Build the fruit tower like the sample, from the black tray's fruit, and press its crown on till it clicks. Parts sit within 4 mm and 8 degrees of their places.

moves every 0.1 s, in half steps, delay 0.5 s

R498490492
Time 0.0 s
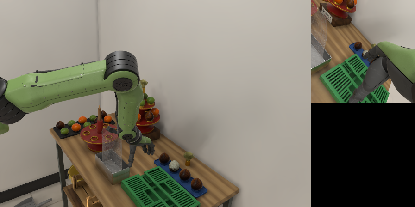C524 R492667478500600500552500585096t515488623i521606624m504606625r487607622e479555416

hold
R500494491i501500500r500489501
R501496490i502500500m501500500r500458494
Rm502500500r502436467
Rm502500500r503447447
R495492491i501500500r502475456
R493490492r501495477
R494490494r500499493
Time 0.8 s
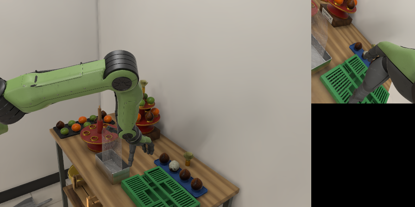C524 R493667478500600500552500585096t515488623i522605624m504606625r487592623e479555416

Rr500500495
R500486491r500501496
R499476489e496478523
R499460489e496462523
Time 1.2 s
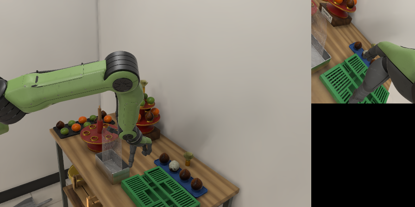C524 R493667478500600500553500585096t515488623i524605624m506606625r490540572e479555415

R497446490e496452518
R497434490e497446511
R497434490e497446511
R498440488e496448518
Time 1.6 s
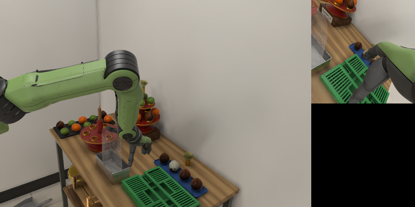C524 R493665478500600500553500585096t515488623i524605624m506606625r490540566e479554415

R498444488e497448524
R499444489e495448525
R497444490e497448524
R497446490e496448530
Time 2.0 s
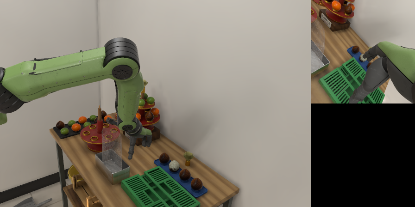C524 R493654478500600501552499585096t515488623i524605624m506606625r490540566e479544414

R498458488e496452539
R498476488e496470534
hold
hold
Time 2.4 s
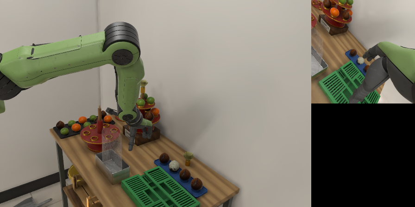C524 R493644478500600501552499585096t515488623i524605624m506606625r490540566e479534414

R500490491
hold
hold
B501500503
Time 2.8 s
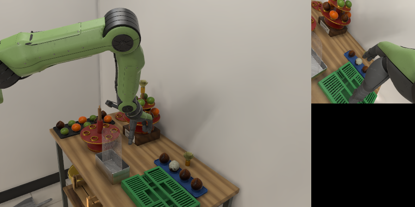C524 R492640478500600500553500585096t515488623i524605624m506606625r490540566e479529415

B504500510
B508500519
B511500527
R506498512 B514501536
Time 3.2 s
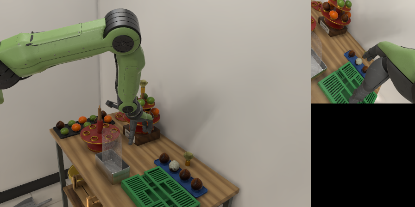C524 R493640478500600500553500585096t515488623i524605624m506606625r490540566e479529415

R508506521 B518501545
B522501551
B525501557
B526501563
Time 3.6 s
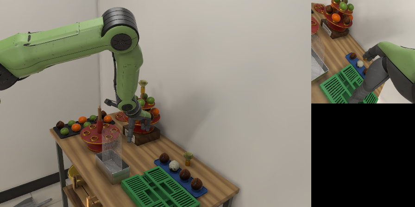C524 R490638483500600501549499587096t515488623i524605624m506606625r490540566e480528425

B527502567
R496498501 B529502572
B532502576
R499502506 B533502578
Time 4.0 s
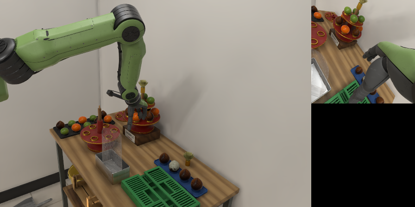C524 R484639514500600500535500594096t515488623i524605624m506606625r490540566e482528454

B533503581
B533503583
B534503581
B534503581
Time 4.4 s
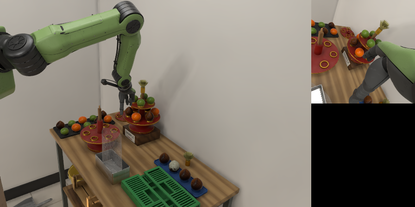C524 R466639550500600500514500599096t515488623i524605624m506606625r490540566e477528492

B533503580
B532503578
B531503575
B529502570
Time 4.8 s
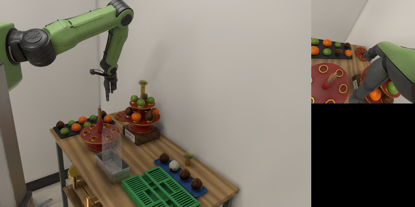C524 R436639588500600500489500599096t515488623i524605624m506606625r490540566e461528534

B528502565
B526502562
B523502557
B520502549
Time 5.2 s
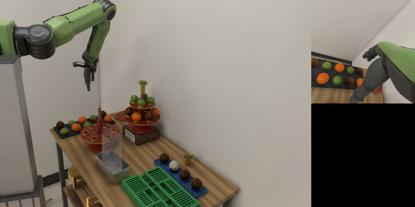C524 R399639616500600500466500594096t515488623i524605624m506606625r490540566e436528569

R501498498 B517501541
B514501535
R505498496 B511501528
B508501521
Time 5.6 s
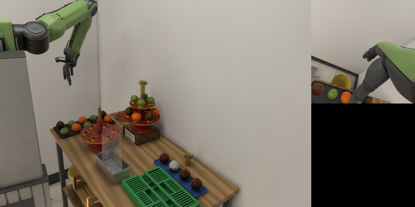C524 R366639631500600500449500586096t515488623i524605624m506606625r490540566e411528593

B505501512
hold
R503498497
hold
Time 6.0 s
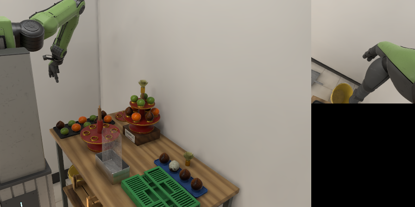C524 R346639637500600500440500580096t515488623i524605624m506606625r490540566e396528603

hold
hold
hold
hold
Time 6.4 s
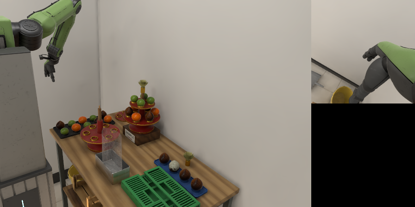C524 R343639638500600500438500579096t515488623i524605624m506606625r490540566e393528605

hold
hold
B500500500 E496500
E478500
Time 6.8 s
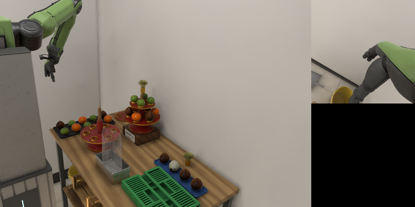C524 R343639638500600500438500578096t515488623i524605624m506606625r490540566e393528605

E450499
E416499
E386498
E364498
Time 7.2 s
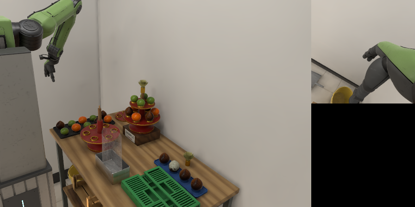C524 R343639638500600500438500578096t515488623i524605624m506606625r490540566e393528605

E352497
E350497
E360498
E380498
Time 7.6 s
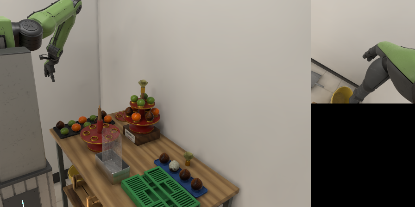C524 R343639638500600500438500578096t515488623i524605624m506606625r490540566e393528605

E410499
E445499
hold
hold
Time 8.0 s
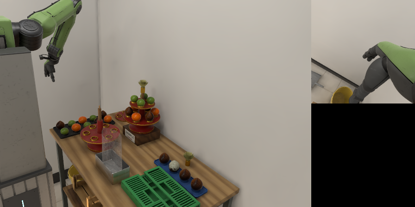C524 R343639638500600500438500578096t515488623i524605624m506606625r490540566e393528605

hold
hold
hold
hold
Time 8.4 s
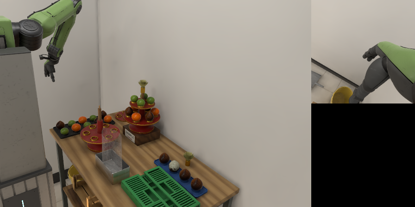C524 R343639638500600500438500578096t515488623i524605624m506606625r490540566e393528605

R518508499501504502500
R539518500502508503500t500504501i500493501m500496500
R559526498505512504500t500512501i500485501m500488500
R571530495506514506500t500511501i500486501m500488500
R577534492506518506500t500513500i500489500m500488500
R578538491508520505500t500505500i500496500m500495500
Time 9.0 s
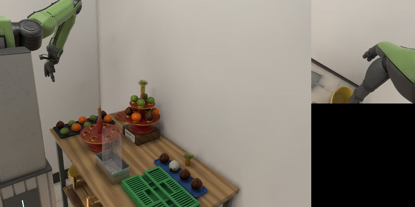C524 R343639638500600500438500579096t515488623i524605624m506606625r490540566e395529605

R575540489506520503500t500506500i500497500m500495500
R570542489506520503500t500505500m500498500
R565544487506522503500t500516500i500493500m500493500r500500498
R559546486506522503500t500505500i500498500m500497500r500500499
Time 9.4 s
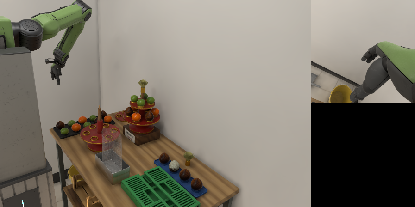C524 R356645638496600503446495584080t515499624i524591626m506595625r490540566e415541599

R552550486505522501500t500498500i500501500m500499500r500500501
R547554489507522500500r500500501
R538558494506524499500
R530562499503526498500
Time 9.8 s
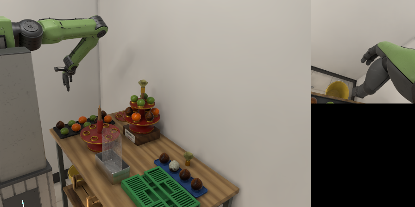C524 R372654636494599509460489591067t515506624i524587626m506590625r490540566e435559585

R519568505501528497500
R511576510498528497500
R499578510494524497500
R492574507492520498500
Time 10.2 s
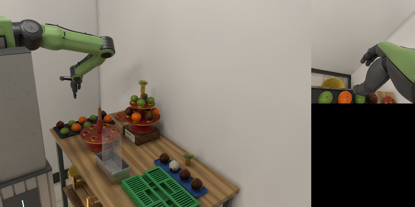C524 R384665633495599515476485596064t515508624i524587626m506587625r490540566e443583566

R491562505493512500500
R496546505496504500500
R499524503
hold
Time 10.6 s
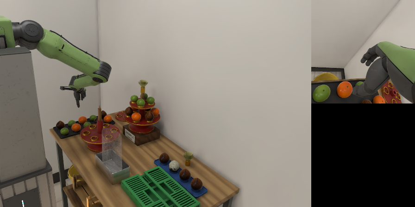C524 R388681634500599515495485599066t515507624i524587626m506588625r490540566e433608552

hold
hold
hold
R509522504497506499500
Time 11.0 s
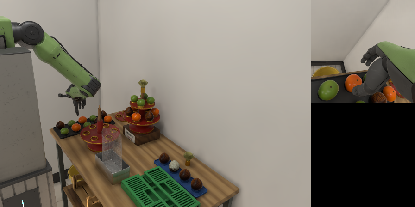C524 R386693635502599510502490599066t515507624i524587626m506588625r490540566e425618550

R518544508496514500500
R517554509494516501500
R510550508493514500500
R503540505493510500500
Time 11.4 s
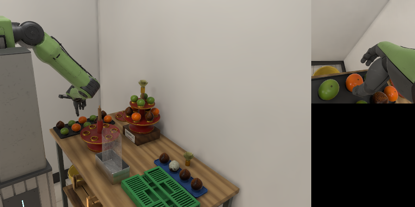C524 R386693635502599510502490599066t515507624i524587626m506588625r490540566e425618550

R501528502496508500500t500505500i500497500m500496500
R500516500i500496500m500495500
R501506502t500505500
Rt500504500i500496500m500495500
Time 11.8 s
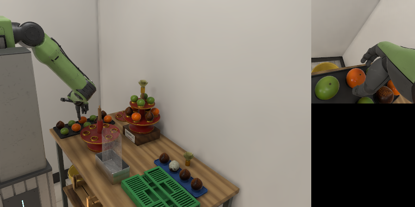C524 R390704636502600505512495599066t515507624i524587626m506588625r490540566e417623551

R500502500t500504500i500495500m500495500
Rt500504500m500495500
Rt500499500i500495500m500495500
R500500500500498500500i500495500m501500500
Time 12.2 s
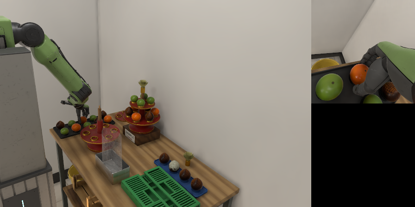C524 R390708636502600503516497599057t515511624i524584626m506583625r490540566e413625552

Rt500501500i500499500m500499500
R502502499500500500500t500508499i500499499m500498499r500500499
Rt501513499i500498499m500495499r500500497
R499496498t501513499i499495500m500495499
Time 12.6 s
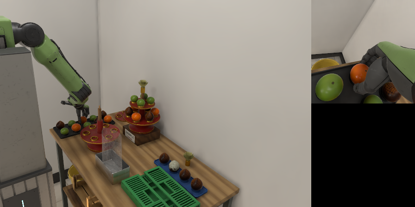C524 R390708636502600503516497599051t515513624i524579626m506579626r490540566e413625552

R500480500502502499500t500512499i499494500m500494499r500500497
R503462501502504499500i499493500m500493499r500500497
R504444495503510501500
R512434486503516501500i500493499r500500497
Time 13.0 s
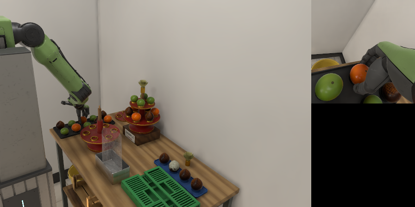C524 R390709636502600503515497599050t515514624i524578625m506578625r490540566e413625552

R527442468501522502500
R540456451498526501500r500501497
R544462441497528499500
R542464438499528498500
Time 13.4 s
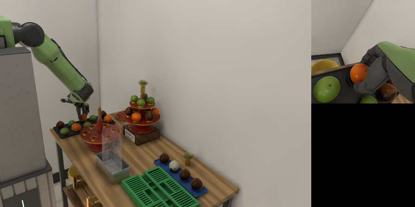C524 R390701636502600504519496598047t515516624i524578626m506577626r490540561e418622551

R537464436500528500500i499495499r500501498
R534464436502530499500
R535466433502530499500
R534468429502530499500r500501499
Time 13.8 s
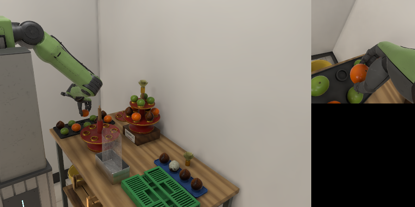C524 R398690627503600504537495593047t515515624i524577626m506577626r490541558e431612549

R531468426502528496500
R530466424502528496500
R529464423504528495500
R528468425503528498500
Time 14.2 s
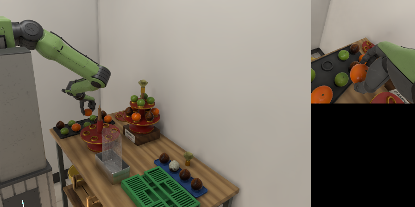C524 R406682613504600504556494583047t515515624i524577625m506577626r490542556e441600548

R521498446503526501500
R515530470499526503500
R506540487498524504500
R499534494497516502500
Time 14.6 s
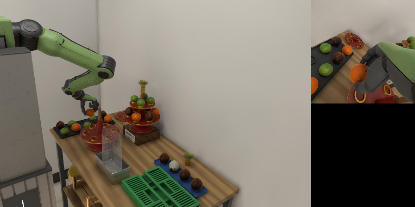C524 R413674597507600506572491569047t515515624i524577625m506577626r490543556e447589548

R497518499498508501500
R498506501
hold
hold
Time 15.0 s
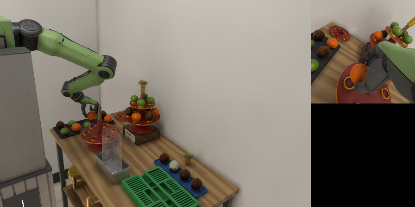C524 R417677589507600506584491554047t515515624i524577625m506577626r490543556e447593541

R502516503500510500500
R504532507500518500500
R502536503500518500500
R501530502498516501500
R498522501498512501500
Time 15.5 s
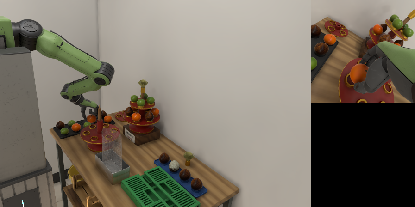C524 R417680589506600505586492551047t515515624i524577625m506577626r490543556e445597539

R498514501t501509499i499496500m500495499
R500506500500502500500t500503500i500499500m500498500
R502502499500502500500t500499500i500501500m500501500
R500502500t500497500i500502500m500502500
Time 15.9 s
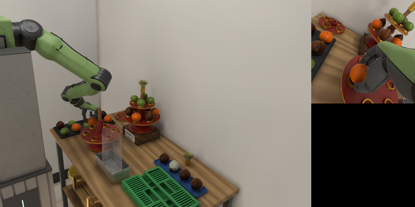C524 R417686590507600503591493541047t515515624i524577625m506577626r490543556e440605536

Rt500496500i500503500m500503500
Rt500495500i500504500m500504500
Rt500495500i500505500m500506500r500498504
Ri500504500r500497506
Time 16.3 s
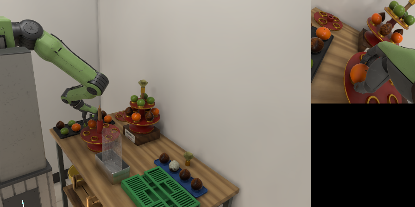C524 R417689590507600503593493537048t515515624i524578626m506578626r490543556e438608535

Rr500498508
hold
Rr500500504
hold
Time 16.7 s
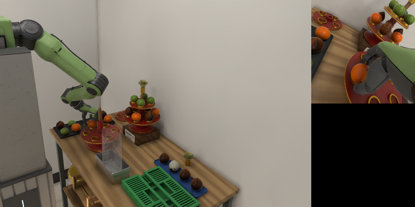C524 R417689590506600502593493536056t515511624i524582626m506582626r490543556e438608535

Rr500500502
hold
hold
R500480500502496499500
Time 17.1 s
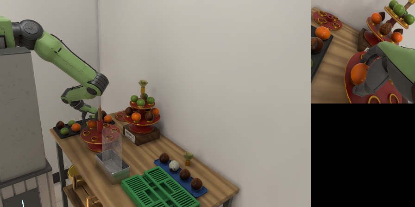C524 R417689590506600503593493537062t515508624i524585626m506586626r490540564e438608535

R498462504502490496500
R496456521503486494500
R493464544503484494500i500501500
R496492572505484497500
R499518596504488500500
R503524607504488500500
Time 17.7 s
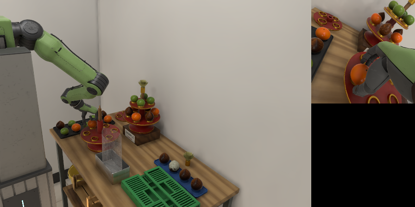C524 R417686590507600504592492539062t515508624i524585626m506586626r490540566e440605536

R502518610504486500500
R503512612503486498500
R503508612504488500500
R506504613504486500500
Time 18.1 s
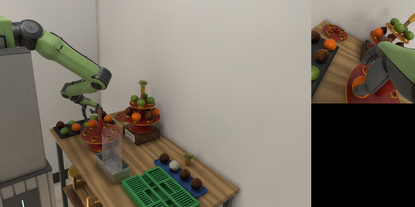C524 R416682602510599508587488548063t515508624i524586626m506586626r490540566e439605544

R508502612504486500500
R507496610504486500500
R506494601505486501500
R506512573502484503500
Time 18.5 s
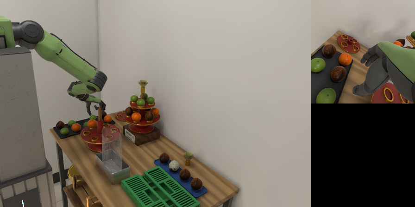C524 R417686623509599510582487555063t515508624i524586626m506586626r490540566e433610551

R506534538500484504500
R504538514500486504500
R504530502499488503500
R503514501
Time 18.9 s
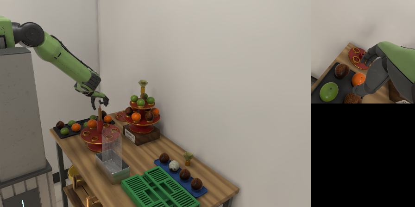C524 R418687650507599513576486564063t515508624i524586626m506586626r490540566e420614565

R500504500500498500500
hold
hold
R502524499499492503500
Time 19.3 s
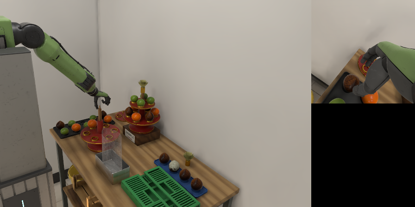C524 R418693658503599514569488572063t515508624i524586626m506586626r490540566e415617568

R504548500500484504500
R504556502500482504500
R501546506500484504500
R499534503502490503500
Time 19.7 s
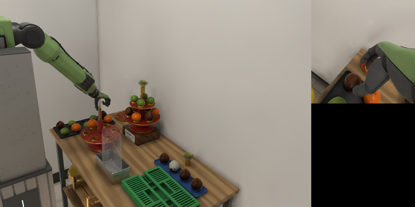C524 R418694658503599514567488573063t515508624i524586626m506586626r490540566e414617568

R501522502501494502500t500504500i500496500m500496500
R502512499t500505500m500495500
R502504499i500495500m500495500
Rt500504500i500495500m500494500
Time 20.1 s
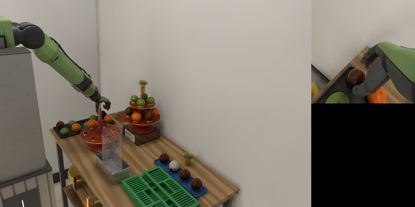C524 R419704658498599513559490580063t515508624i524586626m506586626r490540566e408619570

R500500500500498500500t500504500i500495500m500494500
R500502500t500504500i500495500m500494500
R500502500t500499500i500495500m500499500
Ri500494500
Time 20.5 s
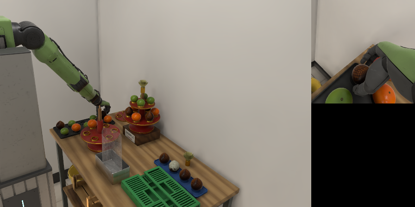C524 R419708659496599514556491582056t515511624i524582626m506582626r490540566e404620572

Rt500501500i500499500m500498499
Rt500509499i499496499m500495498r500500499
Rt501516498i499493499m500491498r500500497
R500498500t501520497i499490498m500490498
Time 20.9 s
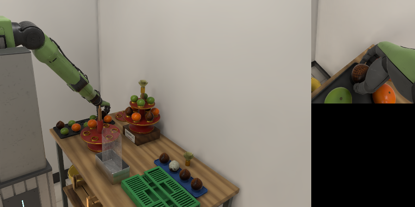C524 R419709659496599514555491583048t515514625i524577626m506577626r490540566e404620572

R501490502502500499500r500500497
R503478501502502499500t501520497i499490498m500490498r500500497
R502466499503504498500
R498458497503508498500r500500497
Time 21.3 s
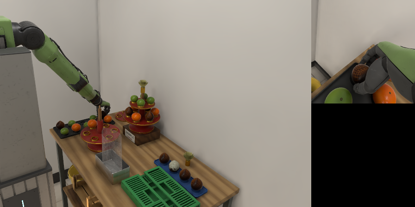C524 R419709659496599514555491583046t515514624i524575625m506576625r490540566e404620573

R492452491503512501500r500501497
R485454479501518502500
R476464459499522503500r500501497
R467476440498524504500
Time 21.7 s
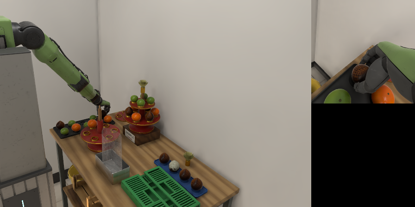C524 R419707659497599514556490582043t515516624i524573625m506574625r490540562e406619571

R462480427496524505500
R460482417496524505500r500501499
R462480408497526506500
R465474405499526505500
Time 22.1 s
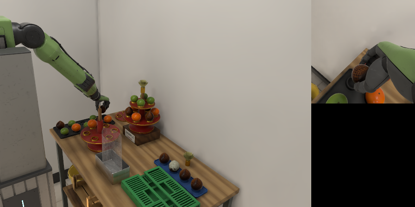C524 R418696656499599516565488575043t515516625i524573625m506574625r490541558e418617564

R470470402498526504500
R472470398498528504500
R473472395498528504500
R473474395496526505500
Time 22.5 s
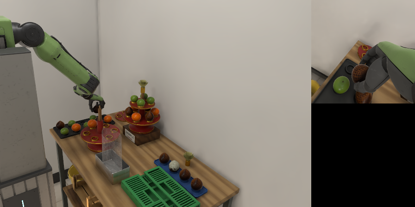C524 R410691639498599515578492562043t515516625i524573625m506574625r490542556e425615555

R475474394497524506500
R478474397497522506500
R492472396496524505500
R509472397497526499500
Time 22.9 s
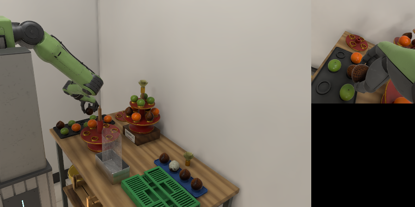C524 R404684618498599515589495545043t515516625i524573625m506574625r490542556e430614546

R529472404499528494500
R545478411499528491500
R550500431498526489500
R546522452498524489500
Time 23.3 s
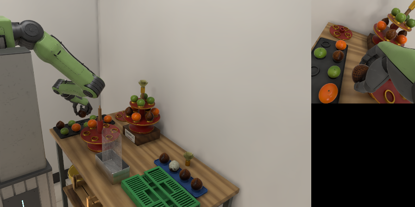C524 R400678596497599514596499529043t515516625i524573625m506574625r490542556e434612536

R528538477496520493500
R510542494496516498500
R500526500
hold
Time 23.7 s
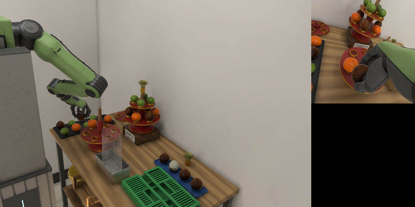C524 R408672576504599513599495509043t515516625i524573625m506574625r490542556e439607528

hold
R502518499500506500500
R502536499500512500500
R499538498501514502500
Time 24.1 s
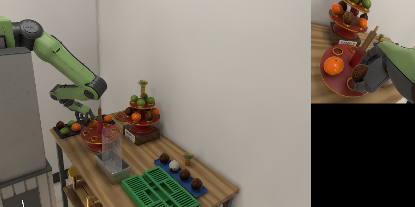C524 R413680571510599511599491495043t515516625i524573625m506574625r490542556e437610525

R497532499501510502500
R500522500500506500500
R500514500500504500500t500515498i500493499m500493498r500501500
R499506498500502500500t500505500i500498500m500497500r500501500
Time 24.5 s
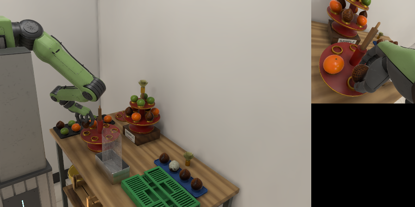C524 R413683571510599510599491492043t515516625i524573625m506574625r490542556e434612524

Rt500499500i500501500m500501500r500499500
R498502501t500498500i499502500m500502500r500499500
Rt500497500i500503500m500503500
Rt500496500i500504500m500504500
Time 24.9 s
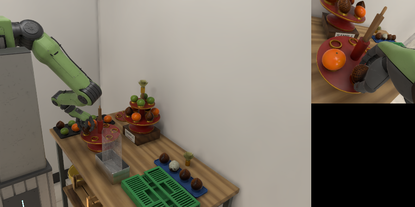C524 R413689571510599509599492485043t515516625i524573625m506574625r490542556e431616523

Rt500494500i500509500m500508500r500499504
Rt500496500i500507500r500498506
Rt500498500m500504500r500498506
Rr500499506
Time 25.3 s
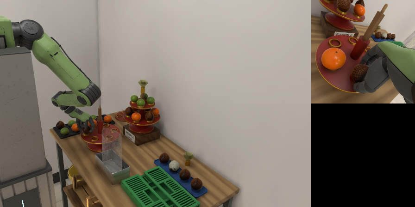C524 R413689571510599509598492484047t515514625i524576625m506576626r490542556e431616523

Rt500501500
Rr500500503
hold
hold
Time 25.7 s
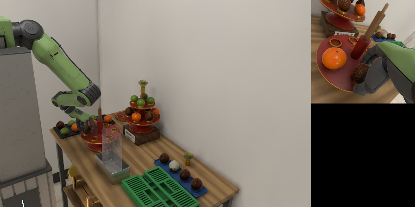C524 R413689571510599509598492485060t515509625i524584625m507584626r490541560e431616523

R497482499500494500500
R496462500499488498500
R487450505497482499500
R476450514494476501500t500496500i500503500m500503500
R464460530490468503500
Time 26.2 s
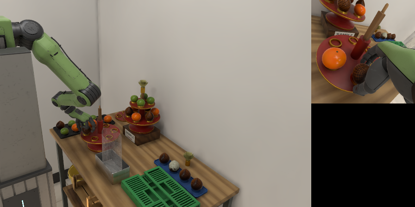C524 R413689571510599509598492485059t515510625i524584625m507584626r490540566e431616523

R454474548490464506500
R452486561490464506500
R454498571490464506500
R463510582490464503500
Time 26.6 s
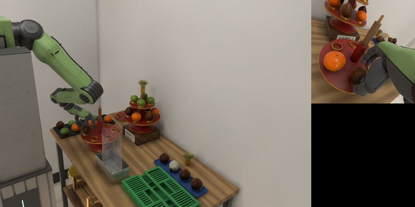C524 R411681572509599509600492495059t515510625i524584625m507584626r490540566e435612525

R473518592491462501500
R489526599495462499500
R499530605495464496500
R506530608495464496500
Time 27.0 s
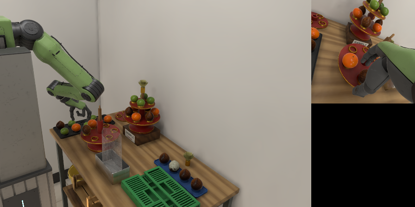C524 R403676580504600503598495518066t515506625i524587625m507587626r490540566e433614531

R507530607495464496500
R504526602495462496500
R499520596495462496500
R495518594495462496500
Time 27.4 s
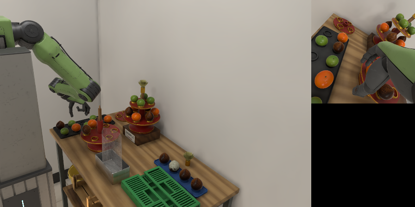C524 R397681602504600497588498548066t515506625i524587625m507587626r490540566e426619544

R492518588496462498500
R491516587498462497500
R493516583497462495500
R493516574499466494500
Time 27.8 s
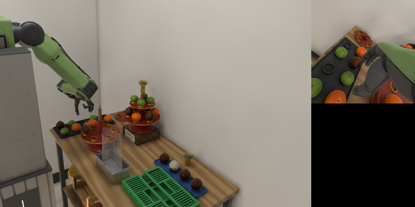C524 R398687625508599494571499570066t515506625i524587625m507587626r490540566e419621554

R493514562500470496500
R493510548500476496500
R496506533501482497500
R497502515502490499500
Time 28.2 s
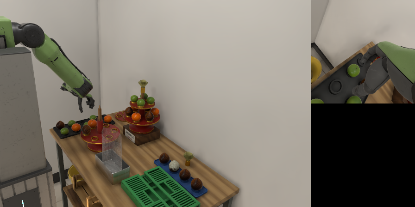C524 R396691644514599493549499587066t515506625i524587625m507587626r490540566e409622564

R499500503
hold
hold
B500500499
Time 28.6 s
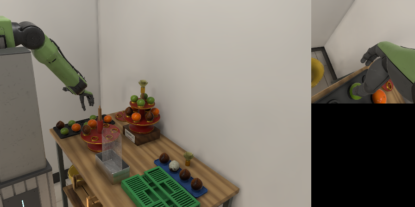C524 R394694657519598495530499595066t515506625i524587625m507587626r490540566e402622570

B500500489
B500500472
R503500498 B500500454
B500500445
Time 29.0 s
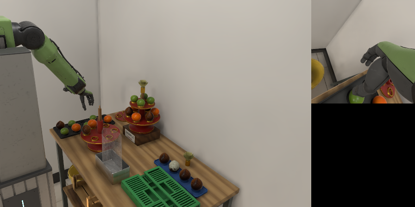C524 R394694658519598496527498596066t515506625i524587625m507587626r490540566e402622570

R504500499 B500500445
R500500500 B500500454
B500500470
hold
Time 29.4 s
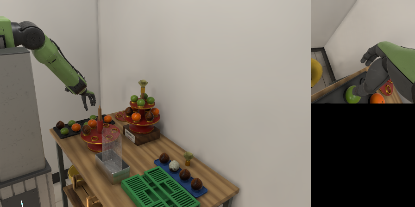C524 R403694656519598495532498595066t515506625i524587625m507587626r490540566e408622566

R494498503
hold
hold
hold
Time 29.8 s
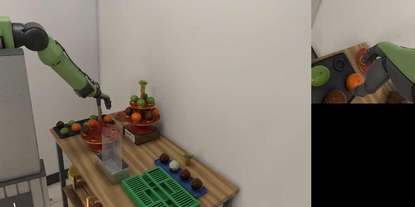C524 R429695645518598493546498589066t515506625i524587625m507587626r490540566e419622557

hold
R503524500499498501500
R504546502497494503500
R503554500494494503500
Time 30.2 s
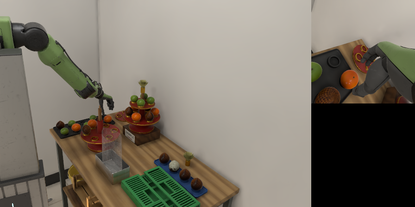C524 R429694645518598492547498588066t515506625i524587625m507587626r490540566e418622557

R503548500497494503500
R503538497499494501500
R502526496499496501500t500503500i500496500m500496500
R501512499t500504500i500495500m500495500
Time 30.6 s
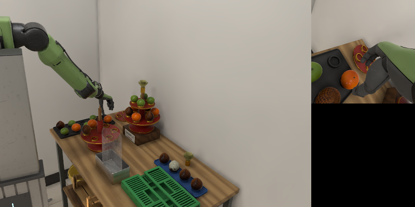C524 R429696645517598492546499589066t515506625i524587625m507587626r490540566e417622558

Rm500495500
R500502500t500504500i500495500m500495500
Rt500504500i500495500m500494500
Ri500495500m500494500
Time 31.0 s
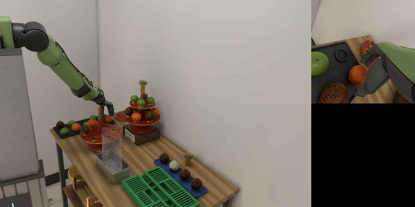C524 R430707645516598490542503591066t515506625i524587625m507587626r490540566e411623563

R500500500500498500500t500504500i500495500m500494500
Rt500504500i500495500m500499500
Rt500501500i500499500m500498499
R499500499t500506499i499498499m500496498r500500499
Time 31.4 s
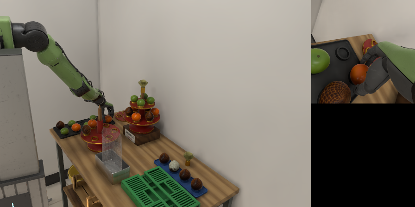C524 R430709645515598490541503591055t515511625i524581625m507581626r490540566e410622564

Rt501510499i499496499m500494498r500500497
Rt501512498i499495499m500494498
Rt501512499i500494500m500493499r500500497
R500492500500502500500r500500497
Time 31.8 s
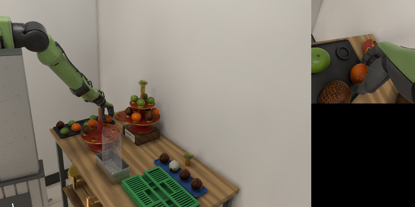C524 R430709645516598490541503591049t515513625i524576626m507577626r490540566e410622564

R500478500500506500500t500511499m500492499
R500464500501508499500i499494499r500500497
R497452497501510499500
R489444488501514499500m499494498r500501497
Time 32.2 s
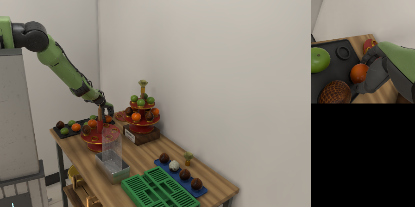C524 R430709645516598490541503591047t515514624i524576625m507577625r490540563e410623564

R477446478503516500500
R465456462503514503500
R454464447501514504500r500501499
R448472431500514506500
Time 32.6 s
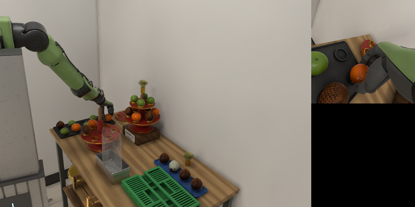C524 R430704645516598490545502589046t515514624i524575625m507576626r490540560e414623560

R442476420498514507500
R441480410498516510500m500494499r500501499
R443480406498516510500
R447476404498516510500
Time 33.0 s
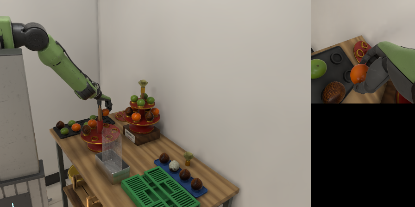C524 R424693638514599490554501584046t515514625i524575625m506575625r490541557e421623551

R451470403498518510500
R456466402497518508500
R462466399497516508500
R469468395497514508500
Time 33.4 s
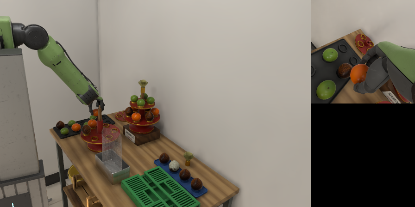C524 R413687621507599489563504577046t515514625i524575625m506575625r490542556e426624538

R476472394494514508500
R486476393493514507500
R499478392493514504500
R520480397493518498500t499512498r500501500
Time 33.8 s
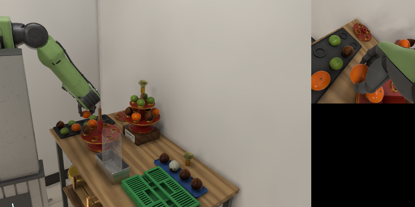C524 R403680600499599488572510569046t515514624i524575625m506575625r490543556e430623526

R545484407495522491500
R569492428496524484500
R588498451501524477500
R592512475502520476500
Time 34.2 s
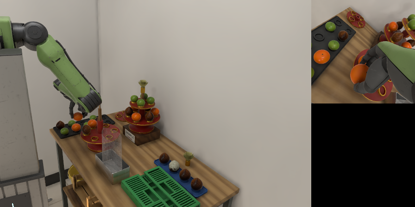C524 R399673577492599485578516560046t515514624i524575625m506575625r490543556e436619513

R581528496502514482500
R558540507500510489500
R529544508499508496500
R510534505497508500500
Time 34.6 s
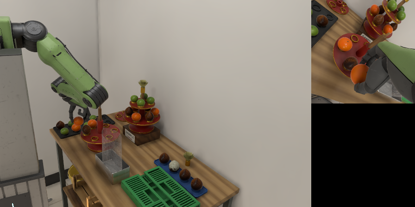C524 R411670559497599484588510546046t514514624i524575625m506576626r490543556e447605507

R501516501
hold
hold
Rt502512499
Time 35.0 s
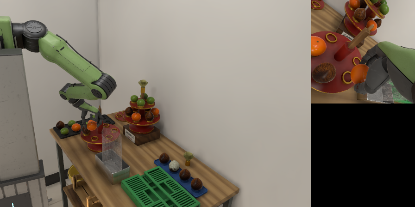C524 R427677558507599485593499537046t514514624i524575625m506576626r490543556e449602509

hold
R500508500501504501500
R501524501501512501500
R501532501500516500500
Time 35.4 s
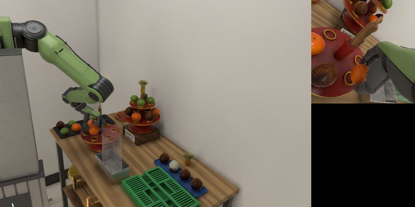C524 R428681558507598483594499534046t514514624i524575625m506576626r490543556e448604508

R503532500500514500500
R501526499500512500500
R500518500500508500500
R500510500500504500500t500506500i500497500m500497500
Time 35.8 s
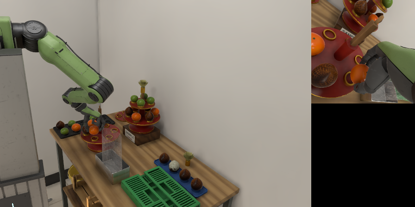C524 R428683558505599484595500531046t515514624i524575625m506575626r490543556e447606508

Rt500500499i500499500m500499500
Rt500498500i500502500m500501500
Rt500497500i500503500m500503500
Rt500496501i500504500m500504500
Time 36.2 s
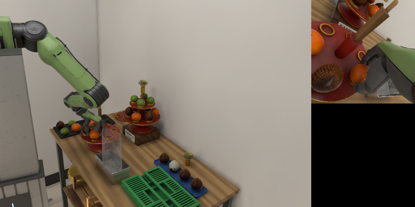C524 R428688558504599483597500522046t515514624i524575625m506575626r490543556e443610507

Rt500494500i500508500m500509499r500499502
Rt500497500m500507499r500499505
Rr500499505
Rm500501500r500499505
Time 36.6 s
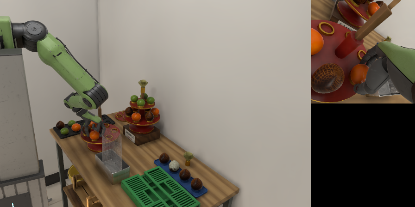C524 R428689558504599483598500521051t515512624i524577625m506577626r490543556e442611507

Rr500499505
Rr500498504
Rr500499503
hold
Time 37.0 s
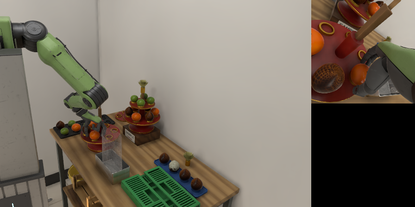C524 R428689558504599483598500522063t514507624i524585625m506585625r490542560e442611507

hold
R499484501503496500500
R497464500503490500500
R490450495504484502500
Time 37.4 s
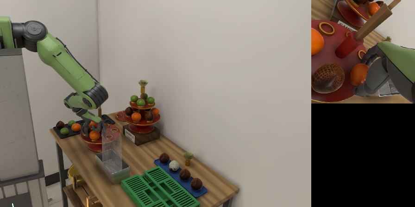C524 R428689558504599483598500522063t514508624i524585625m506585625r490540565e442611507

R479442492507480507500i500501500
R454448485505478514500
R434460482502476523500
R425470493502474526500
R424476513503472524500
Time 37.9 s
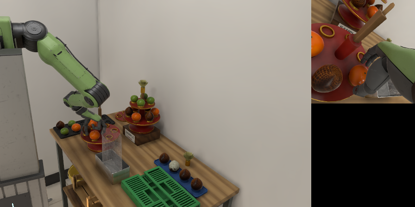C524 R428684558505599485596500527063t514508624i524585625m506585625r490541566e447606507

R432482541509472522500
R439488564513472518500
R446498580516472515500
R450510584518472513500
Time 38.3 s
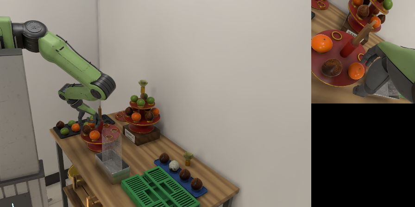C524 R417674556494599489590510543063t514508624i524586625m506585625r490541566e451599506

R451522583518470516500
R450530576518470516500
R452532572519472515500
R452532572519472515500
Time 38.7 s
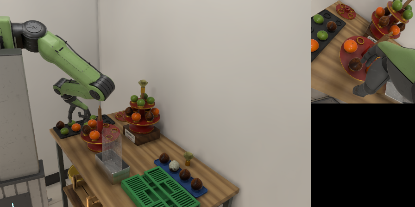C524 R402670566482598493576518562063t514508624i524586625m506585625r490541566e448604509

R452528569521472514500
R451524565522474512500
R445522562525474512500
R440520556525476512500
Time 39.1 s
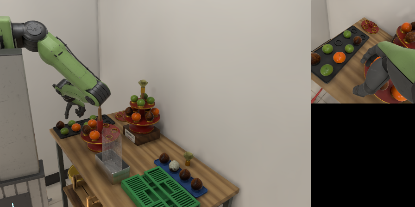C524 R391676583472596501559516579063t514508624i524586625m506585625r490541566e441613511

R441522549525478509500
R447528543525478507500
R462536530522482504500
R477540519518486502500
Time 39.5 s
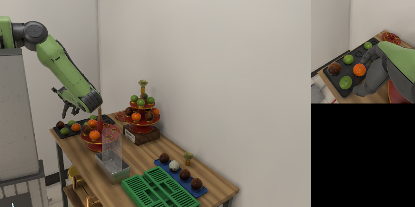C524 R379681598462592509540507591063t514508624i524586625m506585625r490541566e431622513

R487538512511492500500
R493534507506496500500
R497520503503498500500
R497508500
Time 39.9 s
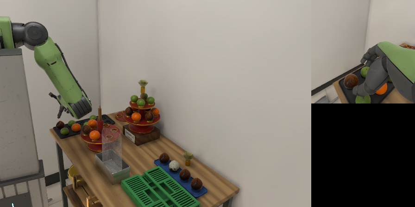C524 R367687608454587519524492597063t514508624i524586625m506585625r490541566e419630514

hold
hold
R497520506
R493542510497502500500
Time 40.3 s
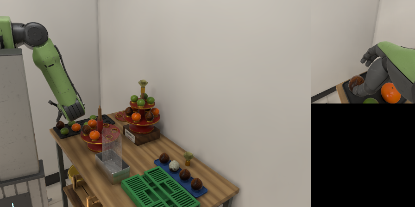C524 R364694611452585522518485597063t514508624i524586625m506585625r490541566e415632515

R490550509496504501500
R490546509
R493538507497502500500
R496528504
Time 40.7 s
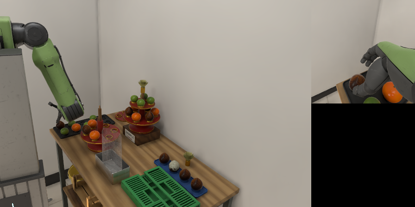C524 R364695611452585522518484597063t514508624i524586625m506585625r490541566e413633515

R499514501
hold
hold
R500500500t501505500i500495500m500495500
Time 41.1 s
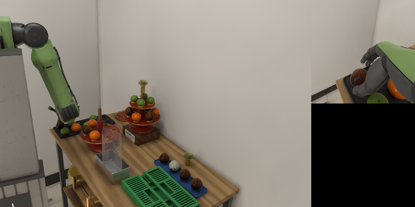C524 R362704613452585522520486597063t514508624i524586625m506585625r490541566e407635518

hold
R500502500t500505500i500495500m500495500
Rt500504500i500495500m500495500
Rt500504500i500495500m500495500
Rt500504500i500495500m500495500
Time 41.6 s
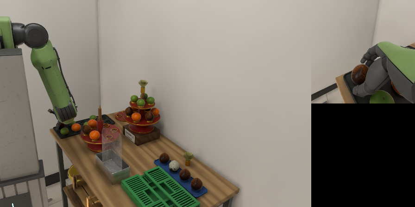C524 R361708613453585521520487597063t514508624i524586625m506585625r490541566e405636520

Rt500504500i500495500m500495500
Rt500504500i500499500m500501500
R500500500t500506499i500497499m500497499
Rt501513498i499494499m500494498r500500497
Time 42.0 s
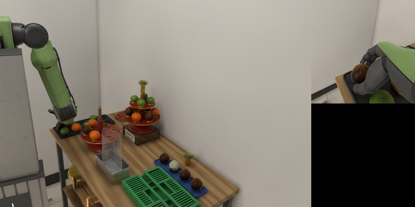C524 R361709613453585521520487597051t515513624i524579625m506579625r490541566e404636520

Rt501518496i499490498m500490497
Rt501517497m500491498r500500497
Rt501518497i499489499m500490498r500500497
hold
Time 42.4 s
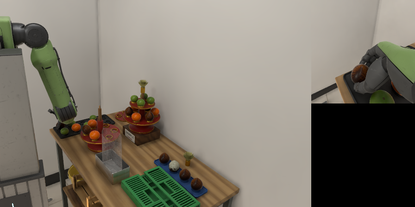C524 R361708613453585521520487597046t515516625i524576626m506577626r490541566e404636520

R499500501r500500497
R499502501i499491498r500501497
hold
Rt502519496r500501497
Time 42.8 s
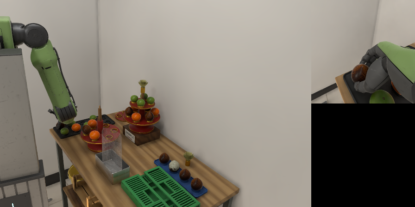C524 R361709613453585521520487597042t515518624i524575625m506575625r490541563e404636520

hold
hold
R501478499504498502500r500501499
R506454495510494502500
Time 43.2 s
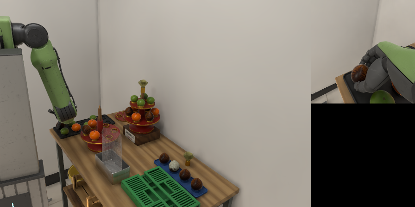C524 R361709613453585522520487597041t515518624i524574625m506574625r490541558e404636520

R519438482517488501500
R534434466524482502500
R549440444524476505500
R557450426521472505500
R560456415515468505500
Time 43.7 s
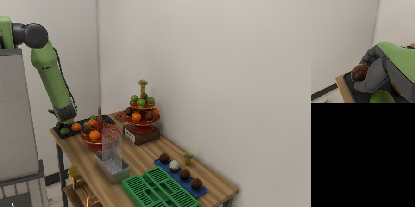C524 R361706613452585523519485597041t515518624i524574625m506574625r490542556e407635518

R556458413513466505500
R551458420510464507500
R551458428510462507500
R548458440508462506500
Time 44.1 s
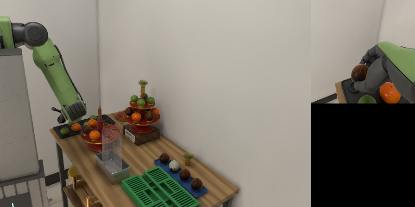C524 R369692605447580528506470595041t515518624i524574625m506574625r490543556e425626509

R543458447507462507500
R535454446507462507500
R526454443507462507500
R524454437507462507500
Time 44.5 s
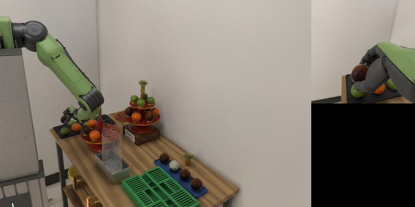C524 R381683586437575520483461590041t515518624i524574625m506574625r490543556e444609507

R530456435507462507500
R549464438505466509500t501518497
R570472446504470507500
R591482460503478503500
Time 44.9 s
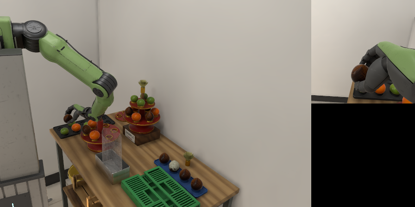C524 R389674574430571505460455580041t515518624i524574625m506574625r490543556e454595514

R603490476503486500500
R610494486503494497500
R611494493500498494500
R610498502496502487500
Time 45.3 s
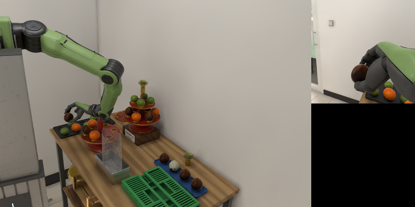C524 R398666560427567489443449565041t515518624i524574625m506574625r490543556e460584520

R606502511492508483500
R587512523487516480500
R567526534483520475500
R543538534483522472500
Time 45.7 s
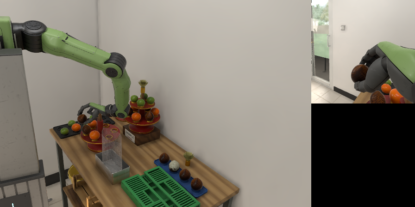C524 R421664554428568484437448558041t515518624i524574625m506574625r490543556e461581523

R523544531481524474500
R510548523485524478500
R504546513489524483500
R501540504493522487500
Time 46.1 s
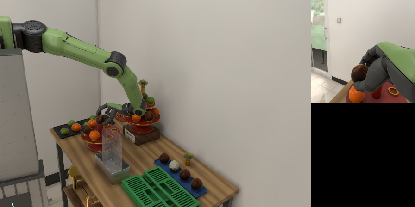C524 R442665558437576483436461566041t515518624i524574625m506574625r490543556e461581526

R499532501496516493500
R499518499499510496500
hold
R500500500
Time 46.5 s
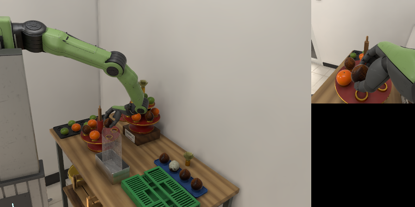C524 R447675563448584483443481580041t515518624i524574625m506574625r490543556e460582526

hold
R500502500500502500500
R500516500501510499500
R499532499501520499500
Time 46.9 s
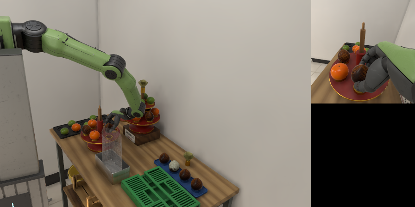C524 R447680563450585486451486586041t515518624i524574625m506574625r490543556e460584524

R499534499501522499500
R500532497500518497500
R501522499500514497500
R500514500500510500500t500514498i500494499m500494499
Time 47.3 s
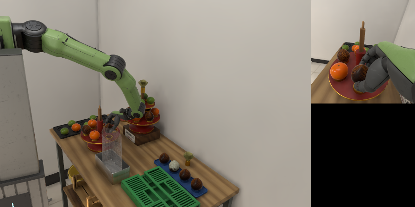C524 R447682564450586488454486588041t515518624i524574625m506574625r490543556e459585522

R499506501t500505500i500498500m500498500
Rt500499500i500501500m500501500
Rt500498500i499502500m500502500
Rt500497500i499503500m500503500
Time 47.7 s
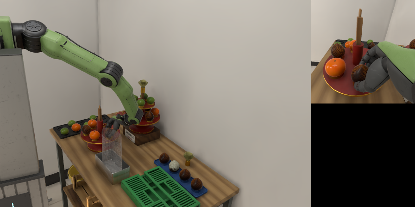C524 R447689564450586495466486593041t515518624i524574625m506574625r490543556e457591518

Rt500496500i500504500m500504500
R499500499t500493500i500508500m500508500r500498504
Rt500495500i500506500r500497506
Rt500497500r500497507
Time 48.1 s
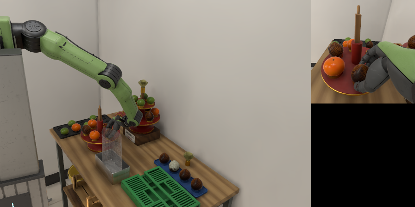C524 R447689564449586496468486594045t515516625i524576625m506575625r490543556e456592517

Rr500499506
hold
Rt500501500r500501503
hold
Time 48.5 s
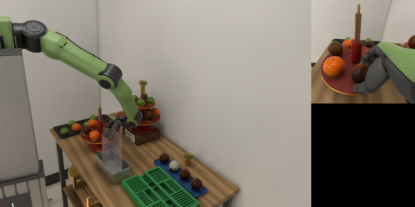C524 R447690564449586496468486594058t515510625i524583625m506582625r490541559e456592517

hold
R503486500499494499500
R507472502497486500500
R508456509496480501500
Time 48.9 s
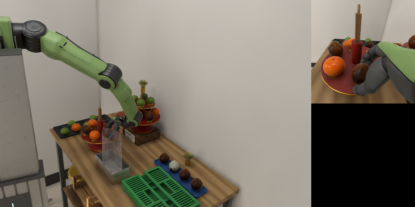C524 R447690564449586496468486594059t515509625i523583625m506584625r490540565e456592517

R506448521494476503500t500498500i500502500m500502500
R492450553494478500500
R477458584494484497500i500502500
R465476601499494493500
R459492600503504489500
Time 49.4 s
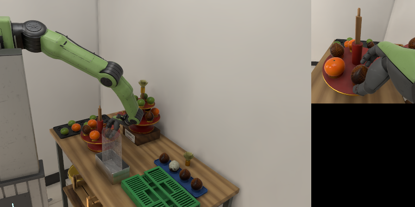C524 R448686564450586491462487591059t515510625i523583625m506584625r490540566e459587521

R458510587508514488500
R462522573511522485500
R466526564511526485500
R471526557511528485500
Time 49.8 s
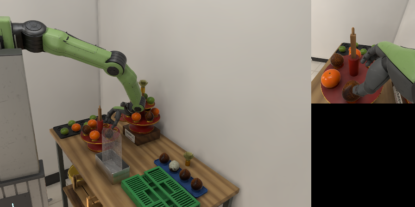C524 R446676577453586481449491586062t515508625i524585625m506586625r490540566e460579535

R472522558511528485500
R474514560511526485500
R476506560509526486500
R476502557509526486500
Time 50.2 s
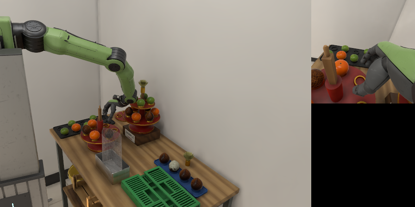C524 R437679595460591490458491590062t515508625i523585625m506586625r490540566e459580538

R478502553509528483500
R478502547509528483500
R476502541508528485500
R474502537506528486500
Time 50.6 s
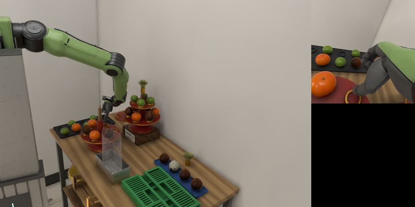C524 R432682609470595504476488596062t515508625i523585625m506586625r490540566e458586537

R470502536505526487500
R466504534502526487500
R462506530498526489500
R462512530493528490500
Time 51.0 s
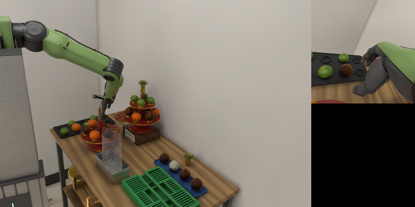C524 R428683620483597515495484599062t515508625i523585625m506586625r490540566e454594536

R468524527489526491500
R475536520486522494500
R487542512489514497500
R495542507492506500500
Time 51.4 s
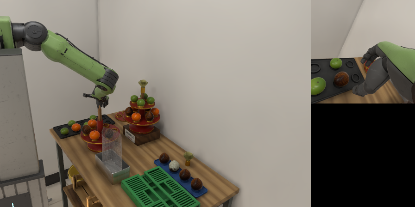C524 R422683626494598520511481598062t515508625i523585625m506586625r490540566e449603535

R501526501
hold
hold
hold
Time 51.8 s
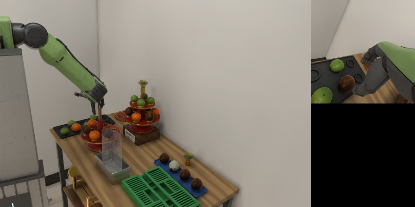C524 R415690632504599512529488595062t515508625i523585625m506586625r490540566e431621538

R501522501499500501500
R503544503497500503500
R503552503497502503500
R501546504497502503500
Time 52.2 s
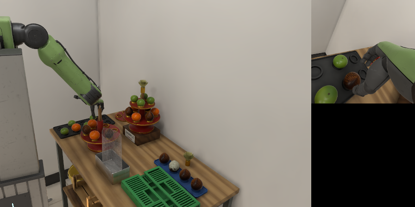C524 R415694632504599509530490595062t515508625i523585625m506586625r490540566e429622539

R501536504
R501526501500500503500t500504500i500496500m500496500
R500514500t500505500i500495500m500495500
R500506500i500495500m500495500
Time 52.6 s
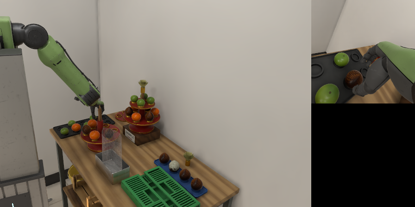C524 R416701632503600508531492595062t515508625i523585625m506586625r490540566e424625540

Rt500504500i500495500m500495500
R500502500t500504500i500495500m500495500
Rt500504500i500495500m500495500
Rt500504500i500495500m500495500
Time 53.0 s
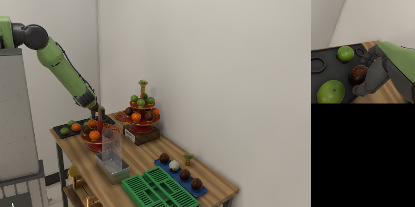C524 R416708633501600507531493595059t515510625i523584625m506584625r490540566e420627542

R500500500t500499500i501500500m500495500
Rt500503500i500498500m500499500
Rt501511498i499495499m500496498r500500498
Rt501519497i499492499m500494498r500500497
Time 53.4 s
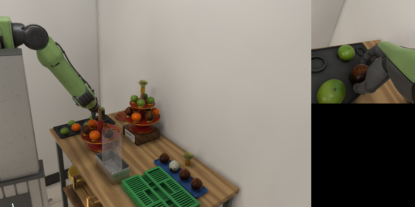C524 R416709633501600507531493595048t515514625i523578625m506578625r490540566e420627542

R500498500t501520496i499491498m500492497
R501482499501498499500t501519497i499489499m500490498r500500497
R504462499506494497500r500500497
R507444496510486496500
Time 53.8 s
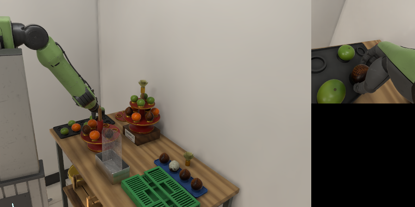C524 R416709633501600507531493595046t515515625i524576625m506575625r490540566e420627543

R512430492514478495500t501519497i499490498r500500497
R518430484516472496500
R522436477513468496500
R524446473511464498500t501519496r500501497
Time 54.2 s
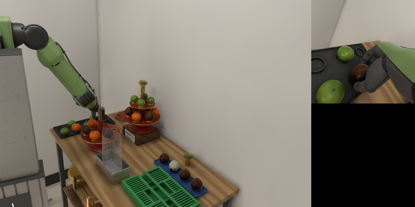C524 R416706633501600508530492595042t515518624i524575625m506574625r490541562e421627542

R522456471506462500500
R522466468501462501500
R524472470499462501500
R522476468497462503500r500502499
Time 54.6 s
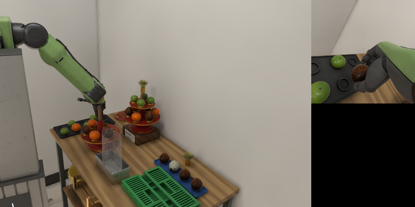C524 R420690630502598519510481598042t515517625i524574626m507573625r490541559e439615535

R520480468493462504500
R517486465491464502500
R516488464491464502500
R517486462491464502500
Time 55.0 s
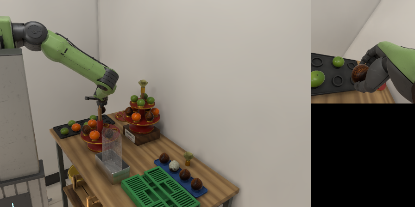C524 R425682624496598522482478596042t515518624i524574626m507574625r490542557e452597536

R517484462493464501500
R517482462493464501500
R517482460493462504500
R517482457491462505500
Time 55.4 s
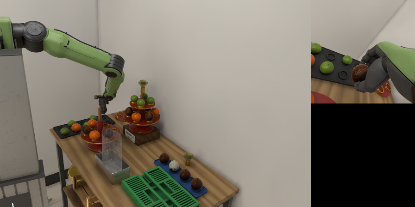C524 R428679617489598514456483588042t515518624i524574626m507574625r490543556e458584541

R516482455491464505500
R515490454493466501500
R512502454497470494500
R507518466503486489500
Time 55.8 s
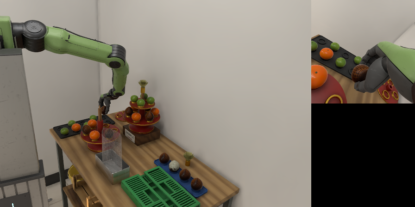C524 R432676608484599505434486574042t515518624i524574626m507574625r490543556e459575546

R502530482508504485500
R500530492506514486500
R500520497503514492500
R500512500502508496500
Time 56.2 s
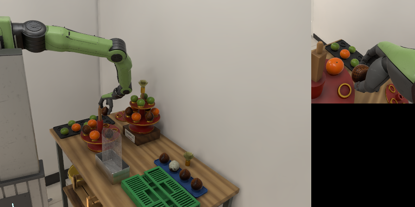C524 R435674598484599497417489555042t515518624i524574626m507574625r490543556e459570549

hold
hold
hold
R499512499501514501500
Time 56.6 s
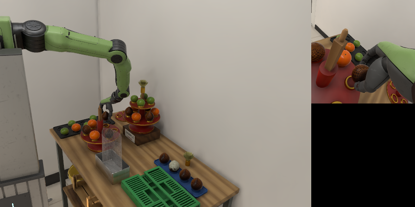C524 R436680596493600501420493560042t515518624i524574626m507574625r490543556e460572545

R499524499501528501500
R499528499501532501500
R497526500501530501500
R497524500501526501500
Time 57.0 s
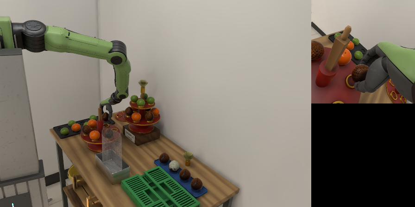C524 R436680596494600502421494561042t515518624i524574626m507574625r490543556e460573545

R497520500501520501500
R499514501501514501500
R500510500500510500500t501514498i500493499m499493498
R500504500500506500500t500505500i500498500m500498500
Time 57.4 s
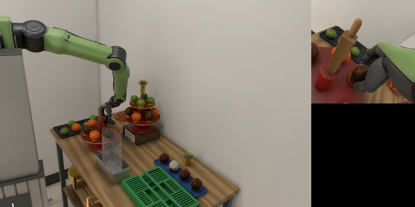C524 R436686596493600504436492576042t515518624i524574626m507574625r490543556e460580537

R500502500t500499500i500501500m500501500
Rt500498500i500503500m500503500
Rt500498500i500504500m500504500
Rt500497500i500504500m500504500
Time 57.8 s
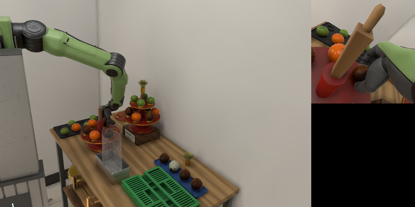C524 R436689596493600506445491583042t515518624i524574626m507574625r490543556e459584533

Rt500493500i500507500m500508500r500498504
Rt500495500r500497506
Rt500497500r500498507
Rr500499506
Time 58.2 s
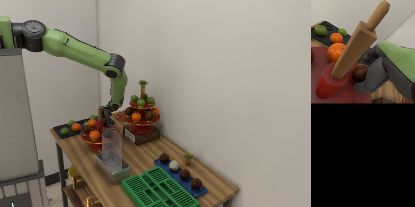C524 R436689596493600506446491584047t515514625i524577626m506576625r490543556e459585532

Rr500500504
Rr500500503
Rr500500502
hold
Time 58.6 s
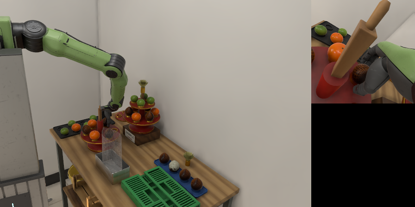C524 R436689596493600506446491584060t515509625i524584626m506584625r490541561e459585532

hold
R500490500499494501500t501501500
R501482501497486503500
R501472501494480505500
R496464501491478508500
R474460505490478512500
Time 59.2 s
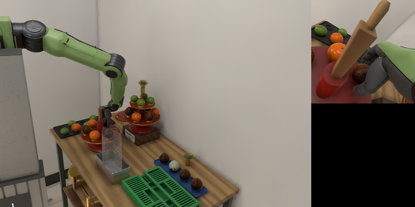C524 R436689596493600506446491584060t514509625i524584626m506584625r490541566e459585532

R453462508488484514500t500497500i500503500m500503500
R437476517494498508500
R432492527504510499500t500497500m500503500
R437496541513518493500
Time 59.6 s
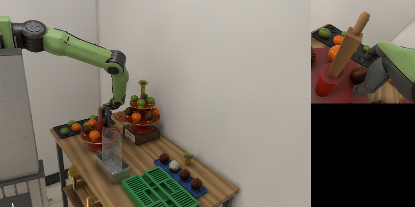C524 R436685596490599502438492578059t515510625i524584626m506584625r490541566e460578539

R448494553519522491500
R446496547520524492500
R436498531519526496500
R429508506516526499500
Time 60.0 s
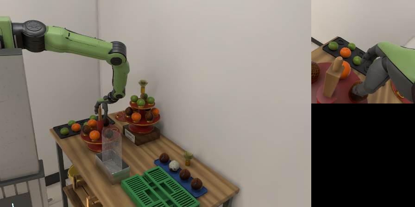C524 R425678598483598496433491574064t515508625i524586626m506587625r490541566e459574545

R424520486514524501500
R422528480511522503500
R421534483507520502500
R434542493503518500500
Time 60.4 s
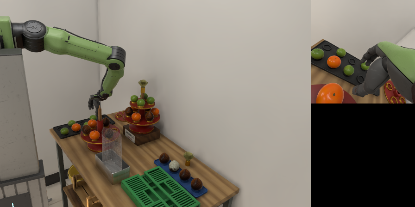C524 R413678609489599511445485582065t515507625i524587626m506587625r490541566e458584539

R449550501499516501500
R470552506497512500500
R486546505497508500500
R496528504
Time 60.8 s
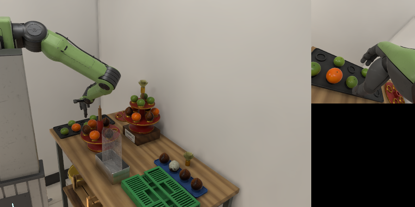C524 R397682607491597522461477589065t515507625i524587626m506587625r490541566e447607522

hold
hold
hold
R497520506497504500500
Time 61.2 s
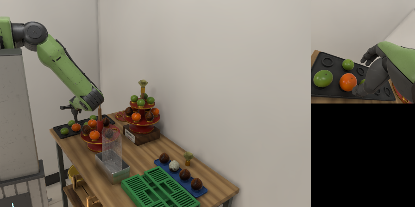C524 R388691607494597522470477593065t515507625i524587626m506587625r490541566e434620517

R495540513494508500500
R495548513494510500500
R495546513494508500500
R498538510494508500500
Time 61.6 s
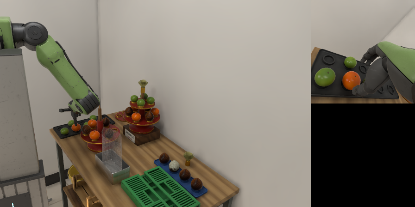C524 R387695607494597522472478593065t515507625i524587626m506587625r490541566e431623516

R500528506t500503500i500497500m500496500
R500516503t500504500i500496500m500495500
R499506501t500504500m500495500
R500502500t500504500i500496500m500495500
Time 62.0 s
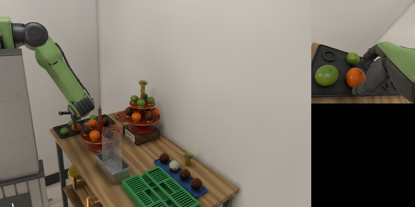C524 R387703609496598519477481595065t515507625i524587626m506587625r490541566e425627518

Rt500504500i500495500m500495500
R500502500t500504500m500495500
Rt500504500i500495500m500495500
Rt500499500i500495500m500498500
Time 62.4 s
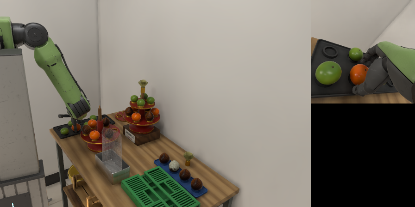C524 R386708610496598517480482596058t515510625i524583626m506583625r490541566e420630520

Rt500500499i500499500
Rt500505499i500498499m500498499r500500499
Rt500511499i499497499m500496499r500500497
R500496500t501513499i499495499m500495499
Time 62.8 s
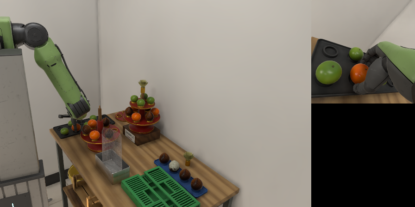C524 R386709610496598517480482596051t515513625i524579626m506578625r490541566e419631520

R503478500503498500500m500495499r500500497
R504456502506494500500t501512499i500493500m500493499r500500497
R512436508510490499500
R524424514516486499500t500511499r500500497
R537420526517482501500i499494499r500501497
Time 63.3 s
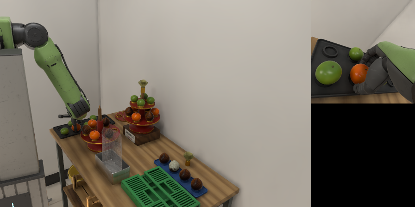C524 R386709610496598517480482596049t515514624i524578625m506577625r490541564e419630520

R548422537517478501500
R556424543517474501500r500501497
R556432543514472501500
R554448529508472500500
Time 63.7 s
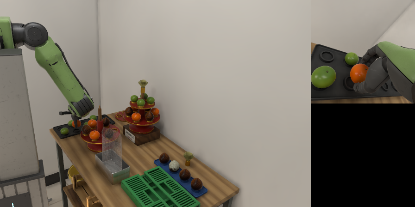C524 R388700611496598521476479595047t515515624i524577626m506576625r490541561e426627519

R550464513504472502500r500501499
R550476498500472503500
R551482488497474503500
R554484482494474503500
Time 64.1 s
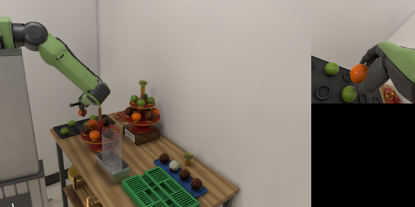C524 R399681620490594533459466585047t515514624i524576625m506576625r490542558e447606530

R553482478494474503500
R549480471493472504500
R543480461490470504500
R533484448488468505500
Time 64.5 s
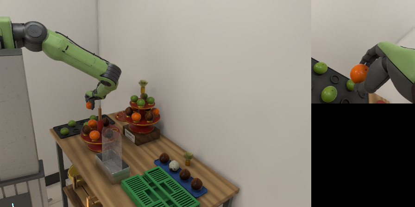C524 R410674622482593532442464573047t515514624i524576625m506576625r490543556e455591538

R531486436490466507500
R538492427491468505500
R548496420493470501500
R561502422494478497500
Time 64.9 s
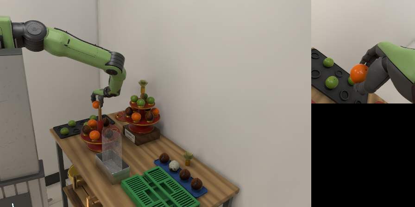C524 R420671618475594524431465563047t515514624i524576625m506576625r490543556e457583542

R574508427496484493500
R576518435499492487500
R573528443501502483500
R552538462504512483500
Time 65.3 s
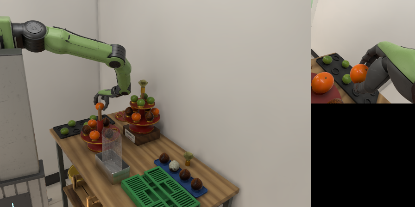C524 R429668602467594509418467546047t515514624i524576625m506576625r490543556e459575545

R528542480506520486500
R509538492503520492500
R501528499502516496500
R499514501500508497500
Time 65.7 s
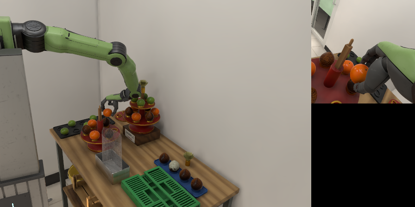C524 R445671587473596504412473538047t515514624i524576625m506576625r490543556e460574541

R499504501
hold
hold
R499516499501512499500
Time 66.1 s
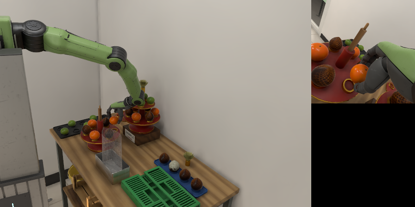C524 R451679582481598510415479549047t515514624i524576625m506576625r490543556e460579535

R497534497504522499500
R497536497506522497500
R499530499503518497500
R499520501501514499500
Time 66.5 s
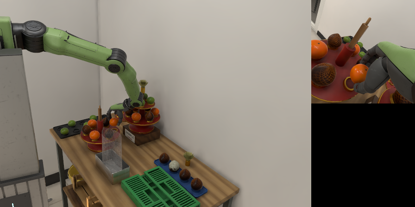C524 R451680583482598510416480551047t515514624i524576625m506576625r490543556e460579535

R499514501501510499500t501509499i500496500m500496499
Rt500503500i500499500m500499500
Rt500499500i500501500m500501500
Rt500498500i500502500m500502500
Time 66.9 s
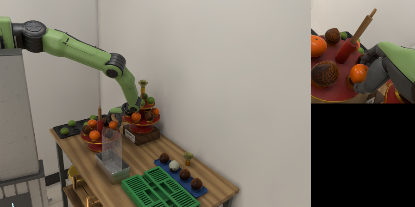C524 R451687583485598515423479561047t515514624i524576625m506576625r490543556e459586529

Rt500497500i500503500m500503500
Rt500496500i500504500m500504500
R499500499t500494500i500507500m500507500r500498504
Rt500497500r500499505
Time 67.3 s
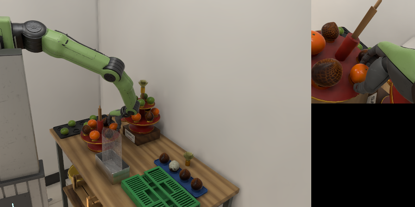C524 R451689583487598516427479565048t515514624i524577626m506576625r490543556e458587527

Rr500499505
Rr500499506
hold
Rr500499504
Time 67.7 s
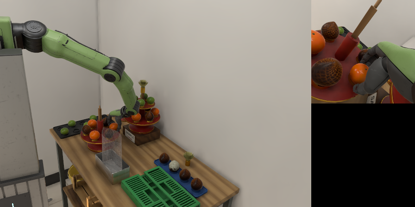C524 R451689583487598516427479565056t515510624i524581626m506580625r490543556e458587527

hold
hold
R503488497499494501500
R506476497496488501500
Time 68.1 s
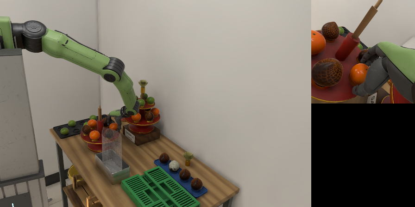C524 R450689583487598516427479565063t515508624i524585626m506585625r490541563e458588527

R504464502490482501500
R495456510484480501500t500504500i500496500m500496500
R473456533479488501500t500510500i500490500m500495500
R451462559479498501500t500505500i500496500m500495500
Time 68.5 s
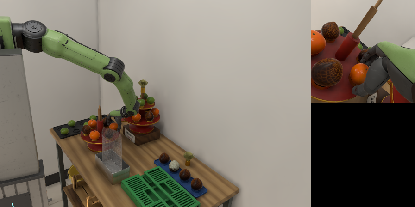C524 R451688582486598515426479564063t515508624i524585626m506585625r490540566e459587528

R443472580487514501500t500504500i500495500m500495500
R447480590496526501500t500503500i500497500m500495500
R460484592503534503500m500499500
R475488591508538503500t500502500m500498500
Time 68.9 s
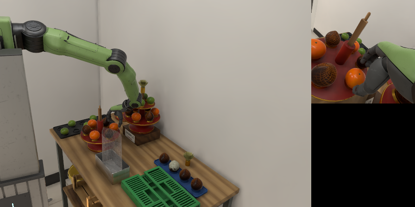C524 R449680585484599503419485557056t515511624i524582626m506582625r490540566e461577538

R491492585513538502500t500502500i500498500m500498500
R504494578513538499500i500500499m500499500
R514496571511538500500
R521498565511538500500i500501500
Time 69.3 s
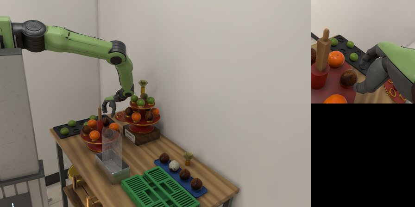C524 R438675603484599500429488570045t515516625i524576626m506577625r490540566e459573546

R527500559511538498500
R530500554510536499500
R533502551511538500500
R533504548508538500500
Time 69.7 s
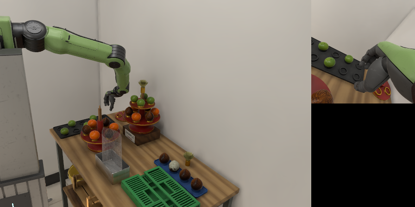C524 R438673621485598513452481586043t515518625i524575625m506576625r490540566e458579546

R529506544508538500500
R527508541508538500500
R523508539507538502500
R521508538506538503500
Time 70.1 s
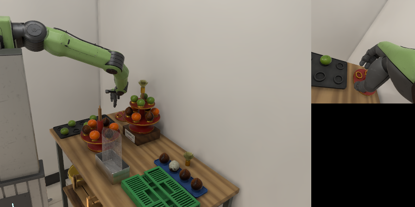C524 R445673633490597524478474594043t515518625i524576626m506576625r490540566e456586544

R515508537506538503500
R511506539504540504500
R507502540501540504500
R504500540501538504500
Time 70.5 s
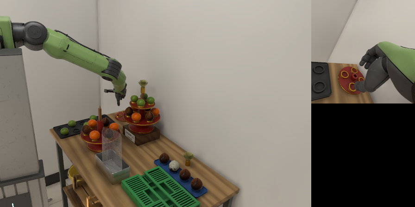C524 R451674642497595531505469595043t515518625i524576626m506576625r490540566e451595545

R503496541500538506500
R503490541500538506500
R503484541498538507500
R504480540498538507500
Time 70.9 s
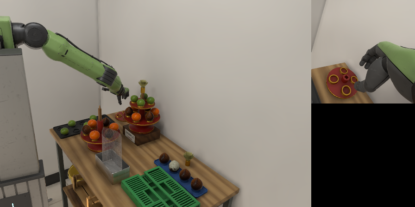C524 R455676650503594533534468588043t515518625i524576626m506576625r490540566e445603548

R504476537497538508500
R504470534494536508500
R503466530493536510500
R505462526494536511500
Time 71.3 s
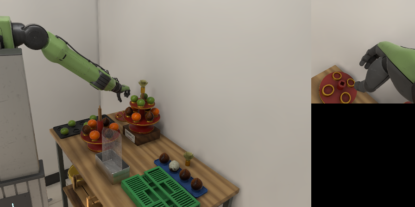C524 R455674659508595531559470575043t515518625i524576626m506576625r490540566e436609556

R503460521492536512500
R504456519494536514500
R504456513494532514500
R507460507494528511500
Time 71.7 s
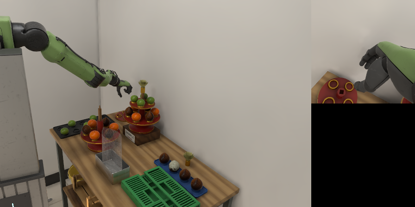C524 R456669666509596525579478557043t515518625i524576626m506576625r490540566e426609568

R507468502495522510500
R506474500495516507500
R501486499498508504500
R500494500
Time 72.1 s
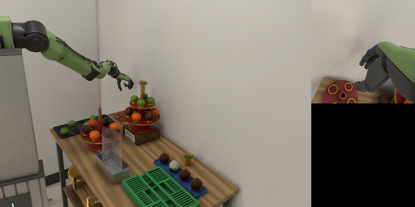C524 R456660670505598518593489534043t515518625i524576626m506576625r490540566e420603580

hold
hold
R499500499
R499506499e501508499
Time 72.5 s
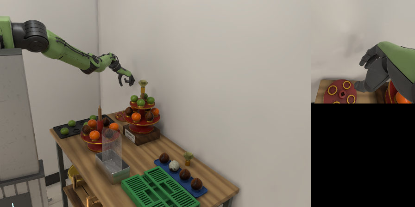C524 R457655670501599515597496523043t515518625i524576626m506576625r490540566e418598585

R500518500500500500500e500518500
R500530500e500532500
R499540501e500540500
R500550500e499544501
R500554500e497544500
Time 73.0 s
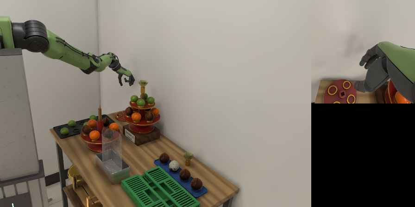C524 R457655670501599516597495523043t515518625i524576626m506576625r490540566e418598584

R499548501e499544501
R499546501e500544500
R500544500e500544500
R500544500e500544500
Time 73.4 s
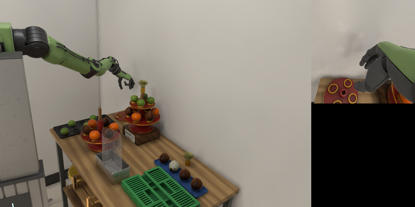C524 R457664670501599515597496523043t515518625i524576626m506576625r490540566e418607584

R500544500e500544500
R500544500e500544500
R500546500e500544500
R500544500e500544500
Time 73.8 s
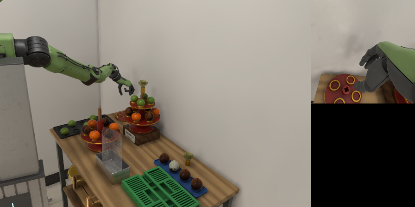C524 R457675670500599516597496523043t515518625i524576626m506576625r490540566e418617585

R499544501e500544500
R499544501e500544500
R500542500e500544500
R500534500e503542500
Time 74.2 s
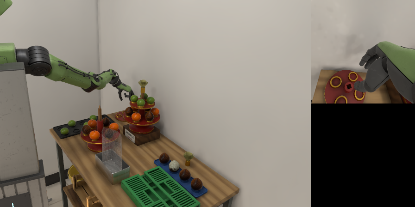C524 R457683670501599516597496523043t515518625i524576626m506576625r490540566e418624585

R500520500e501530499
hold
R499500499
hold
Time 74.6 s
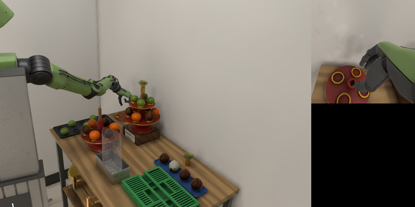C524 R457694670501599516597496523043t515518625i524576626m506576625r490540566e418636585

hold
hold
R500526500500492500500
R499548501501484499500
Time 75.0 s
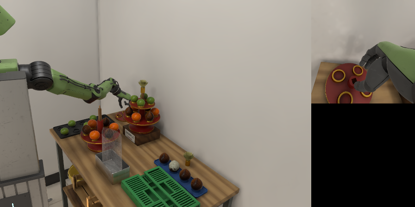C524 R457697671501599515597495523043t515518625i524576626m506576625r490540566e418640584

R499554501501480499500
R501546501503482497500
R501534501503484497500
R501524501501488499500t500504500i500495500m500496500
R501512501t500505500m500495500
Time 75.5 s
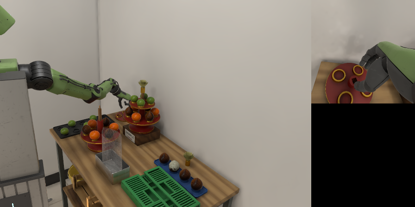C524 R457699671501599515597495525043t515518625i524576626m506576625r490540566e418640584

R500506500500498500500t500505500i500494500m500495500
Rt500505500i500494500m500495500
Rt500504500i500494500m500495500
R500502500500498500500t500504500i500494500m500495500
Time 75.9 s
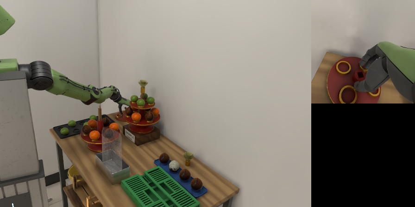C524 R458709671500599517592493539043t515518625i524576626m506576625r490540566e416642584

Rt500499500i500499500m500495500
Rt500502500i499498500m500499500
Rt500510498i499495499m500497499r500500499
Rt501519495i499491497m500494497r500500497
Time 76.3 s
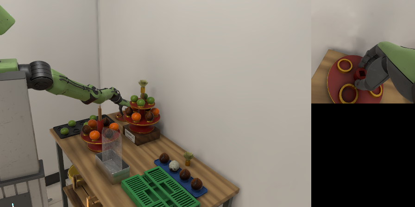C524 R458711671500599517591493540032t515523625i524569626m506571625r490540566e415642585

Rt501517495
Rt501518495i499491497m500492497r500500497
Rr500500497
Rm499491497
Rt502518495i498490497r500500497
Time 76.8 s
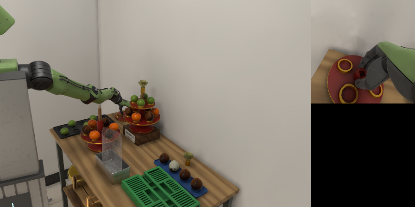C524 R458711671500599517591493541026t515525625i524565626m506566625r490540565e415642585

Rr500501497
Rt502519495
Rr500501497
R500496500t502520494i498489497m500491497r500501498
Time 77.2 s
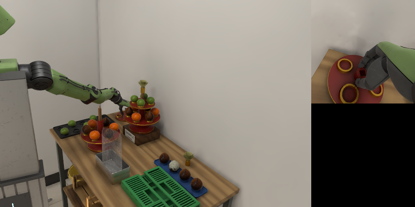C524 R458711671500599517591493541025t515526624i524565625m506566625r490540561e415642585

R499484501499504499500
R497464503496506498500t502521494m500490497r500501499
R491440508494504497500r500501499
R481420515495500494500t502522493i499488497m500489496
R472406520496494493500
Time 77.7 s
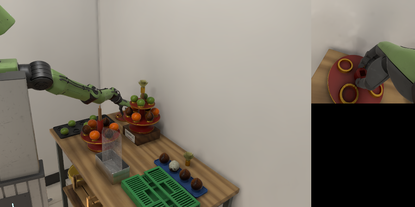C524 R458711671500599517591493541025t515526624i524565625m506566625r490541557e415642585

R464400525498488491500
R459398527500486492500
R458398525502484493500
R459396524505484493500
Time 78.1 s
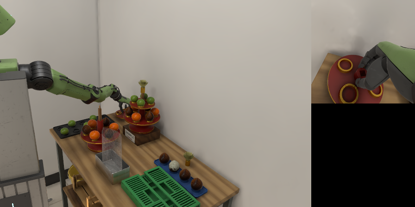C524 R456702673502599514592493539025t515526624i524565625m506566625r490543556e417641584

R461396517506484492500
R464394511509482489500
R467394506510482488500
R473394498513482482500
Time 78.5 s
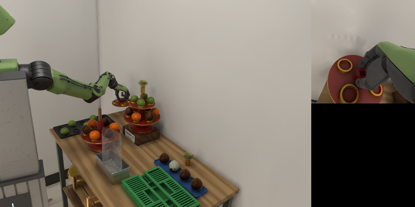C524 R449680678507599513588488546024t515526624i525565626m507566625r490543556e419639585

R478398491516480479500
R485418487519482477500
R492440486521482475500
R493464487521480475500
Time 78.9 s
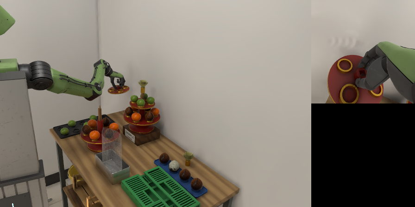C524 R441658681512597520580478556024t515526624i525565626m507566625r490543556e421636586

R489484488519476477500
R481500488518472478500
R471510486513470482500
R460520486509468486500t503522493i497488496
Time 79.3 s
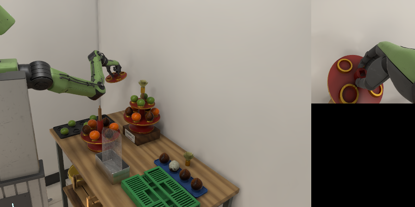C524 R437638680524591535566459562024t515526624i525565626m507566625r490543556e429634580

R453528484506464489500
R444536481502462493500
R439540475497462494500
R436542472493462495500
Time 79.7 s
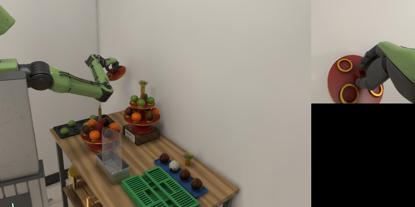C524 R435635678531580552545440566024t515526624i525565626m507566625r490543556e442630570

R435542468490462498500
R432542462487464498500
R431538460485464498500
R431532460485464498500
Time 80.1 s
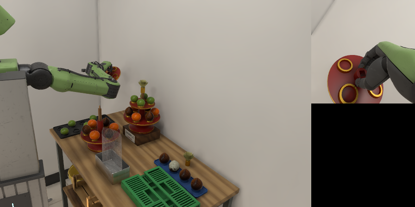C524 R424640674521576561522435573024t516526624i524565626m507566625r490543556e450620563

R429528459485464498500
R429524459485464498500
R429518459482464498500
R431512458482466498500
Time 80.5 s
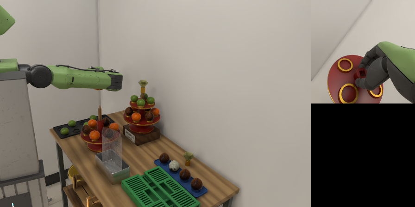C524 R409650667506580559499441580024t516526624i524565626m507566625r490543556e454609563

R431508458483466496500
R432504456483466496500
R434500455482466498500
R435498454480466496500
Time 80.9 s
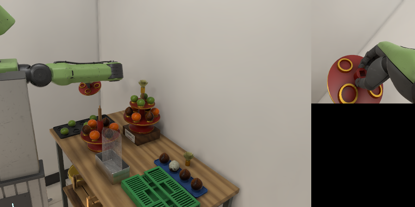C524 R393656658493587549476450583024t516526624i524565626m507566625r490543556e452596567

R437496452480466496500
R440494449480466496500
R444492445479468495500
R447488443479468495500
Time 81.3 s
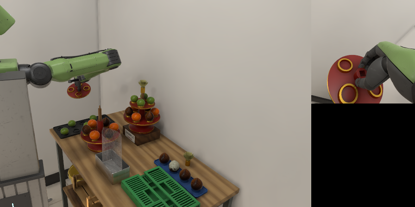C524 R378658648484593535453462580024t516526624i524565626m507566625r490543556e446582573

R453484440479468495500
R460482442480472494500
R467482446483476494500
R475484455486480497500
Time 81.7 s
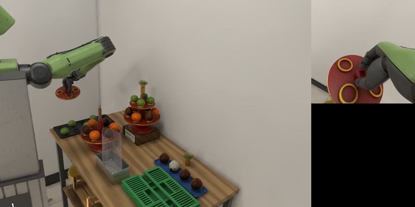C524 R365657636481597516433475570024t516526624i524565626m507566625r490543556e436570579

R483486467489486497500
R492492483494492500500
hold
Rt501522494
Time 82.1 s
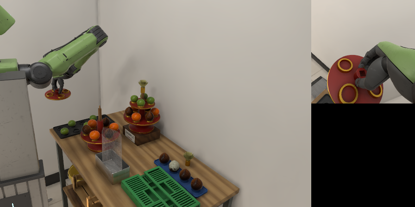C524 R355654623484599497418489556024t516526624i524565626m507566625r490543556e427559582

R500500500
R499498499
R499488499e496486501
R499472499e496470501
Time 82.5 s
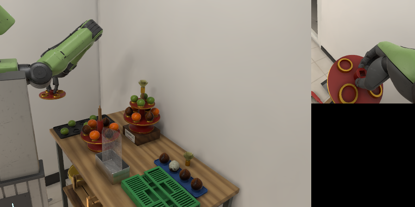C524 R352652616486598489413493549024t516526624i524565626m507566625r490543556e424556582

R500460500e497458500
R500458500e499456501
R500464500e499462501
R500480500t502523493i499489497e499478501
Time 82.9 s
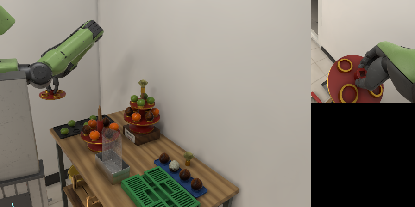C524 R352652616486598489413493549024t515526625i524564625m507566625r490543556e424556582

R500494500500500500500
hold
hold
hold
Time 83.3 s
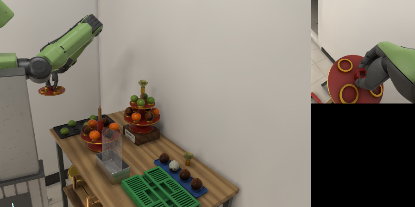C524 R352643616486598489413493549024t515526625i524564625m507566625r490543556e424547582

B500500499
B500500493
B500500482
B500500470
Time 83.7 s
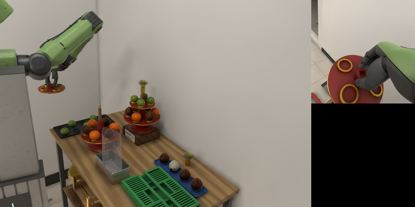C524 R352642616486598489413493549024t515526625i524564626m507566625r490543556e424546582

B500500458
B500500448
B500500440
B500500433
R500500500 B500500428
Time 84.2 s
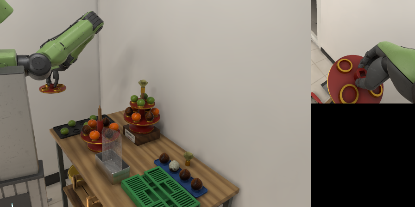C524 R357642616486598490415493552024t515526625i524564626m507566625r490543556e428546578

B500500424
B500500422
B500500423
B500500425
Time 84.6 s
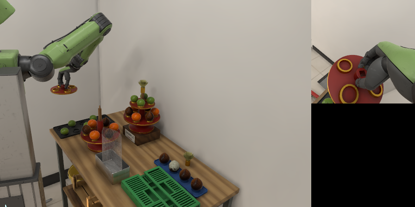C524 R378642613484598492424493565024t515526625i524564626m507566625r490543556e443546563

B500500429
Rt503523493 B500500434
B500500442
B500500451
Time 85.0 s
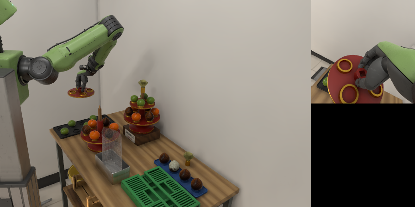C524 R406642604483598496442493581024t515526625i524564626m507566625r490543556e458546539

B500500461
R498498502 B500500472
B500500485
R498498502
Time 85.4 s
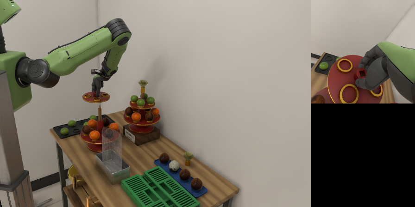C524 R429642589482598500460493591024t515526625i524564626m507566625r490543556e466546516

hold
hold
hold
hold
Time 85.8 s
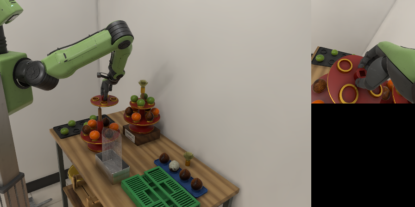C524 R439642580482598502470493595024t515526625i524564626m507566625r490543556e469546506

R479502490
R461504485498502500500
R463502485498506500500
R475502490500506500500
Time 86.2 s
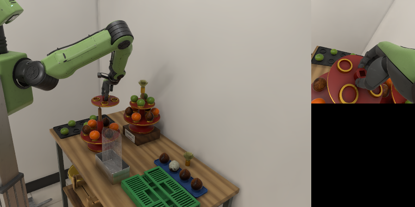C524 R439642580482598501470493595024t515526625i524564626m507566625r490543556e468546506

R488504495500506498500
R498504500498506498500
R500502500
hold
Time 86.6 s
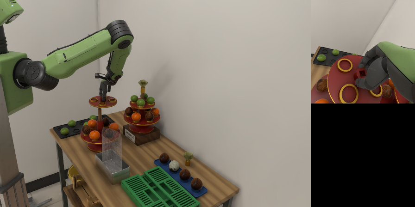C524 R434643578483598501471494595024t515526625i524564626m507566625r490543556e467545507

hold
hold
hold
R500506500e500508500
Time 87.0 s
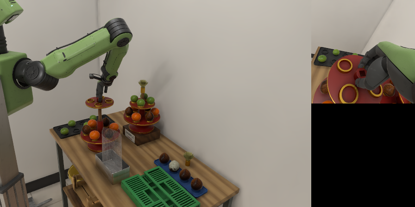C524 R432643577484599501475495597024t515526625i524564626m507566625r490543556e467544508

R500520500e500522500
R498536500e500536500
R500548502e500546500
R500554502e502548502
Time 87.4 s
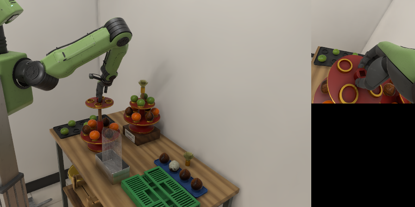C524 R432643577484599501475495597024t515526625i524564626m507566625r490543556e467544508

R498550504e502546500
R498546504e500544500
R498546504e500544500
R498546502e500544500
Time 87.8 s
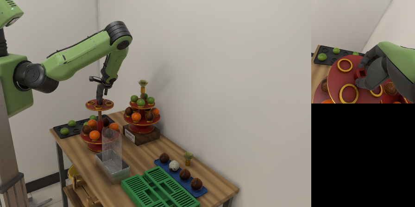C524 R432649577484599501475495597024t515526625i524564626m507566625r490543556e467551508

R498544504e500544500
R500540504e498540500
R500530504e496532500
R498514502
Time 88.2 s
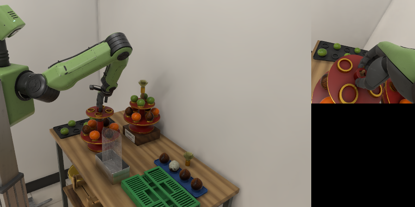C524 R432660577484599501475495597024t516526625i525565626m507566625r490543556e467561508

hold
hold
hold
hold
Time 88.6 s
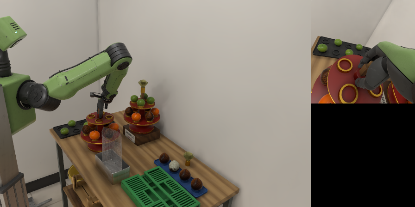C524 R432669577484599501475495597024t516526625i525565626m507566625r490543556e467570508

Rt503519495i498490497m499491497
Rt501508498i499496499m500496499
Rt500499500i500501500m500501500
Rt499498500i500502500m500502500
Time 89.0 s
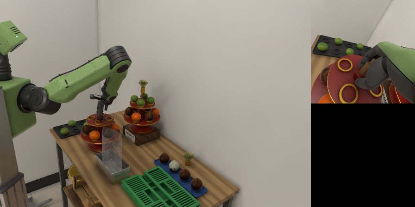C524 R432670577484599501475495597024t516526625i525565626m507566625r490543556e467571508

Rt500498500i500503500m500503500
Rt500497500i500504500m500504500
Rt500492500i500510500m500509500r500499504
Rt499494500m500507500r500498506
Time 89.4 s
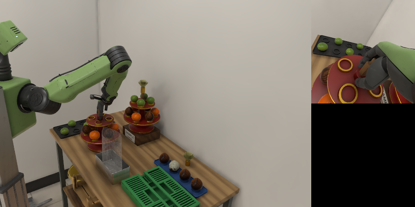C524 R432670577484599501475495597026t516524625i524565626m506566625r490543556e467571508

Ri499506500r500497507
Rr500499506
Rr500500504
Rt498497500r500500503
R500502500t498497500
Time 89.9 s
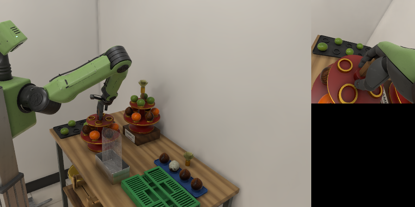C524 R432670577484599501475495597038t516520625i525573626m506573625r490542558e467571508

hold
hold
hold
R500500500t499497500
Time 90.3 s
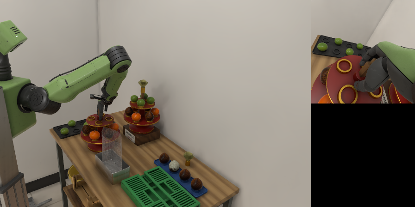C524 R432670577484599501475495597043t516519625i524576626m506576625r490540565e467571508

R500494500e502496498
R500484500e502486498
R500472500t500501500e502474498
R500462500e500464498
R500452500t501502500e500456498
R500446500e498450498
R500448498e498452498
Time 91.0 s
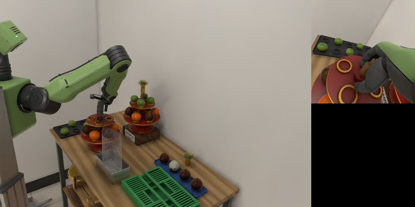C524 R432670577484599501475495597045t515516624i524576626m506576625r490540566e467570508

R500450496e500454498
R500454496e500456500
R502452496e500456500
R502452496e500456500
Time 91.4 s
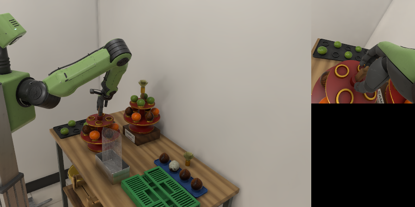C524 R432660577483599501475495597044t515517624i524576626m506576625r490540566e466559508

R502454496e500456500
R500456496e500458500
R500454496e500456500
R502452496e500456500
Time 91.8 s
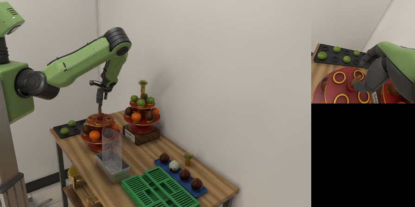C524 R432650577483599501475495597044t515517624i524576626m506576625r490540566e466549508

R502454498e500456500
R502454498e500456500
R500454496e500456500
R500452496e500456498
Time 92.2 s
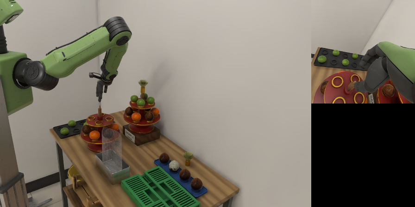C524 R432640577483599501475495597044t515517624i524576626m506576625r490540566e466539508

R500452496e500456498
R500452498e500456500
R502458498e502458500
R502468498e504464500
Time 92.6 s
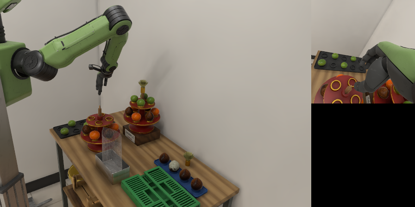C524 R432630577483599501475495597044t515517624i524576626m506576625r490540566e466529508

R500480498e504478500
R500490498e500488500
R500496500
hold
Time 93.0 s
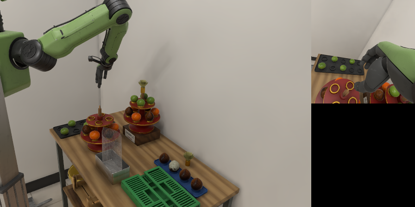C524 R432620577483599501475495597044t515517624i524576626m506576625r490540566e466519508

hold
hold
B500500502
B500500512
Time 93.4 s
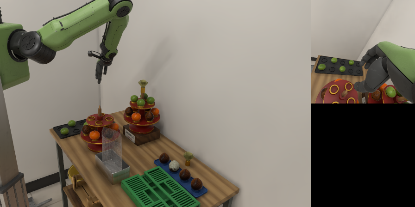C524 R432616577484599501475495597044t515517624i524576626m506576625r490540566e467516508

B500500529
B500500547
B500500559
R495500503 B500500565
R496498501 B500500565
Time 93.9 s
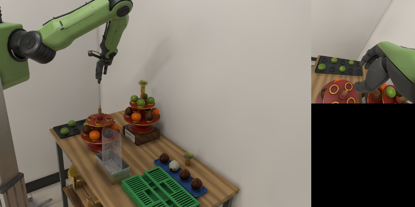C524 R432616577484599501475495597044t515517624i524576626m506576625r490540566e467516509

B500500559
B500500547
R501500498 B500500532
B500500514
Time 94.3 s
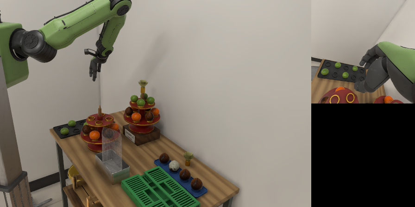C524 R418616588484599498461495592044t515517624i524576626m506576625r490540566e461516528

hold
R503500499
hold
hold
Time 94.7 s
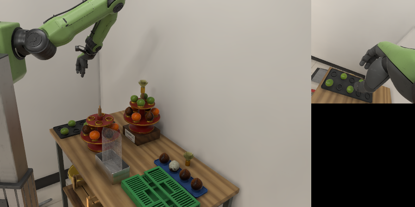C524 R400616598484599496446495584044t515517624i524576626m506576625r490540566e454516544

hold
R508516501504504502500t500497500i500503500m500503500
R520534500510510502500t500493500i500507500m500508500
R532546496514514504500
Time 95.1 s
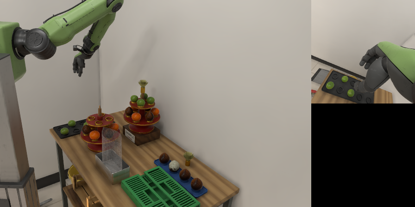C524 R399616599484599496445495583044t515517624i524576626m506576625r490540566e454516545

R538552492516516503500
R540554487517518501500
R538554483515520500500
R534550482515520500500
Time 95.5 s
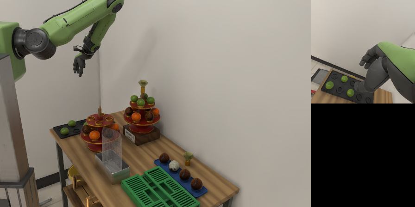C524 R400618599484599498447493585046t515516624i524578626m506577625r490540566e458522543

R532546481515520500500
R531544483513520499500
R529542484512522498500
R524540484510522498500
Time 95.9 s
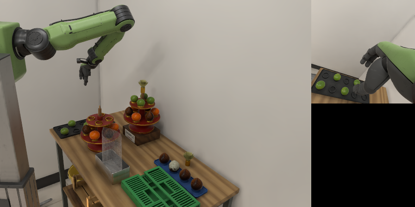C524 R408630598482598512459482589058t515511624i524583626m506583625r490540566e471543531

R519538486510520498500
R513538490511520496500
R509536493508520497500
R503532499508520497500
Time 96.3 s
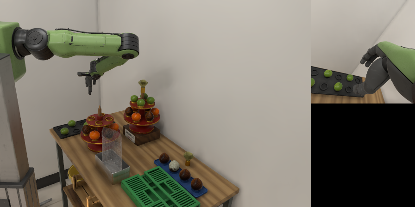C524 R416640594485596525472472592058t515511624i524583626m506583625r490540566e476568512

R496530505508520497500
R489530510505520498500
R484532517503518499500
R482538527501518498500
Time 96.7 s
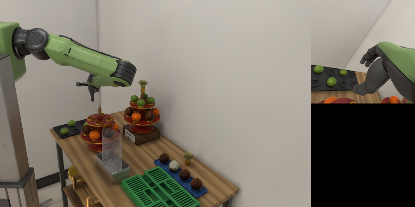C524 R420648592492594534487465593058t515511624i524583626m506583625r490540566e469592495

R479544539496518498500
R475554553492516499500
R472564566487514501500
R467570573481510503500
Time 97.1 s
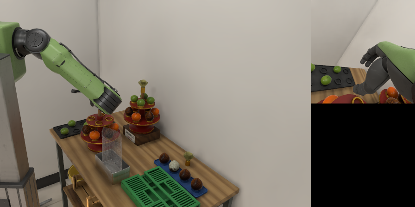C524 R419655593498592538500461592058t515511624i524583626m506583625r490540566e451616486

R462572573477506503500
R457570569474502504500
R456568562474500504500
R462564547474498504500
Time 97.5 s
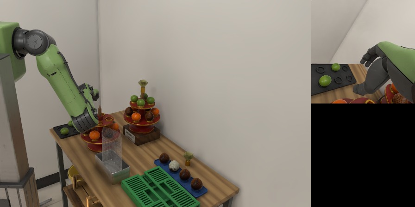C524 R415666602504594535511465593058t515511624i524583626m506583625r490540566e425636494

R474558530477498503500
R485550515482500501500
R494540504488500502500
R498522499
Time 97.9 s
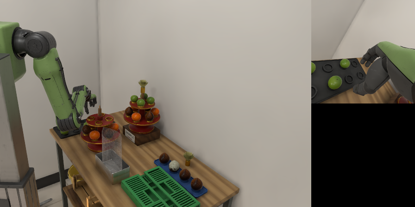C524 R406681617502598517515482597058t515511624i524583626m506583625r490540566e407643514

hold
R500500500
hold
R500504500
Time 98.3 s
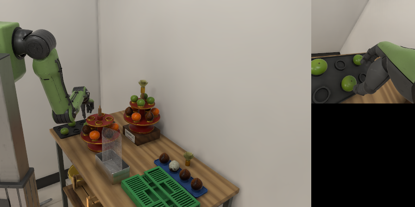C524 R401694623500600501514499599058t515511624i524583626m506583625r490540566e401642525

R501522498498498499500
R501542498494496498500
R501550498494494498500
R502548501494496498500
R500538500496496498500
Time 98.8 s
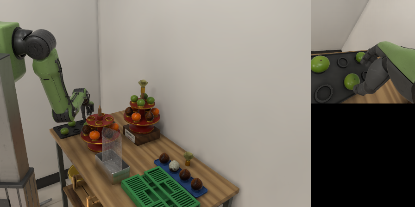C524 R401696623500600501515499599058t515511624i524583626m506583625r490540566e401642525

R501526498t500505500i500497500m500496500
R501514498t500506500m500495500
R502506501500500500500t500506500i500496500m500495500
Rt500504500i500495500m500495500
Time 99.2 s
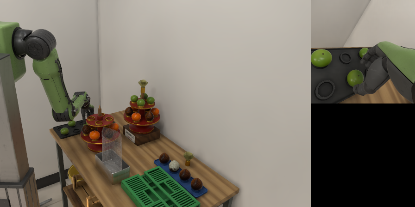C524 R401705622502600497512503599058t515511624i524583626m506583625r490540566e400641528

R500500500t500504500i500494500m500495500
R500502500i500494500m500495500
Rt500498500i500493500m500495500
Ri500493500m500499500
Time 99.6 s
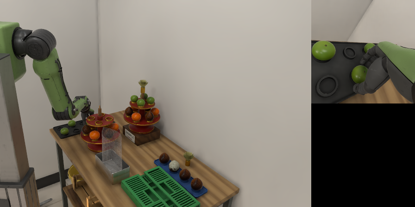C524 R401710622502600496510504599051t515515624i524581626m506580625r490540566e400641529

Rt500503499i500498499m500499499
Rt500510499i500498499m500498499r500500499
Rt501512499m500497499r500500497
R501496498t501512499i499496499m500496499
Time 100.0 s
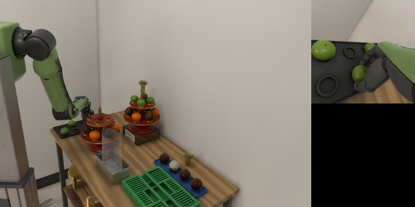C524 R401710622502600496510504599043t515517625i524574626m506575626r490540566e400641529

R500480500500502500500i499494499m500495499r500500497
R502460501499504502500r500500497
R508438497501510503500t500511498i499492499m500493499
R520426489500516504500t500512498r500500497
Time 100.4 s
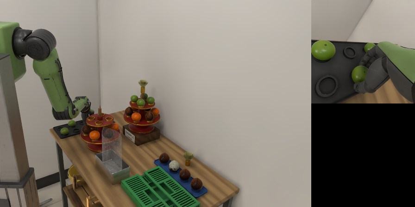C524 R401710622502600496510504599041t515517624i524573626m506573625r490540565e400641529

R539422475500524504500
R558424466501528503500i500494499r500501497
R562424457501532503500
R558420455502534501500
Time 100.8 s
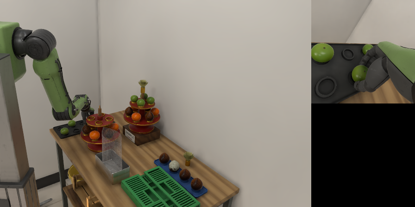C524 R402704622502600496513504599039t516519624i524573625m506573625r490540561e401641527

R555418454502534501500i499494499r500501498
R551418452501534498500
R547420446503534499500
R543422440503536499500t501512498r500502499
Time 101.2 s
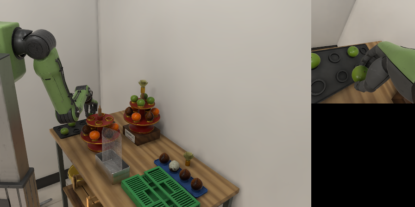C524 R411687616498600497531503595039t515518624i524572626m507572625r490541558e411641520

R538422436503536497500
R531428437504532495500
R524462449503528499500
R518502464503524503500
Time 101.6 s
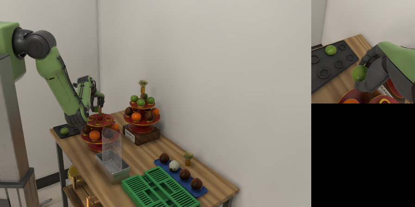C524 R422670606497600499554502584039t515519624i524572626m507572625r490542556e424638513

R511528481502514505500
R503538493500504504500
R501526498
hold
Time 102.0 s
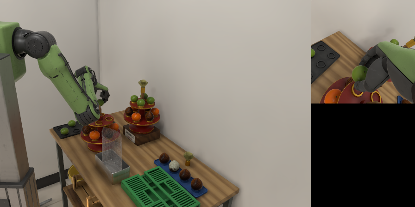C524 R430654593499600504573498568039t515518624i524572626m507572625r490544555e436632507

hold
hold
R500518500498492499500
R500536500497484497500
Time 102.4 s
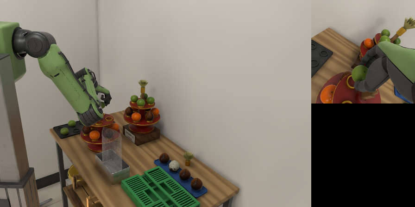C524 R432660589496600505579500562039t515518624i524572626m507572625r490544555e437631503

R499538497497482497500
R498530499499484497500
R498522499501490498500
R499514502500494500500t500509498i499496499m500495498
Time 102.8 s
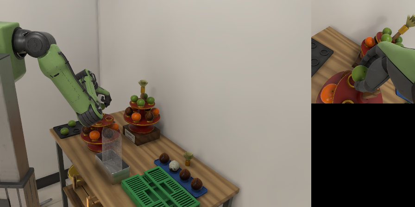C524 R432662589497600504577500564039t516518624i524572626m507572625r490544555e437631502

R499506502t500503500i500498500m500498500
Rt500499500i500501500m500501500
Rt500498500i500502500m500502500
Rt500497500i500503500m500504500
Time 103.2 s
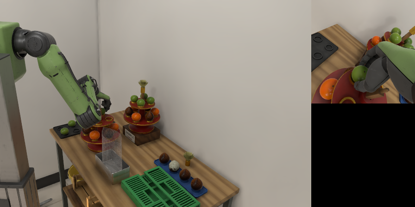C524 R432668589498600503570500572039t516518624i524572626m507572625r490544555e436631498

Rt500496500i500504500m500504500
Rt500494500i500508500m500507500r500498504
Rt500497500r500499505
Ri500504500r500499505
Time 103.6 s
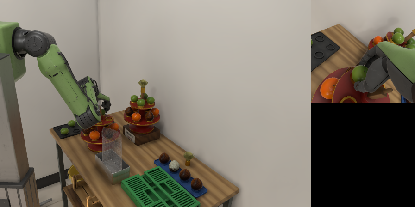C524 R432669589498600502569500573042t516517625i524574626m507574626r490544555e436631498

Rr500499506
Rr500499505
Rr500499504
Rr500499502
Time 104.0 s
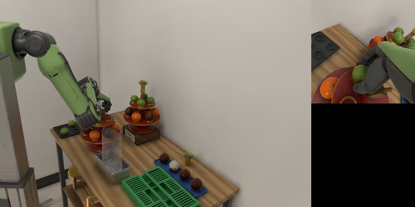C524 R432669589498600502569500573054t515512624i524581626m507580626r490542558e436631498

R500500500
Rr500499501
R500498500
R500482500499498497500
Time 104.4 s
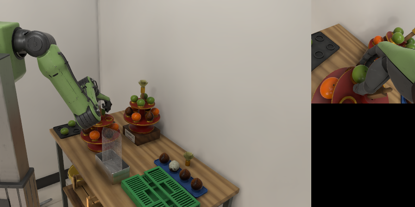C524 R432669589498600502569500573055t515512624i524582626m507582625r490541564e436631498

R499464502501494494500
R497454507502488490500
R493458517501480487500
R487480536500472489500
R483506554500468489500t500498500i500502500m500502500
R478524567501466492500
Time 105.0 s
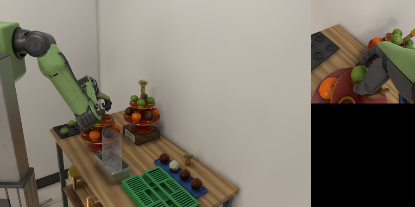C524 R432666589500600503567498574055t515512624i524582626m507582625r490540566e437631499

R474532570501464492500
R473532567502464490500
R470530565503464488500
R466532564503464488500
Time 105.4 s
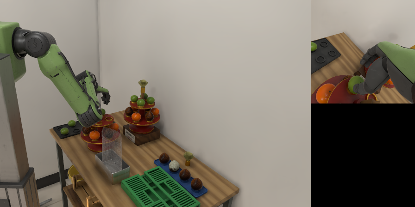C524 R430661596508600504552493585055t515512624i524582626m507582625r490540566e435632504

R463536567504466486500
R461540566504466486500
R459542565504466485500
R453542565504466485500
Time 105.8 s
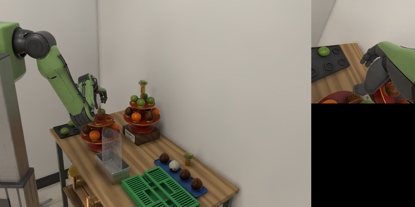C524 R424668611514599508527489596058t515510624i524583626m507583625r490540566e424638513

R446542566504466485500
R441544566505468483500
R444544561505468483500
R460548544505474483500
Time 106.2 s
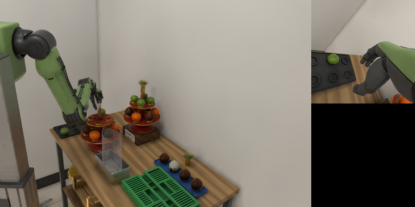C524 R416676626522597514500485599058t515510624i524583626m507584625r490540566e412640522

R477552527504480485500
R492546514502488490500
R499534506501494494500
R499518502
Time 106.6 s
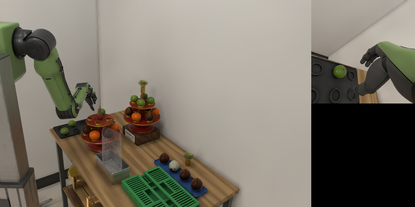C524 R405686640529593524474484595058t515510624i524583626m507584625r490540566e401639534

R498506499
hold
hold
R502522505
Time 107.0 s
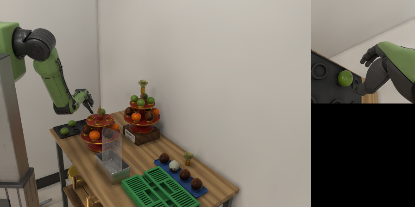C524 R403695645534590528463485592058t515510624i524583626m507584625r490540566e398638539

R504546511498500499500
R505552513
R504546511498500499500
R503536508
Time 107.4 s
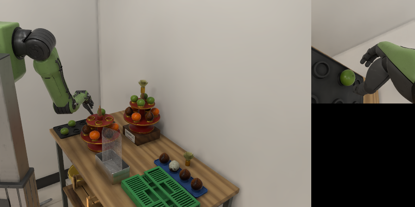C524 R402696644534589529462485591058t515510624i524583626m507584625r490540566e398638539

R501524503497500501500
R500510500
R500502500500500500500
hold
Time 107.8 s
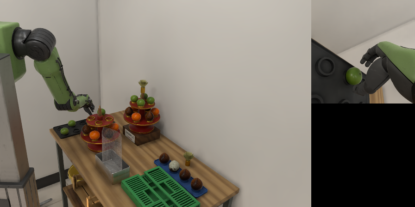C524 R404706647535590528462487592058t515510624i524583626m507584625r490540566e397634546

Rt500505500i500496500m500495500
R500502500
Rt500505500i500496500m500495500
Rt499504500i500495500m500495500
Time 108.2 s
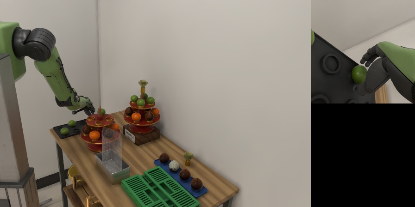C524 R404709647535590527463487592058t515510624i524583626m507584625r490540566e397633549

Rt499504500i500494500m500495500
R500500500t500504500i500494500m500495500
Rt500504500i500493500m500495500
Rt500499500i500498500m500495500
Rt500501500i500497500m500499500
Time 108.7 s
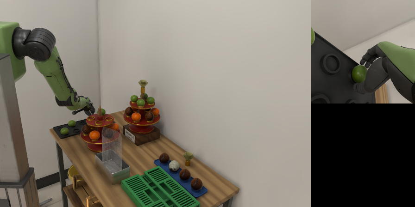C524 R404710647535590527462487592049t516515624i524580626m507578625r490540566e397633549

Rt501506499i499496499m500498499r500500499
Rt501512498i499494498m499497498r500500497
Rt501514498i499493498m499495498
Rt501512498r500500497
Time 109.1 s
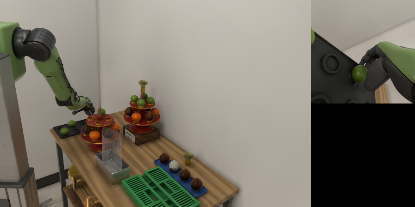C524 R404710647535590527462487592041t515517625i524573626m507573626r490540566e397632550

R500500500t501512498i499493499m500495499r500500497
R500502500
Rr500500497
R500502500
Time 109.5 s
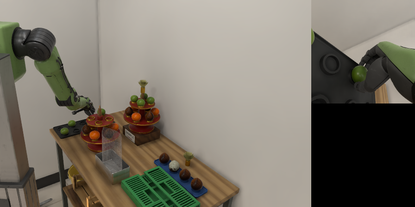C524 R404710647535590527462487592039t515518624i524573625m506572625r490540564e397632550

Ri499492499r500501497
hold
hold
R499492502r500501498
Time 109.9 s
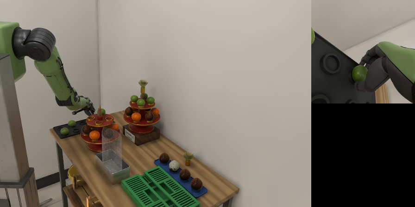C524 R404710647535590527462487592038t515519624i524572626m506572625r490540559e397632550

R501478503
R502464501503500499500
R504454495505500498500t500512498r500502499
R512446488506500496500
R520444478506500496500
R529448467507502494500
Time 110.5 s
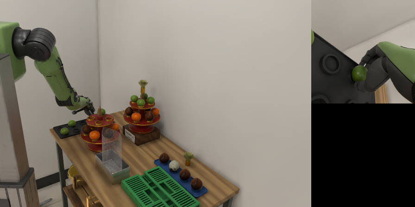C524 R404708648535590527463487592038t515519624i524572626m506571625r490542556e397633549

R537452455507502494500
R539452445509502495500
R542450438509504495500
R546446433509504495500
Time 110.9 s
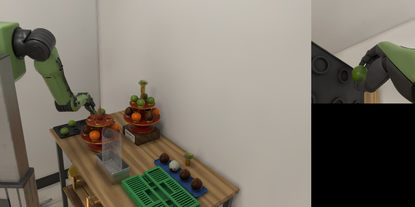C524 R406697645537588530462485591038t514519624i524572626m506571625r490543555e399637539

R548442429511502496500
R541434430510502498500
R528426434509500499500
R509424432
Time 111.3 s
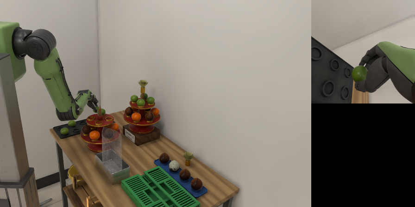C524 R415686634540585534463481591038t514519624i524572626m506571625r490543555e407641523

R496426429502498501500
R487432423501496503500
R485438418500494504500
R488450412495494507500
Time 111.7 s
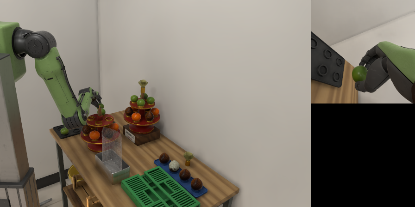C524 R422674621542582539464476590038t514519624i524572626m506571625r490543555e417640510

R489460408491494507500
R492474412486492507500
R495490420482490506500
R498516434481494503500
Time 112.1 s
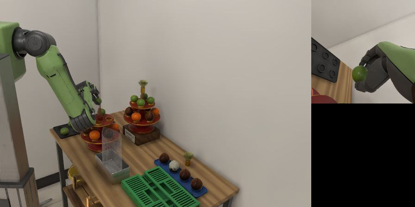C524 R421657602539582542461473588038t514519624i524572626m506571625r490543555e435631491

R502536449483498499500
R502542470
R501538487
R500522496
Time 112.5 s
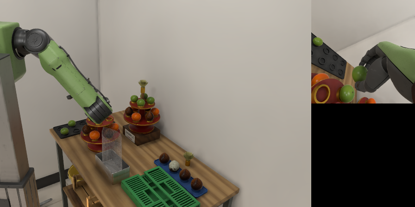C524 R419651583533587536457480588038t514519624i524572626m506571625r490543555e455610484

hold
hold
hold
R500516500500502500500
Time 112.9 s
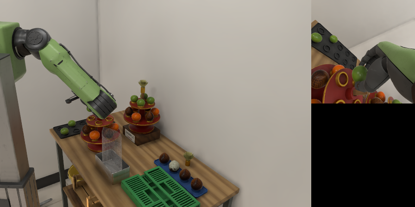C524 R419659576533590530456486589038t514519624i524572626m506571625r490543555e454610478

R500532500
R499536502
R499530502
R500522500
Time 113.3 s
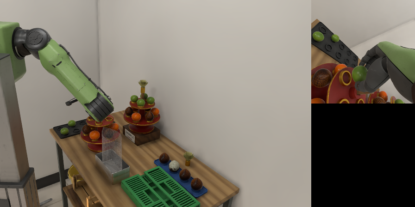C524 R419660576533590530456486589038t514519624i524572626m506571625r490543555e453610478

R500514500t500509499i499494499m500497499
Rt500503500i500498500m500499500
Rt500499500i500501500m500501500
Rt500498500i500502500m500502500
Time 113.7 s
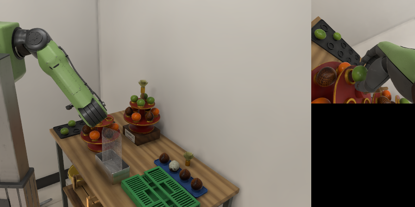C524 R419667576533590530457486589038t514519624i524572626m506571625r490543555e446616475

Rt501497500i500503500m500503500
Rt500496500i500504500m500504500
Rt501494500i500508499m500508500r500498504
Rt501497500i500506499m500506500r500497506
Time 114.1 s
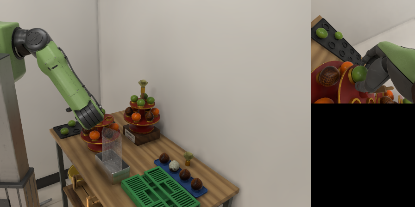C524 R419669576533590530457486589039t514518624i524573626m506572625r490543555e444617474

Rr500498507
Rr500499506
Rr500500505
hold
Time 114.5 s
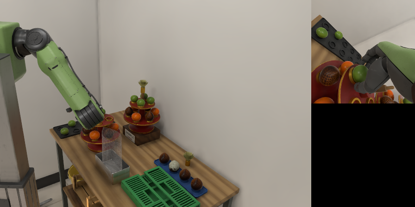C524 R419669576533590530457486589049t514514624i524578626m506577625r490543556e444617474

Rr500500502
hold
hold
R496482498499502502500
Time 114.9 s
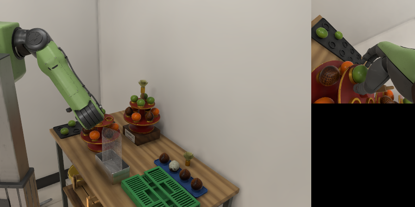C524 R419669576533590530457486589054t515512624i524582625m506581625r490541564e444617474

R493464495497504501500
R490456493497508503500
R485462496497516507500
R475492509498522514500
R463524521498526519500t500498500i500502500m500502500
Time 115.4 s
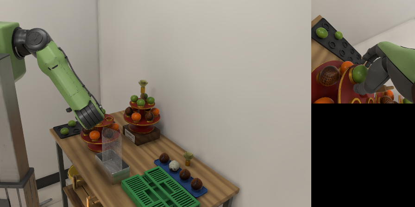C524 R419668576533590529458486590054t515512624i524582625m506581625r490541566e445617474

R453542539498526521500
R447546558497524523500m500502500
R446548575494522524500
R450546587492520525500
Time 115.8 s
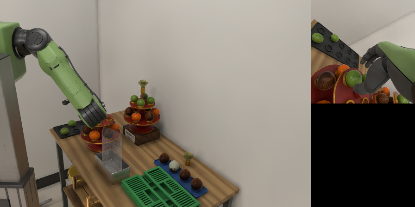C524 R416661575530592524468486594054t515512624i524582625m506581625r490541566e443620475

R450546592492518525500
R449544589491514522500
R447540588491512522500
R444532589491512522500
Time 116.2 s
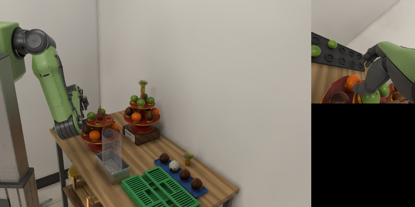C524 R404671586518597517489485598058t515511624i524583625m506583625r490541566e415638484

R442526590490512524500
R441522588489512521500
R449530567489510519500
R461540544491510516500
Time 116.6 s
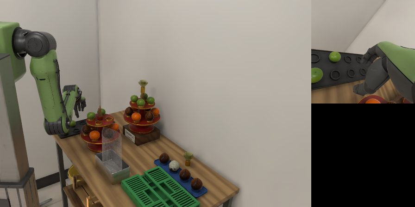C524 R393681606503600508503492600058t515511624i524583625m506583625r490541566e398644505

R476546520493508510500
R489542504496506505500
R499528497
R501510498
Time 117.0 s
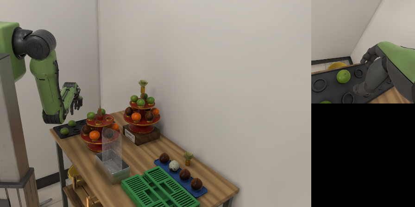C524 R380687623487599500512502599058t515511624i524583625m506583625r490541566e389642526

R501502498500500500500
hold
R500502500
R497520501498498499500
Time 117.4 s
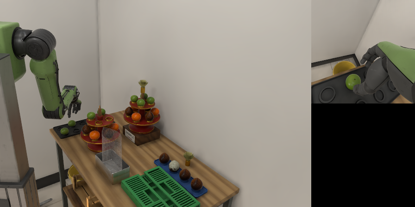C524 R376695626482598497516506598058t515511624i524583625m506583625r490541566e388641530

R495540502494496498500
R496550500494496498500
R496548500496496498500
R497538497496496498500
R499526497496496498500t500505500i500495500m500496500
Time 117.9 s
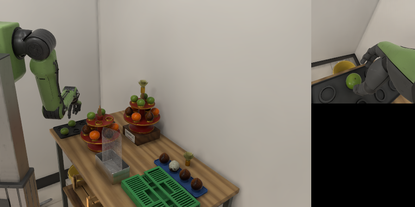C524 R376696626482598497516506598058t515511624i524583625m506583625r490541566e388641531

R499516497m500495500
Rt500505500i500495500m500495500
R500502500t500504500i500495500m500495500
Rt500504500i500495500m500495500
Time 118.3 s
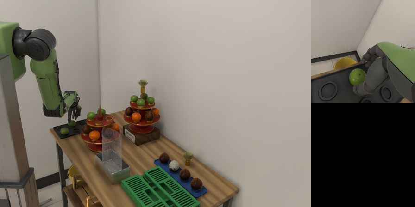C524 R375707626484598492513510599058t515511624i524583625m506583625r490541566e387640534

R500502500t500504500m500495500
Rt500504500i500495500m500495500
Rt500499500m500501500
Rt500501500i499500500m500499500
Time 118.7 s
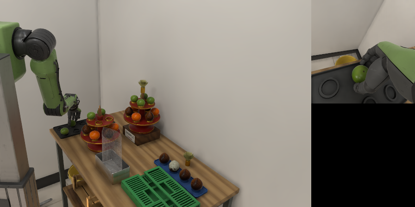C524 R375710625484598491512511599048t515515624i524578625m506578625r490541566e387639535

Rt500506499i499499500m500497499r500500499
Rt501512498i499497499m500494498r500500497
R500498500t501513498i500495499
R500482500499502502500r500500497
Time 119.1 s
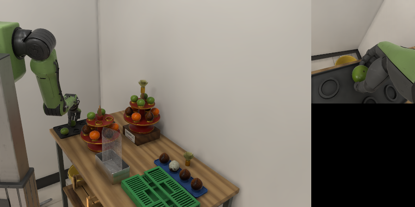C524 R375710625484598491512511599042t515517625i524574625m506574626r490541566e387639535

R503460499498506504500i500495499m500494498r500500497
R507444490498512506500t500511498
R512438477494518508500m500494499r500500497
R521444452490524509500
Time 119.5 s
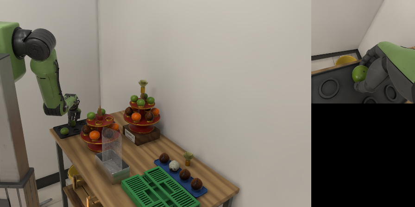C524 R375710625484598491512511599040t515518624i523574625m506574625r490541564e387639535

R528454429487528510500r500501497
R532462411486528507500
R531464402487528505500
R527462401487528505500r500501498
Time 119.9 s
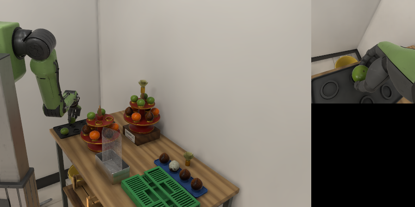C524 R376703624482598490516513598039t516519624i524573625m506573625r490541561e387640533

R525458402485528504500
R519452404485528504500
R517450405485530504500
R515448404487530505500
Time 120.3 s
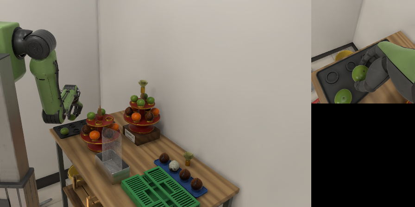C524 R382691608472595487536523590039t515519624i524573625m506574625r490542558e392644516

R517450405486528503500
R524458404485530500500
R533466408485532496500
R551474422487532490500
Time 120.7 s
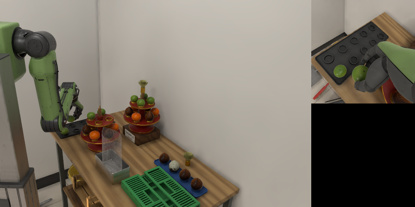C524 R387681586465592484553533578039t515519624i524573625m506574625r490542556e397644500

R568480442490530483500
R584482471497528477500
R596478495503526473500
R600472517508522471500
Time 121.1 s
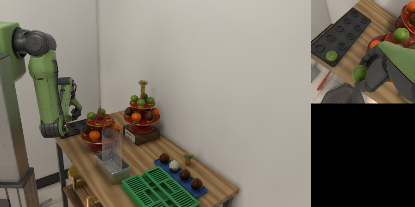C524 R391671566461591484569540560039t515519624i524573625m506574625r490542556e404641487

R597466527513520471500
R589462532518518473500
R577464529522518479500
R550482519523510488500
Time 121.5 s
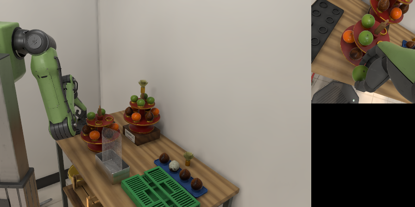C524 R407666556470595489585532541039t515519624i524573625m506574625r490542556e422635483

R527502509519500497500
R510512502513494501500
R501514498506492502500
R498510499502494501500
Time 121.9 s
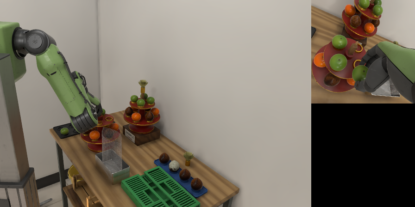C524 R427659562489599502595510530039t515519624i524573625m506574625r490542556e442625488

hold
hold
hold
R500516500500484500500
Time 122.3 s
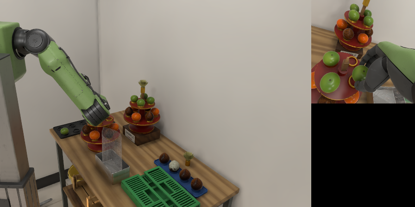C524 R433659564491599514595504531039t515519624i524573625m506573625r490542556e449618484

R500532500500470500500
R501536498500468500500
R500530500502474501500
R499522502502480501500
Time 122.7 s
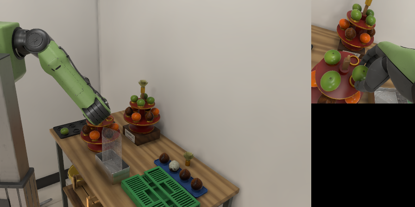C524 R433660564491598514595504532039t515519624i524573625m506573625r490542556e449617483

R500514500500488500500t499508499i500496500m500495499
R500506500500494500500t500503500i500499500m500498500
Rt500499500i500501500m500501500
Rt500498500i500503500m500502500
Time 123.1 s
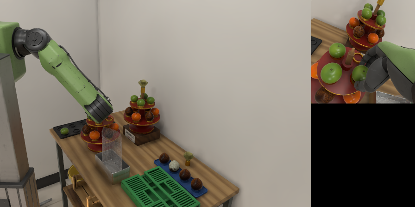C524 R433667564488598512586504551039t515519624i524573625m506573625r490542556e453612479

Rt500497500i500504500m500504500
Rt500496500i500505500m500505500
Rt500495500i500505500m500506500r500499504
Rt500497500r500498506
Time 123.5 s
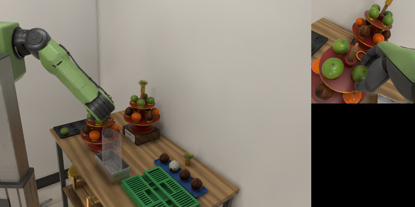C524 R433669564487598512582504557041t515518624i524573625m506574625r490542556e454610479

Rr500498508
Ri500501500
Rr500500504
hold
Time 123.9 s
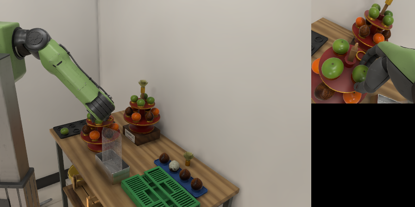C524 R433669564487598512582504557050t515514624i524579625m506579625r490542557e454610479

hold
R500484500500500496500
R501466503499500493500
R501456509497500488500
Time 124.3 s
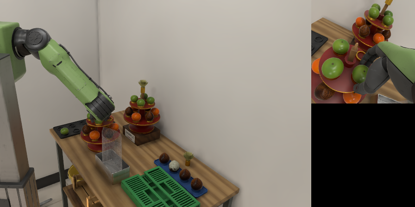C524 R433669564487598512582504557054t515512624i524580625m506582625r490540564e454610479

R500454520494498484500t500498500i500503500m500502500
R497458538494494484500
R492466555495488487500
R485476570497480492500
R480486576500476496500
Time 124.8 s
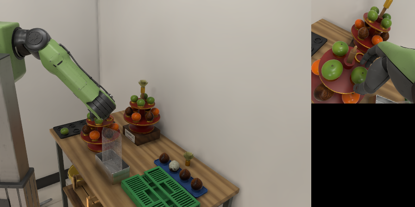C524 R433664564490599511582501557054t515512624i524581625m506582625r490540566e455610481

R469496572501472498500
R456504562500468500500
R442514545497466501500
R431526529494466504500
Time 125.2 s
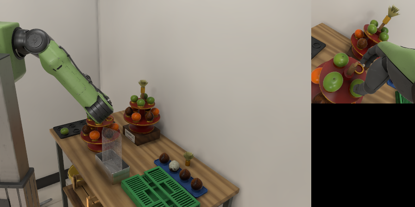C524 R432656574500600507578496562058t515511624i524583625m506583625r490540566e447622491

R429538524494466504500
R430546526492466503500
R428550530490464502500
R428552532491464501500
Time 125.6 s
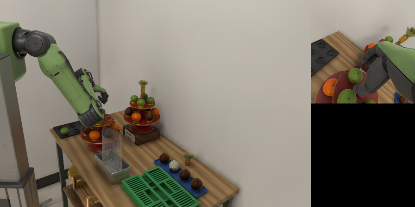C524 R425656588499600506563496578058t515511624i524583625m506583625r490540566e433633500

R425552529491464501500
R421550523491464501500
R414548522490462502500
R410546522492462503500
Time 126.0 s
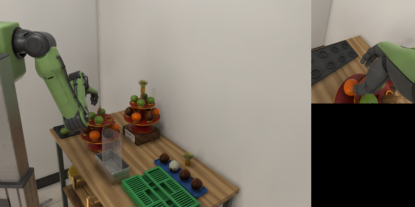C524 R410665594496600499541502591058t515511624i524583625m506583625r490540566e415641504

R410546522492464503500
R415544520491464501500
R434546513492466499500
R455548503493472497500
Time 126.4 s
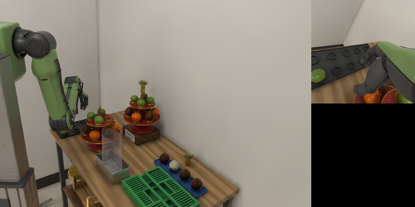C524 R395675599497600492518509598058t515511624i524583625m506583625r490540566e401644508

R478548495495480496500
R491544492497488497500
R499526493
hold
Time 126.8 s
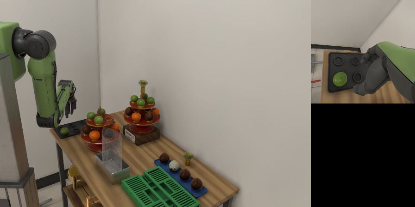C524 R375686604499599483487516598058t515511624i524583625m506583625r490540566e383643517

hold
R501520498500500500500
R501542494498500499500
R501550492496500498500
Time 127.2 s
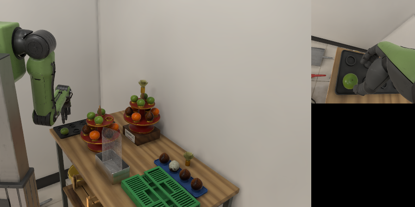C524 R371696602505598480475521595058t515511624i524583625m506583625r490540566e382643517

R501548492496500498500
R503538493496500498500
R503528493t500505500i500495500m500496500
R502516496i500494500m500495500
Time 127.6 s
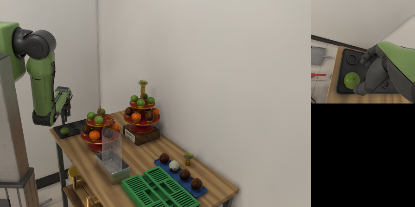C524 R371699602505598480475521595058t515511624i524583625m506583625r490540566e382643517

Rt500505500m500495500
Rt500504500i500495500m500495500
R498502499t500504500i500495500m500495500
Rt500504500m500495500
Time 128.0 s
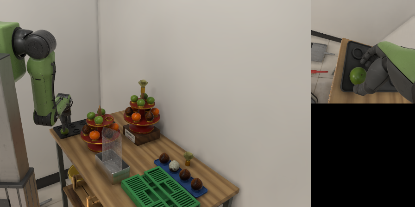C524 R372708600506597477475524594058t515511624i524583625m506583625r490540566e383643518

R500502500t500499500i500496500m500495500
Ri499500500m500495500
Rt500502500i499500500m500499500
Rt500509499i499498500m500499499r500500499
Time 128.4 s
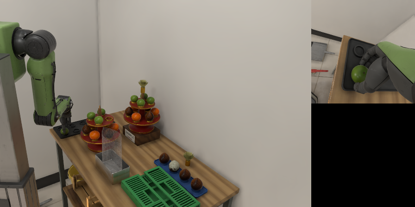C524 R372710600506597477475524594046t515516624i524576625m506577625r490540566e383643517

Rt501514498i500496499m500497498r500500497
R500496500i500495499
R500478500500502500500t501512498i500494499m500494498r500500497
R501454503501504503500t500511498i499493499r500500497
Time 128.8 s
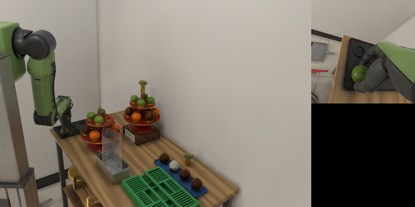C524 R372710600506597477475524594042t515515624i524573625m506572626r490540566e383643518

R509432504501510503500
R521416507501516503500r500500497
R541410511504522502500
R556408517504528500500t501511498m500494499r500501497
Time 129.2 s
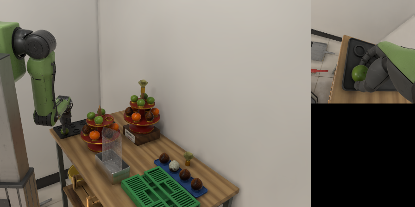C524 R372709600506597477475524594039t515519624i524573625m506573625r490540563e383643517

R560408517503528499500
R559406514503528497500
R555404508505528498500r500501498
R553402503505530498500
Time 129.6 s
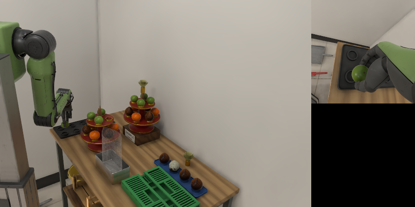C524 R375694601502598478484522596038t515519624i524573625m506573625r490541560e385644516

R552402501505530498500
R550404500505530498500
R547414496505526498500
R541422496506524496500
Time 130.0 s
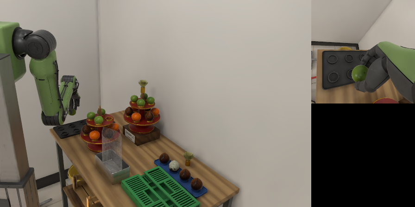C524 R387673604498598482505518598038t515519624i524573625m507572625r490541557e395643521

R531438494505520498500
R522454494503514499500
R512476497501508498500
hold
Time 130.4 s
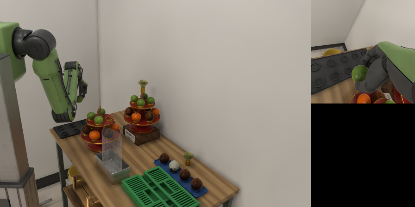C524 R398652605496599487527514595038t515519624i524573625m507572625r490542556e405641528

hold
R500500500
Rt502511498r500501500 B500500499
B500500490
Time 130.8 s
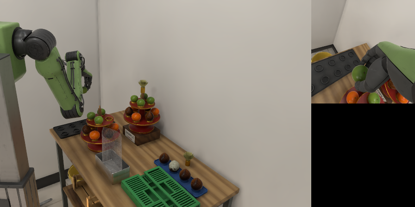C524 R404640604496600491539510591038t515519624i524573625m507572625r490542556e410638532

B500500474
R501500498 B500500456
B500500444
B500500436
R501498498 B500500435
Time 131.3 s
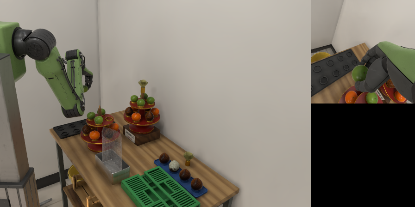C524 R405640603496600491540510591038t515519624i524573625m507572625r490543556e410638532

B500500441
B500500453
B500500468
R498500502 B500500485
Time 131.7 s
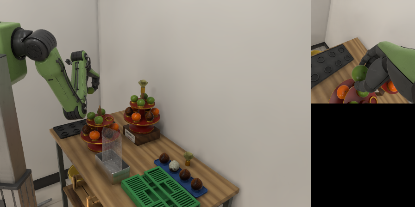C524 R420640595495600491552510585038t516519624i524573625m507572625r490543556e417638522

R498500504
hold
hold
hold
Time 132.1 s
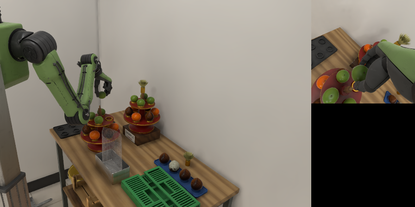C524 R436640582494600492564510576038t516519624i524573625m507572625r490543556e420638513

hold
R508510497498508502500
R517520493498516504500
R525532488495524506500
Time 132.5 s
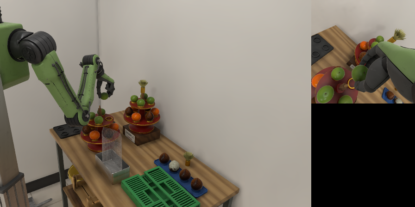C524 R438640581493600493566510574038t516519624i524573625m507572625r490543556e421638511

R527542486493528507500
R525554488493526507500
R521562492495520506500
R512558495498512504500
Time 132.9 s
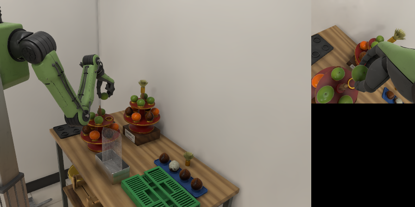C524 R439642580492599492569511572038t516519624i524573625m507572625r490543556e422638510

R504548496
R500528498500500502500
hold
hold
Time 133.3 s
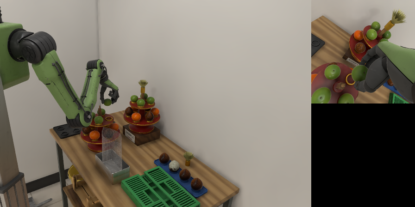C524 R444652578485598490580518557038t516519624i524573625m507572625r490543556e424638505

hold
R498516500500494498500
R498532502500490498500
R498536502502490498500t500511498
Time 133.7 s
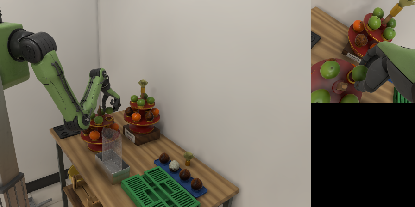C524 R445660577483598489582520554038t516519624i524573625m507572625r490543556e423639502

R498530502502490498500
R498522500500492498500
R500514500t500508499i500496499m500496499
Rt500503500i500499500m500499500
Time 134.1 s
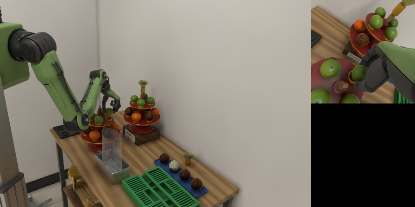C524 R445664577484598489580519557038t516519624i524573625m507572625r490543556e422640501

Rt500499500i500501500m500501500
R498500500500500500500t501498500i500502500m500502500
Rt501497500i500504500m500503500
Rt500496500i500505500m500504500
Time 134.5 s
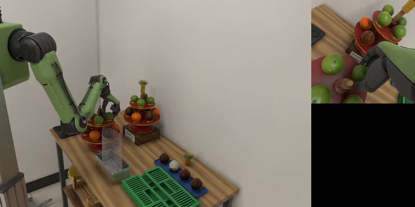C524 R445669577486598488577518561038t515519624i524573625m507572625r490543556e421640498

Rt500495500i500506500m500507500r500498504
Rt500497500r500499505
R500500500r500499505
Rr500499506
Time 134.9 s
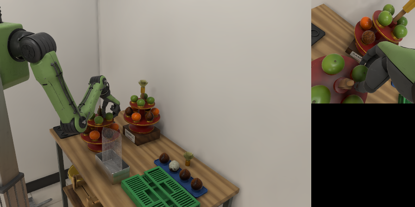C524 R445669577486598489577518561043t515516624i524575625m507574625r490543556e421640498

hold
Rr500499504
hold
hold
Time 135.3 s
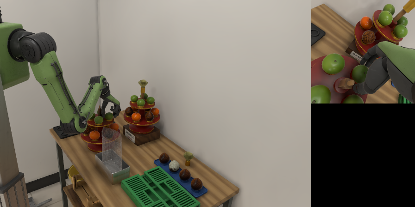C524 R445669577486598489577518561053t515512624i524580625m507581625r490542560e421640498

R504482502500504500500
R510462503502508498500
R526450500502514496500
R547448494501522494500t500496500i500504500m500504500
R574460482497528490500t500489500i500512500m500512500
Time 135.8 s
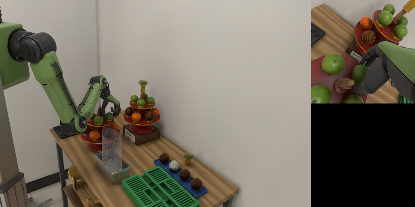C524 R445669577486598489577518561054t515512624i524581625m507581625r490540566e421640498

R595478474495528486500
R607490473495526484500i500508500
R609496473495524484500
R610500480497524484500
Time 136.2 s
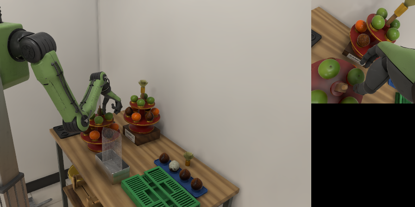C524 R449661577487599491582516555054t515512624i524581625m507581625r490540566e426638501

R610504484497524486500
R612510488497522488500
R612512488499522490500
R612510484501522492500
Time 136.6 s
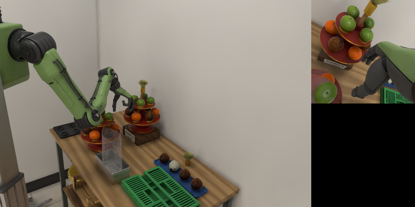C524 R470657572496599489593508537076t515502624i524592625m507593625r490540566e440631499

R610508478501522492500
R609504469501522492500
R606498463501520490500
R602494457503520490500
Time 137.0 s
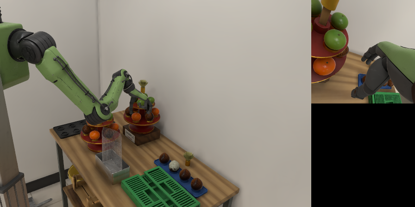C524 R494658569502599488598500520077t515501624i524593625m507593625r490540566e449624500

R601492451503520492500
R599490446503520492500
R593488442505520492500
R583488441505518492500
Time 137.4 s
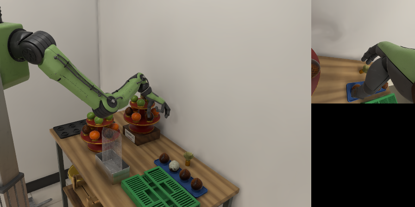C524 R518660564506599487600495503077t515501624i524593625m507593625r490540566e456617504

R571488444505516494500
R552490454504512496500
R535492465502508496500
R518494479
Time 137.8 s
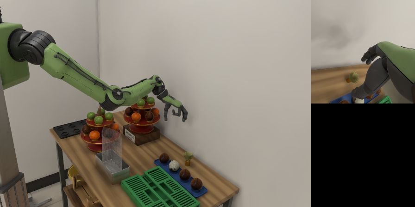C524 R540658554509599488599489487077t515501624i524593625m507593625r490540566e463609506

R505496492500502498500
hold
hold
hold
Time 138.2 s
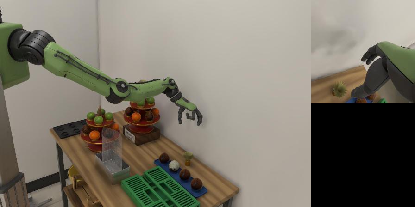C524 R554656543511599490596487476077t515501624i524593625m507593625r490540566e467603507

hold
R500502500
R500512500e500512502
R498526502e500528500
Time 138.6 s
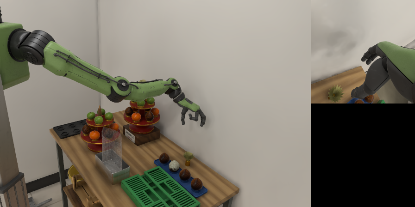C524 R556656541512599490596486475077t515501624i524593625m507593625r490540566e467603507

R500540502e500540500
R500548502e500544502
R500556502e498546504
R500550500e500544502
R500546500e500544500
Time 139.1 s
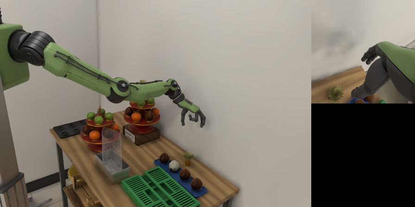C524 R555659541512599490596486475077t515501624i524593625m507593625r490540566e467605507

R500544500e500544500
R500546500e500544500
R500544500e500544500
R500542502e500544500
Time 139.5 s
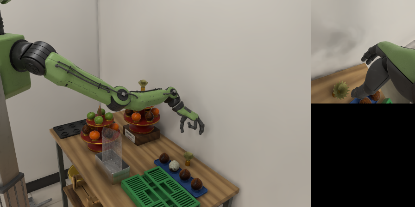C524 R555670541511599491596486475077t515501624i524593625m507593625r490540566e467616507

R500544502e500544502
R500544500e500544502
R500538500e500542500
R500526500e502534498
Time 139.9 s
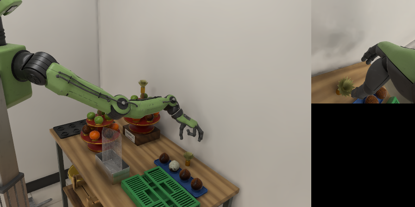C524 R555679541512599491596486475077t515501624i524593625m507593625r490540566e467623507

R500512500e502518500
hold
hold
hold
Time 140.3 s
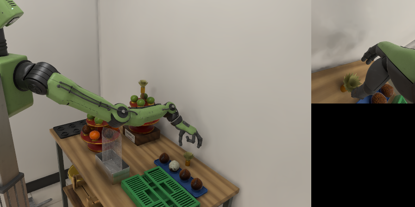C524 R555688541512599490596486475077t515501624i524593625m507593625r490540566e467633507

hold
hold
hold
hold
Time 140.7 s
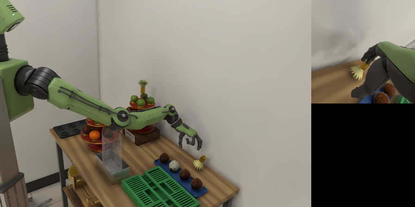C524 R556690541512599490596486475077t515501624i524593625m507593625r490540566e467638507

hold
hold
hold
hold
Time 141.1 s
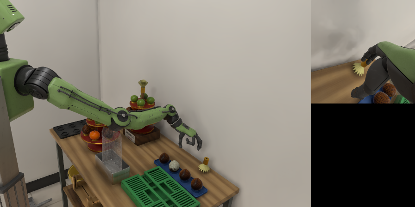C524 R556691541512599490596486475077t515501624i524593625m507593625r490540566e467638507

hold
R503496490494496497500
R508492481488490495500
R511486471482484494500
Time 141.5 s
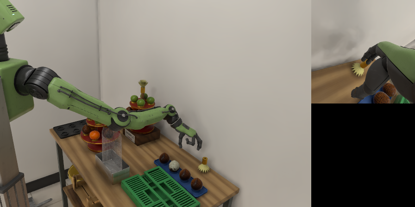C524 R556691541512599490596486475077t515501624i524593625m507593625r490540566e467638507

R513484463479482492500t500505500i500495500m500496500
R514482459477478490500t500513500i500487500m500488500
R514480457473476490500t500513500i500487500
R514478457473478492500t499512500i500487500m500488500
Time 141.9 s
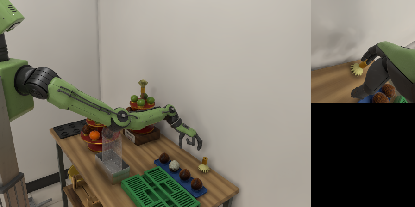C524 R556690539514598487596483479077t515501624i524593625m507593625r490540566e467638504

R514478459473478492500t500501500i500499500m500496500
R513478463473476492500t500503500i500498500m500498500r500500499
R511476463471476491500t500501500i500497500m500497500r500500501
R511474465471478491500t500504500m500495500
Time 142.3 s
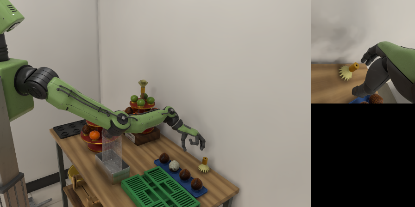C524 R560686530524593472597475498057t516511624i524582625m507584625r490540566e468638495

R511474467473478492500t500504500i500495500m500495500r500500501
R511474471473478492500t500504500m500496500
R510474473471478491500t500503500r500500499
R512474475470478493500
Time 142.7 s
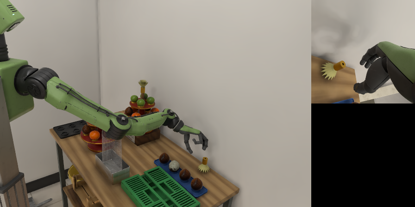C524 R563681521536584458593471521048t515516624i524578625m507579625r490540565e470634485

R512474477470478493500t500503500i500498500m500498500
R512472479470478493500t500501500i499500500m499500500
R512470481470480493500i500501500r500500501
R511472485470480493500i500501500m500501500
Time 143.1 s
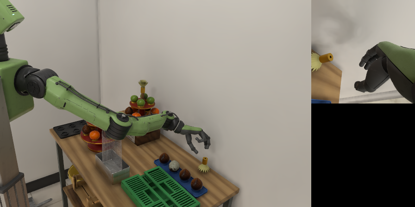C524 R566675515547573450587471539039t515519624i524573625m507573625r490540566e471630478

R511474489470480495500
R511474493472482496500
R510478495476486496500
R510482497480488496500
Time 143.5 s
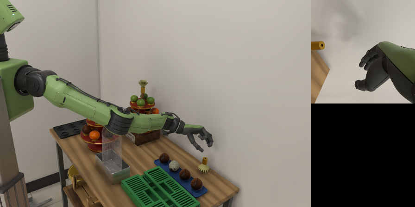C524 R569669509559557444577478559036t515521624i523572625m506572625r490540566e473621472

R508488497484492499500
R504494500492496499500
R500498500
hold
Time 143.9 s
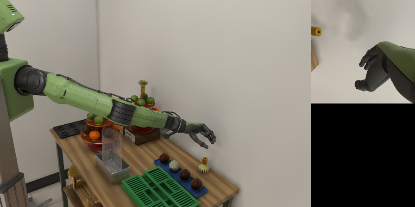C524 R572662507570543442567489573037t515521624i524573625m506573625r490540566e476610470

hold
B500500501
B500500511
B500500527
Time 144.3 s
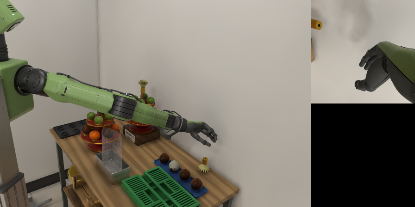C524 R573660507573537442563495577037t515521624i524573625m506573625r490540566e477605471

R498498504 B500500540
B500500539
B500500525
hold
R502500492
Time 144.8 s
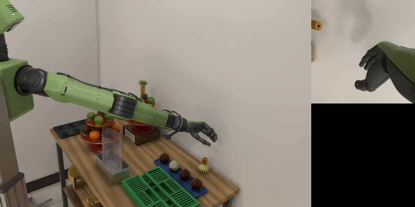C524 R573660511574537444562495578037t515521624i524573625m506573625r490540566e477605475

hold
hold
hold
hold
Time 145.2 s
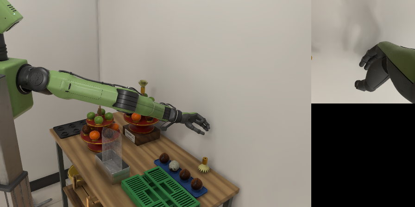C524 R569660533579536451554495584037t515521624i524573625m506573625r490540566e478605486

hold
hold
R500508500e500508500
R500520502e500522500
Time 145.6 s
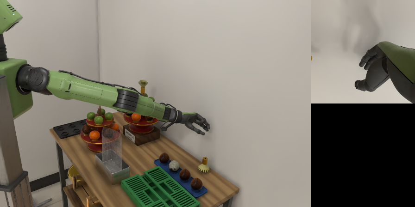C524 R570660532579536451554495584037t515521624i524573625m506573625r490540566e478605485

R500536500e500536500
R500548500e498548498
R500556500e497560495
R500554502e497556495
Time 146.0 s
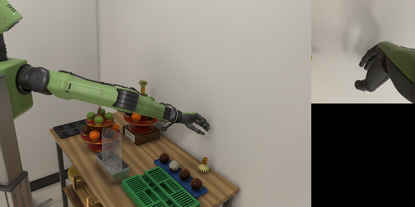C524 R570660531579537451554495584037t515521624i524573625m506573625r490540566e478606485

R502546502e498548500
R500544502e500544500
R500546502e500544500
R500546502e500544500
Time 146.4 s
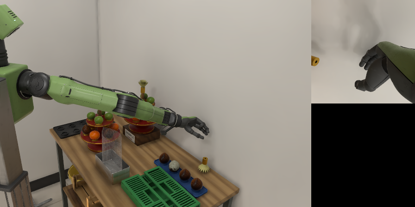C524 R570667531579537451554495584037t515521624i524573625m506573625r490540566e478612485

R502546500e500548500
R502542500e500542500
R500534500e503530505
R500518502e501514504
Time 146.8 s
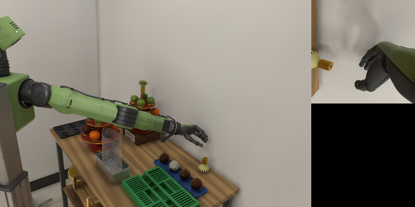C524 R569679531579537451554496584037t515521624i524573625m506573625r490540566e477626485

hold
hold
hold
hold
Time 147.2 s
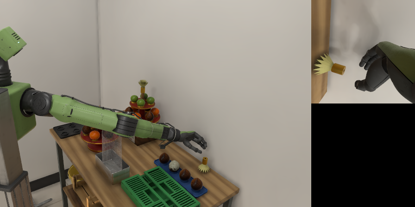C524 R570688531579537451554496584037t515521624i524573625m506573625r490540566e477633485

R500504500
R505518497499492506500
R509532494498484512500
R512536492497480514500
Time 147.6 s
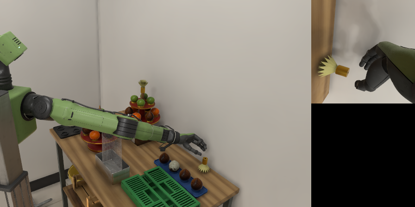C524 R570690532579537451554495584037t515521624i524573625m506573625r490540566e478635485

R512534492497480516500
R510528492497480514500
R507520493500482512500
R505516495500486510500
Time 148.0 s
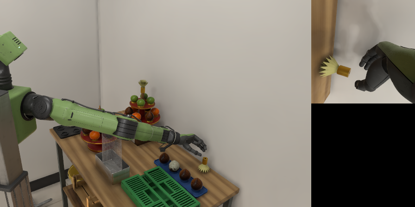C524 R571692531580539454551497586037t515521624i524573625m506573625r490540566e478636485

R505512497501488506500t500504500i500496500m500496500
Rt500505500i500495500m500495500
R500502498500498502500m500495500
R500502500t500504500i500495500m500495500
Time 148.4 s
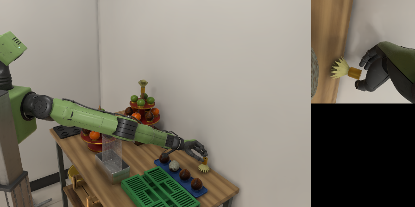C524 R573700530581546465538504592037t515521624i524573625m506573625r490540566e477636484

R500502500500498500500t500504500i500495500m500495500e498506498
Rt500504500i500495500m500495500
Rt500499500i500495500m500497500
Rt500506498i499498499m500497498r500500499
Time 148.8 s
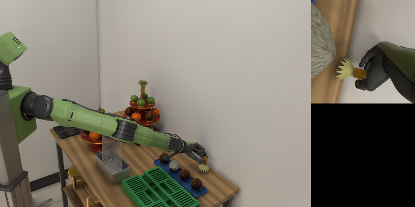C524 R574702530582550471531505595029t515525624i524569625m506569625r490540566e477637483

R500500500t501518495i499493498m499493497r500500497
Rt503529490i498490496m499489495
R500500500t503528490i498488496m499488495r500500497
Rt503528489i498486495m500486494r500500497
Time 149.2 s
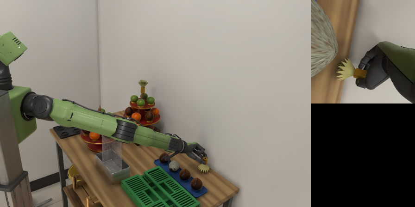C524 R574702529582550471530505595023t515527625i524565626m506565626r490540566e477638483

Rt503527490r500500497
R498492500498506498500r500500497
R496486499499512494500r500500497
R496478501502518490500
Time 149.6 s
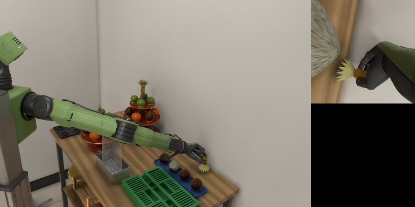C524 R574702529582550471530505595020t515529624i523564625m506564625r490541564e477639483

R495472497502522488500i498488496r500501497
R495468493505524487500
R501472484511524486500
R515484464518522491500r500501499
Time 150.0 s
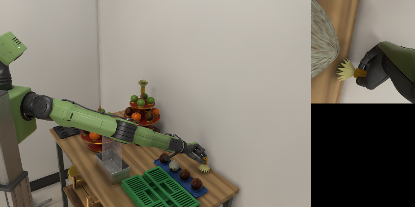C524 R574701529582549469533505594018t515530624i524562625m507563625r490541560e477637484

R529496449523518498500
R534504442525514505500e500500498
R536504444527510509500e500500498
R533502448528508514500e500498502
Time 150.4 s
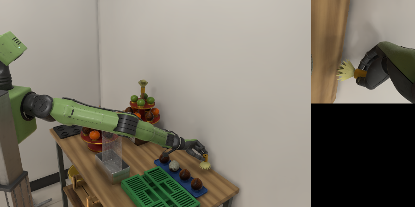C524 R573695528580543457548498588018t515530624i523562625m507563625r490541557e478631487

R530498451529508516500e500502498
R524496462531506517500
R516496473531504518500
R506496489531502518500
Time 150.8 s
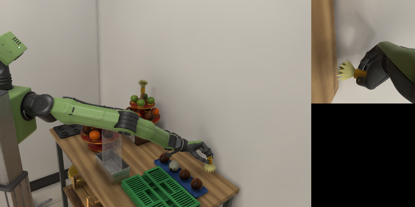C524 R579695517574551455559484579018t515530624i523562625m507563625r490542556e478631487

R500496502531500518500
R491498513531500520500
R486500518530500522500
R483500523528502522500
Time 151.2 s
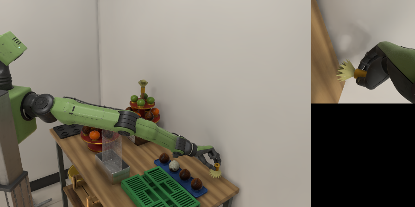C524 R585695508564568466565475571018t515530624i523562625m507563625r490542556e478631486

R481502525528502524500
R476502526527504526500
R474504527527504528500
R471504531525504526500
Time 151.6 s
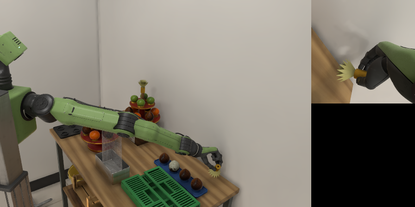C524 R584695509553583483570469565018t515530624i523562625m507563625r490542556e478632486

R471504533525502526500
R471502535528500524500
R469502534530500524500
R466504538528498524500
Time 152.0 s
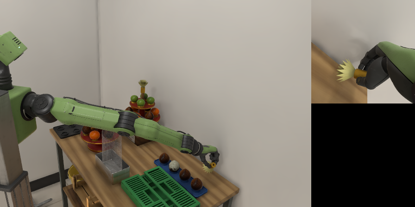C524 R580696515538593498576470557018t515530624i523562625m507563625r490542556e478631486

R461504541528498524500
R459504543528498524500
R459502543527498526500
R457504542525498528500
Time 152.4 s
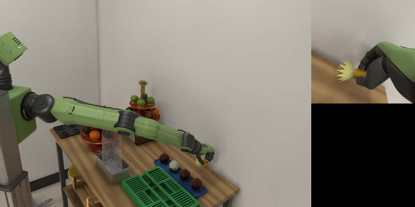C524 R572697524517596520583475550018t515530624i523562625m507563625r490542556e478632486

R457506540525500528500
R462510535522502525500
R468516528518504522500
R476522518513508515500
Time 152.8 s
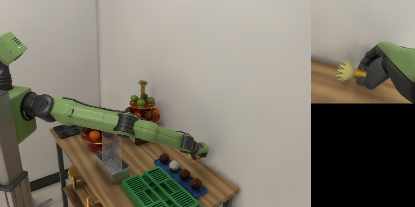C524 R563698533500592539587480546018t515530624i523562625m507563625r490542556e478633485

R486524509508510510500
R493516503
R498506502
hold
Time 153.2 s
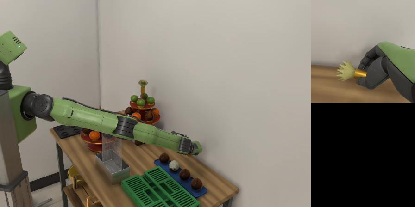C524 R554700542483582554590490543018t515530624i523562625m507563625r490542556e477636483

R500498500500500500500
hold
hold
R502512502504508501500
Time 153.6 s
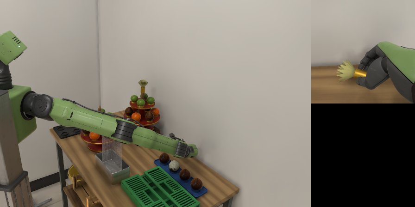C524 R551704544481578560592494538018t515530624i523562625m507563625r490542556e477639482

R503524505508516500500t504527489i499489496r500501499
R504528503508518500500
R502526500506518501500
R500522500506514501500
R500516500504510501500
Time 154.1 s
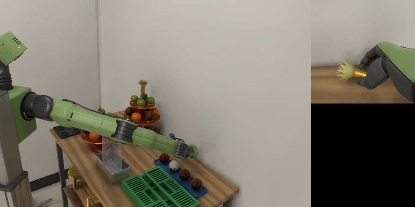C524 R551704544481578560593494537018t515530624i523562625m507563625r490542556e477638482

R500512500
R500508500502502502500t502520493i498491497m499490496
Rt501507498i499497499m499496499
R498502500500502500500t500499500i500501500m500501500
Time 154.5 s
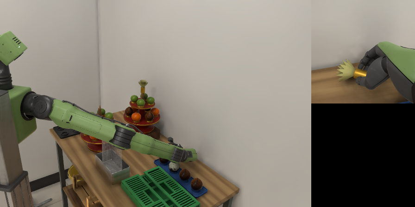C524 R552710545490574567597493523018t516530624i524563625m507563625r490543555e475644480

Rt500498500i500502500m500502500
R500500502t500498500i500503500m501503500
Rt500497500i500504500m500504500
Rt500493500i500508501m500507500r500498504
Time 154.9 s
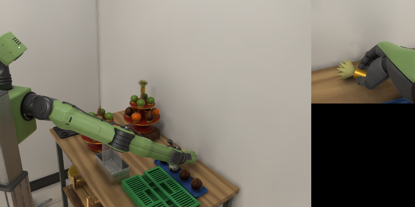C524 R552712545491573568598493521019t516529624i524563625m507564625r490543555e474646480

Rr500497506
Rr500497507
Rr500499506
Rr500500505
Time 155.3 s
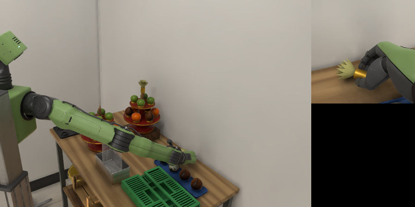C524 R552712545492573568598493520025t516527624i524566625m507567625r490543555e474646479

hold
hold
R500498500
R500492500
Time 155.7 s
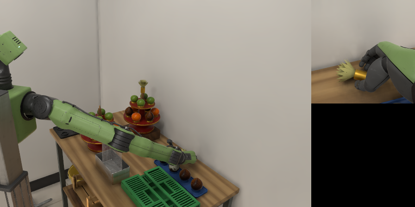C524 R552712545492573568598493520037t516521624i524573626m507573625r490540563e474646479

R500480500e500480500
R498464500e500466500
R498450500e502454500
R498442500e504446503
R498446500e502450502
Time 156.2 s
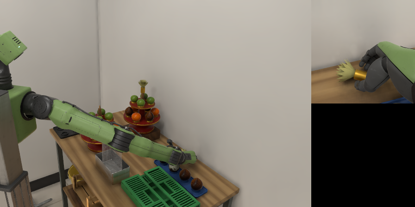C524 R552712545491573568598493520038t516520624i524573626m507573625r490540566e474646479

R496452499e500454500
R496456499e500456500
R496452499e500454500
R496452499e500454500
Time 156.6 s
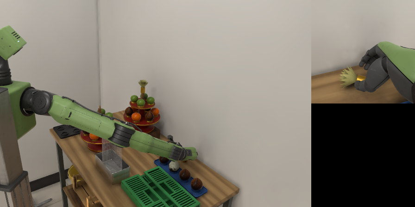C524 R552705545491573568598493520038t516520624i524573626m507573625r490540566e475639480

R496452497e500456500
R496458497e498460500
R496470499e496470497
R498486500
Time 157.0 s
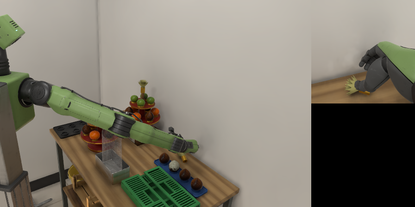C524 R552693545491573568598494520038t516520624i524573626m507573625r490540566e475626480

R500496500
hold
hold
hold
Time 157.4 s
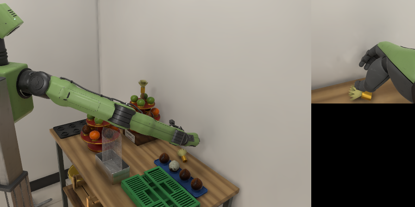C524 R552684545491573568598493520038t516520624i524573626m507573625r490540566e474617479

R499508504497502495500
R499518506494506491500
R500526510491508486500
R502528511487512483500
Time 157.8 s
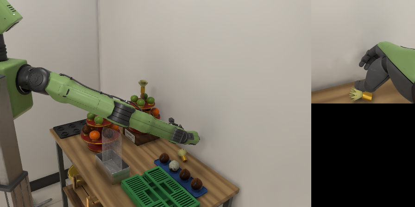C524 R552683545491573568598493520038t516520624i524573626m507573625r490540566e474617479

R502530511486514481500
R502526511484516478500
R502522511482518480500
R502514511479518482500
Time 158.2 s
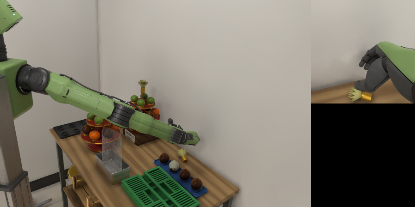C524 R552685546497575566598489517038t516520624i524573626m507573625r490540566e474619479

R502510513477518481500
R501504515477518483500
R499500514474518487500
R498496512474518489500
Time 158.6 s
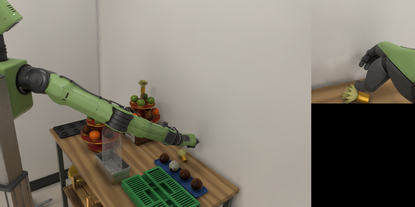C524 R554692548515581556597476509038t516520624i524573626m507573625r490540566e472625479

R498496510471518492500
R502498502468518498500
R503500496467518502500
R504500493468516506500
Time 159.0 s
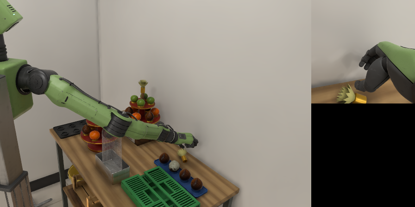C524 R555694550532587538594465501038t516520624i524573626m507573625r490540566e470631483

R501498494469516510500
R498494498471514514500
R493488503472512519500
R487484505473510523500
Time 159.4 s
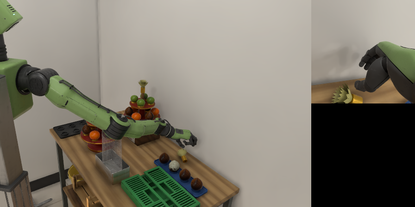C524 R555694550539591513592461497038t516520624i524573626m507573625r490540566e467638491

R482486509474506525500
R482492509478502526500
R485508505485498525500
R491524502489494522500
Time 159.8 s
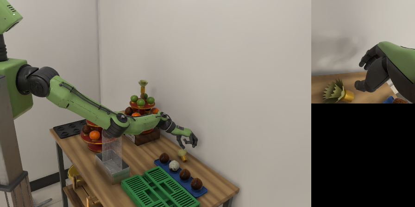C524 R555693548531594488595468495038t516520624i524573626m507573625r490540566e466640503

R496534499493490515500
R498534498496490507500
R500520498
hold
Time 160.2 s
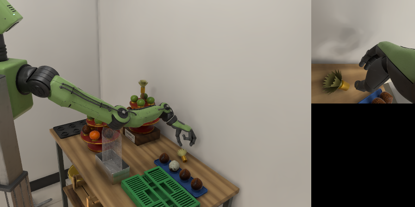C524 R551691549512595471599486495038t516520624i524573626m507573625r490540566e466637516

R500500500
hold
R500504500500498500500
R502522498498490498500
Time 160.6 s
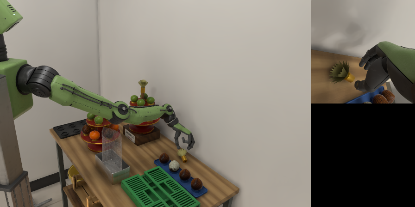C524 R549698549504594467600496502038t516520624i524573626m507573625r490540566e465636520

R503542495499480496500
R504552493497476495500
R503548495499476496500
R503536496498480498500
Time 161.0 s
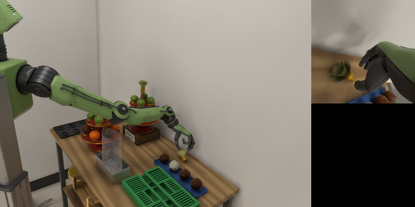C524 R550699549505594467600496502038t516520624i524573626m507573625r490540566e465636520

R502526498498486498500t499503501i500495500m500495500
R500514500500492498500t499504501i500494500
R500506500t499505500i500494500m500495500
R500502500500498500500t500506500i500494500m500494500
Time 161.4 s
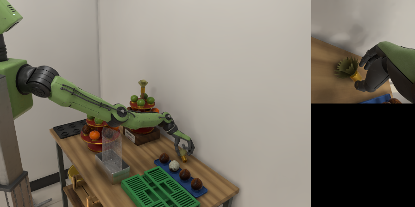C524 R551709547513594467598493518038t516520624i524573626m507573625r490540566e463640518

R500502500t500506500i500494500m500495500
Rt500505500i500494500m500494500
R500500500t500500499i499498500m500494500
Rt501508498i499495499m499497499
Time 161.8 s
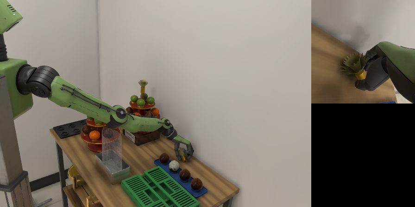C524 R551712547516593468596492525029t515524625i524567626m507568625r490540566e462641518

Rt502520494i498491497m499493496r500500498
Rt503532489i498486495m499489494r500500497
Rt503533487i497484493m499487493
Ri497483494m499486494r500500497
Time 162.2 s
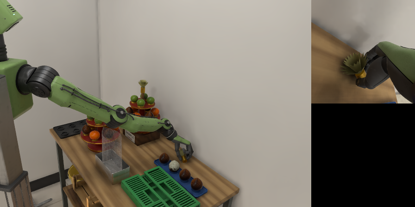C524 R551713547516593468596492526022t515526625i524563626m507563626r490540566e462641519

Rr500500497
Ri498483494m500486494
R498488500500506500500r500500497
R498474498500514502500
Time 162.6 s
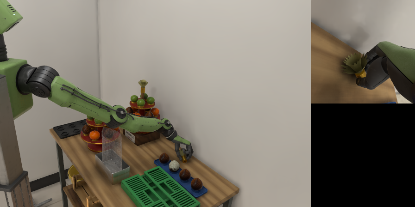C524 R551713547516593468596492526018t515529624i524562626m506562625r490540563e462641519

R499458496500522502500
R499446494500524498500r500501498
R511440484501516484500
R521444478506504473500
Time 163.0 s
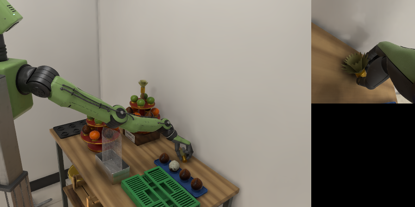C524 R551712547516593468597492524017t515530624i525562626m505562625r490540560e463641518

R518454483510492469500i496482493r500501498
R509466494514484472500
R496480507517476477500
R484490517520472484500
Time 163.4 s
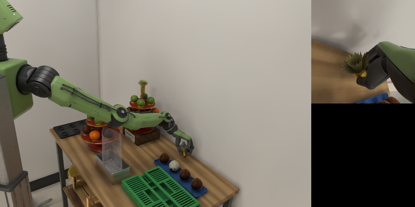C524 R552701545515593466599488510017t514530624i525562626m506562625r490541558e465640514

R475502523520470490500
R472508525523468498500
R468514526524468503500
R464516525523468509500
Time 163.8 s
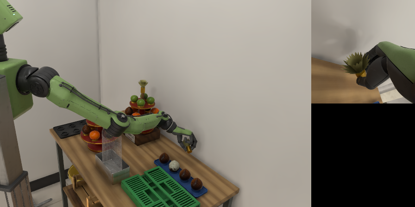C524 R555693544537590478593467518017t514530624i524562626m506562625r490542556e467639496

R458518524522470513500
R457518522521472517500
R453516519520472520500
R450514514518472522500
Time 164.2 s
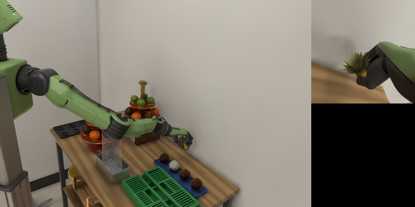C524 R550694550543590499586460531017t514530624i524562626m506562625r490542556e468635486

R446514514516472524500
R442514513513472525500
R437512508511474525500
R436510505511474527500
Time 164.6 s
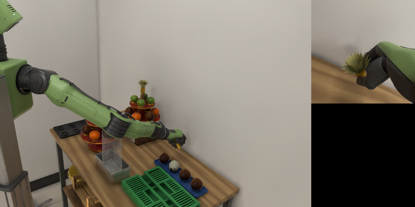C524 R540698556528593525581463545017t514530624i524562626m506562625r490542556e470628479

R434506501511474527500
R435506497511474529500
R436502493511474529500
R435500489509474528500
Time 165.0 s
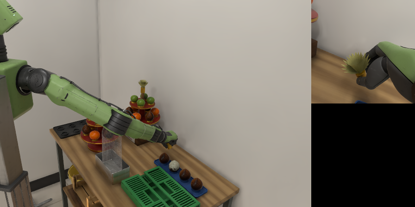C524 R526701560505592538577472558017t514530624i524562626m506562625r490542556e471624476

R435496487509474528500
R436494483510474531500
R435492479510476531500
R436488475509476528500
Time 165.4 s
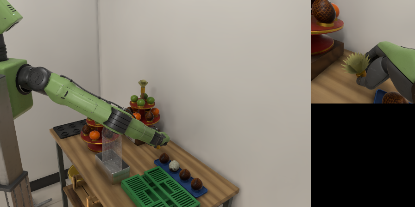C524 R511702559478587544569482570017t514530624i524562626m506562625r490542556e471622474

R438484473507476526500
R446484477507480524500
R457488481506484520500
R467490483503488515500
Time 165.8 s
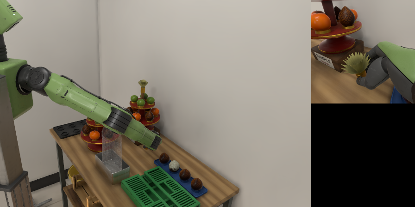C524 R498702556455578543559490580017t514530624i524562626m506562625r490542556e471621473

R482494490502494509500
hold
hold
hold
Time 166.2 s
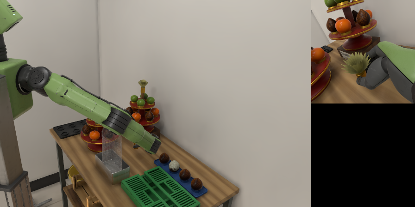C524 R485698551435565539547495588017t514530624i524562626m506562625r490542556e471621471

R500504502
R500516502e502516500
R500534500e500532500
R500544500t503530488i497481492m500487494r500501500e500542500
R500544500e500544500
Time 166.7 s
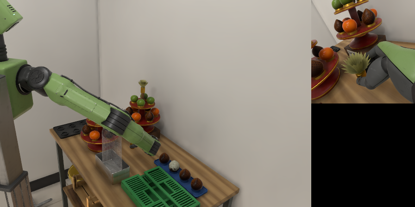C524 R482697549430561537544496590017t514530624i524562626m506562625r490542556e470621471

R500532502e502534502
R500516500e502518502
hold
hold
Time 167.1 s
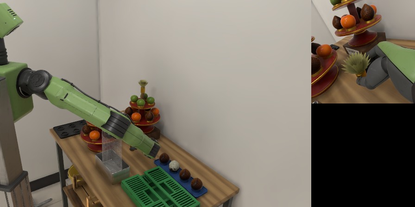C524 R481702549430561537544496590017t514530624i524562626m506562625r490542556e470625471

R500504502491500496500
R499510506483502493500
R498512508481502492500t506530488m499487495
R499512506481504492500
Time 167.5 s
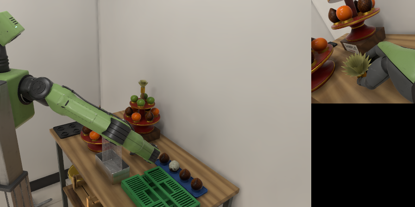C524 R482708549430561537544496590017t513529624i525561625m506562625r490543556e470632471

R500512502489506496500
R500512500496506499500
R500510500500506500500
R500506500500504500500
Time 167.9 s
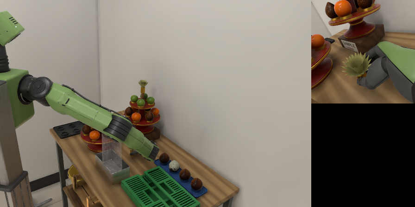C524 R481710550433567532545503589017t513529624i525561625m506562625r490543556e472628472

hold
hold
Rt503516495i497491497m500493497
Rt501500500i500499500m500499500
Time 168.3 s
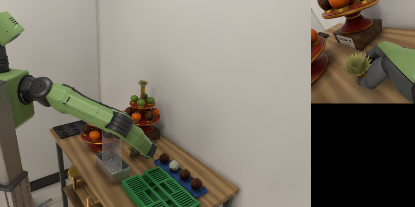C524 R482713550436570531549507587017t513529624i525561625m506562625r490543556e473627473

Rt500499500i500501500m500501500
Rt500498500i501503500m500503500
Rt500498500i500504500m500504500
Rt500494500i500509500m500508500r500499502
Rt501493500i499509500m500509500r500498506
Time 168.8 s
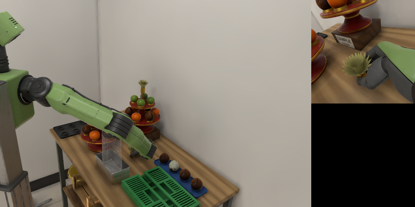C524 R482713550436570531549506587019t514528624i525561625m506562625r490543556e473627473

Rt501495500m500506500r500497507
Rt501498500i499503500r500498506
Rt501500500i499501500r500499505
Ri499500500
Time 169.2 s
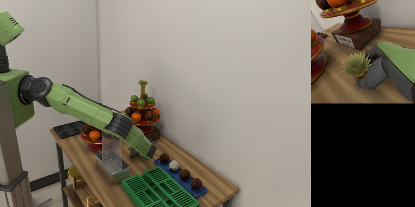C524 R482713550436570531550507587027t514525624i526566626m506567625r490543556e473627473

hold
hold
R514496493499496496500
R527490485498492491500
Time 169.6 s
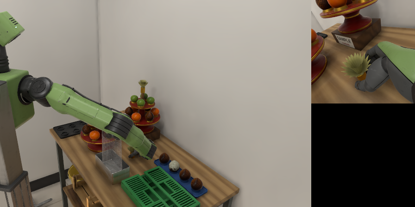C524 R482713550436570531550507587038t515520624i524573626m506573625r490540564e473627473

R534484482498486489500
R534478482499478485500t500496500i500504500m500504500
R531472486501472484500t500488500i500513500m500513500
R529464489505470485500t500481500i500519500m500520500
R524454495508468489500m500516500
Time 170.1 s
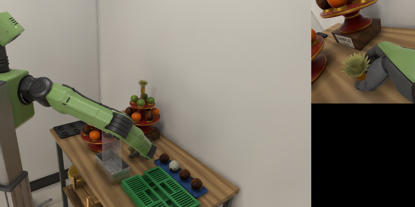C524 R484712549437572530548506588038t515520624i524573626m506573625r490540566e473626474

R517446497510466492500
R507448504512464490500
R498454508512464490500i500501500
R492464509513466488500
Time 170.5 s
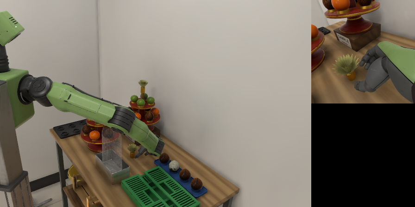C524 R491707545441578520533501594052t515514625i524580626m506580625r490540566e476620478

R488472510513468488500
R484478507515468489500
R481482504515468489500
R482484500513466488500
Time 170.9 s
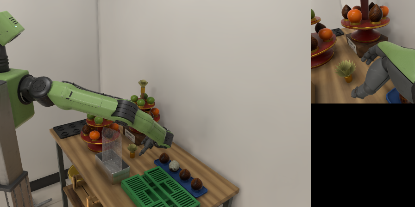C524 R494697545443582511508492599077t515501624i524592626m506593625r490540566e478615484

R482484498512466490500
R482484498512466490500
R484484501514466491500
R484486501514466491500
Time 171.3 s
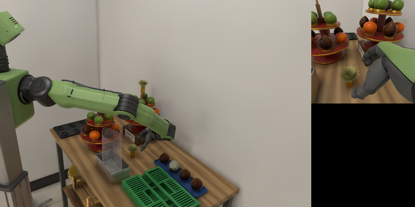C524 R492691547449586506482482597077t515501624i524593626m506593625r490540566e479611487

R485488501514468491500
R485488501512468490500
R487488504512466490500
R489484504514466491500
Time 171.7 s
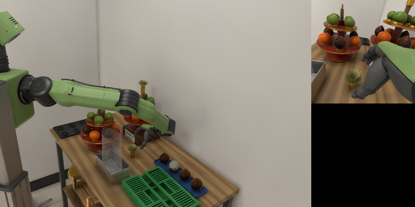C524 R488688546455589503457476587077t515501624i524593626m506593625r490540566e479608492

R489484504514466493500
R491488504514466493500
R493496507512468490500
R493514507513474488500
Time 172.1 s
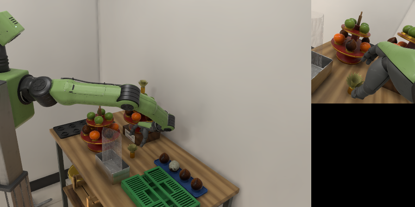C524 R486685547462592502435472570077t515501624i524593626m506593625r490540566e479604497

R491530502511482486500
R494536501509492487500
R496532501504502491500
R498518502
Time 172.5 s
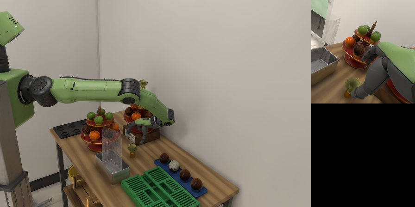C524 R484683548467594503418470548077t515501624i524593626m506593625r490540566e479600504

R498506502
hold
hold
R497518505500512498500
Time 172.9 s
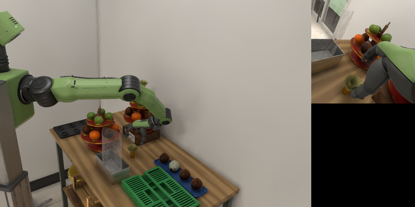C524 R483689548476597506410475537077t515501624i524593626m506593625r490540566e479601505

R492534509501524494500
R492538509501530494500
R493536507501530496500
R493534505500528498500
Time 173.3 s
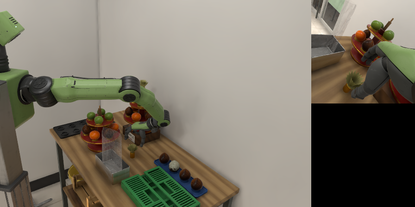C524 R482691549477597507411476538077t515501624i524593626m506593625r490540566e479601505

R495530505498524498500
R497526504498520498500
R497520504500516498500t500504500i500497500m500496500
R498512502502510500500t500505500i500496500m500495500
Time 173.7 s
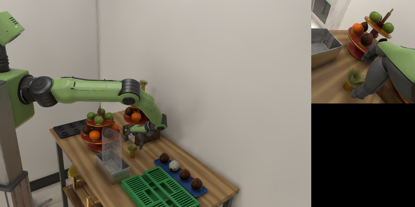C524 R481696550481598510416479551077t515501624i524593626m506593625r490540566e479603500

R498504502500506500500t500505500i500496500m500495500
R500502502t500505500i500496500m500495500
Rt500505500i500496500m500495500
R500502500500502500500i500496500m500495500
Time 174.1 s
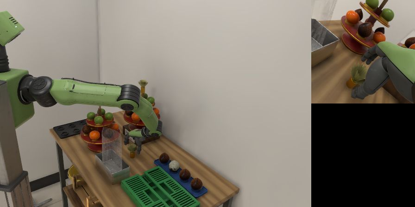C524 R480703551486598512428481567077t515501624i524593626m506593625r490540566e479607493

R500502500t500504500i500496500m500495500
Rt500504500i500495500m500495500
Rt500504500m500495500
Rt500504500i500495500m500495500
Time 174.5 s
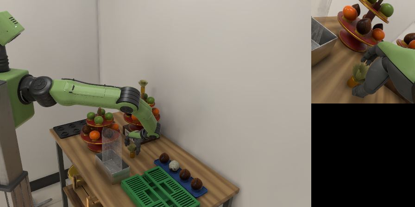C524 R480705551487598513431481570065t515507624i524588626m506586625r490540566e479607493

Rt500504500i500495500m500495500
Rt500504500i500495500m500495500
Rt500499500i500498500m500495500
Ri500501500m500495500
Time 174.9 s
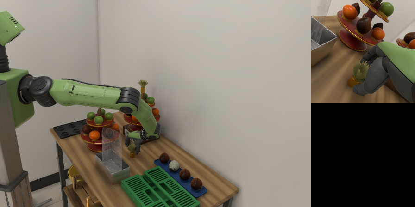C524 R480705551487598513431481570055t515512624i524582626m506580625r490540566e479608492

Ri500501500m500495500
Rm500495500
Rt500503500i500498500m500499500
Rt500509500i500496500m500498499r500500499
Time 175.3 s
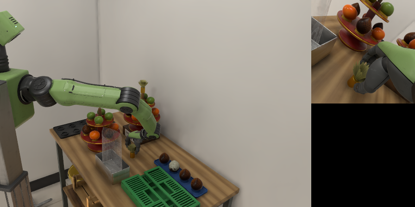C524 R480705551487598513431481570046t515515624i524578626m506574625r490540566e479608492

Rt500511499i499495499m500498498r500500497
R500498500m500496498
R500488500501492504500t501508499i499494499m500493498r500500497
R500472502501484506500r500500497
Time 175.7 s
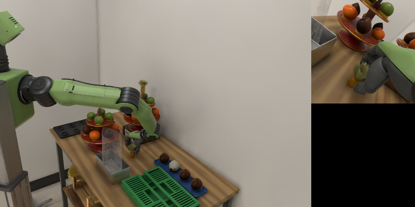C524 R480705551487598513431481570047t515512624i524579626m506570626r490540566e479608492

R498454508500480510500i500494500
R495440513502476513500t500506500r500500497
R482426531502476513500
R470418549502478513500r500501497
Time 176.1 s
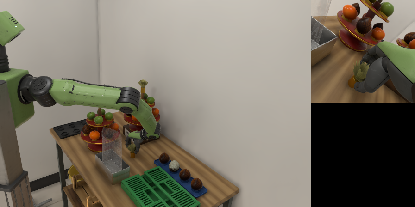C524 R480704551486598513431481570041t515518624i524577625m506571625r490540563e479608493

R458420559500482508500
R453424560501486506500
R452420558501486504500t500508499m500495498r500501499
R453416552502486502500
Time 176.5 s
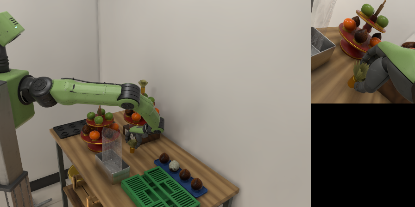C524 R480696553478597512423475559041t515517624i524576625m506570625r490540560e479604497

R454412546502486500500
R453412541504486501500r500501499
R448412536504486499500
R441414531503488496500
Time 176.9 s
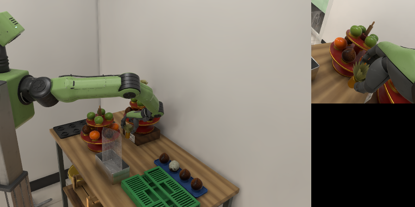C524 R470677566470595508417469547041t515516624i524576625m506569625r490541557e478593507

R430418523503486496500
R424422511503486496500
R424422503503486496500
R428422494503488495500
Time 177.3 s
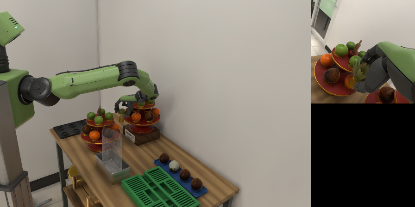C524 R460658576469595506413469537041t515517624i524576625m506570625r490542556e474581511

R433436487503488495500
R442458482503488495500
R464496487501490496500
R485526495500492498500
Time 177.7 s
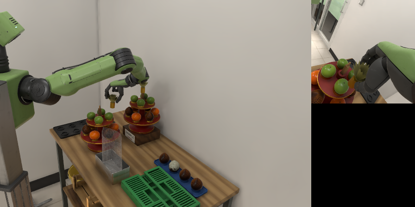C524 R445640580472596505408472527041t515517624i524576625m506570625r490543556e469568512

R498526500
hold
hold
hold
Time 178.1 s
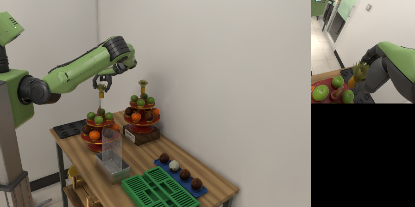C524 R433629578476597504405475519041t515517624i524576625m506570625r490543556e465560509

hold
hold
R502514500498500500500
R504526501496500499500
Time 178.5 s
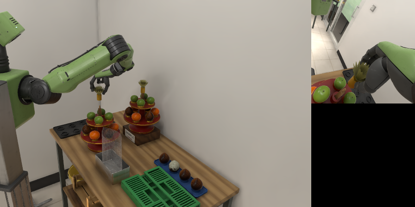C524 R431633578477597504404476516041t515517624i524576625m506570625r490543556e465560511

R502528500496502499500
R500524502
R500520502498502500500
R500514500498502500500
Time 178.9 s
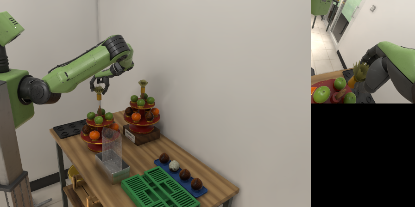C524 R431633577477597504404476516041t515517624i524576625m506570625r490543556e465561512

R500510500
R500508502
R500506502
R498506500500502500500
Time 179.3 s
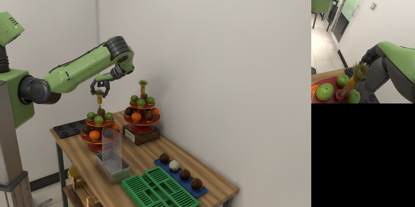C524 R431639577477597502404477517041t515517624i524576625m506570625r490543556e466562514

R498508500
R500510500
R500512500
R500510500
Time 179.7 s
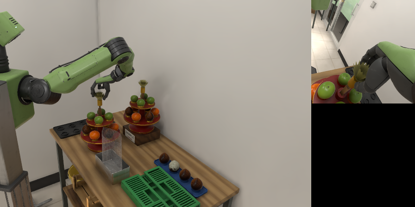C524 R431641577477597501404477518041t515517624i524576625m506570625r490543556e466563515

R498506500t501507500
hold
hold
hold
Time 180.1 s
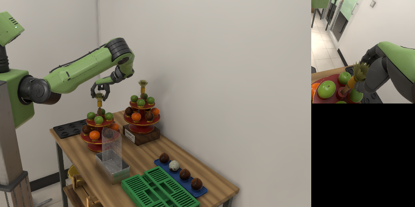C524 R431643577477597501405477519041t515517624i524576625m506570625r490543556e466564515

R500502502
R500506500500502500500t501506499i499496499m500496499
R500504500t500502500i500499500m500499500
Rt500499500i500501500m500501500
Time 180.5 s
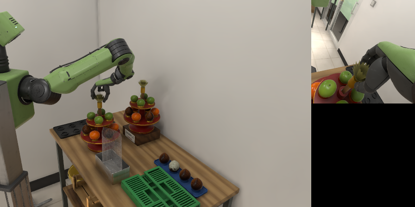C524 R431644577477597501405477519041t515517624i524576625m506570625r490543556e466564515

Rt500498500i500502500m500502500
Rt500497500i500503500m500503500
Rt500496500i500504500m500504500
Rt500487500i500511500m500517500r500498504
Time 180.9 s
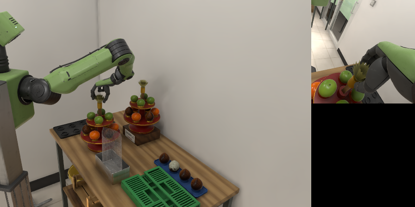C524 R431645577477597501405477520041t515517624i524576625m506570625r490543556e467565515

Rt500485500i500514500m500520500r500499505
Rt500490500i500511500r500499505
Rr500499506
Rr500499505
Rr500499504
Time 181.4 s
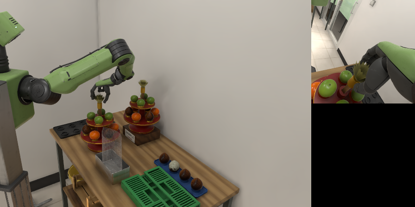C524 R431645578477597501405477520050t515512624i524580625m506574626r490543556e467565515

R500498500
R504480499500496500500
R508460500500494500500t500505500i499497500m500496500
R502444502501494496500t500513500i499489500m500488500
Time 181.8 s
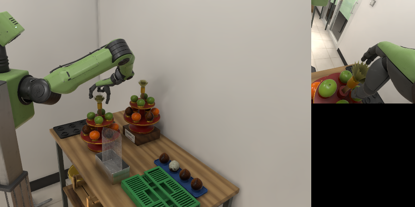C524 R431645578477597501405477520078t515500624i524593626m506593626r490541562e467565515

R491440502500498492500t500513500i500489500
R473456505499504485500t500512500i500489500m500488500
R458480506499508484500t500504500i500491500m500495500
R460498504501508486500t500503500i500495500m500495500
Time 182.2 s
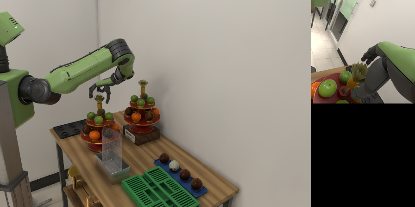C524 R432643577477597501405477519078t515500624i524593626m506593626r490540566e466564515

R473506503502506490500t500503500i500496500m500496500
R487506502501502494500
Rt500501500i500498500
Rt500505499i500496499m500497499r500501499
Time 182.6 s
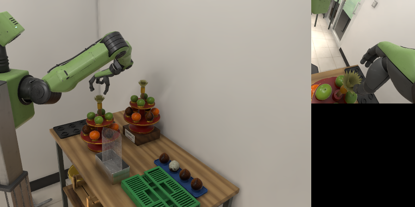C524 R429632578485599501403485518051t515514624i524580626m506580626r490540566e460554514

Rt500501500i500499500m500499500r500500501
Rt500501500m500501500r500500501
R498506500i500502500
R498510500m500501500
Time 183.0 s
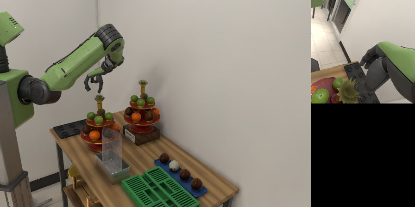C524 R424632579492600502403491522043t515517624i524575626m506575626r490540566e457551514

R500512500
R500512500500498500500
R500510500
R498508500
R498508500
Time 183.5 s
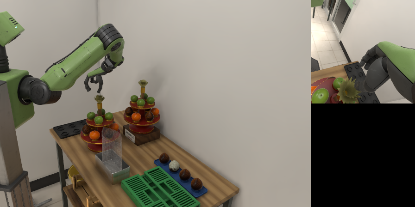C524 R424633579491600502403491521041t515519624i524574626m506575625r490540566e457551514

R500510500
R500512502
R500514502
R500516502t499499501
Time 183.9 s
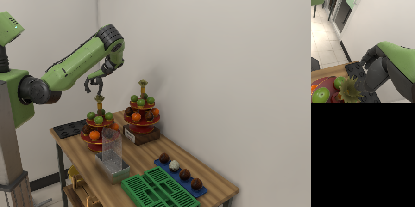C524 R424635579491600502403491521041t515519624i524575625m506575625r490540566e457552516

R500518502t499499501
hold
hold
Rt498498501
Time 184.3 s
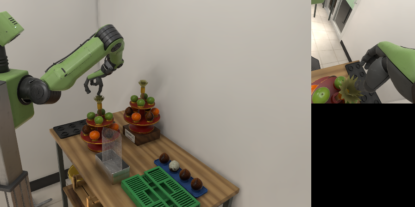C524 R424636579492600502402492521041t516519624i524575625m506575625r490540566e457552516

R502516500
R502510500
R502506500
R502500500
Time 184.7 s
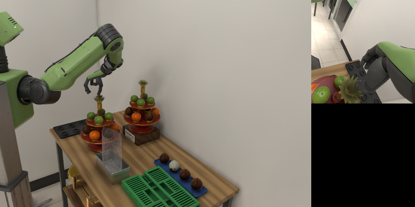C524 R424636579494600502402493521041t516519624i524575625m506575625r490540566e457551517

R502486500
R500464500502502502500
R498442500504504501500t500492500i500508500m500508500
R498426500504508499500t501489500i500512501m500512500
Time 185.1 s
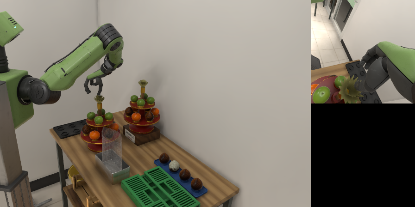C524 R424636579493600502402493521041t515519624i524575625m506575625r490540566e457551516

R498428498504510499500i500511500
R498440498502508498500
R500462498502506500500
R500484500
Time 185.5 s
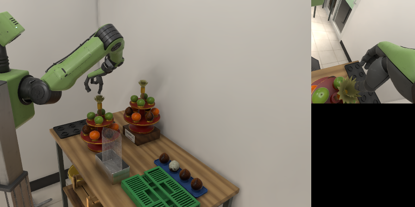C524 R424632579492600502403492521042t514518625i524575625m506575625r490540566e457550514

R500498500500500500500
hold
hold
hold
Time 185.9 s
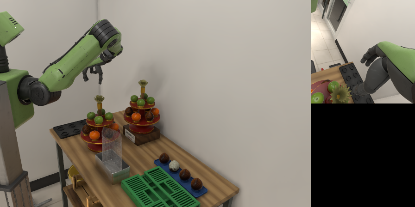C524 R424616579493600506404492527065t515507625i524587625m506587625r490540566e454545505

hold
hold
hold
hold
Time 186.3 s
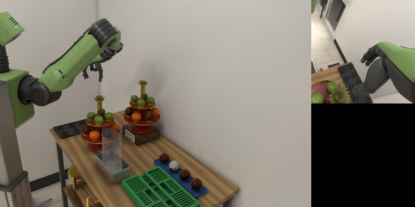C524 R424615579493600506404492528065t515507625i524587625m506587625r490540566e454545505

hold
hold
hold
hold
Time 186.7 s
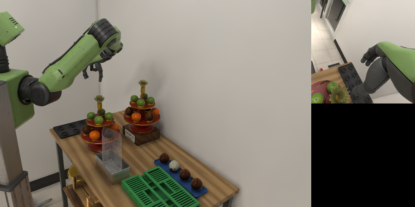C524 R424615579493600506404492528065t515507625i524587625m506587625r490540566e454545505

hold
hold
hold
hold
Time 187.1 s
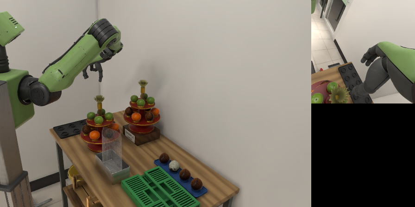C524 R424615579493600506404492528065t515507625i524587625m506587625r490540566e454545505

done
